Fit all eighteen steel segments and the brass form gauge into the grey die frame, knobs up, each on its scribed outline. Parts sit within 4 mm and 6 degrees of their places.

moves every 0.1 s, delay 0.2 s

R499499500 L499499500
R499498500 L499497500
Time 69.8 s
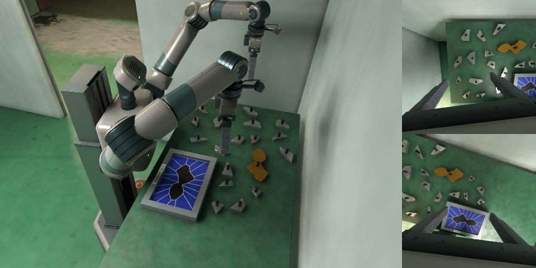C542 R525668432500600500486500401128e459623382 L559668542500600500486500401128e496624595

R499493500e502494501 L499493500e502495499
R499486500e502487500 L499487500e502487499
R498479500e502479500 L498479500e502480499
R498473500e502476501 L498473500e502476498
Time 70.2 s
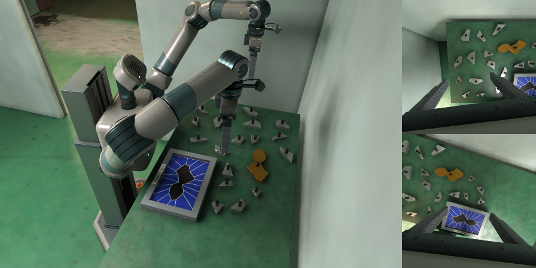C542 R525665432500600500486500401128e459621382 L559666542500600500486500401128e496622595

R499468500e502474503 L498468500e502475496
R499469500e503475502 L499469500e502475497
R499472501e503475501 L499472501e502475498
R499475500e502475500 L499474501e502475499
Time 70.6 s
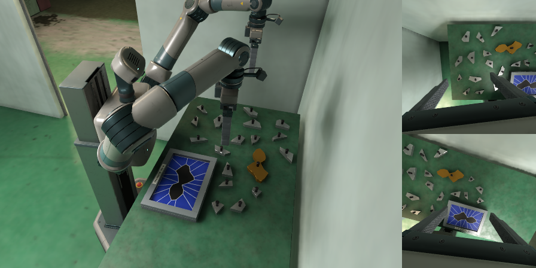C542 R525655432500600500486500401128e459612383 L558656542500600500486500401128e496613594

R499475500e502475500 L499475500e502475499
R498474500e502475500 L499474500e502475499
R498472500e502475501 L499473500e502475498
R499474500e502476501 L499474500e502476499
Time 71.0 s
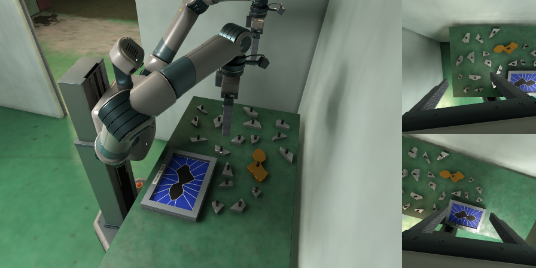C542 R525646432500600500486500401128e459603383 L559647542500600500486500401128e496603594

R499474501e502476501 L499474500e502476498
R499476501e503476500 L499475500e502476499
R499474500e502475500 L499474501e502476499
R499474500e502475500 L498474501e502476499
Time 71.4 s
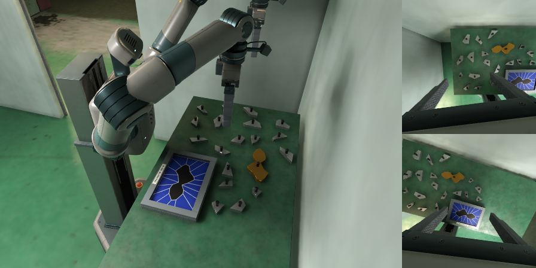C542 R525637432500600500486500401128e459594383 L559637542500600500486500401128e496594594

R499474500e502476500 L498475500e502476499
R498477500e502476500 L498477500e502476500
R498483500e502479498 L499483500e502479501
R499490500e502487499 L499490500e502487501
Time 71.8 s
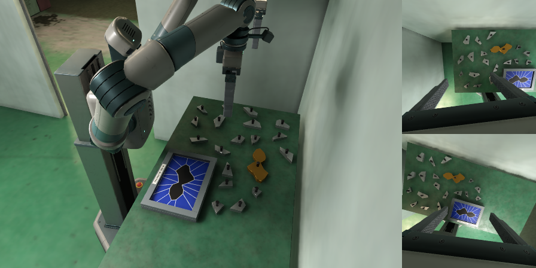C542 R525628432500600500486500401128e459585383 L558629542500600500486500401128e496585595

hold
L499498500
hold
hold
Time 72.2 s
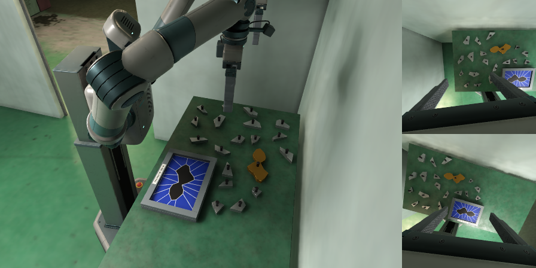C542 R525626432500600500486500401128e459581382 L559626542500600500486500401128e496582595

hold
B498499497
B490494486
B479488470
B471483458
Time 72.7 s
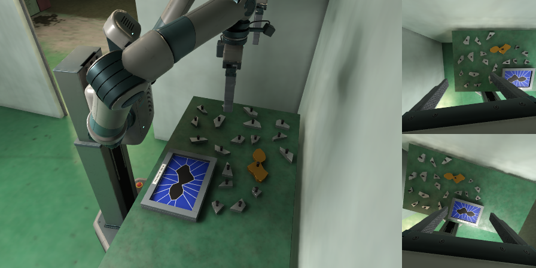C542 R524626431500600500485500401128e455581381 L559626541500600500485500401128e496582593

B471483458
B479487470
hold
hold
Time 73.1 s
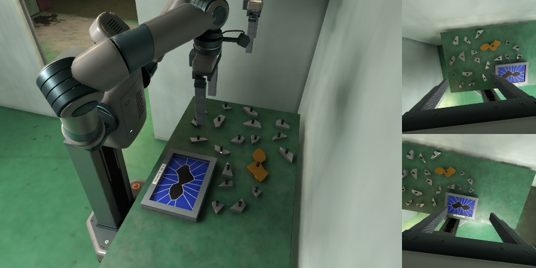C542 R500625412501600501474501404128e429581372 L547625517500600500474500404128e493581578

hold
hold
hold
hold
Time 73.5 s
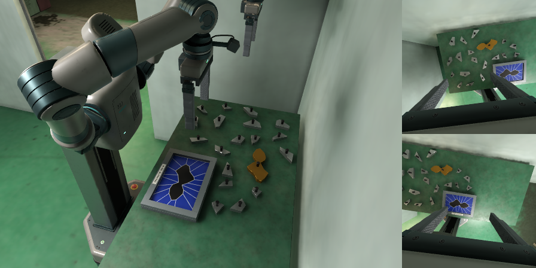C542 R503626414499600500473499404128e430581372 L551628518499600500473499404128e494582578

hold
hold
hold
hold
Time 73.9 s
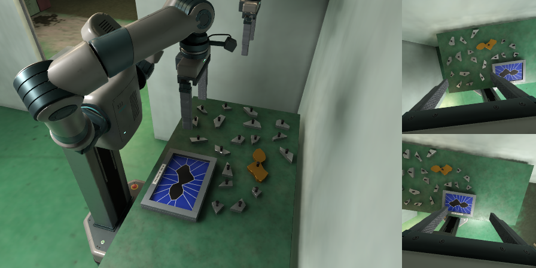C542 R499625412500600500473500404128e429581372 L548626516500600500473500404128e494582578

hold
hold
R501505503500503500460 L501504501500496500460e508506501
R509513508500507500460 L507513502500491500460e514512503
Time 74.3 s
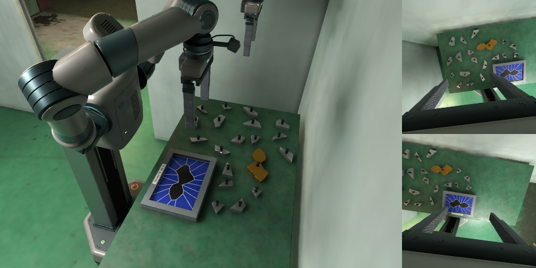C542 R501626413500600500473500404128e429581372 L549626517500600500473500404128e494582578

R520528516500514500460 L517528505500482500460
R528539523500520500460e528505510 L524540507500473500460e519519507
R533548529500525500500e537508512 L529548509500467500460e522522508
R535552531500528500500 L530552509500464500471e526527508
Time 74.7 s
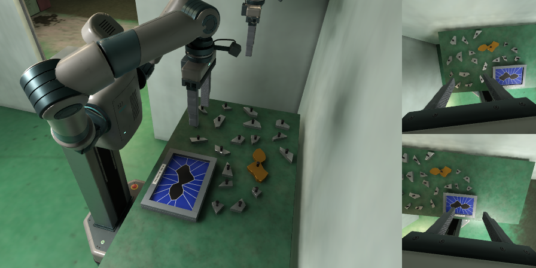C542 R505632416500600500462500407068e434581375 L552632518500600500487500401072e498586580

R537555533500529499500 L531554509500463500500e527530508
R537555533500529499500 L531554509500462499500e529534508
R537555533500529499500e545512527 L531554509500462499500e526533505
R537555532501529499500e549520523 L532554509500462499500e526535504
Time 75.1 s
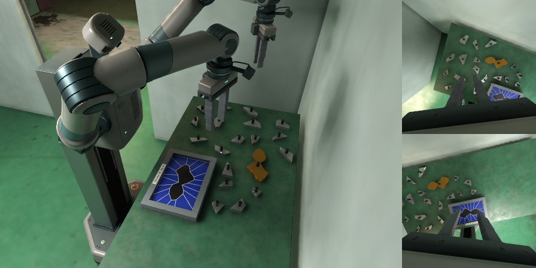C542 R518651427499600500433499426052e449583383 L564652521499600500532500405028e508596583

R538555532501529499500e549523525 L532554509500462499500e527538503
R538555531501529499500e548523529 L532555508500462499500e526538501
R538555532500530499500e549529529 L531555508500462499500e523535498
R537555532500530499500e548532530 L531554509500462499500e523537496
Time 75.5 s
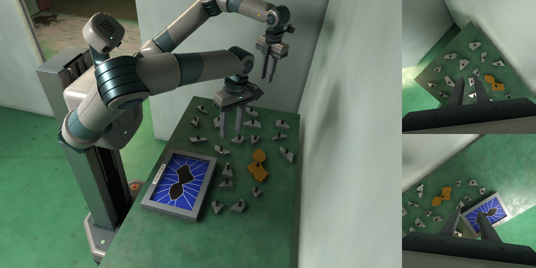C542 R532672439499600500411499455052e465589393 L576672525500600500572500431028e517609585

R538555532500529498500e548539528 L531554509500462499500
R538555532500529498500e546541531 L532554508500462499500
R538557532500529498500e544546532 L532555508500462499500e520535488
R538557531500529499500e542550533 L531556508500462499500e521541488
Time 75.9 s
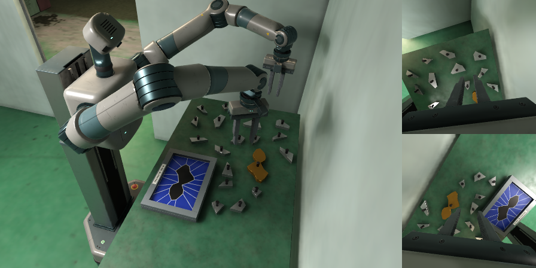C542 R546692451499600500401499490052e482602404 L588692528499600500596501472028e524621583

R537557530500528499500e538552535 L530556507500464499500
R534555528500526499500e534556530 L528554507500467499500
R525547521500520498500e526549522 L521546505500474499500
R516536514501514498500e518537516 L513535503500482499500
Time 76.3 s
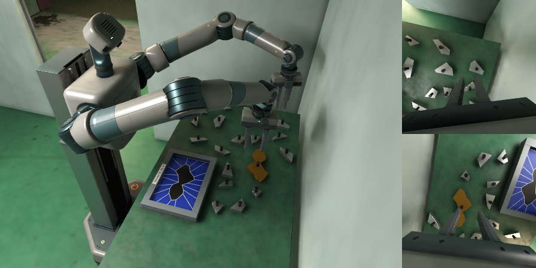C542 R560713462498600500403499525052e496620416 L600713531499600500598501518028e531634579

R508520506e510521510 L505519500
Re505510506
R500500500500501499500 L499500499
L499499500500500499500
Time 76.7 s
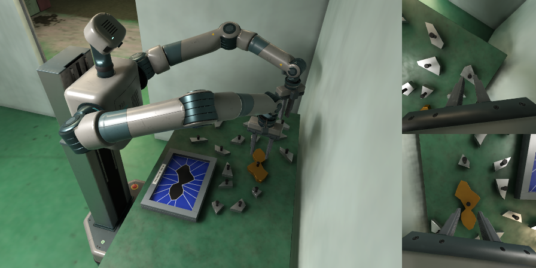C542 R566725467499600500409499541052e500628420 L605725533499600500592501538028e533640576

R499499500 L499499500
hold
hold
hold
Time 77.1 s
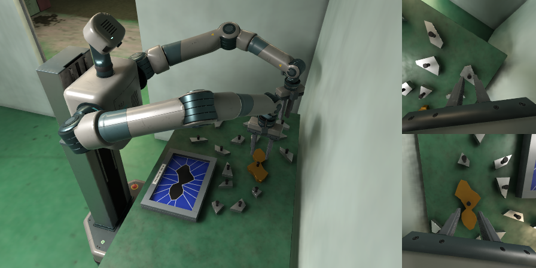C542 R566725468500600500409500541052e500628421 L605725533500600500592500539028e533640577

R498498499 L498497499
R497498498 L497497499
L497497499
hold
hold
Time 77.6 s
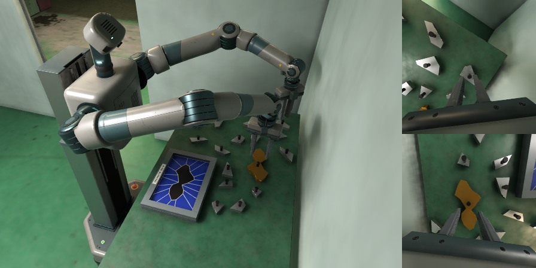C542 R565725467500600500409500541052e500627420 L604725533500600500592500538028e533639577

hold
R500505501 L500504500
R501511502 L501510500
R500520501e508523499 L501517500
R500524500e508528495 L500520499
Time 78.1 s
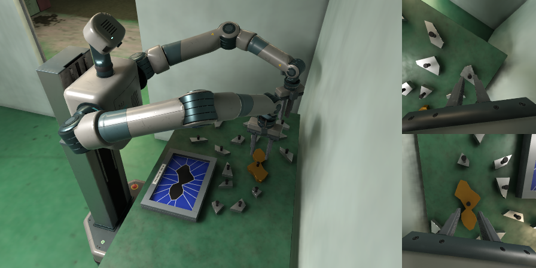C542 R566727468500600500409500541052e501629421 L605726533500600500592500539028e533640577

R499526499 L499519499
R499522499 L499514499
R498516500 L498508500
R498511500
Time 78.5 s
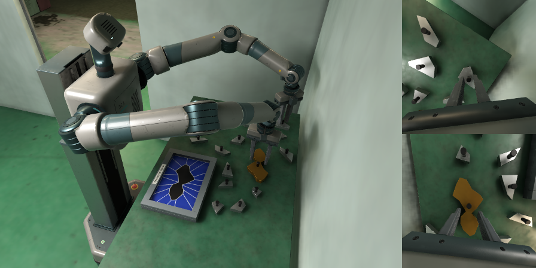C542 R566736468500600500409500541052e503636419 L605733533500600500592500538028e534644576

R498506500
R499502499
hold
L499498499500500500473
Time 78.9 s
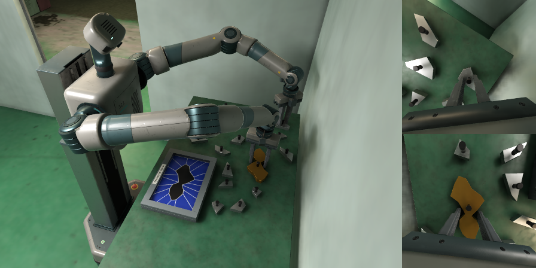C542 R566739468500600500409500541052e503638419 L605734533500600500592500538028e534645576

hold
hold
hold
R498499499500500500460
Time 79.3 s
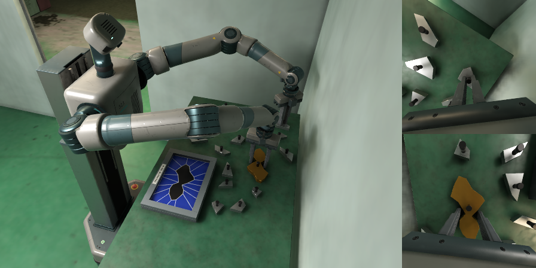C542 R566739468500600500409500541052e503638419 L605734533500600500592500538015e534645576

R498499499500500500460
R499499500500500500463
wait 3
R499495500
R499491500
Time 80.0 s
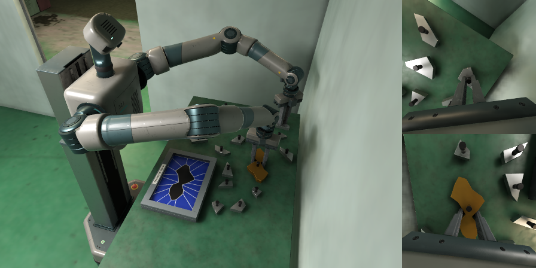C542 R566739468500600500409500541037e503639419 L605734533500600500592500538015e534645576

R499482500
R499472500
R499463499500500499500
R497457499500499499500
R493459498500495499500
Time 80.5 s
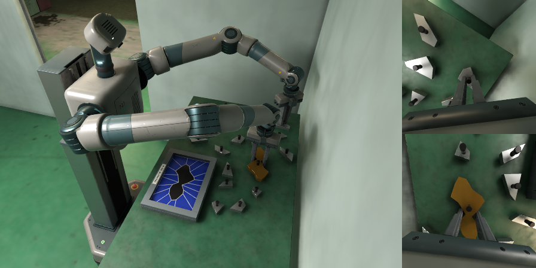C542 R566734468499600500409499541037e502635419 L605734533500600500592500539015e534644576

R489463496499490500500
R479473492499480500500
R470480488499471500500
R462487486500464500500e489488470
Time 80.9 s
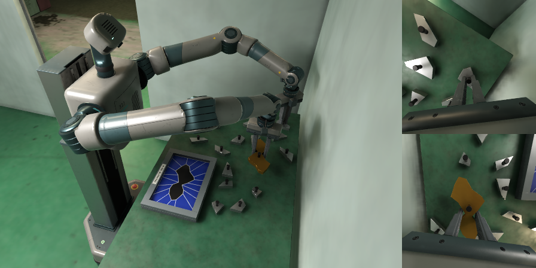C542 R564722467500600500406500533037e499628415 L605734533500600500592500538015e534644576

R459491485500461500500e488490469
R457494485500459501500e488494469
R457494485499459500500e488497469
R457494485499459500500e488499469
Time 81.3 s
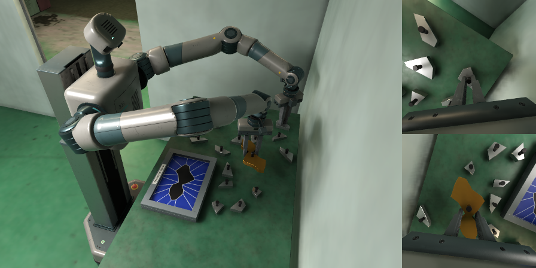C542 R551720462500600501401501488037e494623402 L605734533500600500592500538015e534644576

R458495485499459500500e487499470
R457495485500459501500e487501471
R457495485500459501500e486502471
R458495484500458500500e485501472
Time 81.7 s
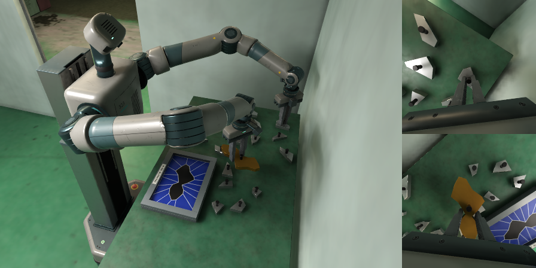C542 R536720457500600500420500440037e489622390 L605734533500600500592500538015e534644576

R458495484500458500500e485502473
R458495485500459500500e485503474
R457494485500459500500e484504474
R457495485500459500500e484504475
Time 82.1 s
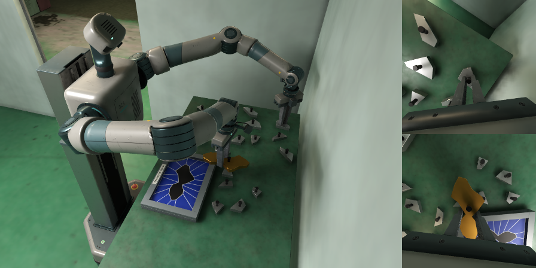C542 R522720451500600501462500407037e483623379 L605734533500600500592500538015e534644576

R457495485500459499500e483505475
R458495485500459499500e482505475
R458495485500459500500e482505476
R458496485500459500500e481505476
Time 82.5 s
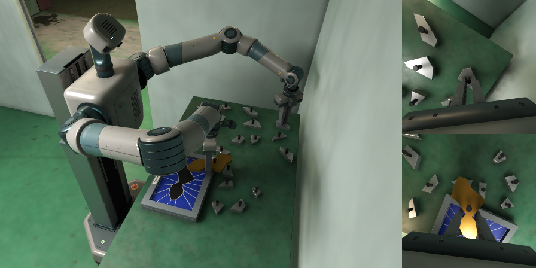C542 R507720446500600500514500401037e477624370 L605734533500600500592500538015e534644576

R458497485500459500500e482506478
R459498486500460500500e482507478
R462499487500464500500e483507480
R471501490500472500500e488507485
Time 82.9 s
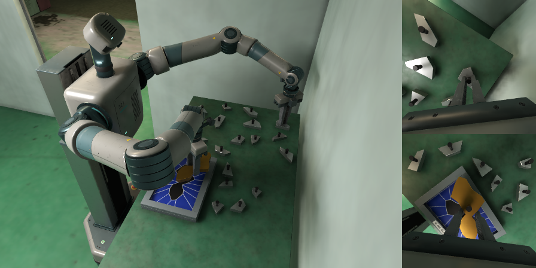C542 R492720440500600500562500421037e471626362 L605734533500600500592500538015e534645576

R480502493501481500500e492507491
R490500497501490500500e495505494
Re498502497
hold
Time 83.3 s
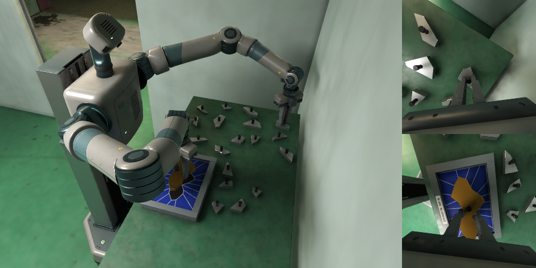C542 R483722436500600499584500446037e468628357 L605734533500600500592500538015e534645576

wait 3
R498496501
R499496501
hold
R499495501
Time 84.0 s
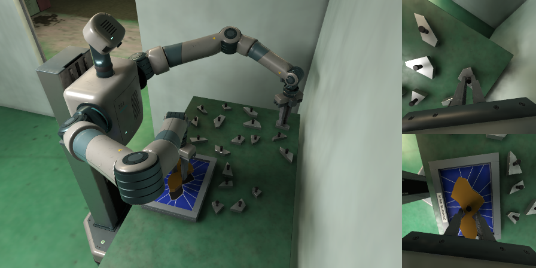C542 R482722436500600500585500448037e468629357 L605734533500600500592500538015e534645576

hold
hold
R499499501
R500503502e503505502
R500508502e505508503
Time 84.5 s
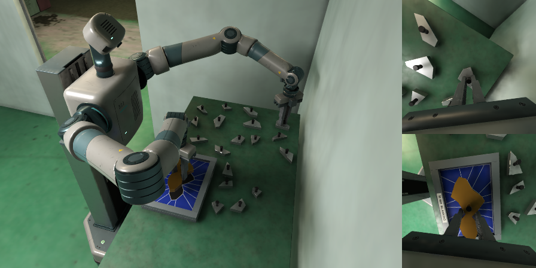C542 R482723437500600500585500448037e468629358 L605734533500600500592500538015e534645576

R500511501e505510502
R499511500e504511501
R498509500e503510500
R498507500e502509500
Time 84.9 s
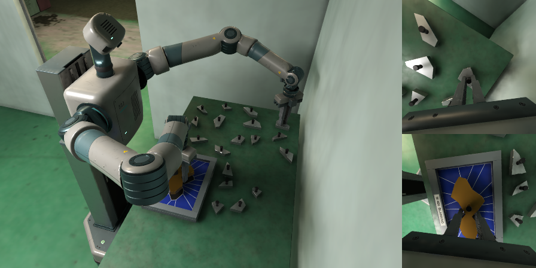C542 R483728437500600499585500448037e471632359 L605734533500600500592500538015e534645576

R498506500e501508500
R499504500e501507500
R499503501e501507500
R499503501e500506499
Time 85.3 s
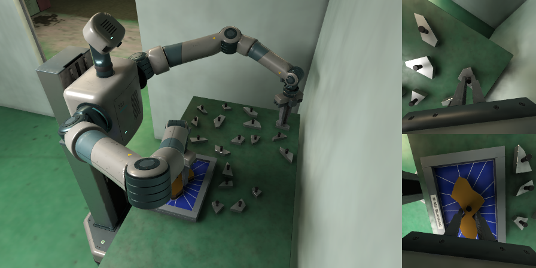C542 R483732437500600499585500448037e472635359 L605734533500600500592500538015e534644576

R498502500e500505501
R498499500e499503500
Re499502500
Re499500501
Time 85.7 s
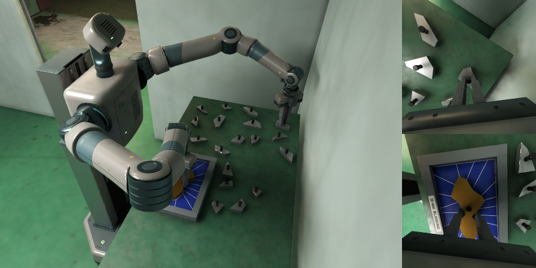C542 R483735437500600500585500448037e473637358 L605734533500600500592500538015e534644576

hold
hold
R499500500500500501515 L498494500
R499499500 L498488500
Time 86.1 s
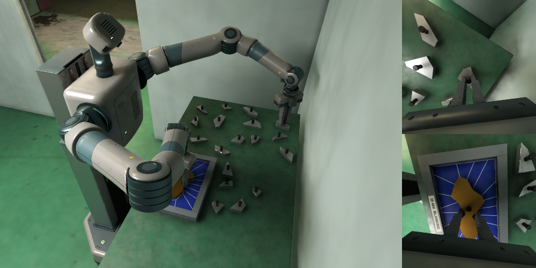C542 R483735437500600500585500448037e472637358 L605734533500600500592500538015e534645576

R499497500 L499478500
R498494499 L498468499500501500500
R498486499 L492459496500505500500
R498478500e493484501 L482455492500511500500
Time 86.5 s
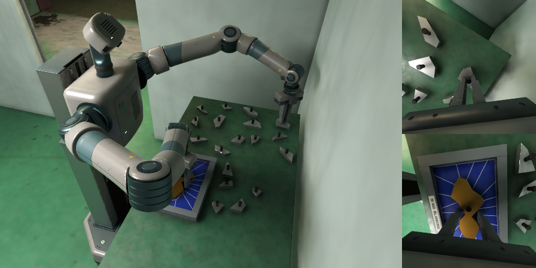C542 R483734437499600500585501448052e472637358 L605729533500600500592500538015e534642576

R498470500e490478502 L466462484500522500500
R499468500500501499500e488477500 L451473477500532500500
R501475498500505500500 L440485471500540500500
R504484496500512500500 L434492468500544501500e491487512
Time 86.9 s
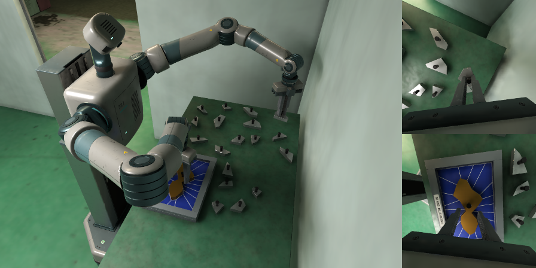C542 R483725437500600500585500448052e469630358 L595716528501600500599499515015e530633581

R510493491500523500500 L431497467500546501500e494490507
R515496488500534500475 L431498466500546501500e496492503
R519498484500543500500 L430498466500547501500e499495498
R521498483500547500500 L430498466500547501500e501496493
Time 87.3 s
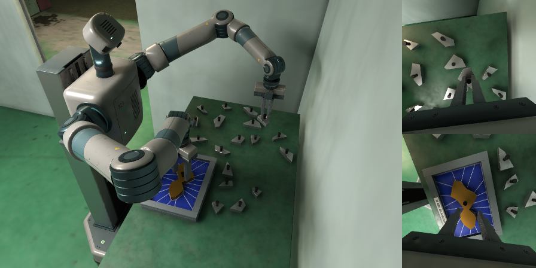C542 R486721435500600500569500428050e465627356 L572715516501600500592499460015e526629586

R522499483499549500500 L430499466500547501500e503496488
R522499483499549500500 L431498466500547501500e504495484
R522500483500549499500 L431498466500547502500e506496477
R522499483500549499500 L430499466500547502500e507496472
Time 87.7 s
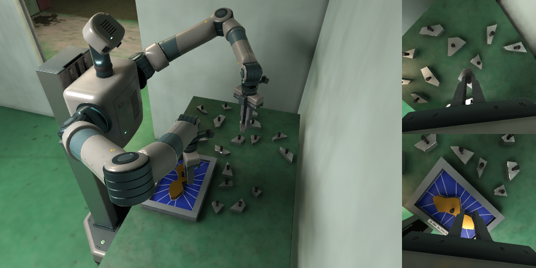C542 R494720429499600500516500401027e463626355 L548714503501600500555499416015e526626583

R522499483500549499500 L430499466500546501500e508496466
R522499483499549500500 L430499466500546501500e509496461
R523499483499549500500 L430499466500547501500e508495453
R523499483500549500500 L430499466500547501500e507496448
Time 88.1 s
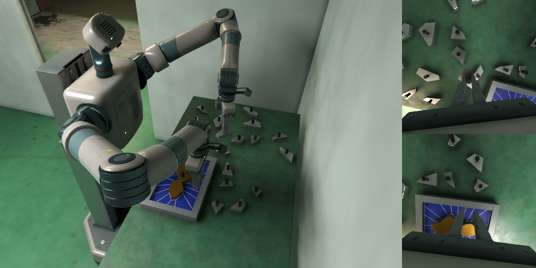C542 R503720422500600500456500410027e461625354 L523714491501600500500500400015e529624572

R522500483500549499500 L431499466500547501500e506498443
R521501483500548499500 L431500466500547501500e504499438
R521503484499546499500 L433501468500545501500e501501436
R520506485499543500500 L438503471500541501500e498503437
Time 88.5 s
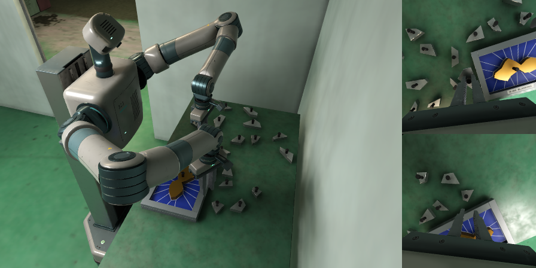C542 R511721416499600501412500452027e461624354 L499715478501600500444501417015e531621552

R515509489499534500500 L451505477500532502500e498506449
R510510493500523499500 L467506484500522502500e498507464
R505507497500511499500 L482504492499512501500
hold
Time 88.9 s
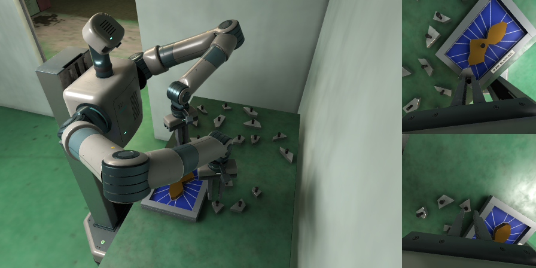C542 R517724411499600500400499495027e462624355 L481717469500600501415500447015e530622532

hold
R499499502 L498499501
hold
hold
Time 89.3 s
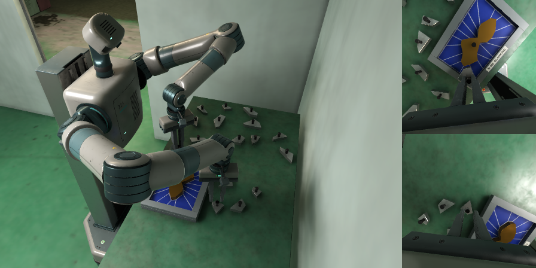C542 R518725411500600500400500499027e462625355 L480717468500600500413500451015e530623531

hold
L500499502
hold
L500499502
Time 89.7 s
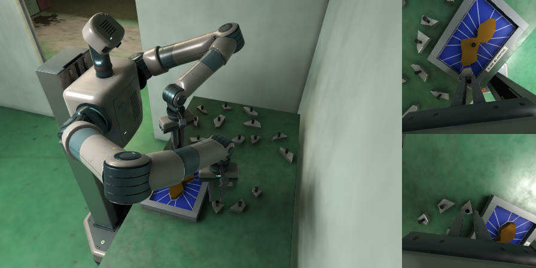C542 R518725411500600500400500499027e462625355 L480717468500600500413500451015e530623531

R500499502
hold
R499499502500501500500
R499498501
R500501501 L500500502
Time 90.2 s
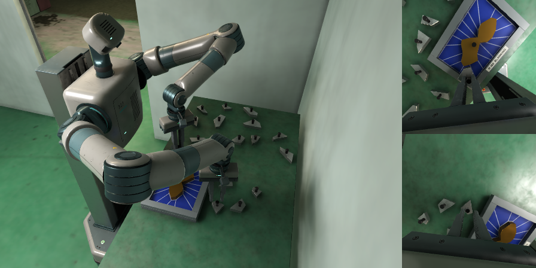C542 R518725411500600500400500499027e463625355 L480718469500600500413500451015e530623531

R502506502 L501504502
R502513502 L502509502
R502517502 L502513501
R500518501 L501514501
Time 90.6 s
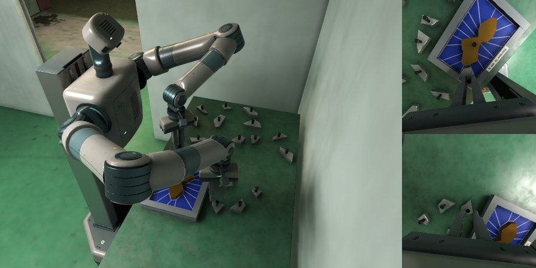C542 R519727412500600500400500499027e464626355 L480719469500600500413500451015e531624531

R499516502 L499513501
R499511501 L498512501
L498510501
R499501501 L499509501
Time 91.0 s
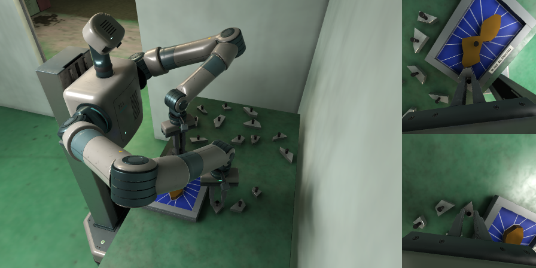C542 R519733412500600500400500499027e466630355 L481724469500600500413500451015e532628529

L500508501500500500500
R499499501500500500473 L500507501e501505498
L500506501e501504499
R499499501 L500504501e501503500
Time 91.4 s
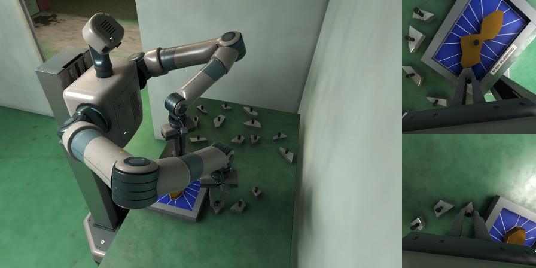C542 R519734412500600500400500499026e466630355 L480728469500600500413500451015e533631528

Le501503501
hold
hold
hold
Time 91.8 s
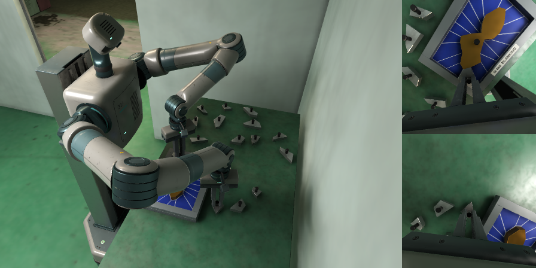C542 R519734412500600500400500499014e466630355 L480730469500600500413500451015e533632528

hold
R499495501 L500500501500500500513
R499489501 L500499501
R500479501e496488502 L499497501
R499470502500499500500 L498492501
R497461506499495500500 L498483501
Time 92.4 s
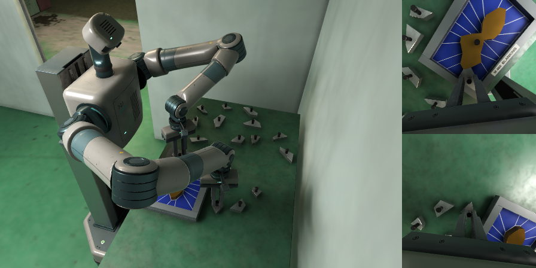C542 R519732411500600501400500499014e465629355 L481730469500600500413500451028e533632528

R494458511499490500500 L500475502
R490464521500480500500 L504476508
R485475530500471500500e504489509 L509483516e500490526
R482487538500463500500e510494513 L518491530e504496543
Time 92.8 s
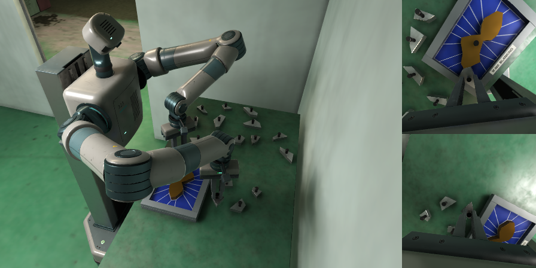C542 R518719414500600500400500491014e462622356 L481724469500600500413500451028e532627531

R480494541500459500500e515497515 L527495543e505502561
R479498543500458500500e517500516 L533497554e504507577
R479498542500458500500e519501517 L537498559e500510585
R478499542500458501500e521502519 L538499560e494513587
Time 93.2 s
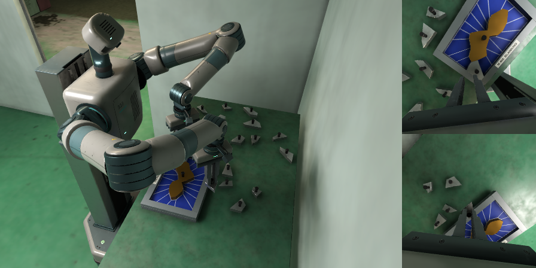C542 R511715426500600500415500448014e466620361 L488720480500600500413500451028e533626551

R479498542500458501500e522502520 L538500561e487515587
R478499542500457501500e522503523 L538500561501499499500e482516585
R478499541501457500500e522503524 L538500560e475518582
R478500541501458500500e523503526 L539500560e470519577
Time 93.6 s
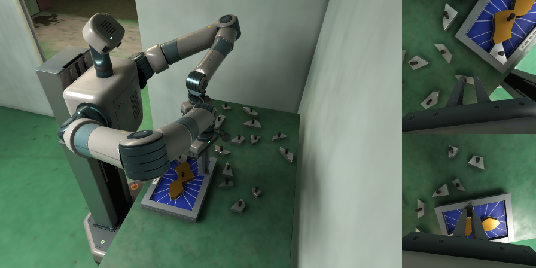C542 R504715442500600500453500412014e474619369 L502720502499600499413499451028e528631583

R479500541501458500500e523504528 L539501560e467521571
R480501539500460500500e524505530 L537503557e466522563
R481503536500463500500e522507529 L534506553e469521553
R485504527500471500500e518507523 L526509541e476518536
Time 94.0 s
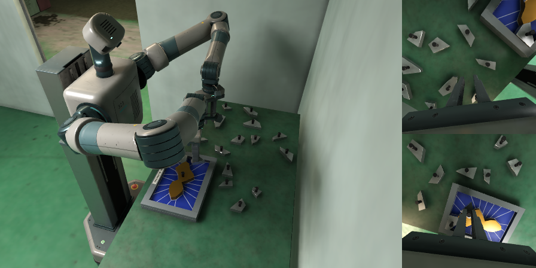C542 R496715457500600500505500400014e482620379 L516721524499600499413499451028e516639610

R489505518501480500500e513507515 L518511527e485513521
R494504508501490500500 L509508513
hold
hold
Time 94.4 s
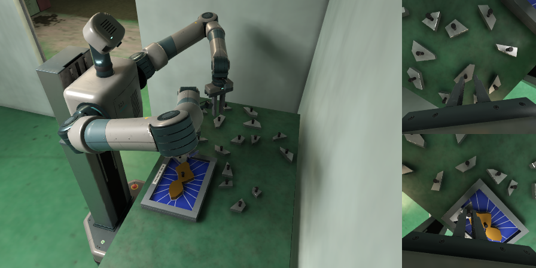C542 R491717466500600500538500408014e487622386 L524724538499600499413499450028e509644620

R498498500500500500500
R498498500
hold
hold
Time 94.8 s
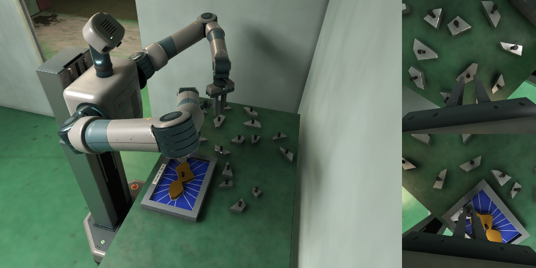C542 R491717467500600500540500408014e487622386 L525725538500600500413500450028e509644621

R499499498 L499498498
R499499497
hold
hold
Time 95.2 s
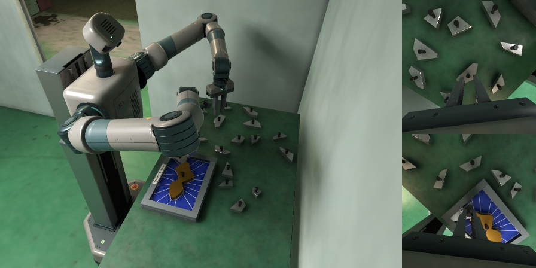C542 R491717466500600500540500408014e487622386 L525725538500600500413500450028e509644620

hold
R499503499 L500504499
R499507499 L501510499
R499512499 L501517499
R500514499 L500520499
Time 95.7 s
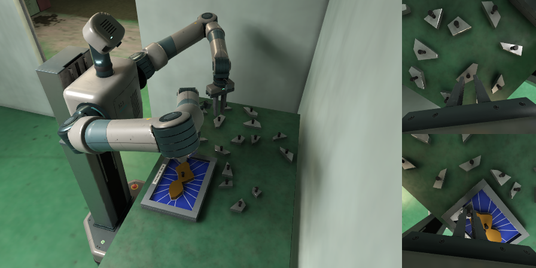C542 R491718466500600500540500408014e487623386 L525726538500600500413500450028e510645620

R499514500 L499518499
R499513500 L499514499
R498511500
R498510499
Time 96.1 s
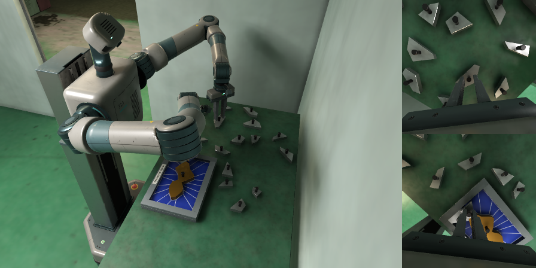C542 R491724466500600500540500408014e489627387 L526733538500600500413500450028e511648619

R499509499e503506503 L499500499
R499508499e502504502 L499499500500500500473
R499506499 L499499500
R499505499
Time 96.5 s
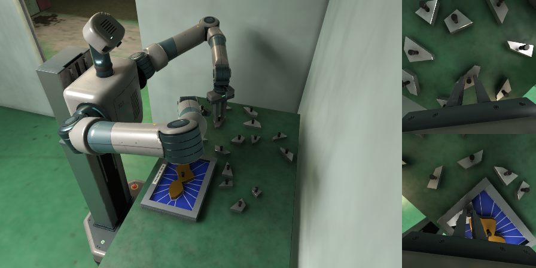C542 R491728466500600500540500408014e490629387 L526734538500600500413500450028e511649619

R498503499
hold
hold
hold
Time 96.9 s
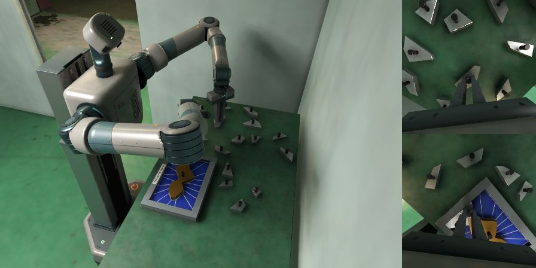C542 R492729466500600500540500408014e491630387 L526734538500600500413500450015e511649619

hold
R498500499500500500513 L499494499
R498499499 L499489499
R499496500 L499478499
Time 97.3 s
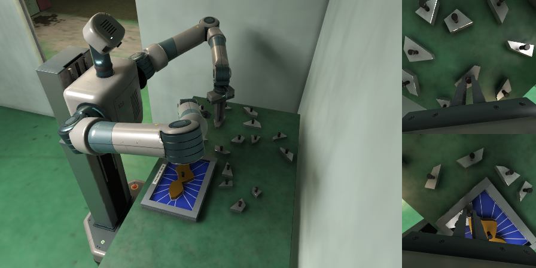C542 R491730466500600500540500408027e491630387 L526734538500600500413500450015e511649619

R499492500 L498469498500499500500e496484502
R499483500 L497459494500495500500e498480497
R498474498500501500500 L495456488500489500500e501476492
R497468491500502500500 L492463476500478500500e510475480
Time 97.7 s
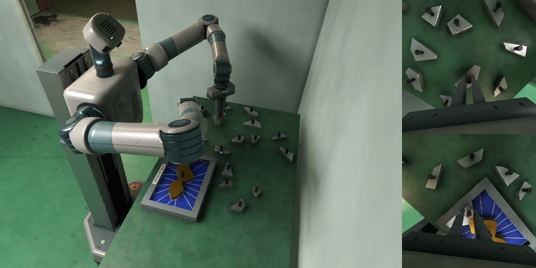C542 R491727466500600500540500408027e490628387 L526725538500600500414500449015e510644620

R496468481500503500500 L489474466500468500500e517475469
R494475463500506500500 L487486457500461500500e523476459
R491484446500509500500 L486493452500457500500e525478453
R489492432500512501500 L485497451500455500500e525481448
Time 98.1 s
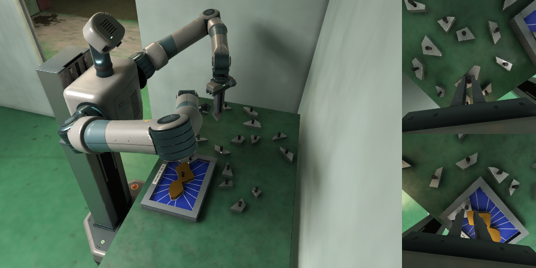C542 R491716460500600500536500407027e483622380 L523715527500600500437500422015e515635610

R487496426500513500500 L485498451500454500500e522481447
R487498424500514500500 L485498451500454500500e520482446
R487499424500514500500 L485497452500454500500e516480445
R487499424499514500500 L485497452500454500500e513480444
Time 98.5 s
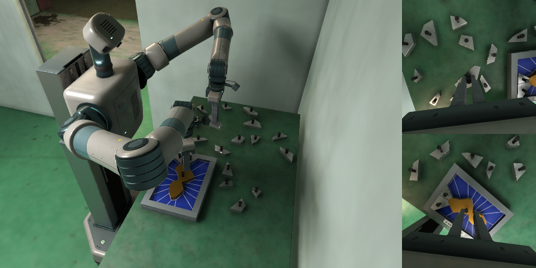C542 R487714434500600501521501402027e463624356 L518715509500600500489500401015e524628591

R487500424499514500500 L485498452499454499500e510481444
R487500424499514500500 L486498452499454499500e507483444
R488499424499514501500 L485498453499454500500e503483443
R488499424499513501500 L485498453500454500500e500483443
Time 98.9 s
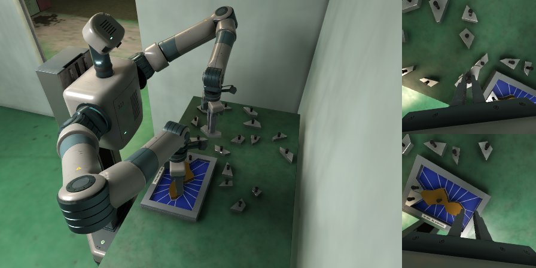C542 R483714407500600501504501400027e436632337 L513715492500600500545500411015e528620571

R489499424498513500500 L485498453500454500500e498484444
R489499424498514500500 L486498453500454499500e495485443
R488499424498514500500 L486498453499455499500e492485445
R488499427499513500500 L486500455499456499500e489487447
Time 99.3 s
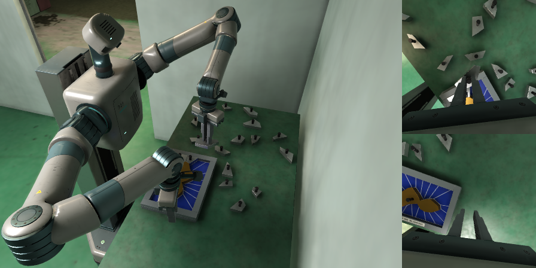C542 R480715379500600501487501401027e411643328 L508715474500600501586500450015e527614549

R489499433498512500500 L487502460499460500500e488490452
R492499449498509500500 L490504469499469500500
R495498465498507500500 L494504480499479500500
R498498482 L497502491499489500500
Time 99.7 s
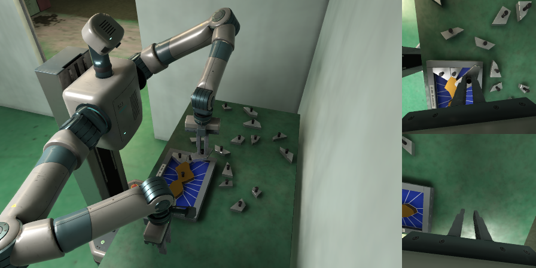C542 R476715355500600502472501404027e396652326 L504716458500600500600500497015e523610532

hold
hold
hold
hold
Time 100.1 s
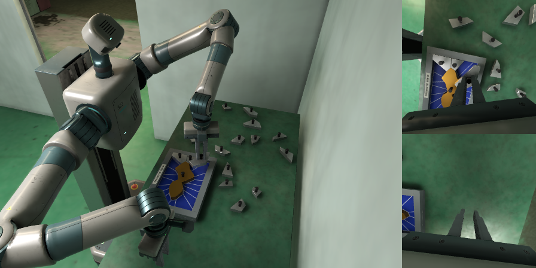C542 R476715350500600500469500405027e394653326 L504717456500600500600500507015e523610529

hold
hold
R500498502 L499498502
R501497503 L499498503
hold
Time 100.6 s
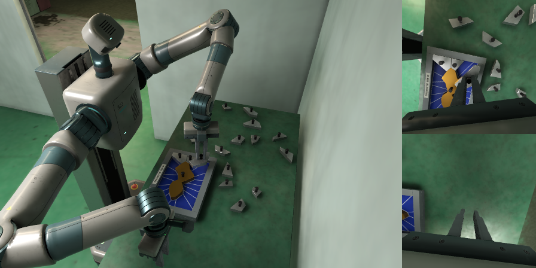C542 R476715350500600500469500405027e394653326 L504717456500600500600500507015e523610529

R500498503
R499499502
hold
hold
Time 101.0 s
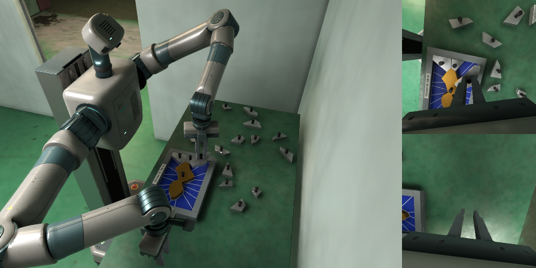C542 R476714351500600500469500405027e395653326 L504718456500600500600500507015e523610529

L500502501500499500500
L501507501
L501512501
L500514501
L499513501
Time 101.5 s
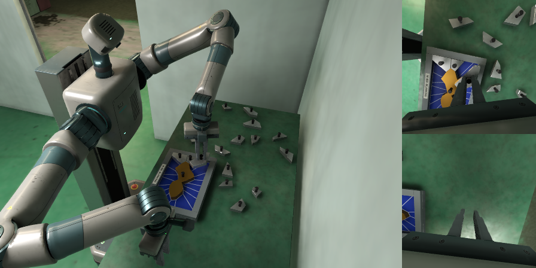C542 R476714351500600500469500405027e395653326 L504720456500600500600500508015e524611528

L499512501
L499510501
L499509501
L499507501
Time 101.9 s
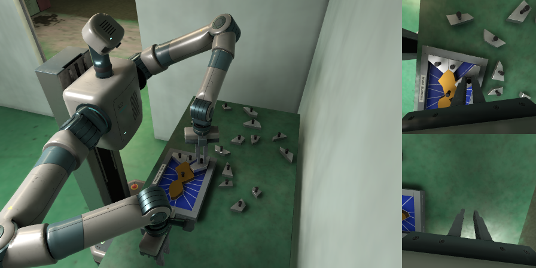C542 R476714351500600500469500405027e395653326 L504725456500600500600500508015e525614526

L499507501
L499506502
L499505502
hold
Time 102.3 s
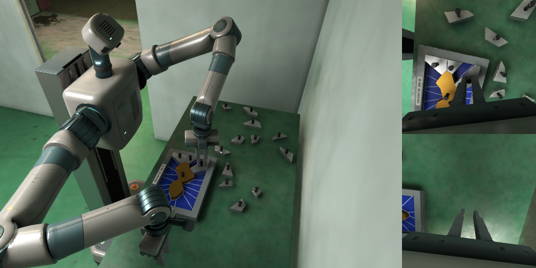C542 R476714351500600500469500405027e395653326 L504729456500600500600500508015e526616525

hold
R502499506500499500500 L500500501500500500513
R506500512500497500500
R513500524500495500500 L500497501
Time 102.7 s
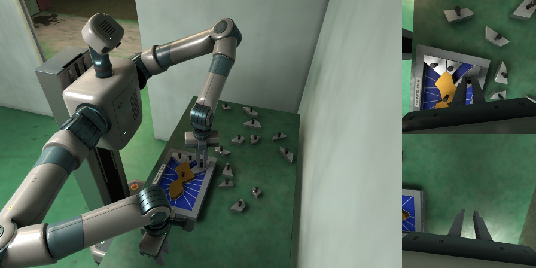C542 R476714351500600500469500405027e395652326 L504730456500600500600500508017e526617525

R520501534500493500500 L499493502
R525501542500491500500e541479504 L499483502e495489503
R527501545500490500500e545477506 L500475502
R527501546500490500500 L506475503500504500500
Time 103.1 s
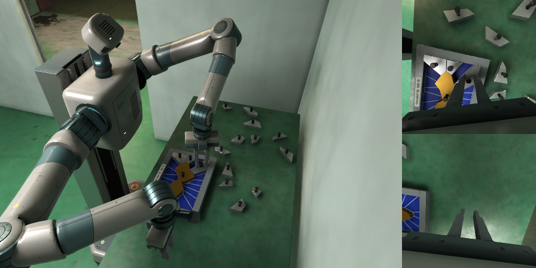C542 R483715361500600500477500403027e405648327 L504728456500600500600500508028e525615526

R527502547500490500500 L516482505500509500500
R528502547501490500500 L534491510500518500500
R529502547501490499500e551485516 L550495513500526500500
R528502547501490499500e549485518 L562498517500532500500
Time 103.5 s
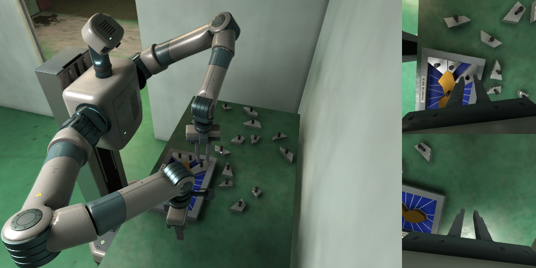C542 R491716376499600499488499401027e423640331 L508721457500600500600500501028e526614531

R528502548500490499500 L568498519500535500500
R527502547500490500500 L570499520500537499500
R528502547500490500500 L571499519500538499500e512527524
R528502547501490499500 L571500519500538499500e510525518
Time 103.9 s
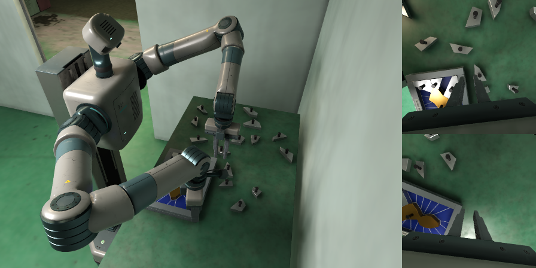C542 R502717393499600499501499400027e442635338 L530720463499600500593501462028e532624544

R527502547501490499500 L571499519500538499500
R527502547501490499500e546496531 L570499519500538499500
R527502547500490500500e546497534 L571499519500538499500
R528503547500490500500e545499536 L571500519500538499500
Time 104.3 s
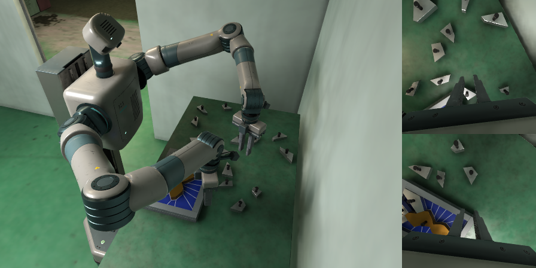C542 R512719409499600500513500401027e459633349 L556720470499600500565500424028e535633550

R528505546500490499500e542502536 L571501519499537499500
R527506544501490499500e539506535 L568504518499536499500
R524508541501491499500e535507534 L562506516500533499500
R518511532501493499500 L547509512500526498500
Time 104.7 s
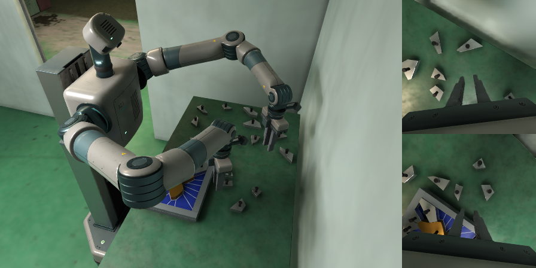C542 R522720426499600499526500403027e474632362 L582721477498600500524500403028e538642548

R512512521500495499500 L532510507500518498500
R505508511 L516507503500510498500
hold
R499500501
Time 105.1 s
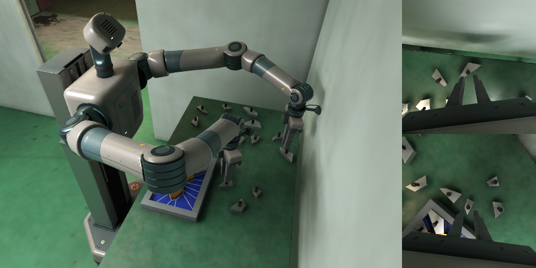C542 R528724437499600500534500406027e482635370 L598725482498600499494499400028e539649542

hold
hold
hold
hold
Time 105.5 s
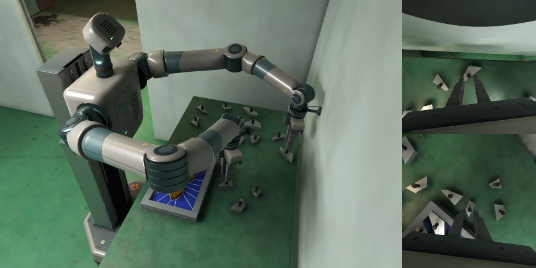C542 R529725438500600500534500406027e482635370 L599725482499600500492500400028e539649542

R499499499 L498498499
hold
hold
L499499499
L499499500
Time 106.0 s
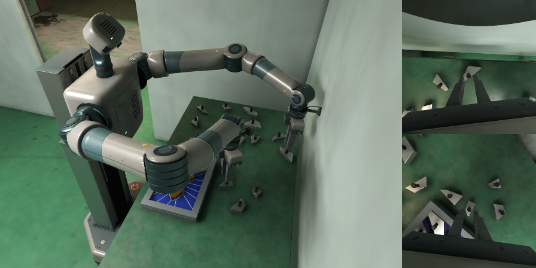C542 R529725437500600500534500406027e482635370 L599725481500600500492500400028e539649542

hold
hold
R500505501 L500504501
R502511501 L500510501
R502517500 L500517501
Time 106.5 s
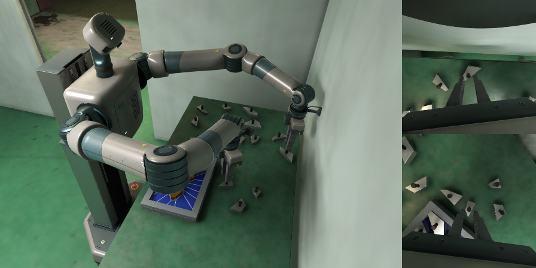C542 R529725437500600500534500406027e482635370 L599725481500600500492500400028e539649541

R501520500 L500520501
R499518500 L499519501
R499514501 L498514500
L498508500
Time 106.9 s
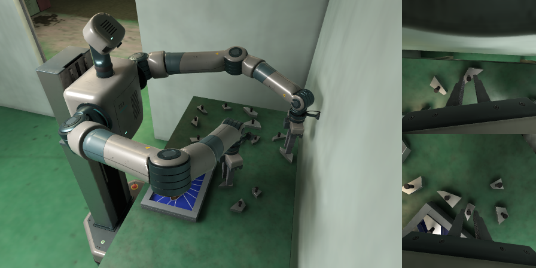C542 R529732437500600500534500406027e484640370 L600732481499600500492500400028e539653541

R499503500
R499500500
hold
hold
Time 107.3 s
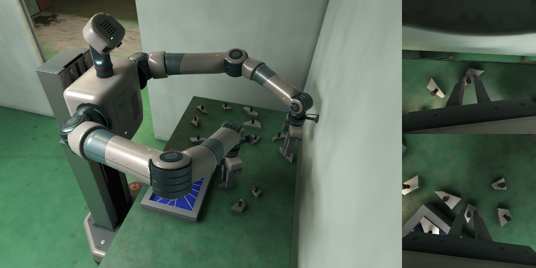C542 R529734437500600500534500406027e484641370 L600734481500600500492500400028e539654541

R499499500500500500473 L498498501500500500473
hold
hold
hold
hold
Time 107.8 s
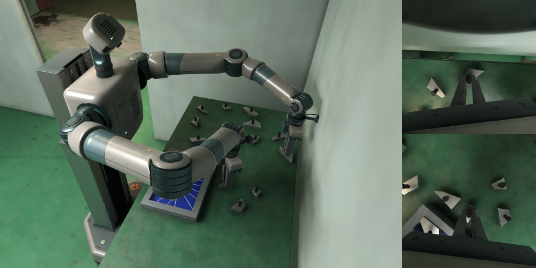C542 R529734437500600500534500406014e484641370 L599734482499600500492500400015e539654541

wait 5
R499494500 L499494501
R499489500 L499488501
R499478501 L499477501
R498470500e495482501 L497469500
R495460496500501500500 L491460496
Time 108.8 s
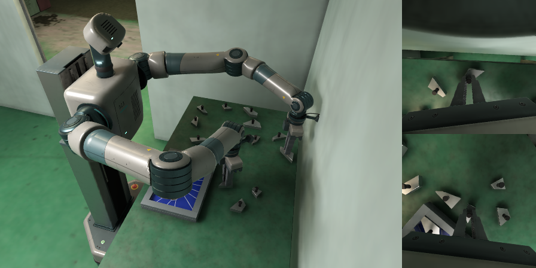C542 R530731437500600500534500406014e483639370 L600731482499600500492500400015e539653541

R491457488500503500500 L483457492
R483463476500505500500 L468464483500499499500
R476475464500508500500 L454475475e496477502
R471486456500510500500 L442486468500499500500e496481499
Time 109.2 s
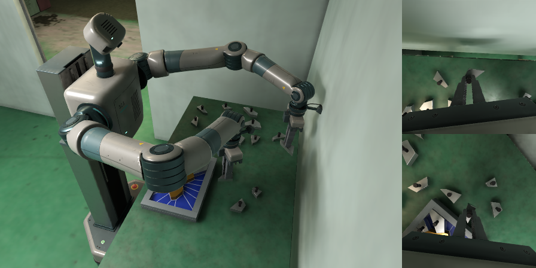C542 R527718433500600500531500405014e477631366 L595718479500600500492500400015e538644543

R468494451500511501500 L437493466500499501500e496485494
R467498450500511501500 L435498465e496488490
R467499450500511501500 L434499465500499501500
R467498450500511500500e453507467 L434499464
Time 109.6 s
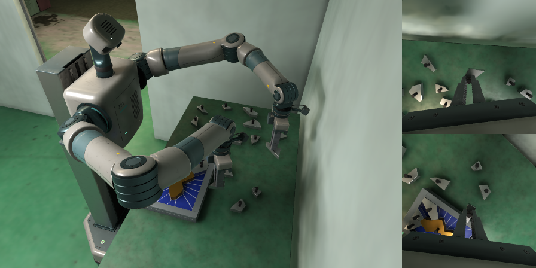C542 R516715416500600500519500402014e462631352 L574715466501600500493500400015e536637543

R467498450499511500500e451508469 L434498464500499501500
R467499450499511500500e450510471 L435498464499498501500
R467499450499511501500e450512474 L434499465
R467499451500511501500e448514476 L435498465
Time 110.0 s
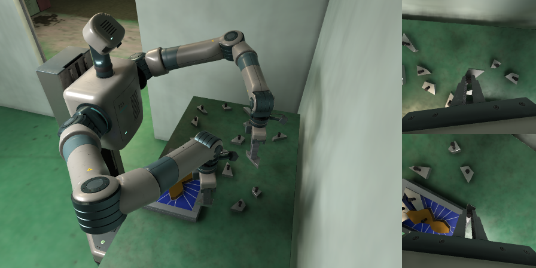C542 R505714397500600500505500400014e444634340 L550715453500600500495500400015e534632535

R467498451500511500500e447517479 L435498465500499500500
R468498451499511500500e448517482 L435498465
R467498450499511500500e448519485 L435499465500499500500
R467498451499511501500e450520488 L435499466
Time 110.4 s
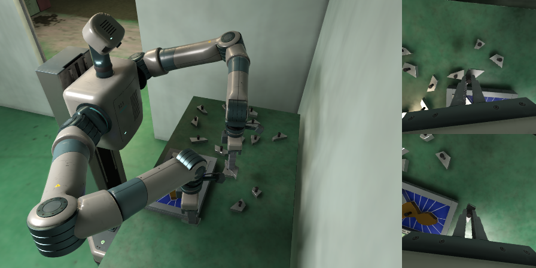C542 R494715379500600501491501400014e423639331 L527715439500600500496500400015e530628522

R468498451499511501500e450522490 L436499466499499501500
R469498453499511500500e453523493 L438500467499499501500
R471499457499510500500e460521496 L443502470
R478498467500508500500 L456504477500499500500
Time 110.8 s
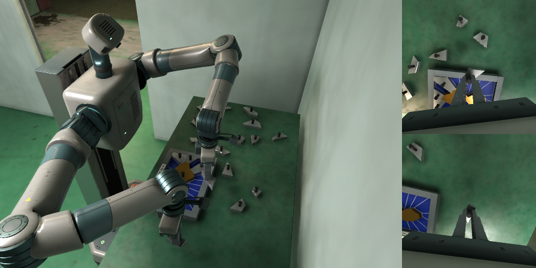C542 R483715360500600501477501403014e404647327 L505715426500600500497500400015e524626506

R485498478500505501500 L470504485
R493498490 L485503493
R497498497
R499498501499500500500
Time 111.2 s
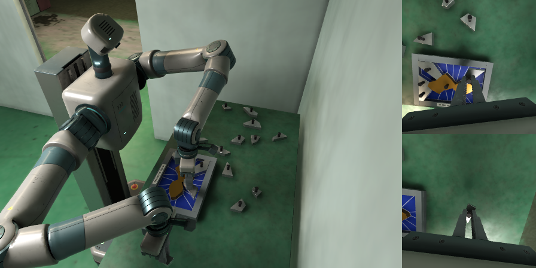C542 R476715350500600501470501405014e395652326 L492717419500600500498500400015e518626496

hold
hold
hold
hold
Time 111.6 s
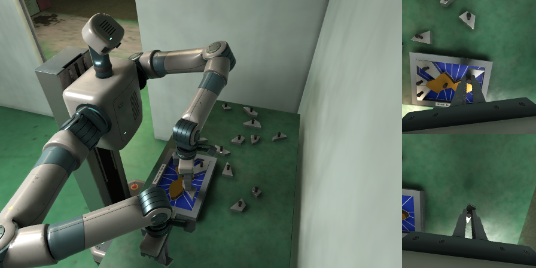C542 R476715350500600500470500405014e395652326 L492717419500600500498500400015e518626496

L500498502
R500497503
L500499502
hold
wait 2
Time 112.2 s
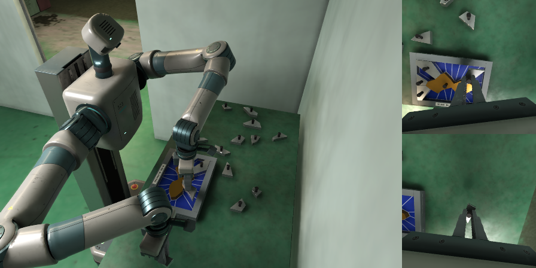C542 R476714351500600500470500405014e395652326 L492718419500600500498500400015e519626496

L499502502
L500506502
L500511502
L499514502
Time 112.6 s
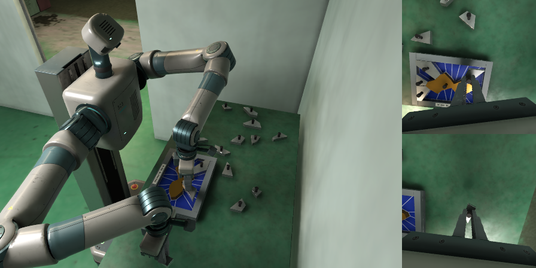C542 R476714351500600500470500405014e395652326 L492719419500600500498500400015e519627496

L499514501
L499513501
L499510501
L499509502
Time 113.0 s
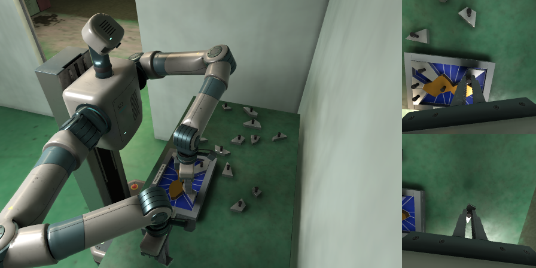C542 R476714351500600500470500405014e395652326 L492725419500600500498500400015e519630495

L499508502
L499507501
L499506501
L499505501
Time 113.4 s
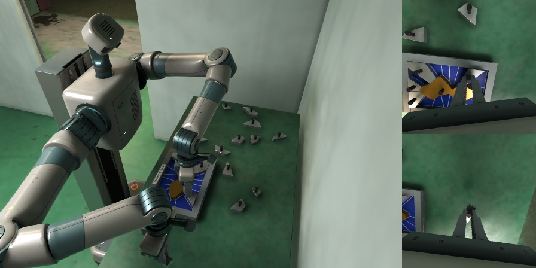C542 R476714351500600500470500405014e395652326 L492728419500600500498500400015e520632495

hold
hold
hold
R500498505 L500499501500500500513
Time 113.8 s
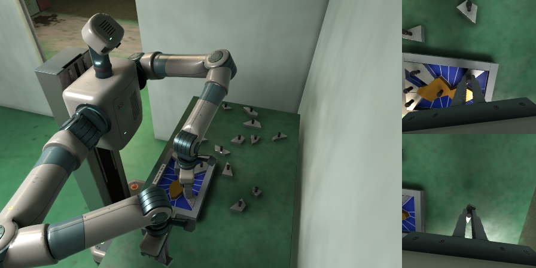C542 R476714351500600500470500405014e395652326 L492730419500600500498500400015e520633494

R501499510500499500500
R504499519500498500500 L500496501
R506498527500497500500 L499492502
R508498533500496500500 L499483502
R509498536500495500500e523485502 L500475503
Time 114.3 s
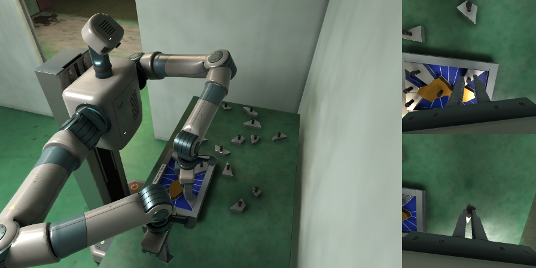C542 R477715355500600500471500404014e398651326 L492729419500600500498500400028e520633495

R509498537500495500500 L505476506
R509498537500495499500 L512483512
R509499538500496500500 L526491524e513496526
R510499538501496500500 L539495534e519497539
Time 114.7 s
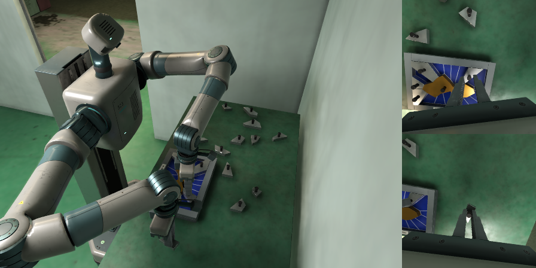C542 R481714367499600500477500403014e407645327 L493722420500600500498500400028e521629498

R510498538501496500500 L549497543e522499548
R509498538500495500500 L553499547
R508498537500495500500 L554499548
R509498537500495500500 L554499548
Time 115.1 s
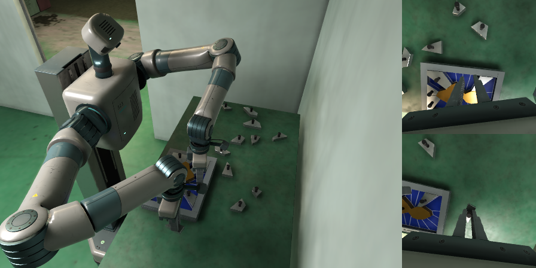C542 R484715380499600500482500402014e419640330 L508720432500600500498500400028e528628514

R509499537501496500500e533486512 L555499548
R509499537501496499500e534486514 L554499549e511506551
R509499537500496499500e534487515 L555499549e509506549
R509498537500495500500e536488516 L555499549e507507546
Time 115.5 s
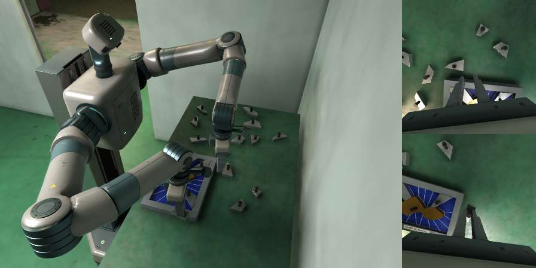C542 R488715394499600500488500401014e431635334 L527720449499600500498500400028e533631534

R509499537500495500500e537489518 L555499548e505510543
R509499537500495500500e536490519 L555500548e504511541
R509499537500496500500e536491520 L555499548e502511537
R509498538501496500500e535492522 L555499548e501511534
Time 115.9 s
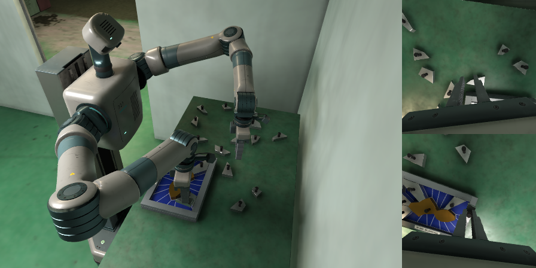C542 R491715408500600500494500400014e444631341 L550720469499600500498500400028e535633551

R509498538501496500500e535492523 L555499548e500512530
R508499537501495500500e534493524 L555499548e500512526
R509499537500495499500 L554500548e500512521
R509500536500496499500 L554501548e501514516
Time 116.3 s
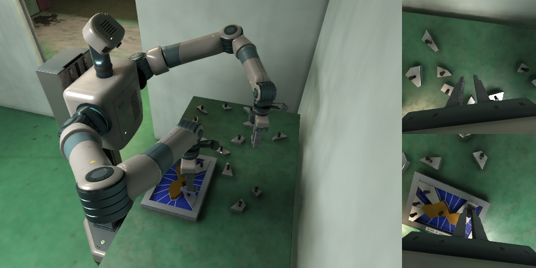C542 R494715420499600500499500400014e456627349 L567720484499600500498500400028e535637563

R509501535500496499500 L552504546e501515512
R508503533501496500500 L548506542500500499500e502515507
R505505525 L537509533
R503505517500498500500 L525510522
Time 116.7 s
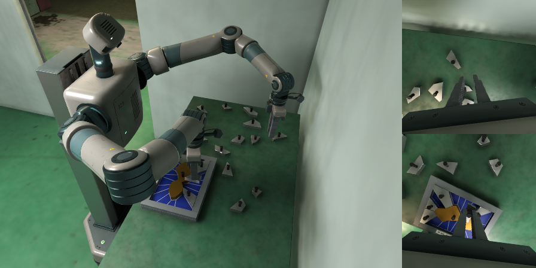C542 R498715433500600500504500400014e467625359 L587721501499600500498500400028e535642569

R501503508 L512507510
hold
L500499500
hold
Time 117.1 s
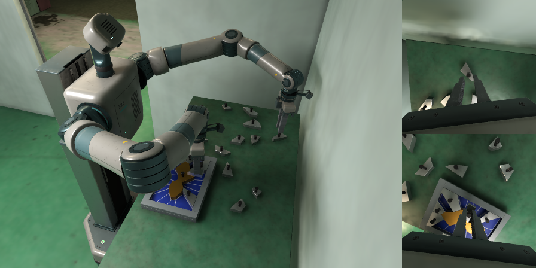C542 R499718439500600500507500400014e471626363 L596725509499600500498500400028e536645569

hold
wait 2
L498499499
R498499499 L498498498
hold
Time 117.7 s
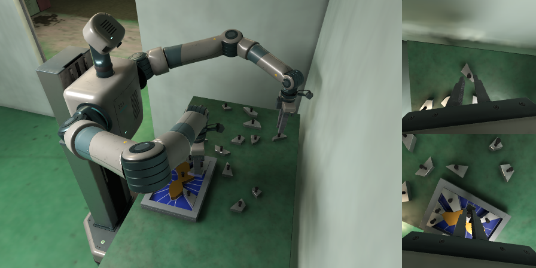C542 R499718439500600500507500400014e471626363 L596725509500600500498500400028e536645569

R499499499
hold
hold
R499504500 L499505501
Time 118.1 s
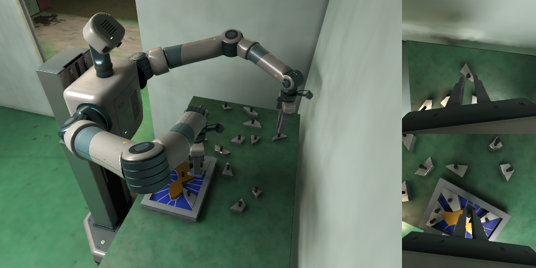C542 R499718438500600500507500400014e471626362 L596725509500600500498500400028e536645569

R499509500 L500511501
R499514500 L500517501
R500515500 L500520501
R499514500 L499518501
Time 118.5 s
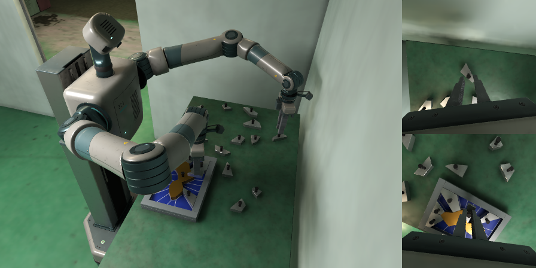C542 R499720438500600500507500400014e472628362 L596727509500600500498500400028e536647569

R499512500 L499514501
R498509501 L499507500
R499508501
R499507500
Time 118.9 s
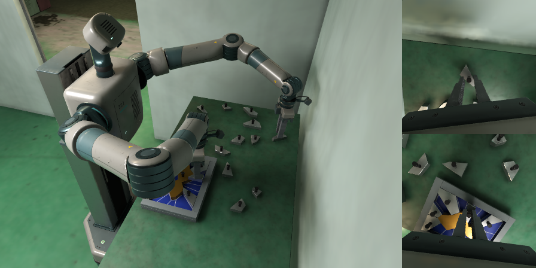C542 R499725438500600500507500400014e474631362 L596734509500600500498500400028e537650569

R499507500 L499499500500500500473
R500506500e502503500
R500506500e502503500
R500505500e502503500
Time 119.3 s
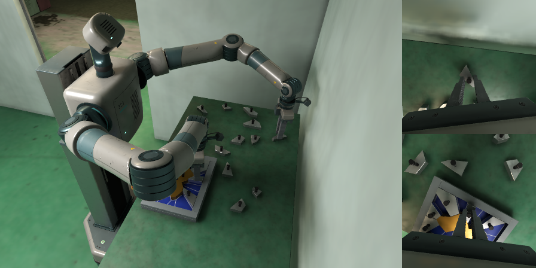C542 R499728439500600500507500400014e475633362 L596734509500600500498500400014e537650569

R499504500e502504500
Re501503500
hold
hold
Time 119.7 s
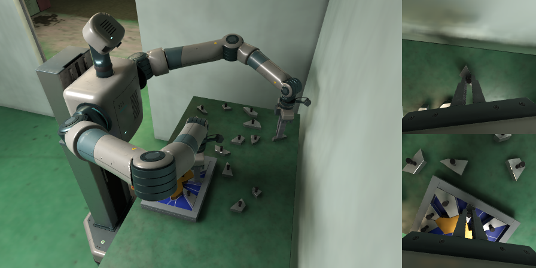C542 R499730439500600500507500400014e475633363 L596734509500600500498500400015e537650568

hold
hold
R500501499500500500513 L499495500
R500499499 L499489500
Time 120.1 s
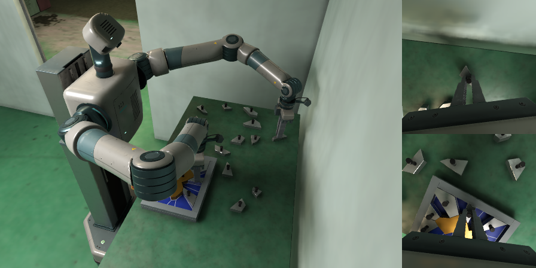C542 R499730439500600500507500400014e475633363 L596734509500600500498500400015e537650568

R499496500 L499478500
R498491500 L497469499
R497482500 L491460497500501500500e496479499
R498473499 L483457492500502500500e495475500
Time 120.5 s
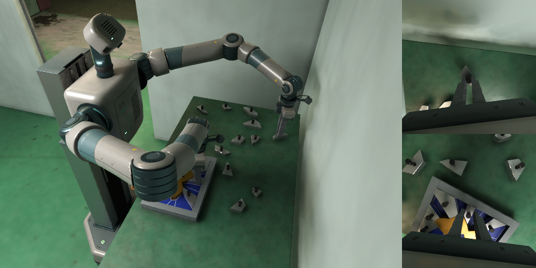C542 R500729438500600500507500400027e475633363 L596729509500600500498500400015e536647569

R497468495 L467464484500505500500e494476503
R496468488500501500500 L452475476500507500500
R492474476500503500500 L440486471500509500500
R489482464500505500500e465495472 L435493468500510500500
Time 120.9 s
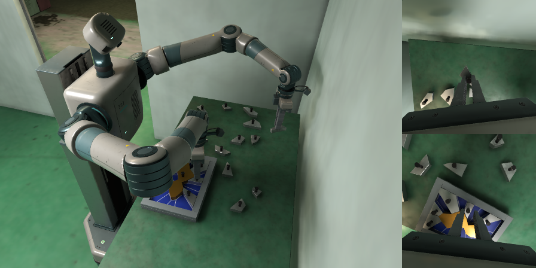C542 R499719437500600500507500400027e470627361 L586716504500600500493500400015e534638571

R486491454500506500500e458503465 L432497467500511501500
R484496450500506500500e455508464 L431498466500511501500
R484499449500506500500e453513465 L431499466500511501500
R484499449500507500500e453515469 L431499466500511501500
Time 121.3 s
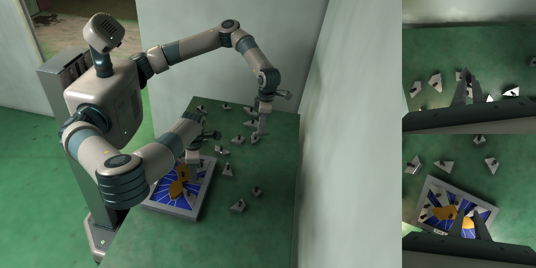C542 R495714422500600500500500400027e456627349 L563715492501600500480500402015e533634571

R484500449499507500500e452516471 L431499466500511501500
R484499449499506500500e452516474 L432498466500511501500
R485499449499506500500e452516477 L431499467500511501500
R485499449499507501500 L431499467500511501500
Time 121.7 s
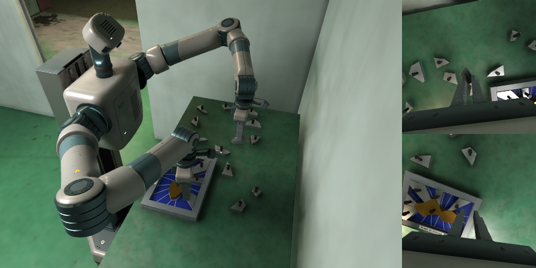C542 R490714403500600501492501400027e437633337 L539715479501600500467501406015e533629562

R485500449499507501500 L431499467499511501500e498491456
R485499449499507500500 L432499467499510501500e496490452
R485499449499506500500 L432499467499510501500e494490448
R484499450499506500500 L432499467500511501500e492492444
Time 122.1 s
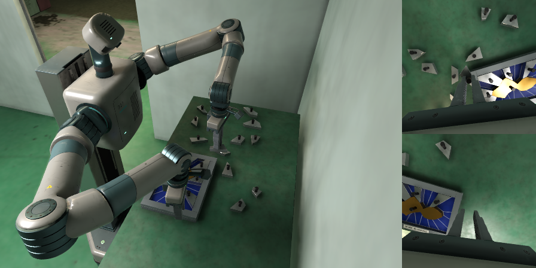C542 R485715384500600501484501401027e419640330 L515715467500600500455500411015e532625547

R485499450499506500500 L432499467500511501500e489493441
R485499450499507500500 L433500468500511501500e485495439
R485499452499506500500 L435501470499510500500
R486499456499506500500 L440502472499509500500
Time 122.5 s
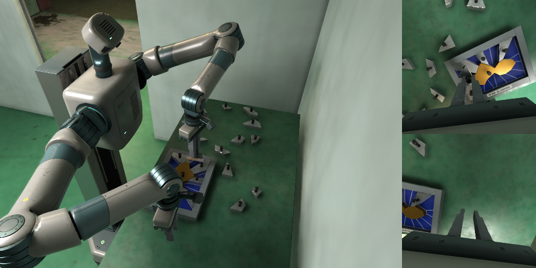C542 R479715363500600501475501403027e404647327 L488715453500600501442501419015e528622526

R489498466499504500500 L454504479499507500500
R493498478499503500500 L469505486500505501500
R497499490 L484504494500503501500
hold
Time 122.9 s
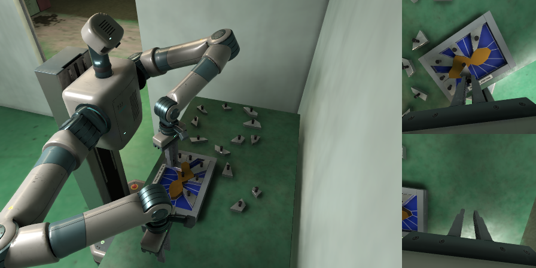C542 R476715351500600501471501404027e395652326 L473717445500600500436501423015e523621508

hold
L499498501
hold
hold
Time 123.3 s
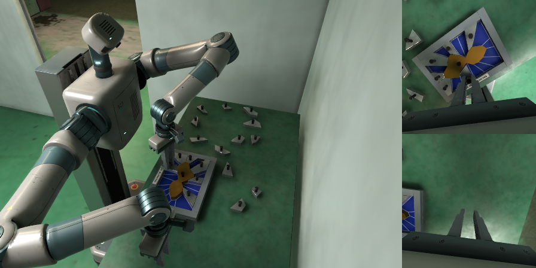C542 R476715351500600500470500405027e394653326 L472717445499600500435500424015e522622507

hold
L500499502
R500498503 L500499503
hold
hold
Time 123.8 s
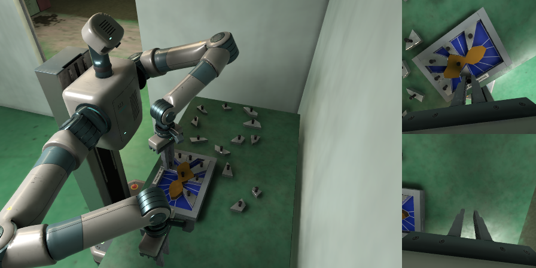C542 R476715351500600500470500405027e395653326 L472717445500600500435500424015e522622507

hold
hold
L500503501
L501507501
L500512501
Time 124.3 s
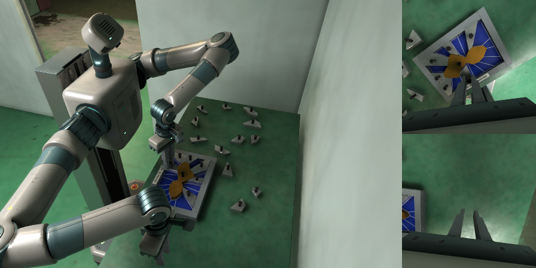C542 R476714351500600500470500405027e395653326 L472717445500600500435500424015e522622507

L500514501e501507495
L499514501
L499512502
L499511502
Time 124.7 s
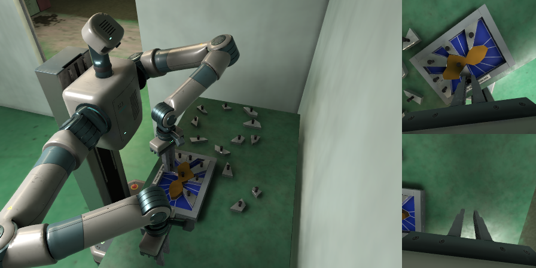C542 R476714351500600500470500405027e395653326 L472722445499600500435500424015e523625506

L500510501
L500509501
L500509501
L502509500
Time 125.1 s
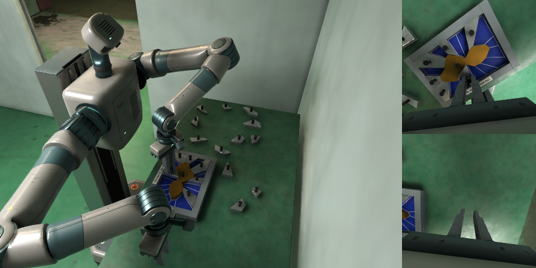C542 R476714351500600500470500405027e395653326 L472726445499600500435500424015e523627504

L502508499
hold
hold
hold
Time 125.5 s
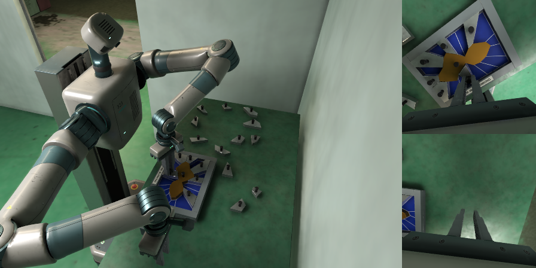C542 R476714351500600500470500405027e395652326 L471728446499600501435500424015e524628504

L503502499
L503497499
L503489499
L503479499
L502472500
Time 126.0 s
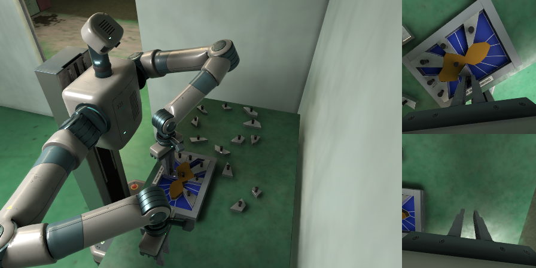C542 R476715351500600500470500405027e395653326 L472727445499600501435500424015e524628504

L499470501e495480508
L498478502e496486505
L498487501
L499495501
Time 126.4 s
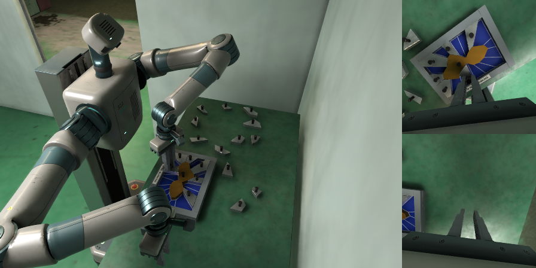C542 R476714351500600500470500405027e395653326 L472718445500600500435500424015e522622507

hold
hold
hold
L498502502504500504500
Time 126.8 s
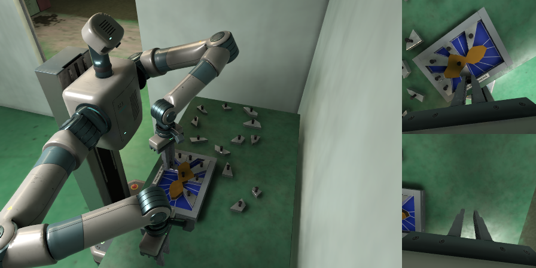C542 R476715351500600500470500405027e395653326 L472717445499600500435500424015e522621507

L498506503508501508500
L499512502507501508500
L500514502
L499513502
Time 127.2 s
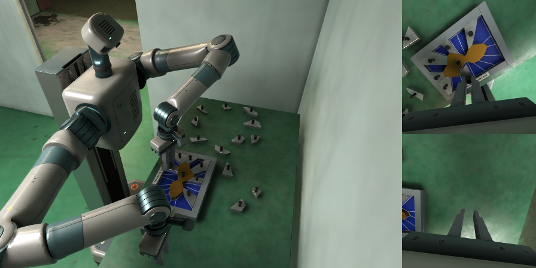C542 R476714351500600500470500405027e395653326 L472720445492599507434500425015e524627506

L498509502
L499506501
L500505501
L500504501
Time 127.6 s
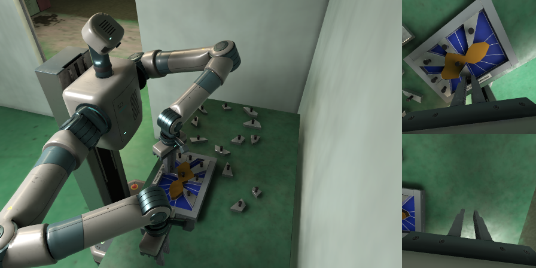C542 R476714351500600500470500405027e395653326 L472724445491599508434500425015e525630505

L499504501
L499504501
L499504501
L500504501
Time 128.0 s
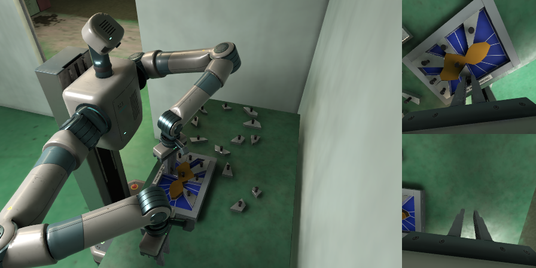C542 R476714351500600500470500405027e395653326 L472726445491599508434500425015e525631505

L500504501
L499503501
L499503501
L499503501
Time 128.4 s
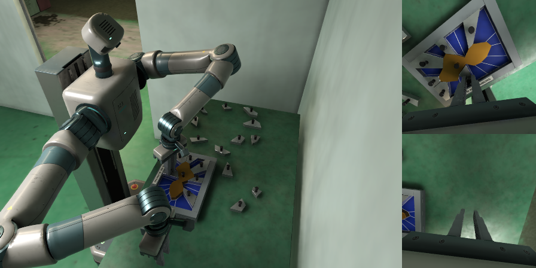C542 R476714351500600500470500405027e395653326 L472728445491599508434500425015e525633504

L499503502
hold
L499500501
hold
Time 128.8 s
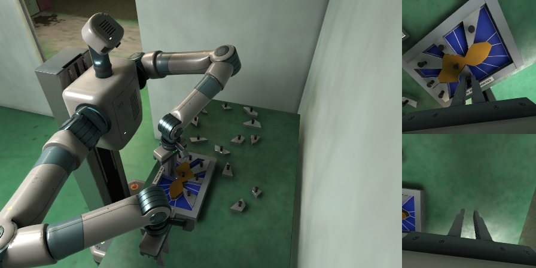C542 R476714351500600500470500405027e395653326 L472730445491599508434500425015e525634504

hold
L500499501500500499513
L500498501499500499500e498494500
L500496501498500498500e497492500
L500492500497500497500
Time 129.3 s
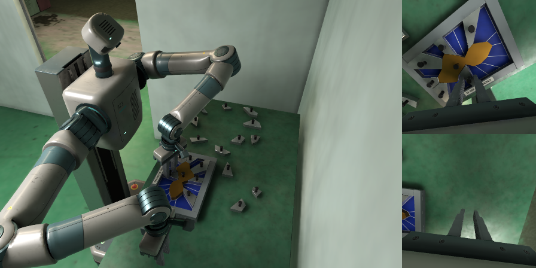C542 R476715351500600500470500405027e395653326 L472729445492599508434501425028e525633504

L500483500497500496500
L500474500496500496500
L500469501496500497500
L501468501496500497500
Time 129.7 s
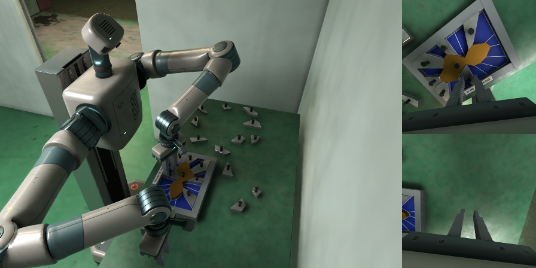C542 R476715351500600500470500405027e395653326 L472724445496600504434500425028e524627505

L501475501
L500483500498500498500
L499491500
hold
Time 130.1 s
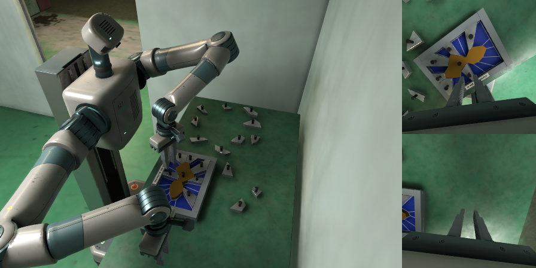C542 R476714351500600500470500405027e395653326 L472715445499600500434500425028e522621508

hold
hold
B499500500
B491496500
B478490500
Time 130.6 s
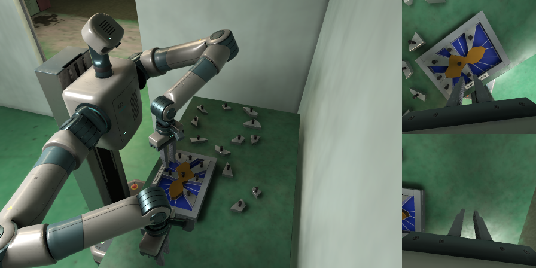C542 R476715351500600500470500405027e395653326 L472714445500600500434500425028e522620508

B465485500
B458482499
B459482499
L501500502 B469486499
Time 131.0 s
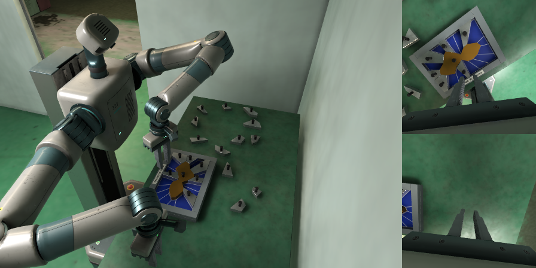C542 R464715349500600500470500405027e379653324 L461714443499600500434499425028e507620506

B484493499
hold
hold
hold
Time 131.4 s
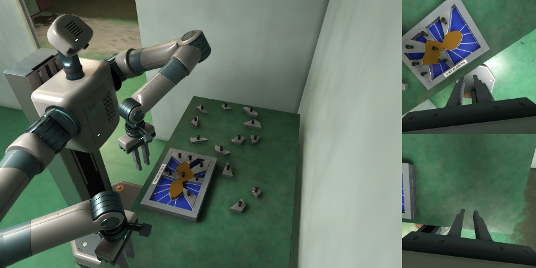C542 R451714347501600500470501405027e371652323 L447714441500600500434500425028e498621505

hold
hold
hold
hold
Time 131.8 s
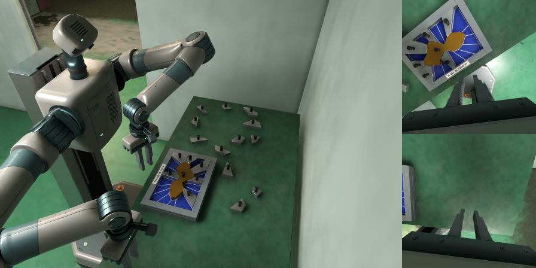C542 R452714347500600500470500405027e370653323 L449714441500600500434500425028e498620505

hold
hold
hold
R501499508500502500500 L504499506500497500500
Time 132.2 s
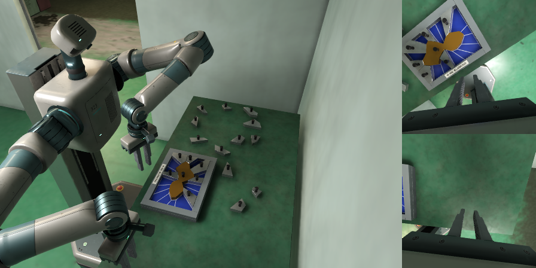C542 R452715347500600500470500405027e371653323 L449714441500600500434500425028e499620505

R504499518500504500500 L512500514500493500500
R511500535500509500500 L527501527500485500500
R516500551500512500500 L538501538500479500500
R519501563500515500500e546476505 L547502547500474500500e517498562
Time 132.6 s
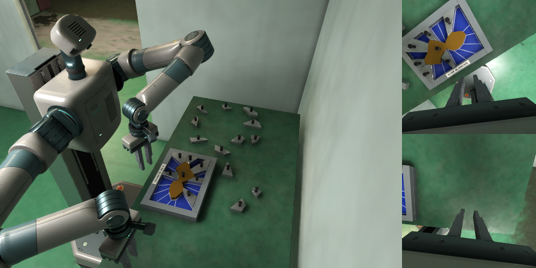C542 R453715353500600500465500406027e374651323 L453715445500600500440500420028e501620511

R520501568500517500500e554473509 L551502551500471500500e514498568
R520501570500518500500e560472513 L553502553500470499500e511500571
R521502571501518499500e564473517 L553502553500470499500e508503572
R521502571501518499500e567474522 L553502553500470500500e503505572
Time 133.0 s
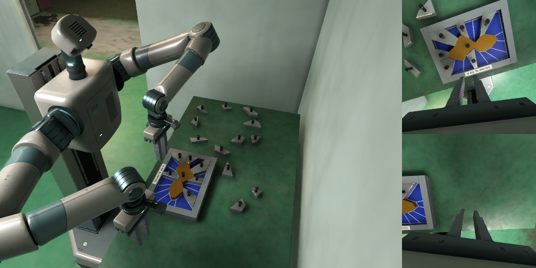C542 R460715373500600499449499414027e393641326 L468715460499600499467499406028e506620535

R522502571501518499500e569476528 L553502552501469500500
R521502571501518500500e570478534 L553502552501469500500
R522501571501518500500e569480539 L553501553501470499500
R522501571501518499500e568482545 L553502553500470499500
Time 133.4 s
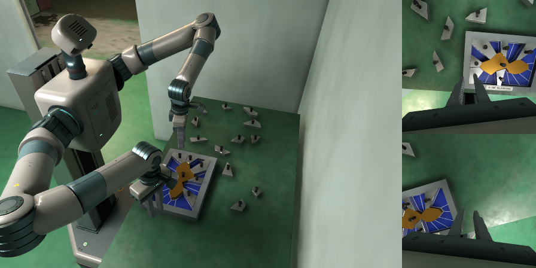C542 R467717398500600499431499428027e417632336 L488716479499600499504499400028e506622561

R522501572501518499500e565484549 L554502553500470499500
R521502571501518499500e561486553 L554502553501470499500
R521502571501518499500e557488557 L554502552501470499500
R522502571501518499500e553491560 L553501552501470499500
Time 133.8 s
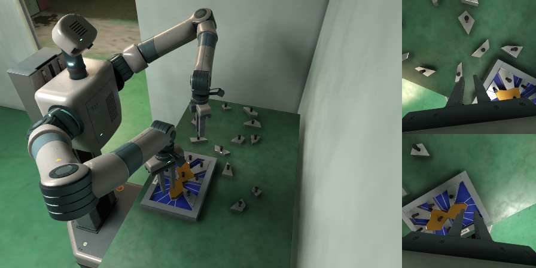C542 R476718426500600499415499447027e441625354 L510718501499600499546499411028e502626582

R522502571501518499500e549494562 L553501552501470499500
R522502570501518500500e544496564 L553502552501470499500
R522501570501518499500 L554502551501470499500
R522501570501518499500 L554502551500470499500
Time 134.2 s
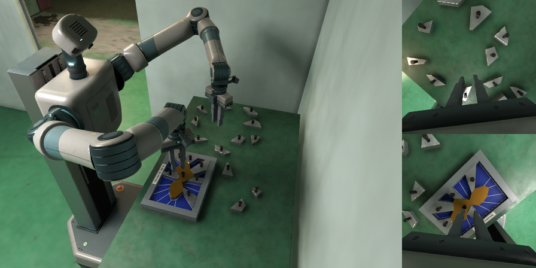C542 R483719449500600499406499465027e459621377 L527718518499600499572500431028e497630596

R521502569501518499500 L553502551500469499500
R521503569501518499500e526504567 L553502551501469499500
R521504568501518499500e522505568 L553503549501470499500
R521506566501517499500 L551505547501471499500e506519500
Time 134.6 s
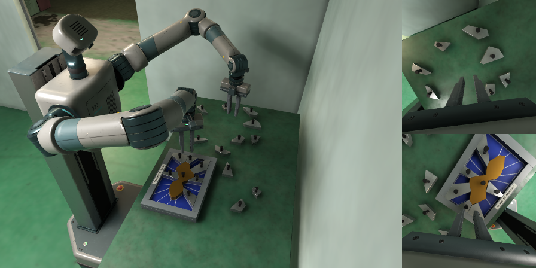C542 R490720474499600499401499487027e470622401 L546720537499600499593500463028e494635603

R519508561501516499500 L547508544501474499500
R515510547501513499500 L537511534501480499500
R510511531501508499500 L525511522501486498500
R505508514501504499500 L512507510
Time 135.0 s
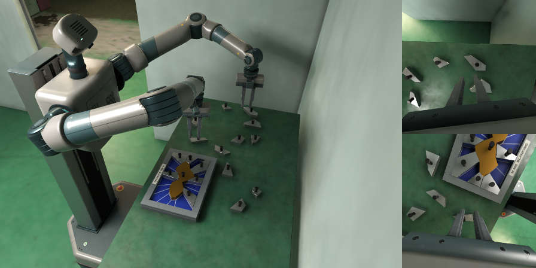C542 R497722498499600499400499508027e476625424 L564723555499600499600501497028e496641603

hold
hold
R499499500500500499500
L499499499500500500500
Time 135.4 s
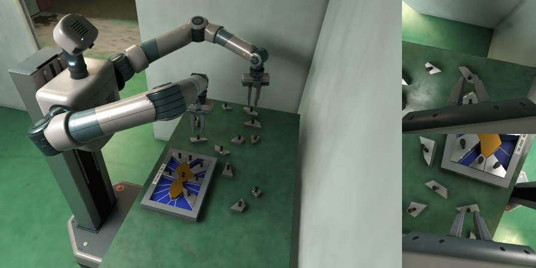C542 R499725504499600500401499514027e477627427 L569725559500600500600500506028e497642603

hold
hold
hold
hold
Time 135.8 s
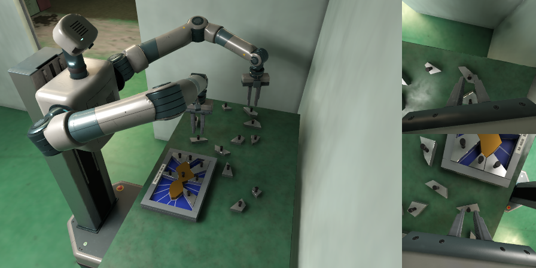C542 R499725504500600500401500514027e477627428 L569726559500600500600500506028e497642603

R499499498 L499498498
R498499497 L498497497
hold
hold
hold
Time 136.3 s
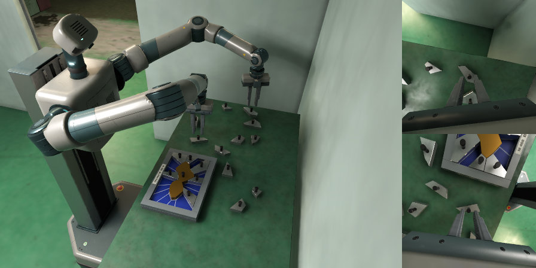C542 R499725503500600500401500514027e477627427 L569725558500600500600500506028e497642602

hold
R500504500 L500504499
R500509500 L501510499
R500516500 L500516499
R500518500 L500518500
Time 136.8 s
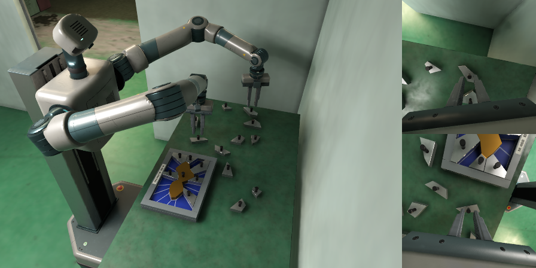C542 R499727503500600500401500514027e477628428 L569727558500600500600500506028e497643602

R499517500 L498517500
R499513500 L499513500
R498507499 L498507499
R498503499
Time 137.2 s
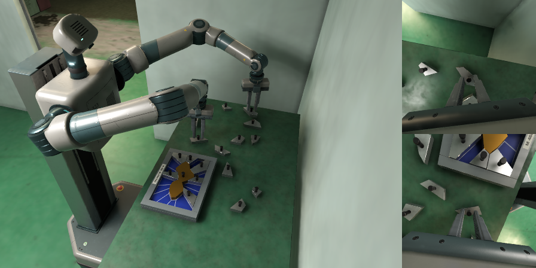C542 R500733504500600500401500514027e478631429 L569733558500600500600500506028e498646602

hold
hold
R499499499500500500473 L499499500500500500473
hold
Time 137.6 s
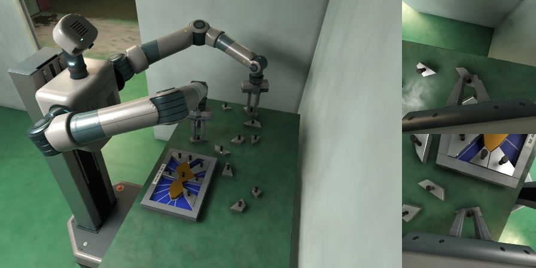C542 R500734504500600500401500514027e478632429 L569734558500600500600500506028e498646602

hold
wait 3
R499495500 L499494499
R499489500 L499488499
R499479500 L499478499
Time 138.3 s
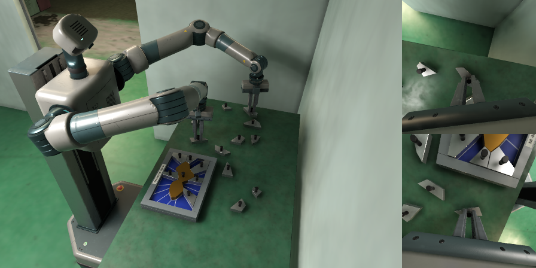C542 R500734503500600500401500514014e478632428 L569734558500600500600500506015e498647602

R498469498 L497468498e499486497
R496460492 L493459493500502499500
R493457482 L487457485500505500500
R487464465e487475466 L476464470500509500500
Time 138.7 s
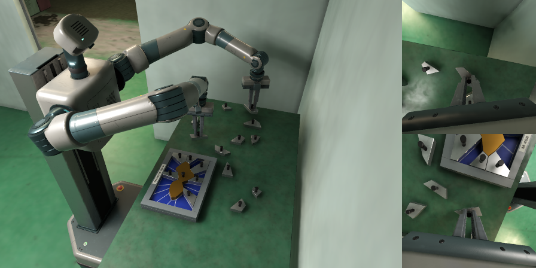C542 R500725503500600499401500514014e477627427 L569725558500600500600500506015e497642602

R482475449e484478451 L465475456500514500500
R479486437e482485441 L457486445501517500500
R477494431e480491437 L452493441500519500500
R476498428e477495435 L451497439500520501500
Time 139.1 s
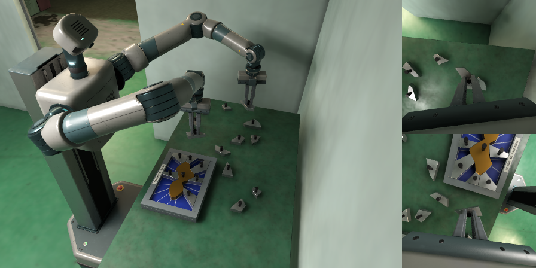C542 R495715487501600500401501514014e471618410 L559716544501600500600499491015e496636601

R476499428e474497435 L450498439500521501500
R476499428e470500435 L450498438500521501500
R476499428e466502436 L450498438500520501500
R476499428e461505436 L450498438499520501500
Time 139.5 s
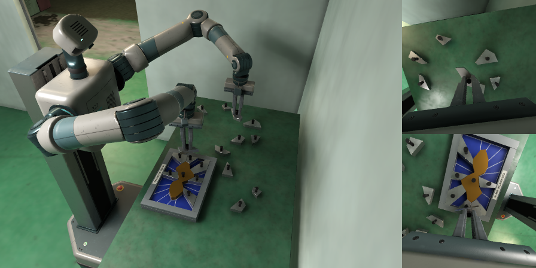C542 R487714461501600500401500514014e461616386 L542715522501600501594499466015e499632594

R475499428e456507437 L450498438499520500500
R476499428e452509439 L450499439499520500500
R476499428e447512440 L450498438500520500500
R476499428e443515443 L450498438500520501500
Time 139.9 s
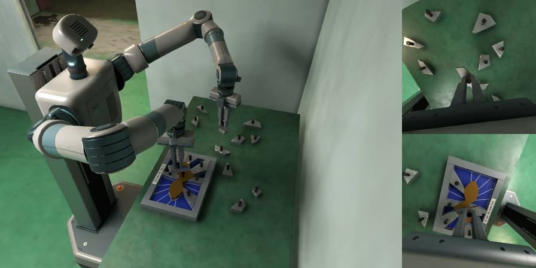C542 R479715436500600500401500514014e446617363 L524715500501600500582499443015e504628580

R476499428e439517447 L450499438500521501500
R476499428e436520451 L451499439499521501500
R476499428e434522457 L451499440499520500500
R476499428e433525462 L451498440499520500500
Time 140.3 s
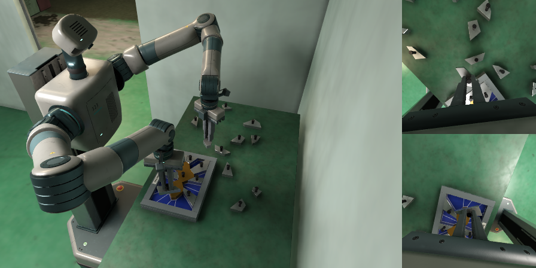C542 R471715409500600501401500514014e424623343 L507715477500600500565500424015e508625559

R476499429e434527468 L451498440500520500500
R476498429e435530473 L451498440500520501500
R477498430e438536477 L451499440499520501500
R478498432e443539482 L451499441499520500500
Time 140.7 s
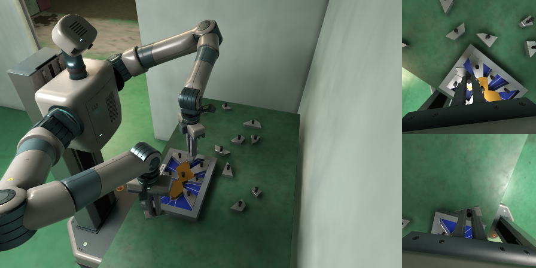C542 R463715383500600501401500514014e398633329 L490715455500600501544500410015e508624534

R480499438e450535487 L452499441499520500500
R484499451e465525493 L453500444499519500500
R489498467e479513497 L457502448499518500500
R494498484 L467504461499514500500
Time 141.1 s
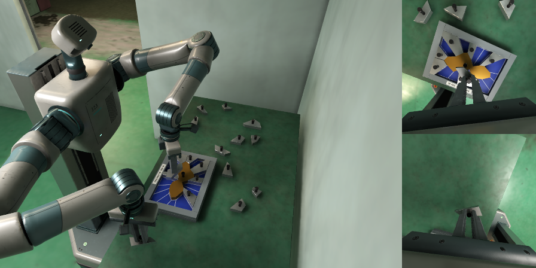C542 R456715361501600501401501514014e379646324 L473716432500600500521500402015e502625509

L478504474499509500500
L489502488499505500500
R500497501
hold
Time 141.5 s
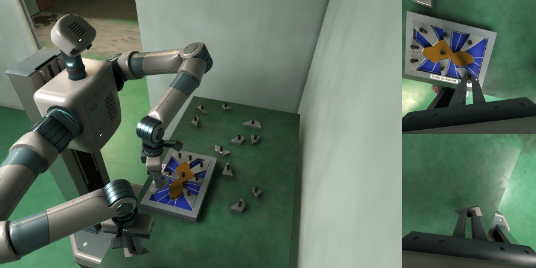C542 R455715356500600500401500514014e377647324 L464718420500600500507500400015e497628496

hold
hold
hold
hold
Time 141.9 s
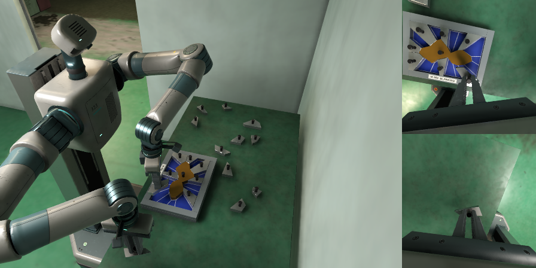C542 R455715356500600500401500514014e376647324 L464718420500600500506500400015e497628496

R500498503 L500499503
R500498504 L500499504
L500499504
hold
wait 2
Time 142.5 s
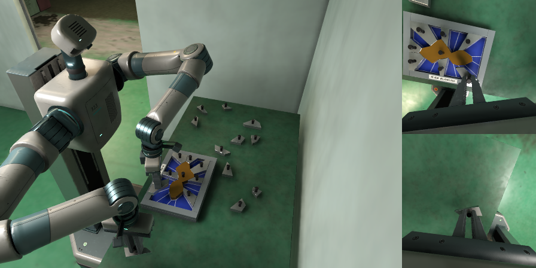C542 R455715357500600500401500514014e377647324 L464718421500600500506500400015e498628496

L498501501
L497505502500499500500
L498511502
L499514502
L499514501
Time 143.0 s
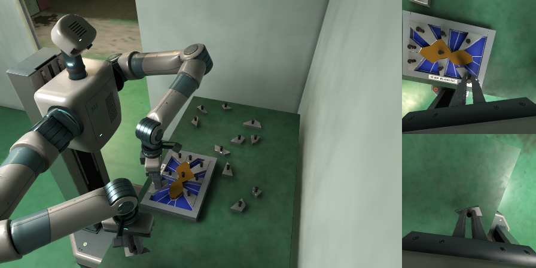C542 R455715357500600500401500514014e377647324 L463719421500600500507500400015e498629496

L499512501
L499510501
L499509502
L499508502
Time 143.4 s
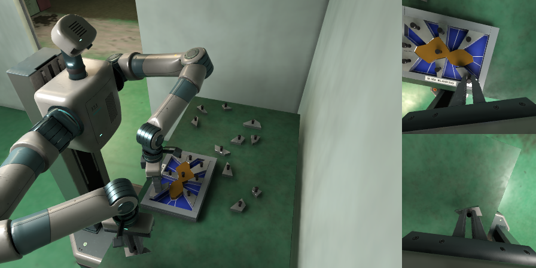C542 R455715357500600500401500514014e377647324 L463725421500600500507500400015e499633494

L499507501
L499506501
L499505501
hold
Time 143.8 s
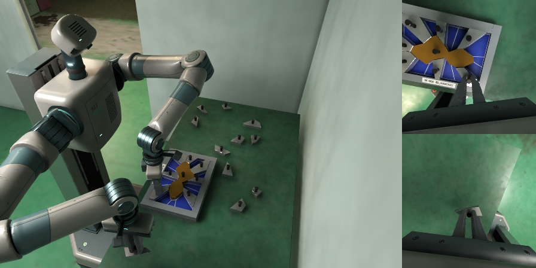C542 R455715357500600500401500514014e377647324 L463729421500600500507500400015e499635494

hold
L499500502500500500513
L499499502
L499497501
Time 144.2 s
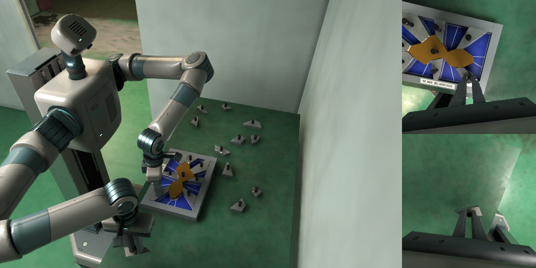C542 R455715357500600500401500514014e377647324 L463730421500600500507500400015e499635494

L500492501e498494500
L500483501
L500475502
L504477506500496500500
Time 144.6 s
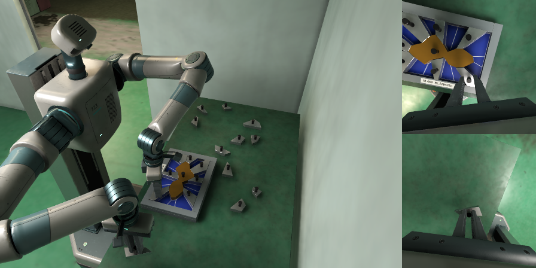C542 R455715357500600500401500514014e377647324 L463728421500600500507500400028e498633494

R500498502500499500500 L511484513500490500500
R503498508500494500500 L524492525500479500500
R508498516500486500500 L535495535500469500500
R516497531500471500500 L544497544500462500500
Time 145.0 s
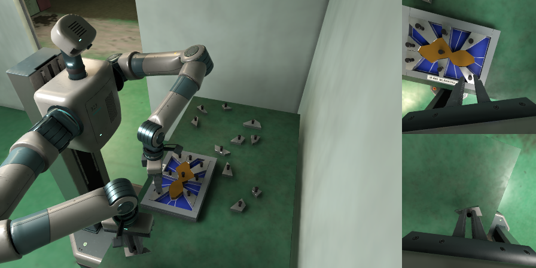C542 R455715357500600500401500513014e378647324 L466721424500600500515500401028e500629500

R523498544500457500500 L548498548500459500500e515489552
R528498555500446500500e555477511 L550499550500457500500e512489554
R531498560500441500500e562475516 L550499550500457500500
R532498561501439500500e565479520 L549499550500457500500
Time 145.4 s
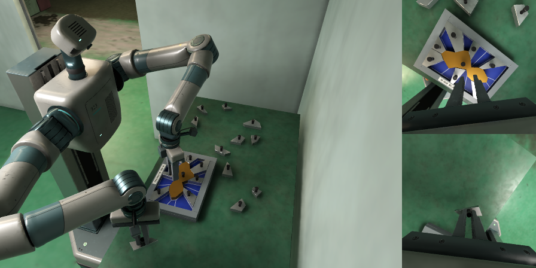C542 R462715368500600500403500474014e391641326 L482721439500600500558500419028e505625519

R533498562501438500500e566484523 L549499550500457499500
R533499562501438500500e566488527 L549499549501456499500
R533499562501438499500e566490532 L549498549501456499500
R533499562501438499500 L549499549501457500500
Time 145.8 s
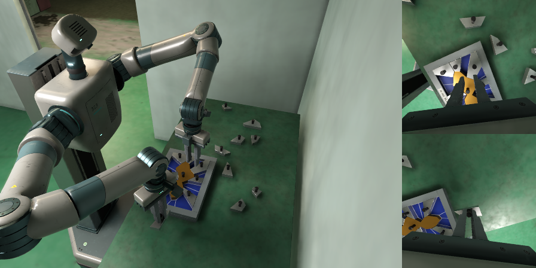C542 R473715390500600500449500414014e415634334 L500721457500600499592500461028e507622538

R533499562501438499500 L550499550500457500500
R531501560500440500500e560503539 L550499550500457500500
R529502555500445500500e553504538 L550499550500457499500
R522504543500458499500e540505531 L549500549501457499500
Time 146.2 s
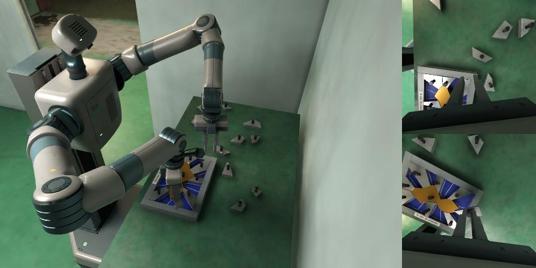C542 R485715412500600500524500403014e437633347 L518721474500600500599500515028e507622555

R515504529501472499500e526506521 L549501549501457499500
R507503514501485499500 L547503546501459499500e501517529
L543505542500462499500e502520526
L533509533500471499500e503519518
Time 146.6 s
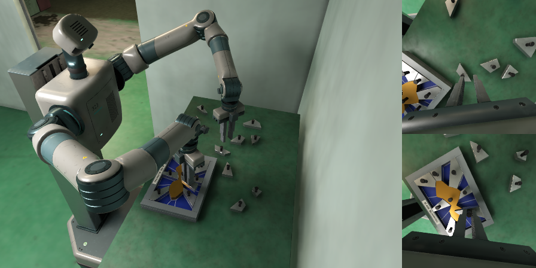C542 R493717427499600500567500426014e448634356 L536721493500600500577500564028e506624568

L522510523501480499500e504517510
L511508512501490499500
hold
L500500500500499500500
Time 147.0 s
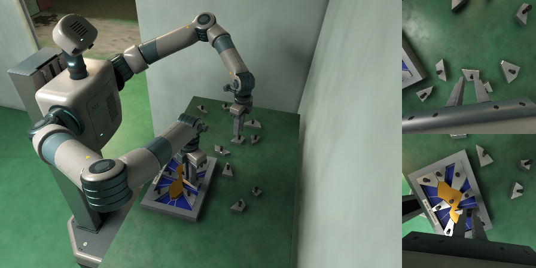C542 R493718427500600501569501428014e448634356 L548725504500600500550500587028e506630574

hold
hold
hold
hold
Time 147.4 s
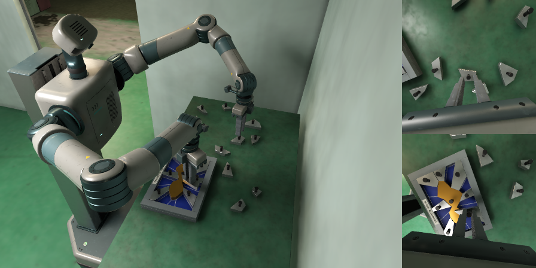C542 R493718427500600501569501428014e448634356 L548725504500600500549500587028e507630574

L498499499
R498499499
hold
hold
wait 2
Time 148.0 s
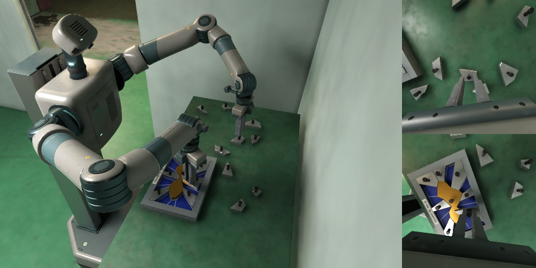C542 R493718427500600501569501428014e448634356 L548725504500600500549500587028e507630573

R499501501 L500504500
R500505501 L500509500
R500511501 L500515500
R500514500 L500518500
R499514500 L500517500
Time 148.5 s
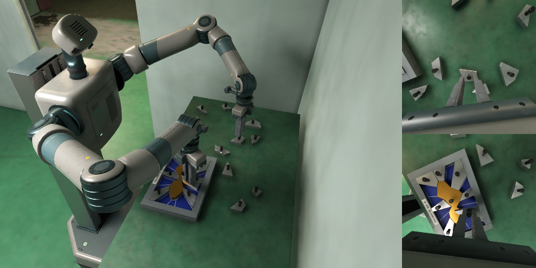C542 R493719427500600501569500428014e449635356 L548727504500600500549500587028e507632573

R499512500 L499513500
R498510500 L499507500
R498509500
R499508500
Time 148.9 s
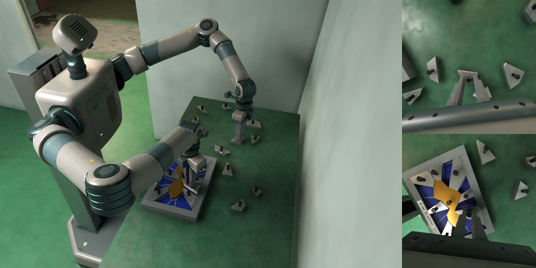C542 R493725427500600501569501428014e450639356 L548733504500600500549500587028e508635572

R499508500 L499499500500500500473
R499507500
R499506500
hold
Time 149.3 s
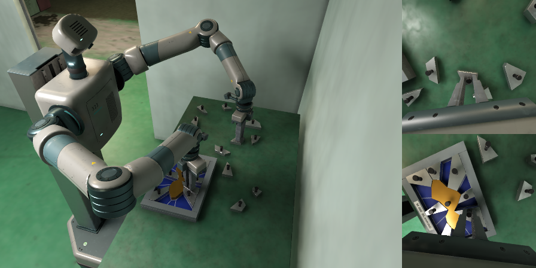C542 R493728427500600501569501428014e451641356 L548734504500600500549500587014e509635572

hold
hold
R499500500500499500513 L499495500
R499499500 L499489500
R499497500 L499478500
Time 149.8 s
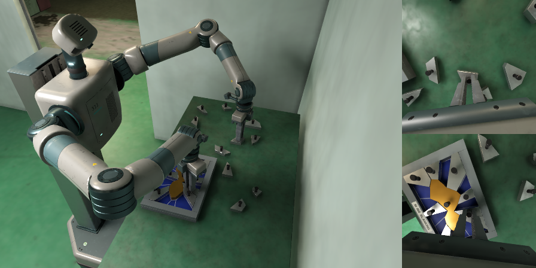C542 R493729427500600501569500428014e451641356 L548734504500600500549500587015e509635572

R499492500 L497469499500501499500
R498482500 L491460496500504499500
R499474500500501500500e497484503 L483458492500509500500
R504477499500503500500 L468466483500519500500e494481495
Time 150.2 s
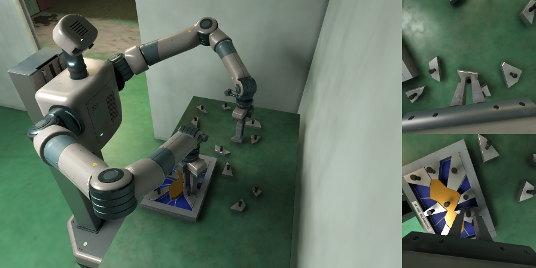C542 R493728427500600501570501429027e450640356 L548727504500600500550500587015e507630574

R511485496500506500500 L454476474500528500500e496484490
R522494492500512500500 L443487468500535500500e499488485
R533497487500518500500 L438494465500538501500e502492481
R541498485500523500500 L435497464500539501500
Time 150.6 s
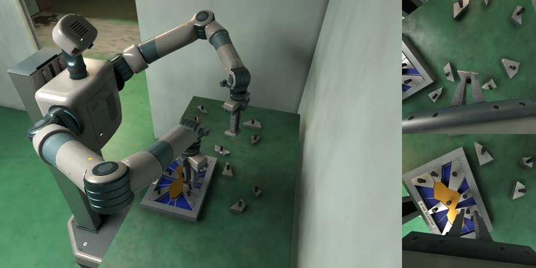C542 R496721426500600501566501425027e450636357 L536716497501600500570499571015e505624572

R545499483499525500500 L434499464500540501500
R546499483499525499500 L434499464500540501500
R547500483499525499500 L434499463500540501500
R547500483500526499500 L433499463500540501500e503496456
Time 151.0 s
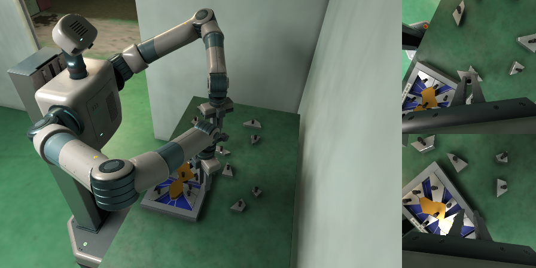C542 R511721421499600500543501410027e454638361 L514715484501600500595499530015e506621562

R547501483500526499500 L433500464500540501500e502497452
R545504483499525499500 L436501465500539501500e501499451
R541506485499523499500 L441502468499536501500e500502452
R532509489499518499500 L455504475499527501500
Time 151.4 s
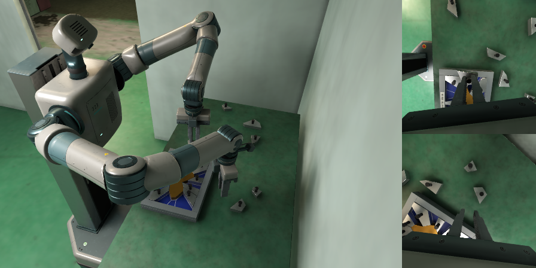C542 R528721415499600501512501401027e460641367 L491715470501600501598499480015e506619546

R522510493499512499500 L469504483499518501500
R511508497 L483503492500510501500
hold
R500500500 L497499500500501500500
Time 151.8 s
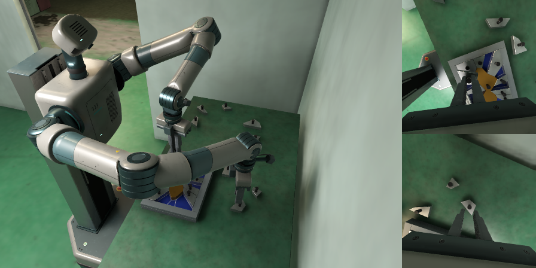C542 R539725411499600500491500400027e465644373 L476717461500600500587500450015e506620534

R499499501500500499500
hold
hold
R499499500
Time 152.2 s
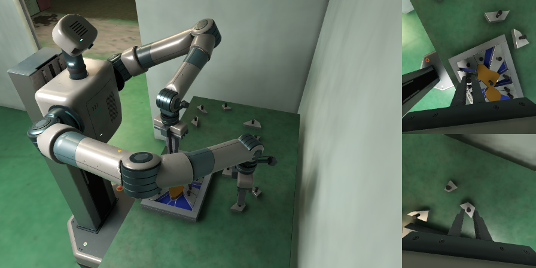C542 R540725411500600500491500400027e465644372 L475717461500600500586500448015e506620534

L500499501
L500499502
hold
hold
hold
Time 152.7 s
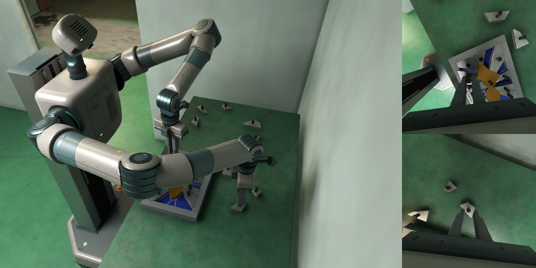C542 R540725411500600500491500400027e465644372 L475718461500600500586500449015e506620534

R500504502 L499502500
R500509502 L499506500
R500516502 L499511500
R500518501 L499513501
R499517501e503508503 L498513501
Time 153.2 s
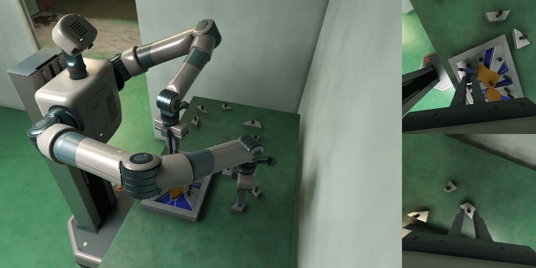C542 R540728411500600500491500400027e465646373 L475719461500600500586500449015e507622533

R499513501 L498512501
R499507501 L498511501
L499510501
L500508500
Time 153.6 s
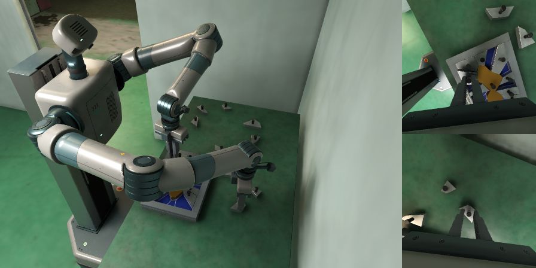C542 R540734411500600500490500400027e466648373 L475725461500600500586500449015e508625532

R499499501500500500473 L500507500
L499506501
L499505501
L499503501
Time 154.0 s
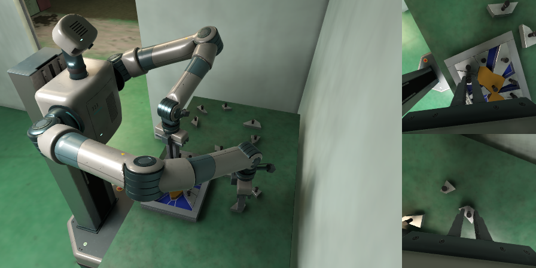C542 R541734411500600500490500400015e466648373 L475728461500600500586500449015e509627531

hold
hold
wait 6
R499494501 L499500501500500500513
R499489501 L499499501
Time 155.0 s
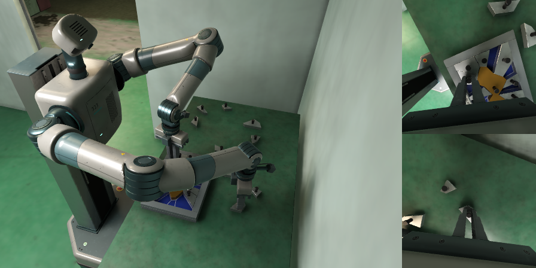C542 R540734411500600500490500400014e466648373 L475729461500600500586500449015e509628531

R499478501 L499497501
R498469501 L499492501e498494502
R494460501 L499483501
R488459502 L499475502500499500500
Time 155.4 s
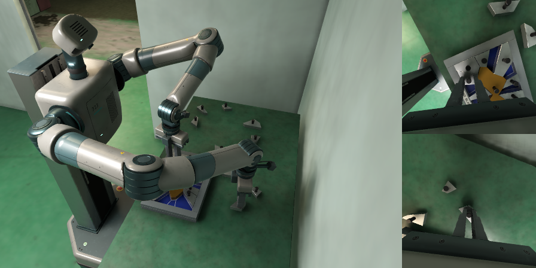C542 R540728411500600500491500400014e465645373 L475729461500600500586500449028e509627531

R476466502 L501477507500495500500
R466476503 L504485516500489500500
R458487504 L509493532500478500500
R454494504e478489477 L513496547500467500500e499493551
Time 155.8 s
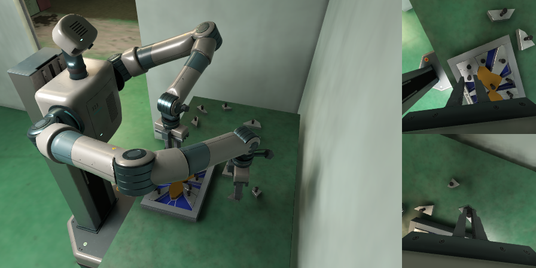C542 R532716412500600500490500400014e460638368 L476721465500600500590500456028e507622535

R452497505e477490478 L516498559500460500500e496492563
R452498505e478492479 L518499565500456499500e492493570
R451498505e478494480 L519499567500454500500e489498573
R451499504e479495481 L519499568501453500500e485501575
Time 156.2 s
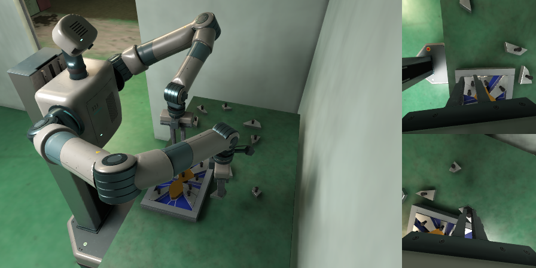C542 R517715413501600500491500400014e451633360 L481721482500600499600500498028e506619556

R452499504e479495482 L519499568501453500500e480505575
R452499504e479496483 L519500568501454500500e475508575
R452499504500501501500e479497484 L519499567501454500500e471513575
R451499504e480497485 L519499567501454500500e470527576
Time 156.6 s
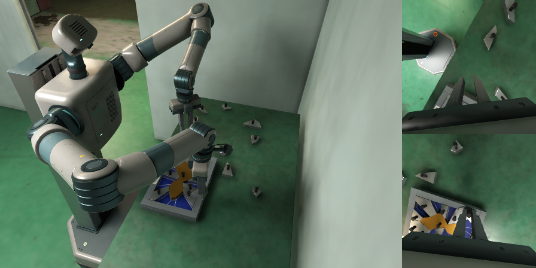C542 R500715414501600500491500400014e443631353 L488721507500600499585500553028e498620585

R451500504e480498486 L519499567501453500500e467538575
R452500504e481498487 L520500568502453500500e464545572
R454501504e482499488 L520501568502453500500
R458502504e485500490 L520502567502454499500e457541557
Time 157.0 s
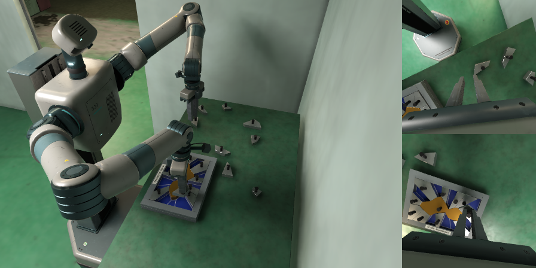C542 R483715415501600500490500401014e435629347 L495721531499600499541501591028e485632613

R467504503e489501492 L518504564502456499500e457541549
R477505501e494503495 L517506560502459500500
R488504500e498503497 L514509547501468500500
R494502500e500502499 L510510532501478500500
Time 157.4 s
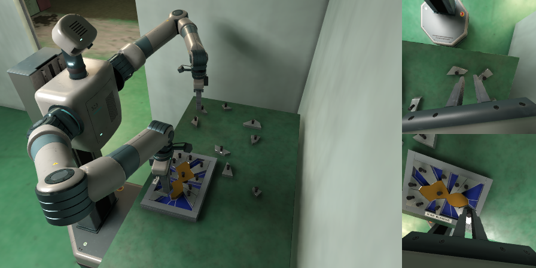C542 R471717416500600500490500401014e430630344 L501722554500600499486501599028e469647632

L505507516502489499500
hold
R499498499
L499499500
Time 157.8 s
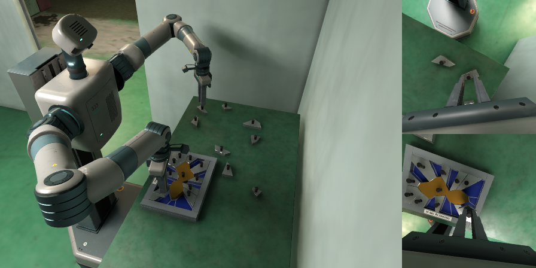C542 R469718416500600500490500401014e430630344 L504725562500600500467500594028e463652637

L499499500500500500500
hold
hold
R499499499
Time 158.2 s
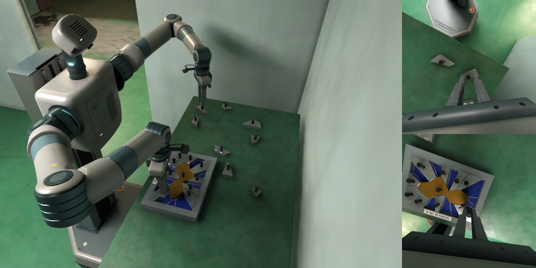C542 R469718416500600500490500401014e430630344 L504725562500600500467500594028e463652637

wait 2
R498503499 L500504500
R498507499 L501509499
R498512499 L501515499
R499514499 L500517499
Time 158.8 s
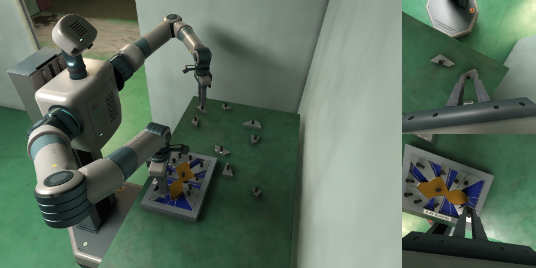C542 R469719416500600500490500401014e430631343 L504727562500600500467500594028e464652636

R499514500 L499517500
R499513500 L499513500e503508499
R499511500 L499507500
R499510500
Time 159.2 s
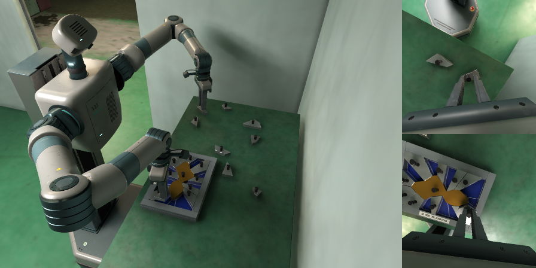C542 R469724416500600500490500401014e432634343 L505733562500600500467499594028e465654636

R499509500
R499507500e503502501 L498499499500500500473
R499506499
R499505500500500499500
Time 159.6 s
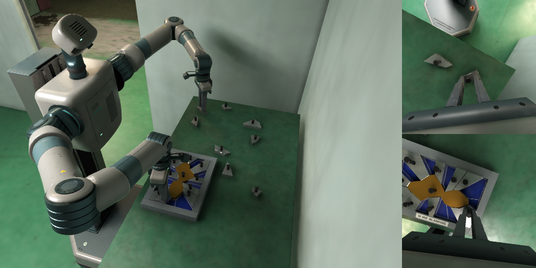C542 R469728416499600500490500401014e433636343 L505734562500600500467500594019e465655636

R498503500 L499499500
R498501500
hold
hold
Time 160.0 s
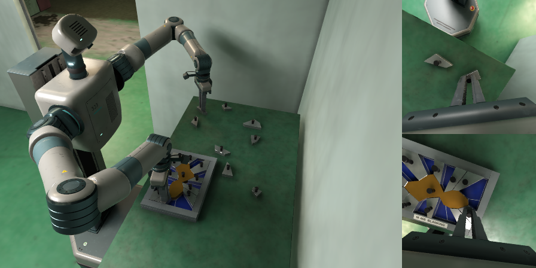C542 R470730416500600500490500401014e434637343 L504734562500600500467500594014e465655636

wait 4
L499499499
hold
hold
R498501500500500500513 L499494499
R498500500 L499488499
R498498499 L499478499
R499493499 L498470498
R499483499 L498462492500504500500
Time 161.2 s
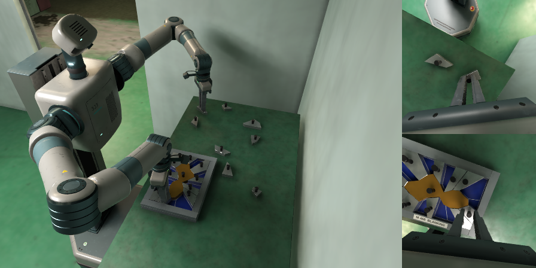C542 R469730416500600500490500401027e434637343 L505732562500600500467500594014e464655636

R499473499 L497460481500510500500
R498468495 L496467463500520500500
R496469489e481485494 L494477446500529500500e542466462
R493476478501501500500e473491488 L493487432500536500500e550465450
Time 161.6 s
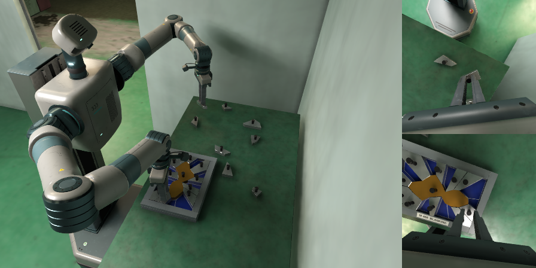C542 R469723416500600500490500401027e431633343 L504719558500600500474500597014e468649633

R491483468 L493493426500540500500e553467442
R488491460500502500500 L492498423500541500500e553473434
R488496457500502500500 L492499423499542500500e549478429
R487499456500502500500 L492499423499542500500
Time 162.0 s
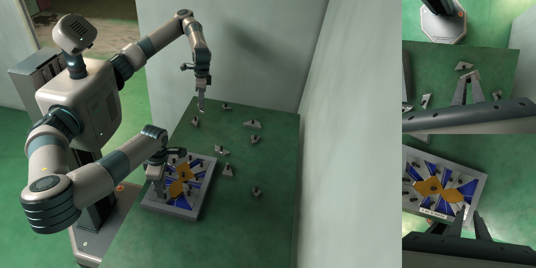C542 R467715408500600501489501401027e419631337 L503715535500600501519499598014e487637613

R487500456500502500500 L492499423499542500500
R487499456499502500500 L492499423499542500500
R487499456499502500500 L493499423499542500500e530496421
R487499456499502500500 L493499423499542500500e524498421
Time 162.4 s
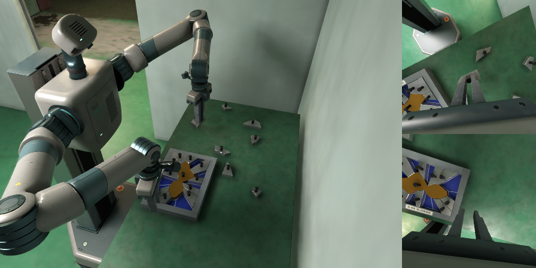C542 R463715392501600501486501401027e403638329 L501715507500600501565499576014e503632586

R487499456 L493499423499542500500e519501421
R487499457499502500500 L493499423499542500500e514506422
R488499457499502500500 L493499423499541500500e510510424
R488499459499502501500 L493499424499541500500e505511425
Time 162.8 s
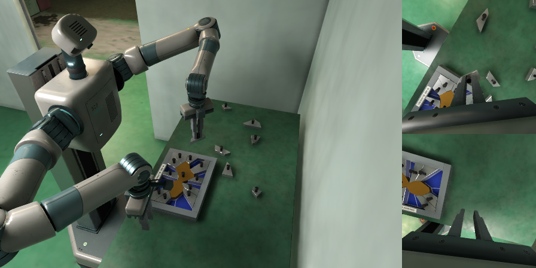C542 R459715375501600501484501401027e388644325 L499715479500600501595499532014e510631557

R489499462500502501500 L494500425499541500500e500512427
R492499472 L494501427498540500500e496514430
R494499481499501500500 L495503433498537500500e493515436
L496504449499529500500
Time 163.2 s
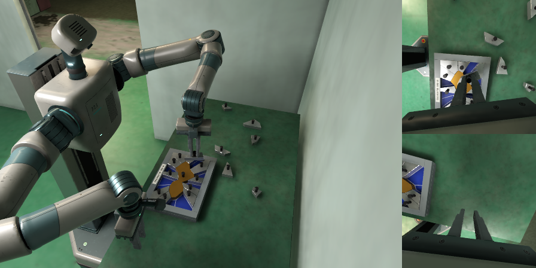C542 R456715360500600501482501402027e378649323 L496715451500600501598500482014e511635530

R498498498 L498505467499520500500
L499503483
L500500494499504499500
L500499499499501499500
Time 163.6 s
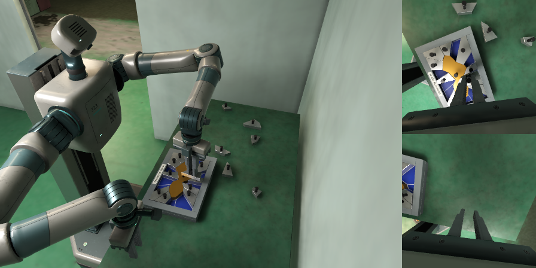C542 R455715356500600500481500402027e376650323 L495717433500600501586501450014e509639516

hold
hold
hold
hold
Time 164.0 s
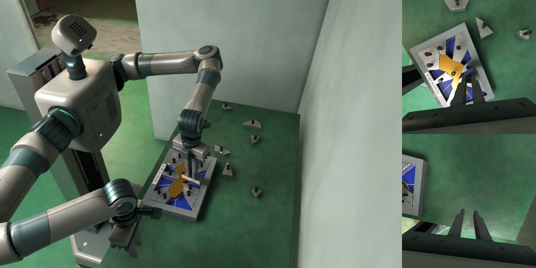C542 R455715356500600500481500402027e376650323 L495718432500600500586500448014e509639516

R500499502 L500498503
R500498503
L500498503
R500498502
hold
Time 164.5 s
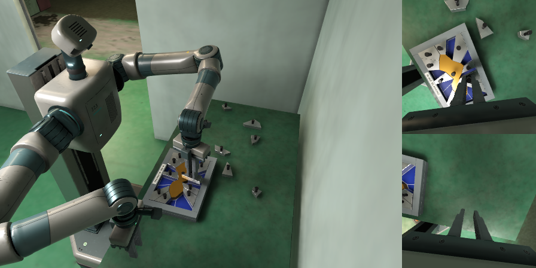C542 R455715357500600500481500402027e377650323 L495718433500600500586500448014e509639516

hold
L499502501
L499505501
L499511501
L499513501
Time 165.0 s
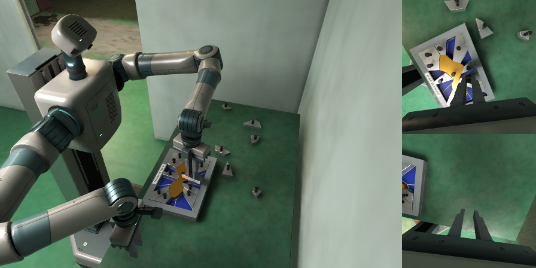C542 R455715357500600500481500402027e377650323 L496718433500600500586500448014e510640516

L499514502
L499513502
L499511501
L499509501
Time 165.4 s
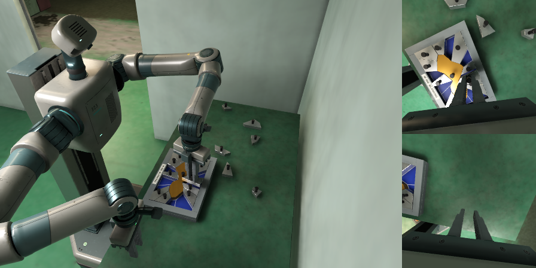C542 R455715357500600500481500402027e377650323 L495723433500600500586500448014e510643516

L499508501
L499507501
L500507501
L500506501
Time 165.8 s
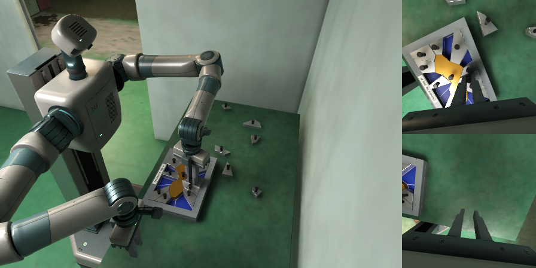C542 R455715357500600500481500402027e377650323 L495727433500600500586500448014e511645515

hold
hold
hold
R505500505 L500500501500500500513
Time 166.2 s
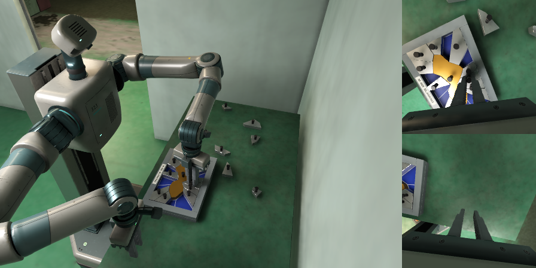C542 R455715357500600500481500402027e377650323 L495729433500600500586500448014e511646515

R513500510 L500499501
R526500519500499500500e534483504 L500497501
R538501528500498500500e548478507 L499492502
R548501534e561476512 L499482502
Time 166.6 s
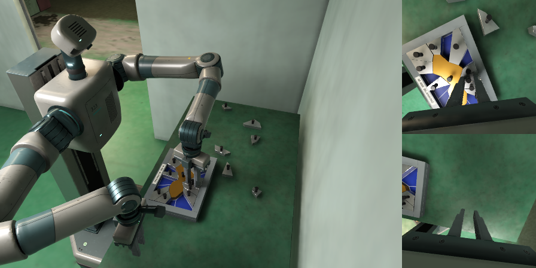C542 R459715360500600500481500402027e382647324 L495729433500600500586500448027e511646515

R552502537500498499500e565480516 L500475503
R554502538500498499500e566483520 L505477507500501500500
R554501539500497499500 L512485513500503500500
R555501539 L525493526500506500500
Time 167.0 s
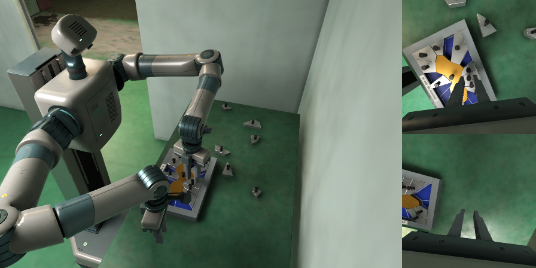C542 R477716372499600500484500401027e405639329 L496722433500600500585500448027e510642516

R556501539500498499500 L538496538500509500500
R555502539500498499500e560495532 L548498548500511500500
R555502539500497499500e558497535 L552499552500512500500
R554502539e555500537 L553499554500512500500
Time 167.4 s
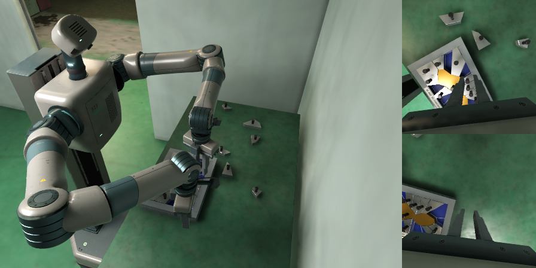C542 R497717386499600500487500401027e428636340 L508721445500600500580500440027e513643530

R554502538500498499500e554503540 L553499554500512500500
R555502538500498499500e552505543 L553499554500513500500
R555502538500497499500e549507545 L554499554500513499500
R555502538 L554499554500513499500
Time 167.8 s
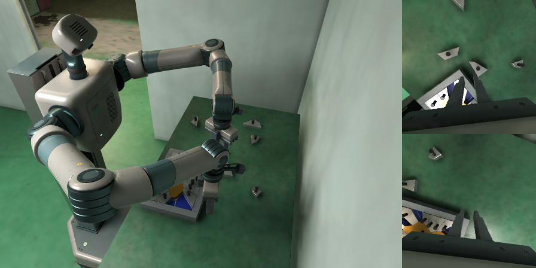C542 R517718400499600500489500401027e447635354 L527721464500600499569500428027e515645549

R554502537500498499500 L554499554500512499500
R554503537500498498500 L554500554501512500500e497507529
R554504537500497498500 L553501553501512500500e497506523
R552506536 L551503550501512499500
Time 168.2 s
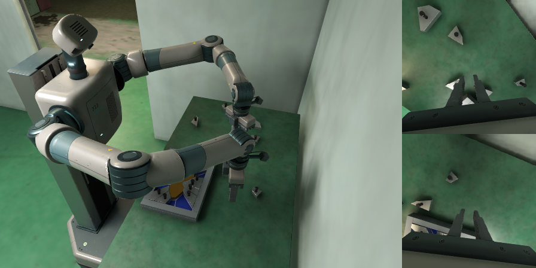C542 R537720414499600500492500400027e464639373 L547721484500600499557499418027e514648563

R548508532500498499500 L547506546500511499500
R537510525 L536509536500509499500
R524512516 L524510524500506499500
R512508507 L511507512
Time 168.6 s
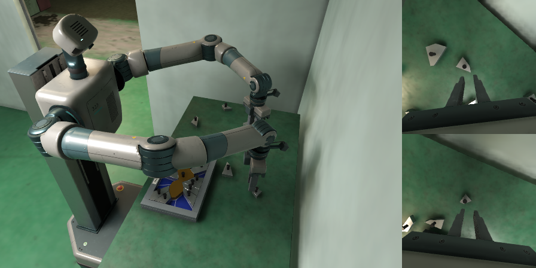C542 R555723426499600501495501400027e476647394 L565723501499600499545499411027e513651569

hold
hold
hold
hold
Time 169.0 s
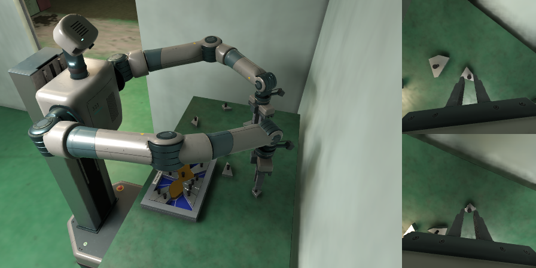C542 R558725428500600500495500400027e478649398 L568725504500600499543499410027e513653570

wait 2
R498499498 L498498498
R497499497 L498498497
L498498497
hold
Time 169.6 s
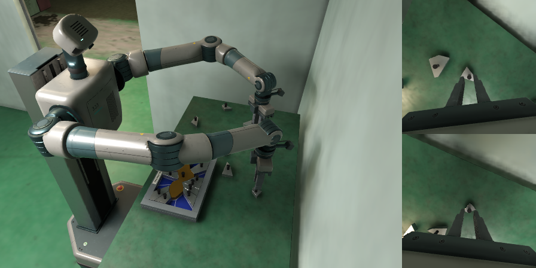C542 R558725428500600500495500400027e478649398 L568725504500600499543499410027e513653570

hold
hold
R499504500 L498504500
R499510501 L498509500
R499517501 L498516500
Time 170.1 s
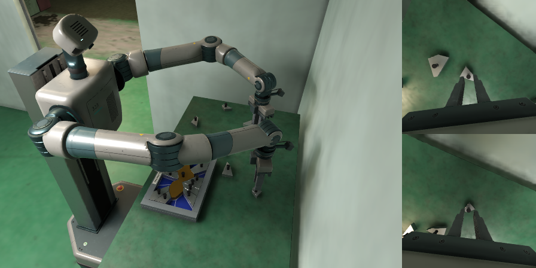C542 R558725428500600500495500400027e478649398 L568725504500600499543499410027e513653570

R499519500 L499519500
R498517499 L499518500
R498513499 L499513500
R498507500 L498506499
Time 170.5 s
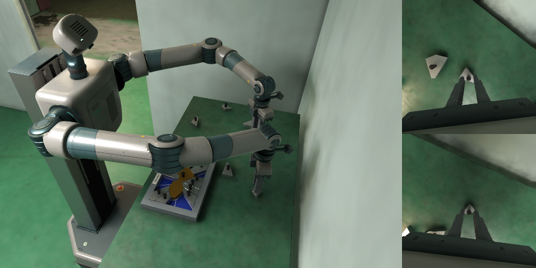C542 R558731428500600500495500400027e478653398 L567731504500600499543499410027e513656570

L498502499
hold
hold
R498499499500499500473 L499499500500501500473
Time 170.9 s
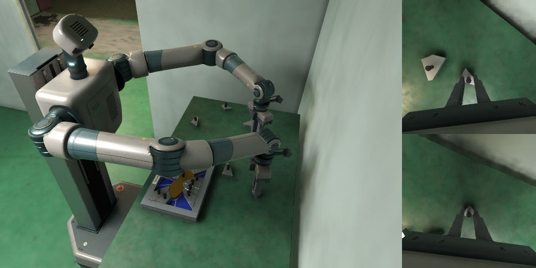C542 R558734428500600500495500400027e478654398 L567734504500600499543499410027e513657570

hold
hold
hold
hold
hold
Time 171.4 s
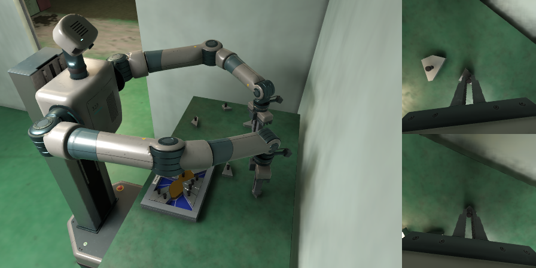C542 R558734428500600500496500400014e478654398 L567734504500600499543499409015e513657570

R498495500 L498494499
R499489500 L498489499
R499478500 L499478499
R497469499 L498469499500499500500
R491461495500501499500 L492460497500497500500
R483458489e490473484 L485458492500494500500e499477496
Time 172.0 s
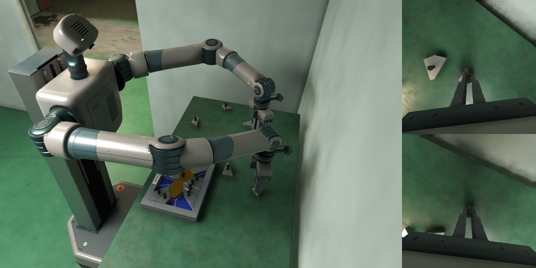C542 R558728428500600500496500400014e478651398 L567729504500600499543499410015e513655570

R469464479500501500500e481471466 L471465485501488500500
R455475470500502500500e472474450 L459476478501482500500
R444487462e464481439 L449487473501477500500
R439494459501503501500e460487438 L444494471500475500500
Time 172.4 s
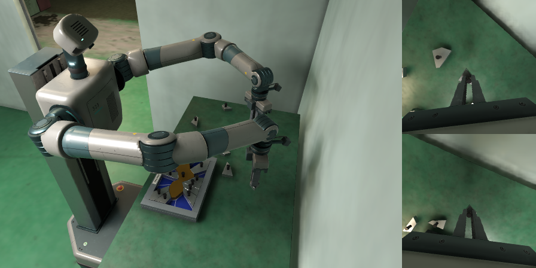C542 R549716422501600499494499400014e471640386 L559716499500600500554500416015e512646571

R438497458e457491441 L442497470500474500500
R437499458501503502500e454494445 L442498470499473501500
R436500458e451496448 L442498470500473501500
R436500458500503501500 L442499470500473501500
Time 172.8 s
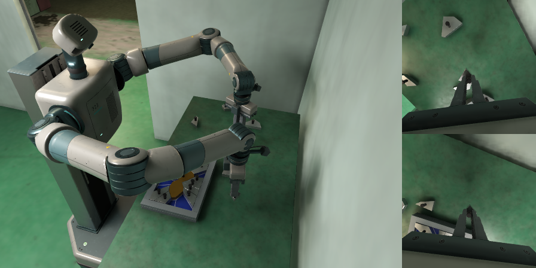C542 R528714407501600500491500400014e455635363 L539715489501600500578499438015e511642569

R437499458500503501500 L442499470500474501500
R437499458500503501500 L442499471500474500500
R437499459500502501500 L442499470499474500500
R437499459500502501500e439507464 L442499470499473500500
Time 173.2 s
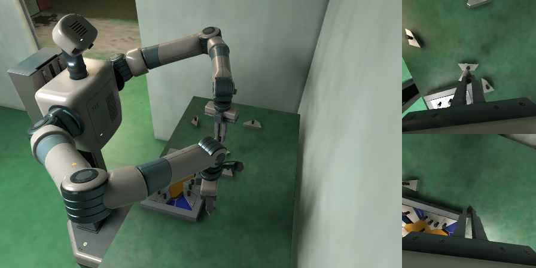C542 R506715391501600500488500401014e435634345 L519715477501600500594499467015e512639562

R437500459500503501500e437508468 L442499471500473501500
R437499458500503501500e435512471 L443498471500473501500
R437499458500503501500e433518474 L443499472500474501500
R438499459e431520478 L443500472499474500500
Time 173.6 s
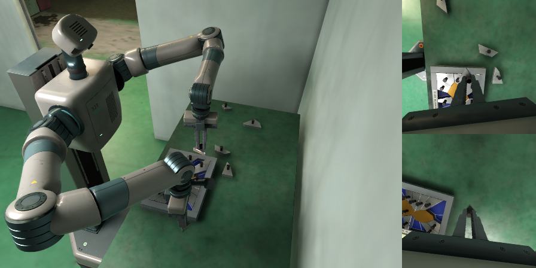C542 R484715376501600500485501401014e411637332 L498715466501600500600499500015e512634548

R440499461500502501500 L445501473500475500500
R445499465499502501500 L450502475500477500500e490486454
R457499473499502501500 L461503481500482501500
R471499482 L474505488499487501500
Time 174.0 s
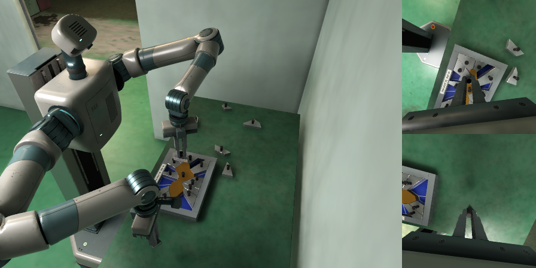C542 R463715361501600501482501402014e385645324 L479716455501600501595499530015e509628531

R485499491 L487503495
L495501500
hold
hold
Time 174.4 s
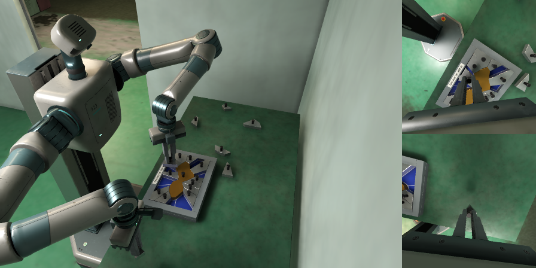C542 R455715356500600500481500402014e377649323 L472718452500600500591500541015e508627526

hold
hold
hold
R500498502 L500499503
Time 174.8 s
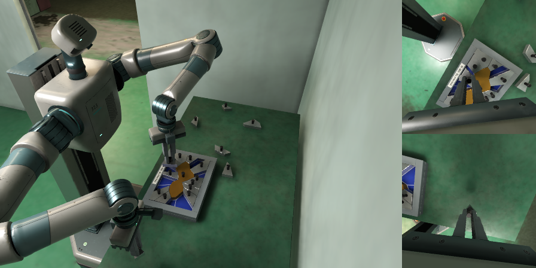C542 R455715356500600500481500402014e377649323 L472718452500600500591500541015e508627525

R500498503
hold
hold
hold
L499502501
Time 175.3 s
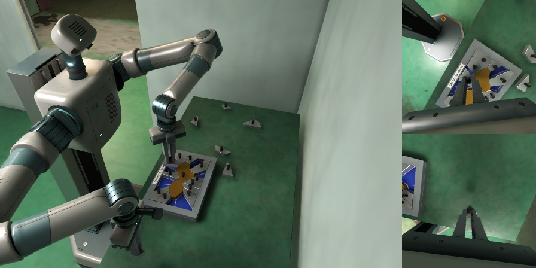C542 R455715357500600500481500402014e377649323 L472718452500600500591500541015e508627526

L499506502500499500500
L499511502
L499513502
L499514501
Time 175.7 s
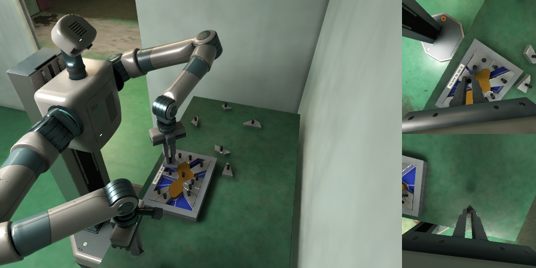C542 R455715357500600500481500402014e377649323 L472720452500600500591500542015e508629525

L499513501
L499511501
L500509501
L499508502
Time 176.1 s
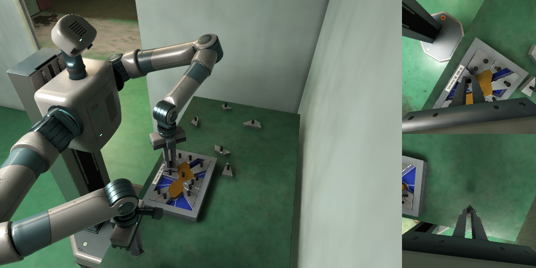C542 R455715357500600500481500402014e377649323 L472725452500600500591500542015e509632524

L499508502
L499507501
L499506501
hold
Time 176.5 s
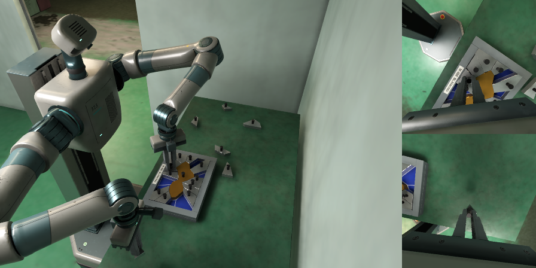C542 R455715357500600500481500402014e377649323 L472729452500600500591500542015e510634523

hold
hold
R501499505500502500500 L499500501500500500513
R503499511500505500500 L499499501
R507498522500510500500 L500496501
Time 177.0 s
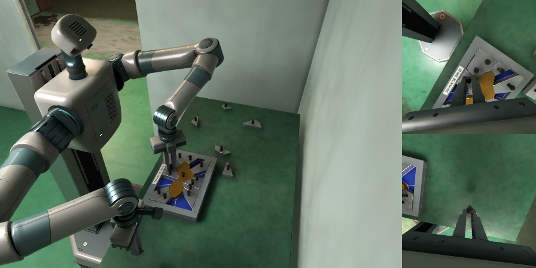C542 R455715357500600500481500402014e377649323 L472730452500600500591500542015e510635523

R511498531500515500500 L500492502
R513498538500518500500e532483505 L500483502
R514499542500520500500e536481507 L499475503
R515499543500520500500e539480509 L501477509500501500500
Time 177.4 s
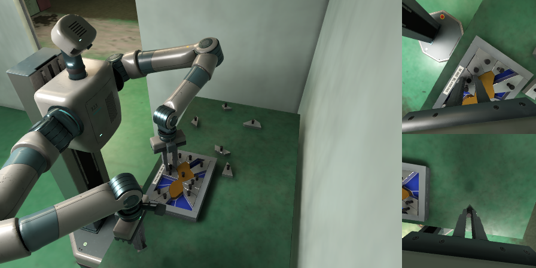C542 R458715364500600500468500405014e385645324 L472728452500600500591500542028e510634524

R515499543501521500500e539482510 L504485519500503500500
R515499543501521499500e539483512 L510493536500506500500
R515498543500521499500e540483514 L515496553500508500500
R515498544500520499500e542483517 L518498566500510500500
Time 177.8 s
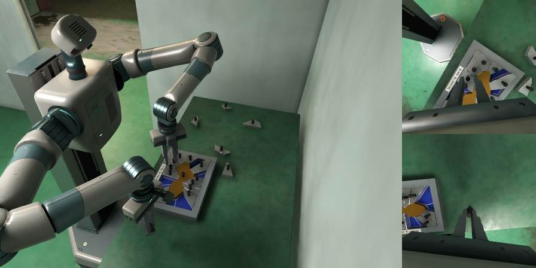C542 R464715379500600500445500417014e399638328 L473721456500600500592500540028e510630531

R515498544500520500500e543484518 L519499573500511500500e500504580
R515499543501521500500e543485520 L520499575500512500500e494508585
R515501542501521500500e542487522 L520499575501512500500e489510587
R514502541501520500500e541488523 L520499575501512500500e482513588
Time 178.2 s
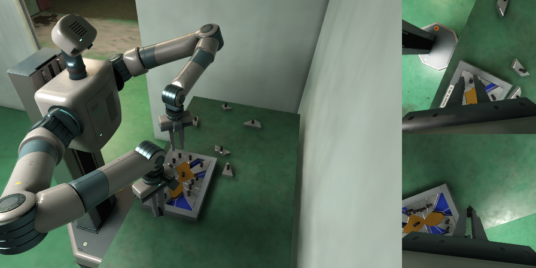C542 R469715395500600499425500434014e415632335 L480721480500600499596500528028e510631560

R513503538500518499500 L521499575501512500500e475516589
R510504530500514499500 L521500576501512500500e467518588
R506505520500510499500 L520502575501512500500e461521584
R503503510 L519504572501511500500e457524577
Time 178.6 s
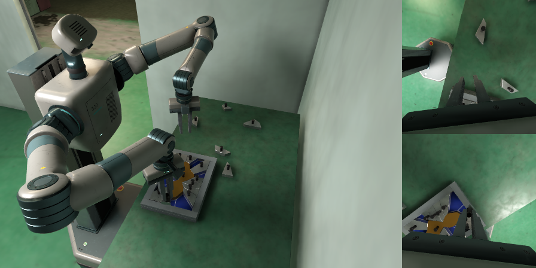C542 R475716409500600500411500454014e428627343 L487721506500600499599500513028e501636592

L517506565501510499500e457525566
L514509551501508499500e465521548
L510510535501506499500
L505508518
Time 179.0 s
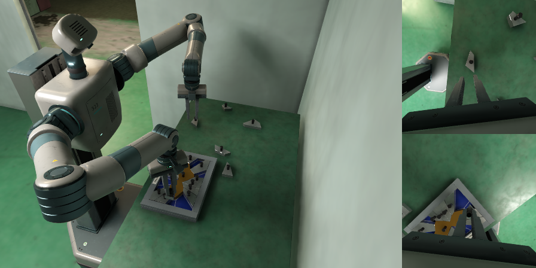C542 R476718413501600500409500459014e430627345 L494723534500600499600500498028e485645618

hold
hold
R498499500
hold
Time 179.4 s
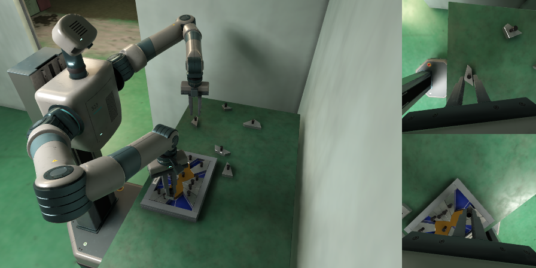C542 R476718413500600500409500459014e430627345 L496725538501600499600499495028e482648622

hold
hold
R499499499 L499499499
hold
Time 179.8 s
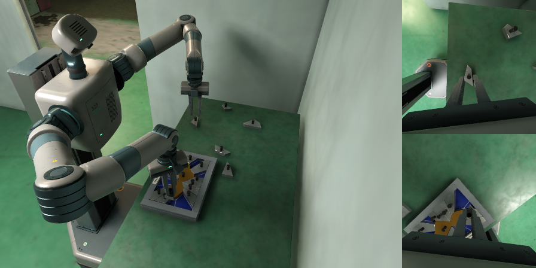C542 R476718413501600500409500459014e430627345 L496725538501600500600499495028e482647622

hold
L499499499
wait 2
R499503500 L499504500
R499507501 L499509500
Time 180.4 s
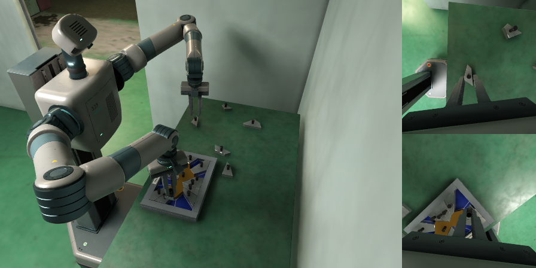C542 R476718413501600500409500459014e430627345 L496725538501600500600499495028e482647621

R499512501 L499516500
R499514501 L500519500
R499514500 L499517500
R499513500 L499513500
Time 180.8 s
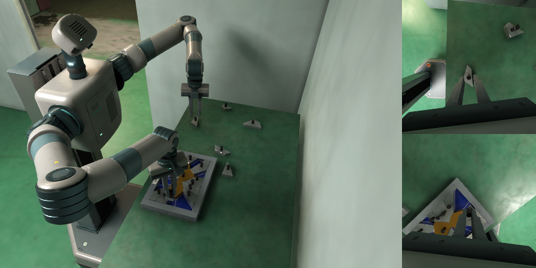C542 R476721413500600500409500459014e432630345 L496729538500600500600500495028e483650621

R499511499 L499507499500500500500
R498510500
R498509500
R499508500 L499499500500500500473
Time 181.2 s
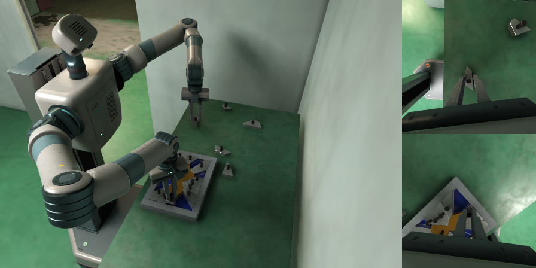C542 R476726413501600500409500459014e433632344 L496734538500600500600500495028e484651621

R499507500
R499506500
hold
hold
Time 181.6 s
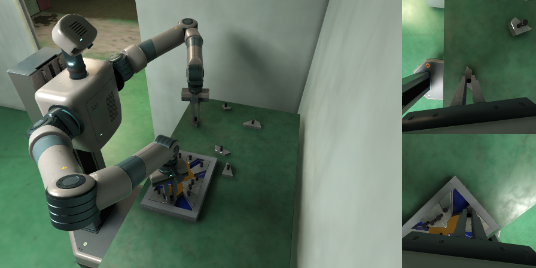C542 R476729413500600500409500459014e434634344 L496734538500600500600500495015e484651621

hold
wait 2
R499500500500500500513 L499495500
R499499500 L499489500
R499497500 L499479500
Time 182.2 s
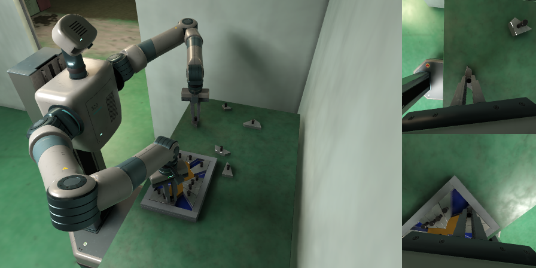C542 R476730413500600500409500459026e434635344 L496734538500600500600500495015e484651621

R499492500e499494501 L499470498
R499483499e496488502 L497462492500502500500
R498474499 L494459483500505500500e509475483
R497468495 L489466466500509500500e521471469
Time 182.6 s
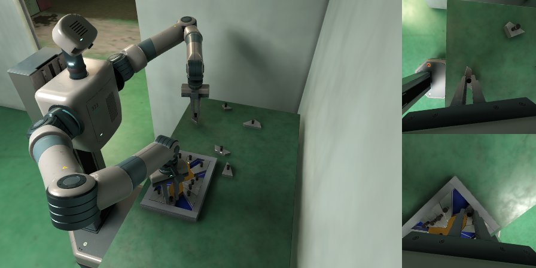C542 R476727413500600500409500459027e433633344 L496725537500600500600500495015e483648621

R495469490 L485476450500513500500e533470451
R491476479 L481487437500517500500e541474435
R488483470 L479494431500519500500e542478425
R484491462 L478498429500519500500e539483420
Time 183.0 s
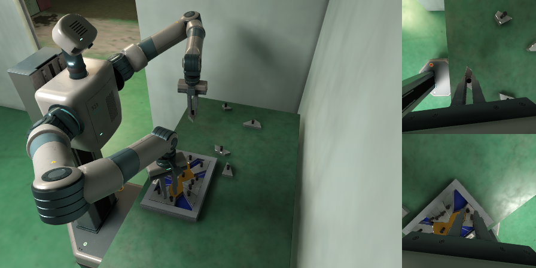C542 R475717410501600500409501459027e427627342 L492715522500600500598500480015e493637605

R483496460 L478499429500519500500e533485416
R482499458 L477499429499519500500e527490416
R482499458 L478499429499520500500e521494417
R483499458 L478499429499520500500e515496417
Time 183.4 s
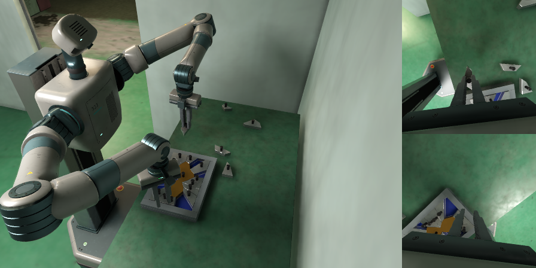C542 R470715396501600500409501459027e412631334 L485715496501600501591500457015e506631575

R483499459 L479499429499519500500e509499418
R483499459 L479499429499519500500e504501421
R482499460 L479499430499519500500e500504425
R483499460 L479499430499520500500e495506426
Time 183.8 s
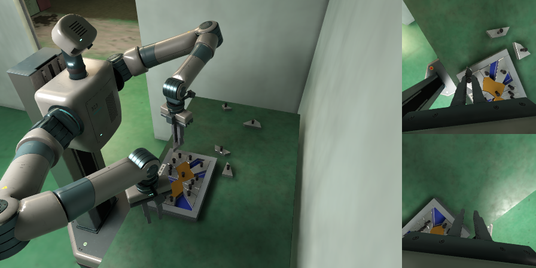C542 R463715378501600501409501459027e397637328 L477715467500600501576500435015e510629545

R483499460 L479500431499520500500e491508428
R484499461 L480501433499519500500e488510433
R485499465 L482502438498517500500e486511440
R488499473 L486504452498513500500e488511454
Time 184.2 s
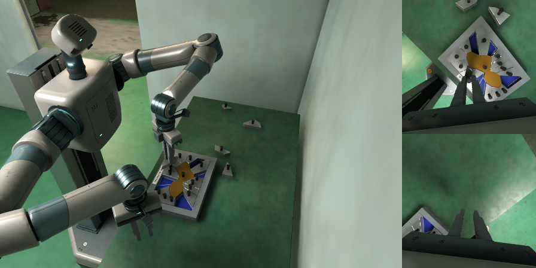C542 R458715365501600501409501459027e383644324 L470716445500600501560501420015e508631518

R492499482 L491505468499509500500e491510468
R496498492 L496503485e496507484
R498498498 L499501495499502500500e498504493
hold
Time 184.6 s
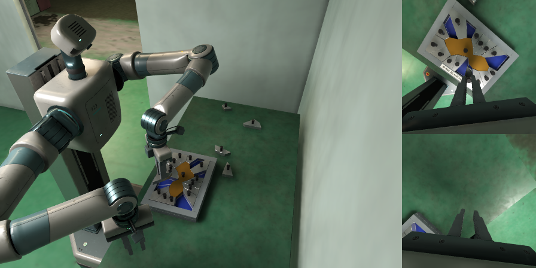C542 R455715357501600500409501459027e376648324 L466718431500600501549500413015e504634505

hold
hold
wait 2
R500499502 L500498503
hold
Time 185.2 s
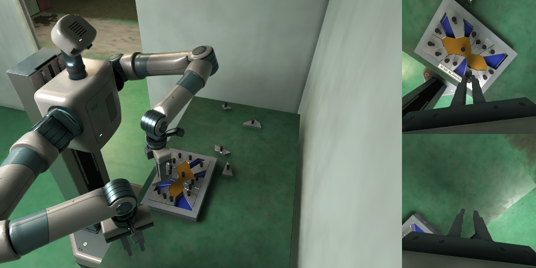C542 R455715356501600500409500459027e376648324 L466718430500600500548500412015e504634505

L500498503
hold
hold
hold
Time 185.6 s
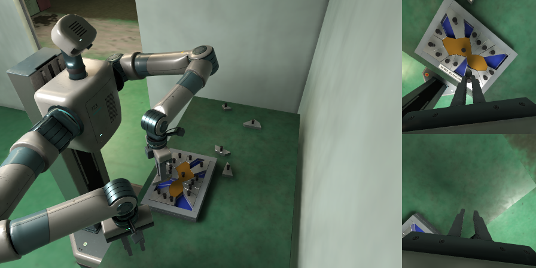C542 R455715357500600500409500459027e376647324 L467718431500600500548500413015e504634505

L498503501
L498507501
L498512501
L499514501
L499514502
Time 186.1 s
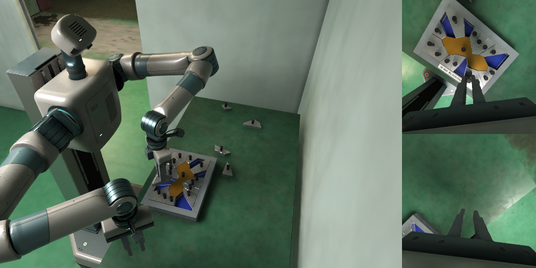C542 R455715357501600500409500459027e376647324 L466720430500600500548500413015e504636505

L499512502
R499498502 L499510502
L499509501
L499509501
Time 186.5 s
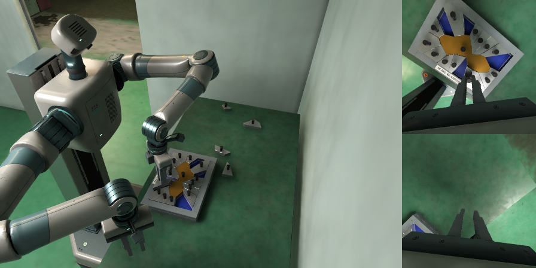C542 R455715357501600500409500459027e376647324 L466725431500600500548500413015e505639504

L500508501
L500507501
L499505501
hold
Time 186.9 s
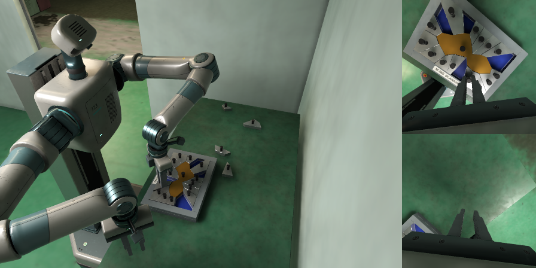C542 R455715357501600500409500459027e376647324 L466729431500600500548500413015e505641503

hold
R503499505 L499500502500500500513
R507500510500499500500
R514500520500498500500 L499497502
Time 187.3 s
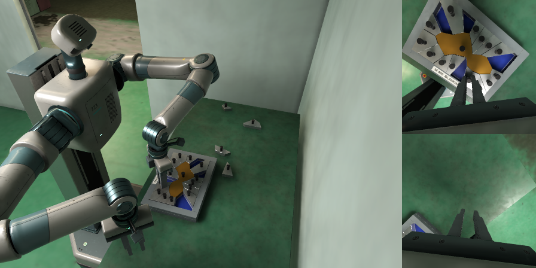C542 R455715357501600500409500459027e377647324 L466730431500600500548499413017e505642503

R520500528500497500500 L500493501
R525500535500496500500 L500482501
R528501538500495500500 L500475502
R529501539500494500500e548481512 L503476508
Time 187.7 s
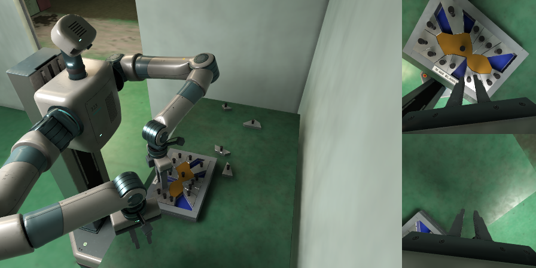C542 R462715366500600500410500456027e387643325 L466727431500600500548500413028e505640504

R529501539500495500500e548481514 L507485517
R529501540500495500500e548484516 L516492533
R530501540501495499500e547487518 L524495548e515496550
R530501540501495499500 L530498559e517497563
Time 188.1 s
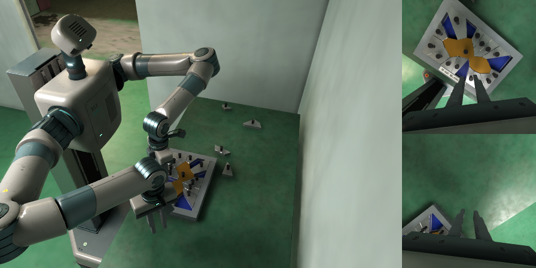C542 R472716379500600499413499451027e405636330 L469721436500600500548500412028e507636510

R529501540501495499500 L532498565500501500500e515500570
R529501539500495499500 L533499567e512503575
R529501539500494499500 L533500568e507505576
R529501539500494500500 L534499567501501500500e503506579
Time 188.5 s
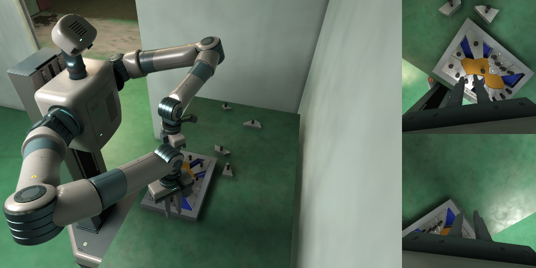C542 R483717394500600500416500445027e421631338 L480721458500600499548499412028e512636535

R529501539500495500500 L534499567e498509578
R529501539500495500500 L534499568501501500500e492509578
R529501539500495499500 L533500568e487510577
R529501539501495499500 L533499567501501500500e482510575
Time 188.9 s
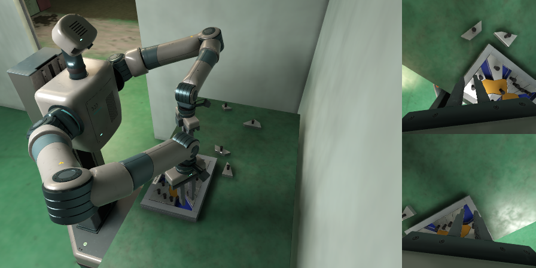C542 R494718407499600500420499440027e437629348 L493721482500600499547499412028e511638564

R529502539501495499500 L533499567e478512572
R529502539500495499500 L534499567e474512568
R529501539500495499500 L534499567e471512564
R529501538500495499500 L534499566501501500500e469512559
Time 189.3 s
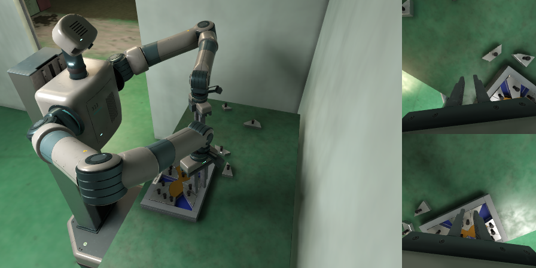C542 R505719422500600500424500435027e450629360 L505721507500600499546499411028e503642591

R529501538500495499500 L533499566e468513553
R529502537500495499500 L534499566501501499500e468514547
R529502537501495500500 L534499566e468513542
R529502537501495500500 L534500566501501499500e470513536
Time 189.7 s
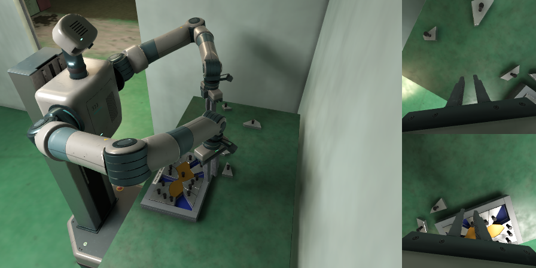C542 R515719436500600499429499430027e461631373 L517721531499600499545499411028e491647612

R528503537500495499500 L533501565e473512530
R527506536500495499500 L532503563e477511524
R525508533500495499500 L529506558e481510519
R519511525500496499500 L522509544501501499500
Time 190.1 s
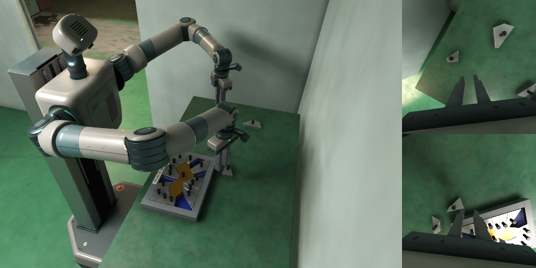C542 R526721450499600500433499426027e470634388 L529721555500600499544499410028e480651625

R513512516 L515510529
R506508508 L508507514
hold
hold
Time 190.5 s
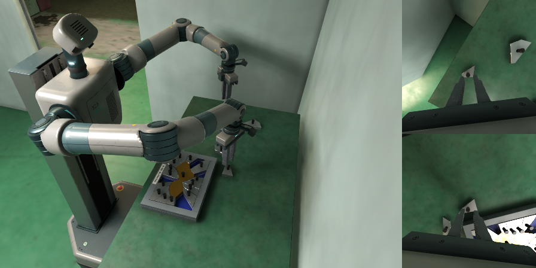C542 R532725457500600499436499423027e475638396 L536725568500600499543499410028e475654629

hold
L499499500500500500500
hold
R498500498
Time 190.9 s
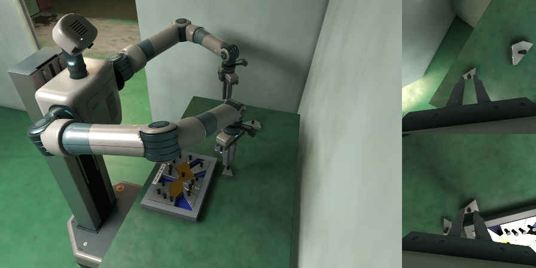C542 R532725457500600500436500423027e475638396 L536725569500600500543500410028e475654629

R498500497
hold
hold
hold
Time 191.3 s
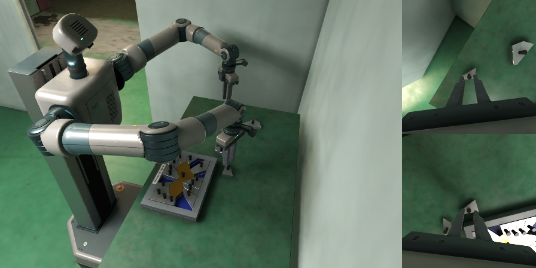C542 R532725457500600500436500423027e475638396 L536725569500600500543500410028e475654629

R499504500 L498503499
R499509501 L498509499
R499515500 L498515499
R499518500 L499518499
R499517499 L499516499
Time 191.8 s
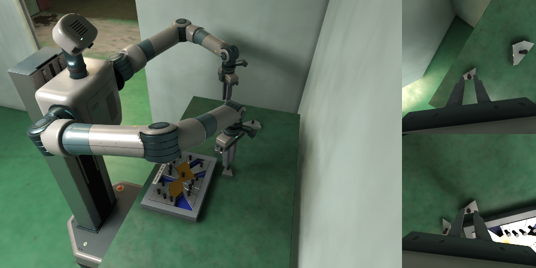C542 R532727457500600500436500423027e475640396 L536728568500600500543500410028e476655629

R499513500 L499512499
R499507500 L499507500
hold
hold
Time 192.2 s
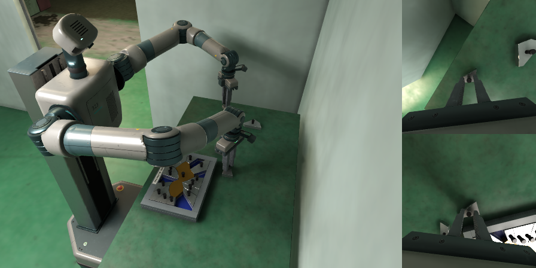C542 R532733457500600500436500423027e476643396 L536733568500600500543500410028e476657628

hold
R499499499501499500473 L499499499500500500473
hold
hold
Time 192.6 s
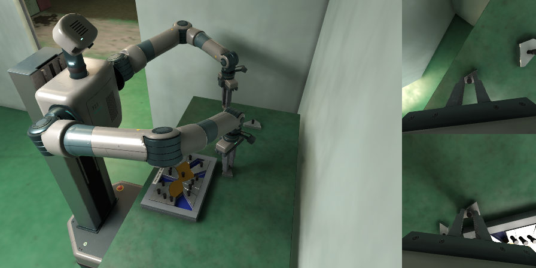C542 R532734457500600500436500423027e476644396 L536734569500600500543500410025e476657628

hold
hold
hold
hold
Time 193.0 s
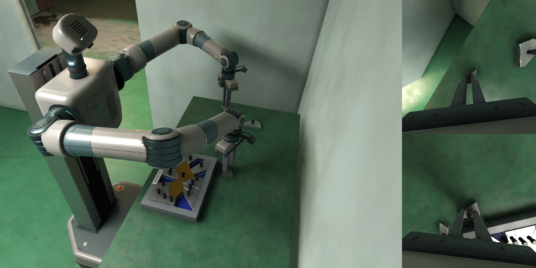C542 R532734457500600500437500423014e476644396 L536734569500600500543500410014e476657628

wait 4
L498499499
L498498497
hold
hold
hold
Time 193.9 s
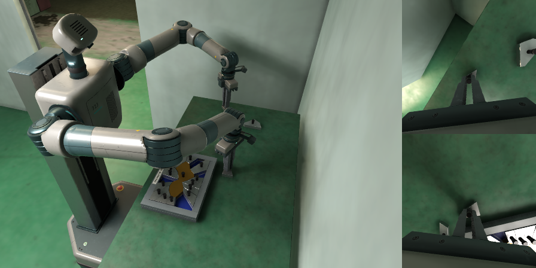C542 R532734457500600500437500423014e476644396 L536734568500600500543500410014e476657628

R498495499 L498494499
R498489499 L498488499
R499478499 L499478500
R498469499 L498469499
R494460494 L496462492500498500500e504487495
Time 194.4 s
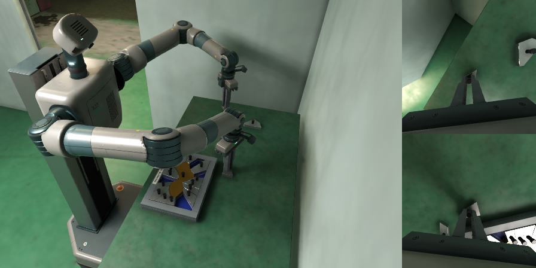C542 R532731457500600500436500423014e476642395 L536731568500600500543500410014e476656628

R488458486 L493460482500495500500e508483491
R476464471 L489466464500491500500e516481483
R466475457 L484476448500487500500
R458487446e468486448 L480487436501484500500
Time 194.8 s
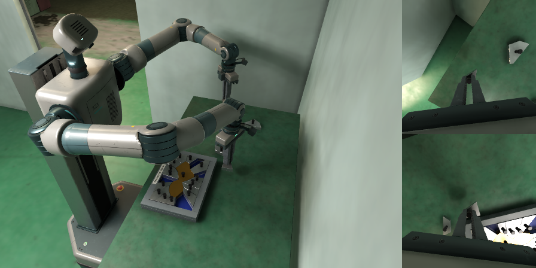C542 R530719454500600500437501423014e471634390 L535719564500600499547499412014e478651626

R455494442e463489445 L479493430500482500500
R453498441 L478497428500482500500
R452498441 L478499427499481500500
R451499441 L478499427499481500500
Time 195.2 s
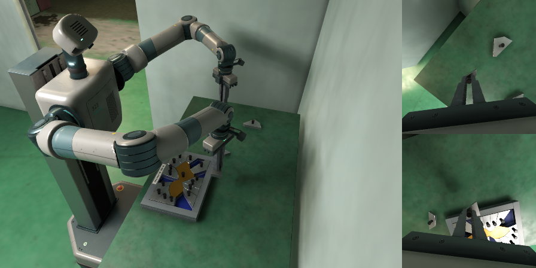C542 R516715435501600501437501423014e458629369 L529715541500600500563500423014e489645614

R452499440e450503450 L478499427499481500500e533486443
R452499440e447504453 L478499427499481500500e530484439
R452499440e443507455 L478498427499481500500
R452499440e440510458 L478498428499481500500
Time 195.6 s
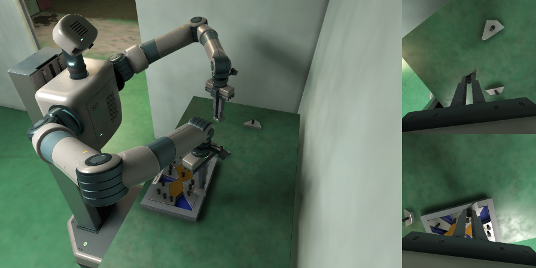C542 R499715414501600501437501423014e439630350 L522715515500600500580500440014e501640594

R452499441e438512462 L478498428500482500500
R452499442 L478499428500482500500
R452499442 L478499428499481500500
R452498441 L478499428499481499500
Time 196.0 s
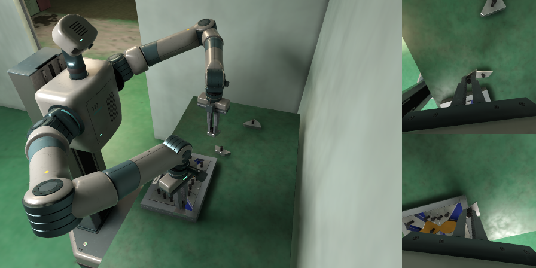C542 R483715392501600501437501423014e416634335 L514715489500600501592500460014e509635569

R452498442e432523478 L478499429499481499500e503494427
R454499444e435524484 L479501432499482499500e499496428
R458499449e441524489 L481502438499484500500e496498435
R468499461 L486504453499488500500
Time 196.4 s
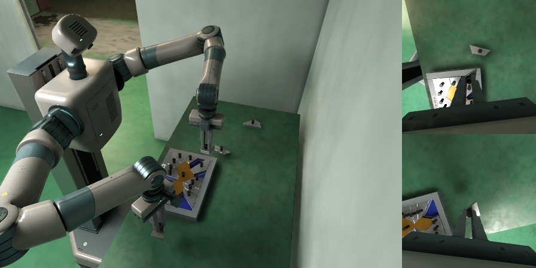C542 R466715371501600501436501423014e390643325 L507715462500600501599500483014e512633542

R478498474 L491505468499492500500
R489498488 L495504485
L498501496499498500500
R499498500
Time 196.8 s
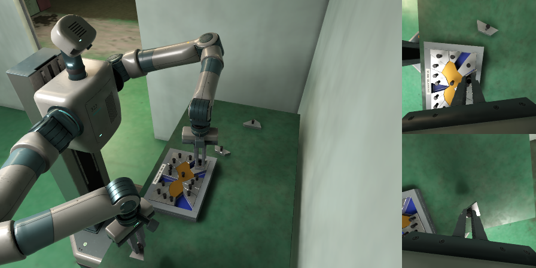C542 R455715357501600501436501423014e377649323 L502717445500600501600500497014e510633528

hold
hold
hold
hold
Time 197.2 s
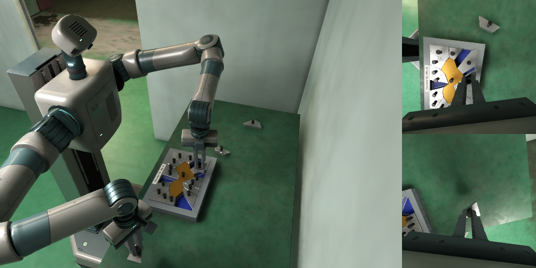C542 R455715356500600500437500423014e376649323 L502718445500600500600500498014e510633528

R499497503 L500498503
R500497503
R500497503 L500498503
hold
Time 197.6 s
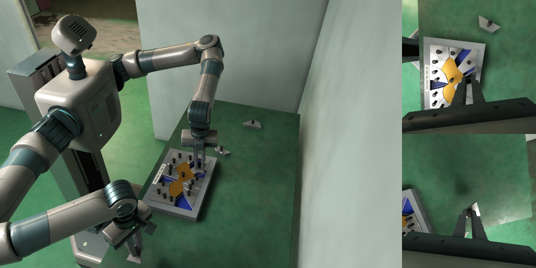C542 R455715356500600500436500423014e376649323 L502718445500600500600500498014e510633528

hold
hold
L499503502
L499507502
L499512501
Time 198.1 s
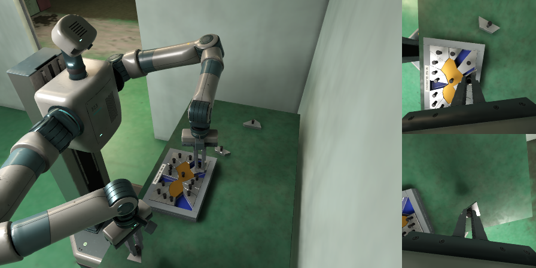C542 R455715357500600500436500423014e377649323 L502718445500600500600500498014e510633528

L499514501
L499514501
L499513501
L499511501
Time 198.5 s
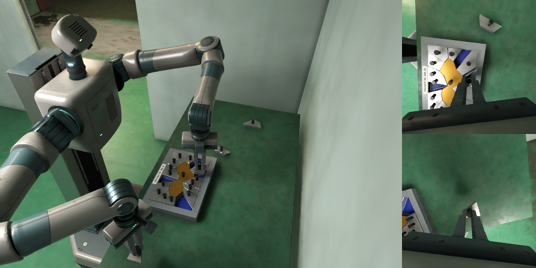C542 R455715357500600500436500423014e377649323 L502722445500600500600500498014e511636528

L499509502
L499508502
L499507501
L499507501
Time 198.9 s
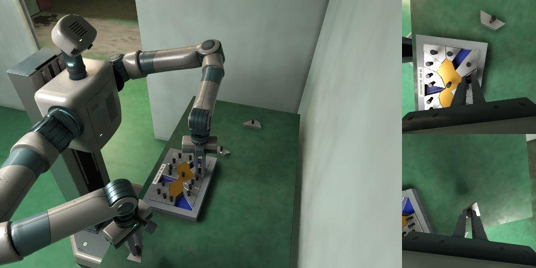C542 R455715357500600500436500423014e377649323 L502727445500600500600500498014e512639527

L499506501
hold
hold
L499500501500500500513
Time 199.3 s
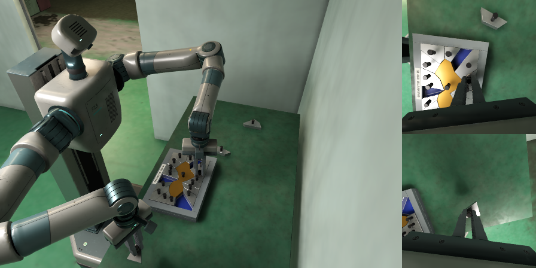C542 R455715357500600500436500423014e377649323 L502729445500600500600500498014e512640527

L499499501
L499497501
L500492502
L500483502
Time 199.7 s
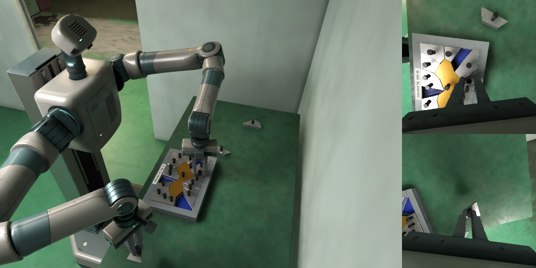C542 R455715357500600500436500423014e377649323 L502730445500600500600500498027e512640527

L500475503
L503477508500499500500
L508484516500498500500
L518492532500496500500e503495531
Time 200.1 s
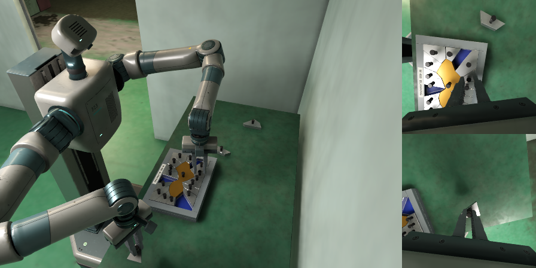C542 R455715357500600500436500423014e377649323 L502724445500600500600500498027e511637529

L528496547500494500500e504497546
L535499559500493500500e503500557
R499498502 L538501564500492500500
L537503563500492500500
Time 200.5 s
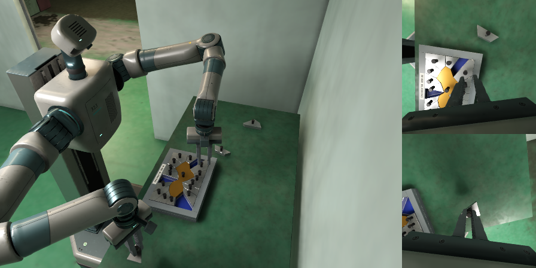C542 R455715357500600501436501423014e377649323 L510721457500600500600500504027e512635544

L534505558500493500500
L526509545500495500500
L518511531501496500500
L509508517
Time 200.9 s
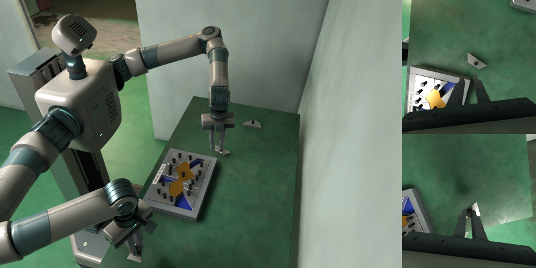C542 R455715357500600500436500423014e377649323 L523722479500600499599500513027e511638564

L503504508501499499500
L500500503
hold
hold
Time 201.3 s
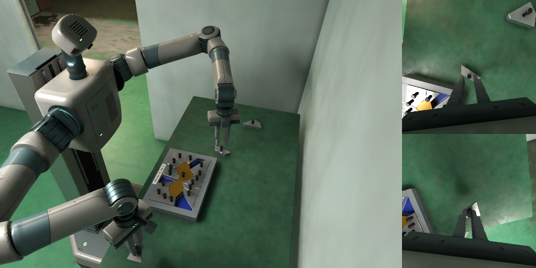C542 R455715357500600500436500423014e376649323 L526725485500600500599500516027e511640567

L500504501
L500510501
L500516501
L499518501e503510497
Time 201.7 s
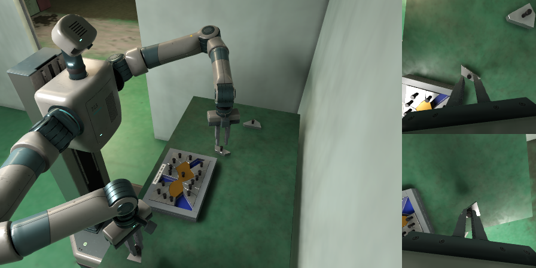C542 R455715357500600500436500423014e377649323 L526726485501600500599499516027e511641567

L499517501e502507498
L499513502
L499508502
hold
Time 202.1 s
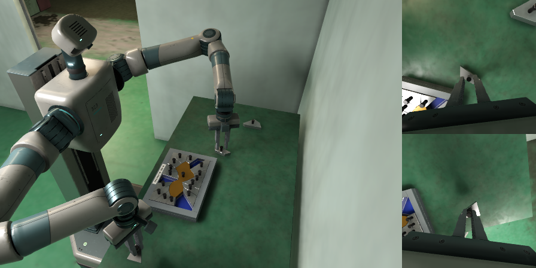C542 R455715357500600500436500423014e377649323 L526732485500600500599500516027e512643566

hold
hold
L500499501500500500473
hold
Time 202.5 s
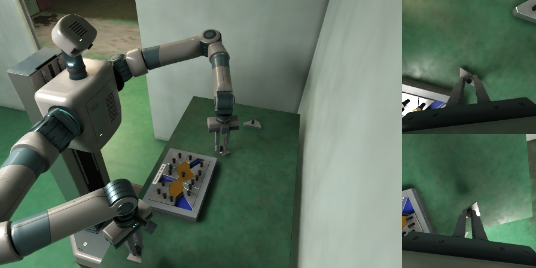C542 R455715357500600500436500423014e377649323 L526734485500600500599499516027e512644566

hold
L499499501
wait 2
L499495501
L499489501
L499478501
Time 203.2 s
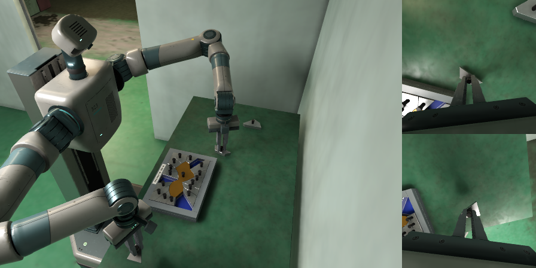C542 R455715357500600500436500423014e377649323 L526734485500600501599500516015e512644566

L499470501499501500500
L496462499499506500500
L493459496500513500500
L485465489500525500500
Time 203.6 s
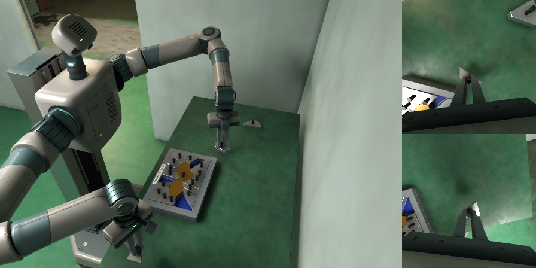C542 R455715357500600500436500423014e376649323 L526725485500600500599500513015e511639567

L479476484500537500500e500490485
L473488480500547500500e502495482
L471494479500552500500
L470497478500554500500
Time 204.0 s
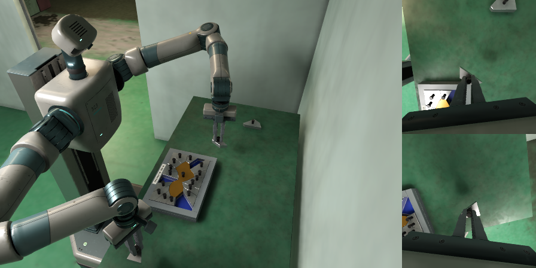C542 R455715357500600500436500423014e377649323 L520715479501600500596499473015e511635563

L470499478500554500500
L470499478500554501500
L470500478500554501500e504506474
L470501479500552501500e503506474
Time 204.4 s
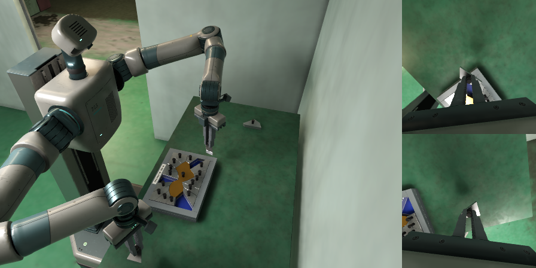C542 R455715357500600500436500423014e377649323 L509715471501600500558500418015e512637555

L473502480499548500500e502505475
L479503485499537500500e502508480
L486504491499525500500e502508486
L492503496500513500500e502507492
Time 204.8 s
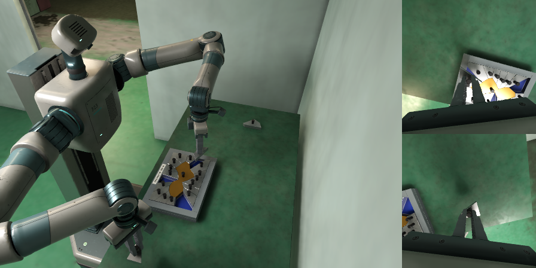C542 R455715357500600500436500423014e377649323 L500716463500600500501500400015e513639547

Le501503496
hold
hold
L499502502
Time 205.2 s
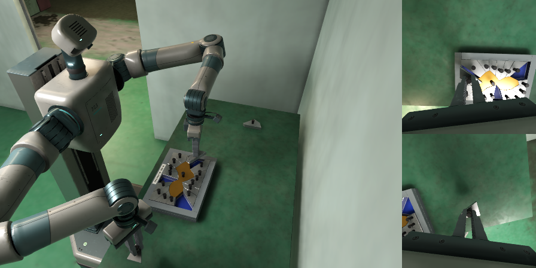C542 R455715357500600500437500423014e377649323 L498718462500600500490500401015e514640545

L499506502
L499511502
L499513501
L499514501
L499513501
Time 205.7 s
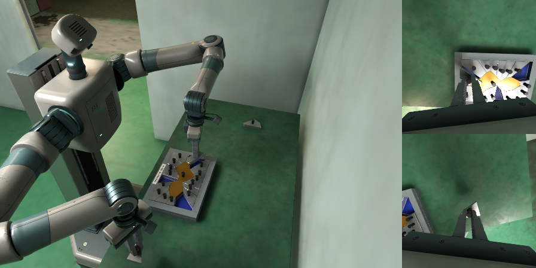C542 R455715357500600500436500423014e377649323 L498721462500600500490500400015e514642545

L499511501
L499509501
L499508501
L499507501
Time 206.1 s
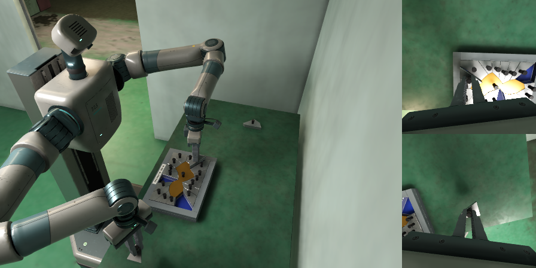C542 R455715357500600500436500423014e377649323 L498726462500600500490500400015e515646544

L499506501
L499505501
hold
hold
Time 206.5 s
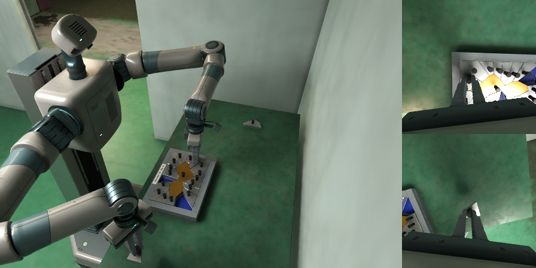C542 R455715357500600500436500423014e377649323 L498729462500600500490500400015e515647544

hold
R500498506500503500500 L499500502500500500513
R501498513500507500500 L499499502
R504498525499513500500 L499497502
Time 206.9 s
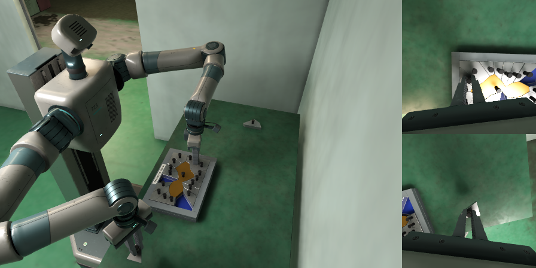C542 R455715357500600500436500423014e377649323 L498729462500600500490500400016e515648544

R506498535499519500500 L500492501
R507498543500523500500e530482505 L500482501
R508498548501526500500 L501475502
R508497549501527500500 L504477507e497485507
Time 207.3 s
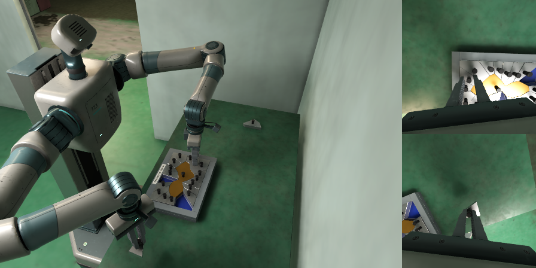C542 R457715366500600499424500435014e384645324 L498728462500600500490500400028e515646544

R508498550500527500500 L511486514500499500500
R508498550500527500500 L524493527500498500500
R508498550500527500500e544478516 L537497539500496500500
R509498550501527500500e544479518 L546498548500496500500
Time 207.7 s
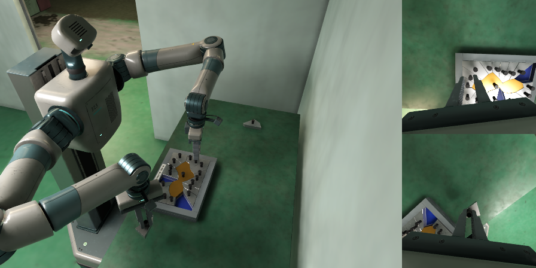C542 R460715383500600499407500464014e399637328 L501721464500600500491500400028e514642550

R509498550500527499500e546478522 L550499552500495500500
R508498550500527499500e546479524 L551499554500495500500
R508498549500527500500e547479528 L551499554500495500500
R508498549501527500500e545480530 L552499554500495500500
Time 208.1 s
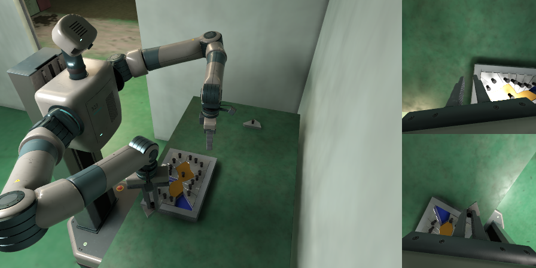C542 R463715401500600499400500497014e415629336 L517721481500600500496500400028e512645568

R508498549501527500500e545481534 L552499554500495499500
R508499549501527499500e544483537 L552499554500494499500
R508500548500527499500e543484538 L551499554501494499500
R508501546500526500500e540486538 L551500554501495499500
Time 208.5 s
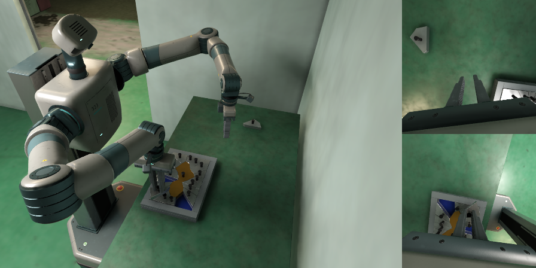C542 R466715418500600500405500531014e431622348 L536721501499600499502499400028e508647583

R507502542500524500500e536489537 L551501553501495499500
R505503533501518500500e527494529 L550503551500495499500
R503504522501512499500 L546505547500495499500
R501503511501507499500 L535508535
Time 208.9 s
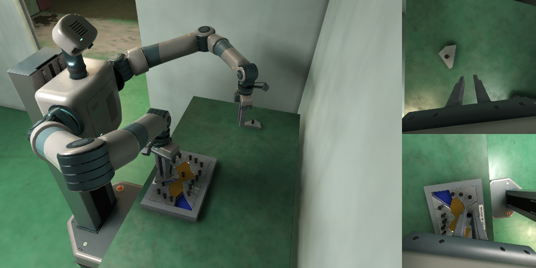C542 R469716435500600499419500559014e444617362 L555721521499600499509499400028e505650590

L523510523501498499500
L511507511
L504502504
hold
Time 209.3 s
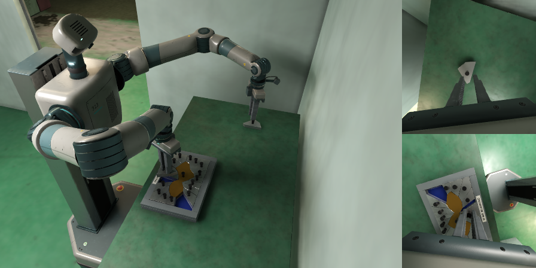C542 R470718439500600500424500566014e447617364 L567725533499600499513499401028e505653592

hold
hold
hold
hold
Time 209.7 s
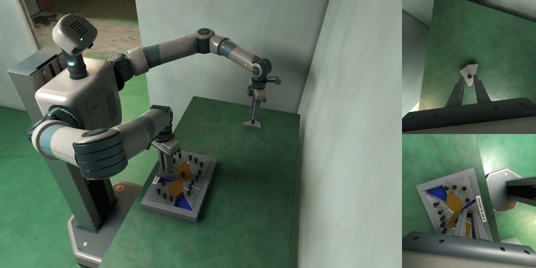C542 R470718439500600500424500565014e447617364 L568725534500600500513500401028e505653592

R499499499 L498498497
R499499498
hold
hold
hold
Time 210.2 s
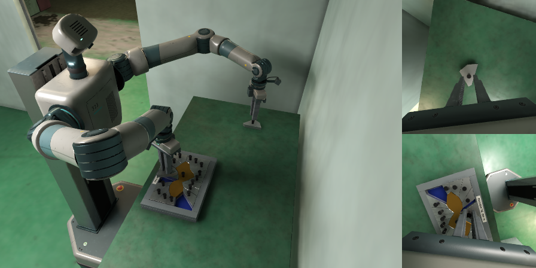C542 R470718438500600500424500565014e446617364 L568725533500600500513500401028e505652591

R498502501 L499504499
R498505501 L500510499
R499510501 L500516499
R499513500 L499519500
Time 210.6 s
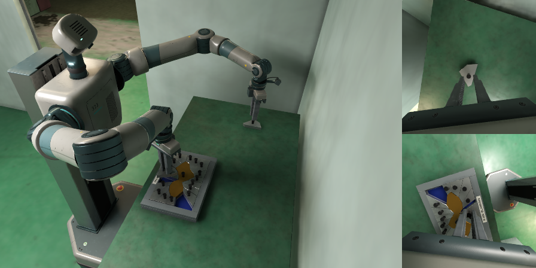C542 R470719439500600500424500565014e447618364 L568727533500600500513500401028e505653591

R499514499 L499517500
R498513499 L498513500
R498511500 L499507500
R498510500
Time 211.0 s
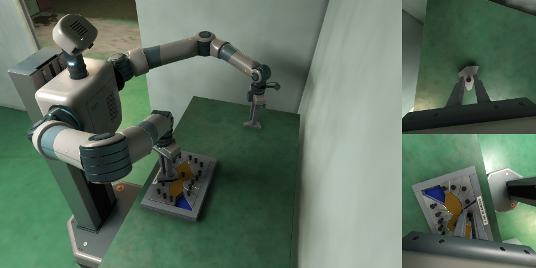C542 R470724439500600500424500566014e449621364 L568733533499600500513500401028e506656591

R499508500
R499508500 L498499499500500500473
R499507500e504504502
R499506499
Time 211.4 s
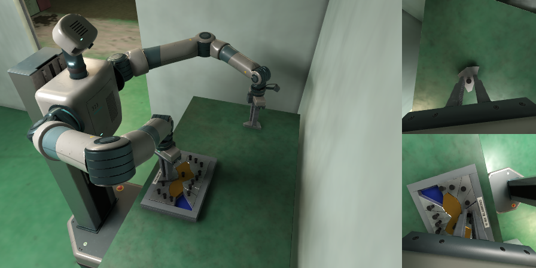C542 R470728439500600500424500565014e451623364 L568734533500600500513500401016e506657591

hold
hold
hold
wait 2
R498500500500500500513 L499494499
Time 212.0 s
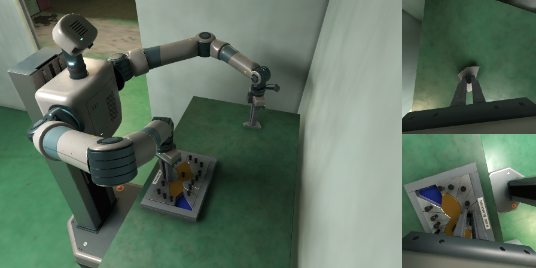C542 R470729439500600500424500565014e452624365 L568734533500600500513500401015e506657591

R498499500 L499488499
R498496500 L499478500
R499492499 L498468499500499499500
R498483499 L494459494500496499500e499481497
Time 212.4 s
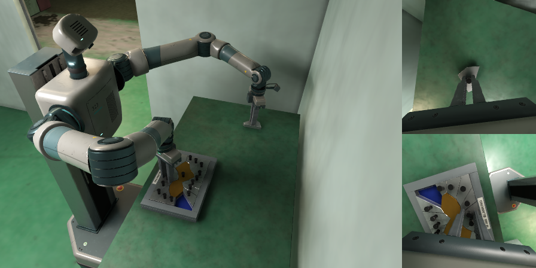C542 R470729439500600500424500565027e452624365 L568730533499600500513500401015e506656591

R498474499 L489456485500492499500e500477493
R497469495 L480463471500484500500
R497469488 L471475458500477500500
R495476476 L464486447500472500500
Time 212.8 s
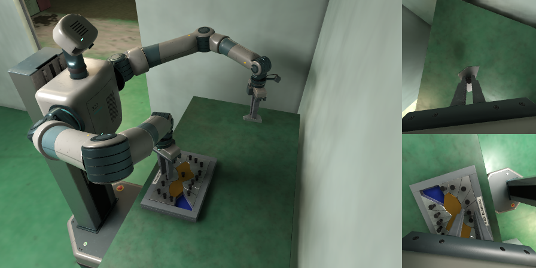C542 R470721438500600500424500565027e448619364 L565718529500600500523500403015e505648590

R493484465e468499472 L460493442500469500500
R490492457e463505467 L459496440500467500500
R489497453e461509465 L458497441500467500500e510490465
R489499452 L459497441499467500500e510489461
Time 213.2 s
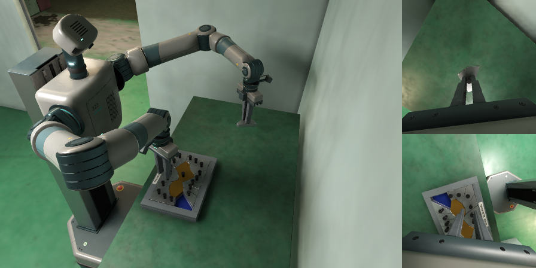C542 R468715428500600500424500565027e436618354 L552715509501600500557500418015e508645582

R490499451 L459497442499467500500e509489459
R490500451 L459498442499466500500e508490455
R490500452 L459498442500466500500e507490452
R489499452 L459498441500467500500e505489449
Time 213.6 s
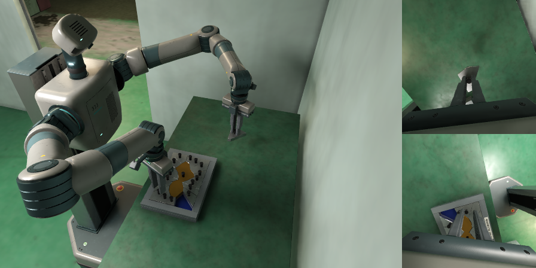C542 R465715410500600501424500565027e420623341 L538715487501600500585499448015e511640568

R490498453 L458497441499467500500e503489446
R489499452 L458498442499467500500e500489445
R490499453 L459497442499467500500
R490499453 L460497443500467500500
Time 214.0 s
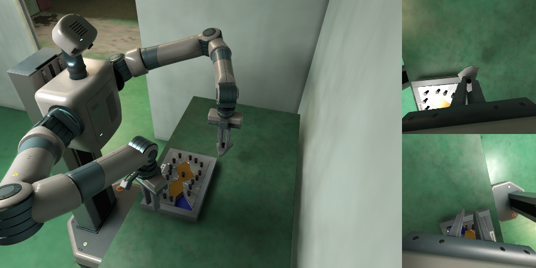C542 R462715392500600501424500565027e404630332 L523715465501600500599499487015e512636549

R490499453 L460497443500466500500
R490499453 L459498443500466500500
R490499453e467527490 L459498443499467500500
R490499455 L459498443499467499500
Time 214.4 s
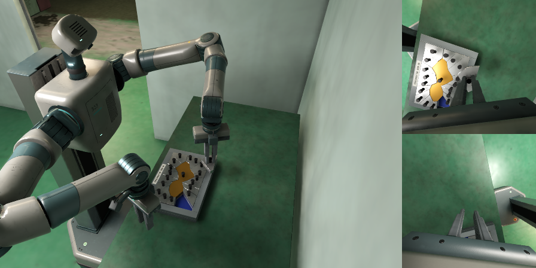C542 R458715374500600501424500565027e388639326 L509715444500600501596500529015e510632527

R491499459 L460499443499467500500
R493499469 L461500446500468500500e475496440
R495499479 L464502450500471500500e474498445
R497499490 L472503462499478499500e478499457
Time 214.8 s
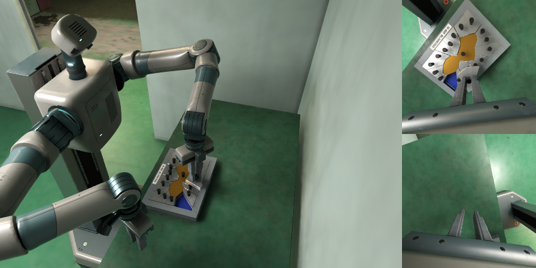C542 R456715359500600501424500565027e378647324 L495716422500600501576500565015e503630505

L481504475499485499500
L491502488499492500500
hold
hold
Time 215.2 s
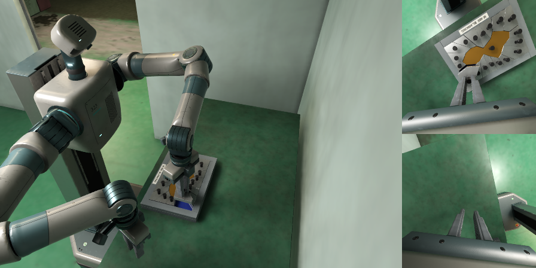C542 R455715356500600500424500565027e376648323 L487718411500600501560499580015e497630493

hold
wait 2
L499497502
R500498503 L499497504
hold
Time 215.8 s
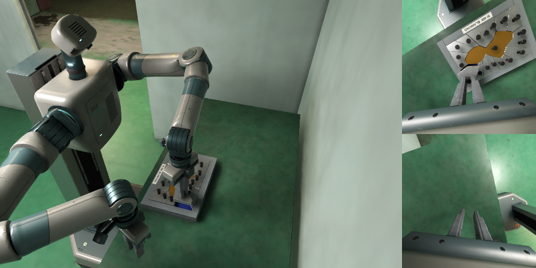C542 R455715356500600500424500565027e376648323 L487718411500600500559500580015e497630493

hold
R499498502
hold
hold
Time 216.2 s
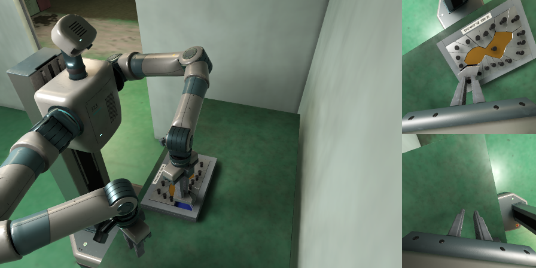C542 R455715357500600500424500565027e377648324 L487718411500600500559500580015e497630494

L499502502
L500506502
L500511502
L500513502
L499513502
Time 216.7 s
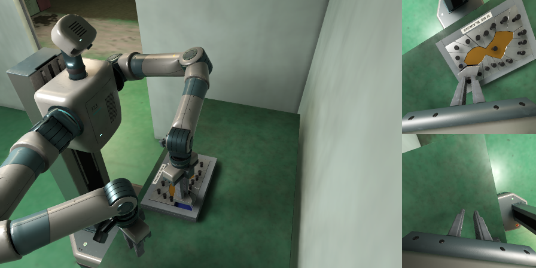C542 R455715357500600500424500565027e377648324 L487721411500600500559500580015e497632493

L499511501
L499509501
L499508501
L499508502
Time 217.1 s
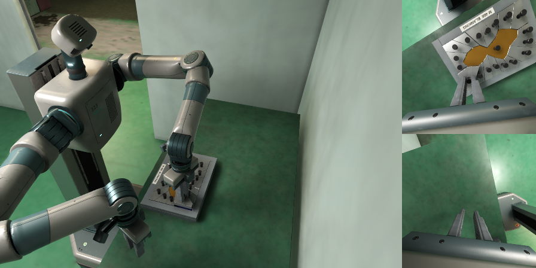C542 R455715357500600500424500565027e377648324 L487726411500600500559500580015e498634493

L499508502
L499506502
L498504502
hold
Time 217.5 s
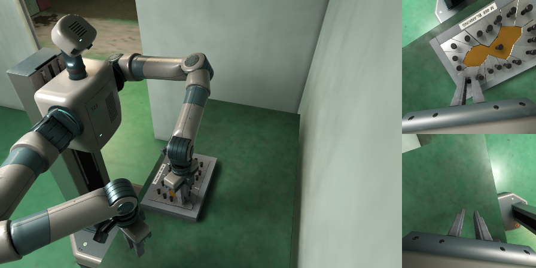C542 R455715357500600500424500565027e377648324 L488729411500600500559500580015e498636492

L498500502
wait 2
L499500502500500500513
L499499502
L499497501
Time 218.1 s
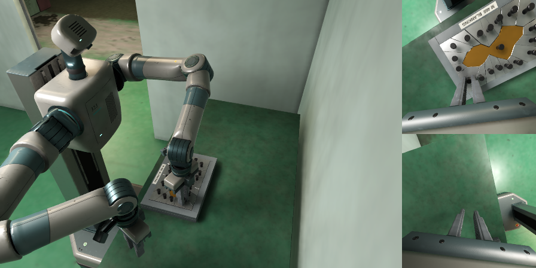C542 R455715357500600500424500565027e377648324 L487730411500600500559500580015e499637492

L499492501
L499483501
L499469501
L500440501
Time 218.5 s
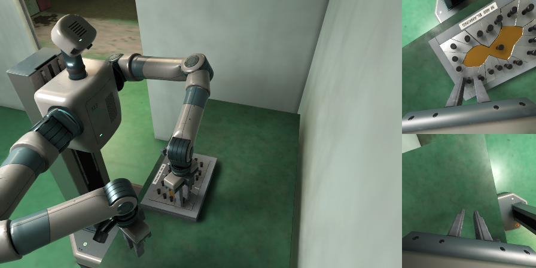C542 R455715357500600500424500565027e377648324 L487728411500600500559500580028e498636492

L500417501500500500540
L499421502500500500540
L498443502500500500531
L499471502
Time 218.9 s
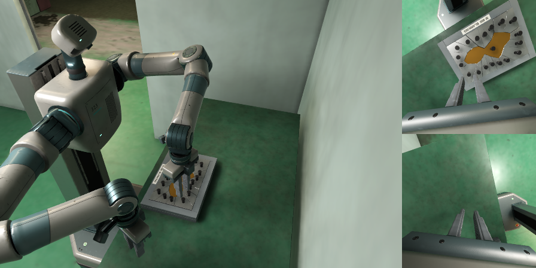C542 R455715357500600500424500565027e377647324 L488707411500600500559500581055e495623496

L500488501
hold
hold
hold
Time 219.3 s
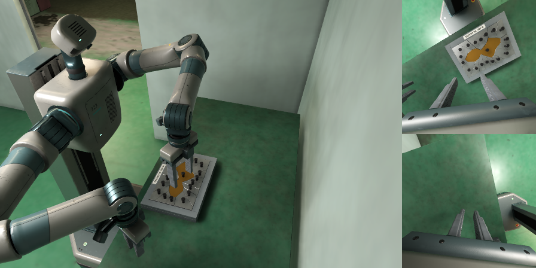C542 R455715357500600500424500565027e377648324 L487696411500600500559500581071e494620496

hold
hold
hold
hold
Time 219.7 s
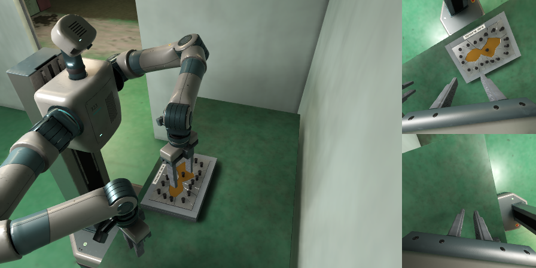C542 R455715357500600500424500565027e377648324 L487696411500600500559500581071e494620496

hold
hold
hold
hold
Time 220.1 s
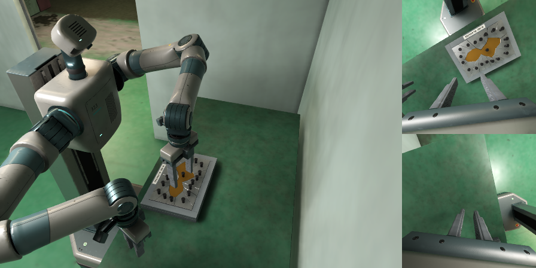C542 R455715357500600500424500565027e377648324 L487696411500600500559500581071e494620496

hold
hold
hold
hold
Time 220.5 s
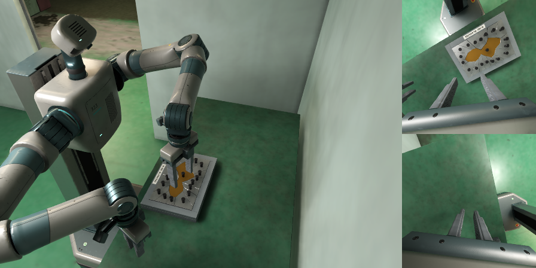C542 R455715357500600500424500566027e377648324 L487696411500600500559500581071e494620496

done
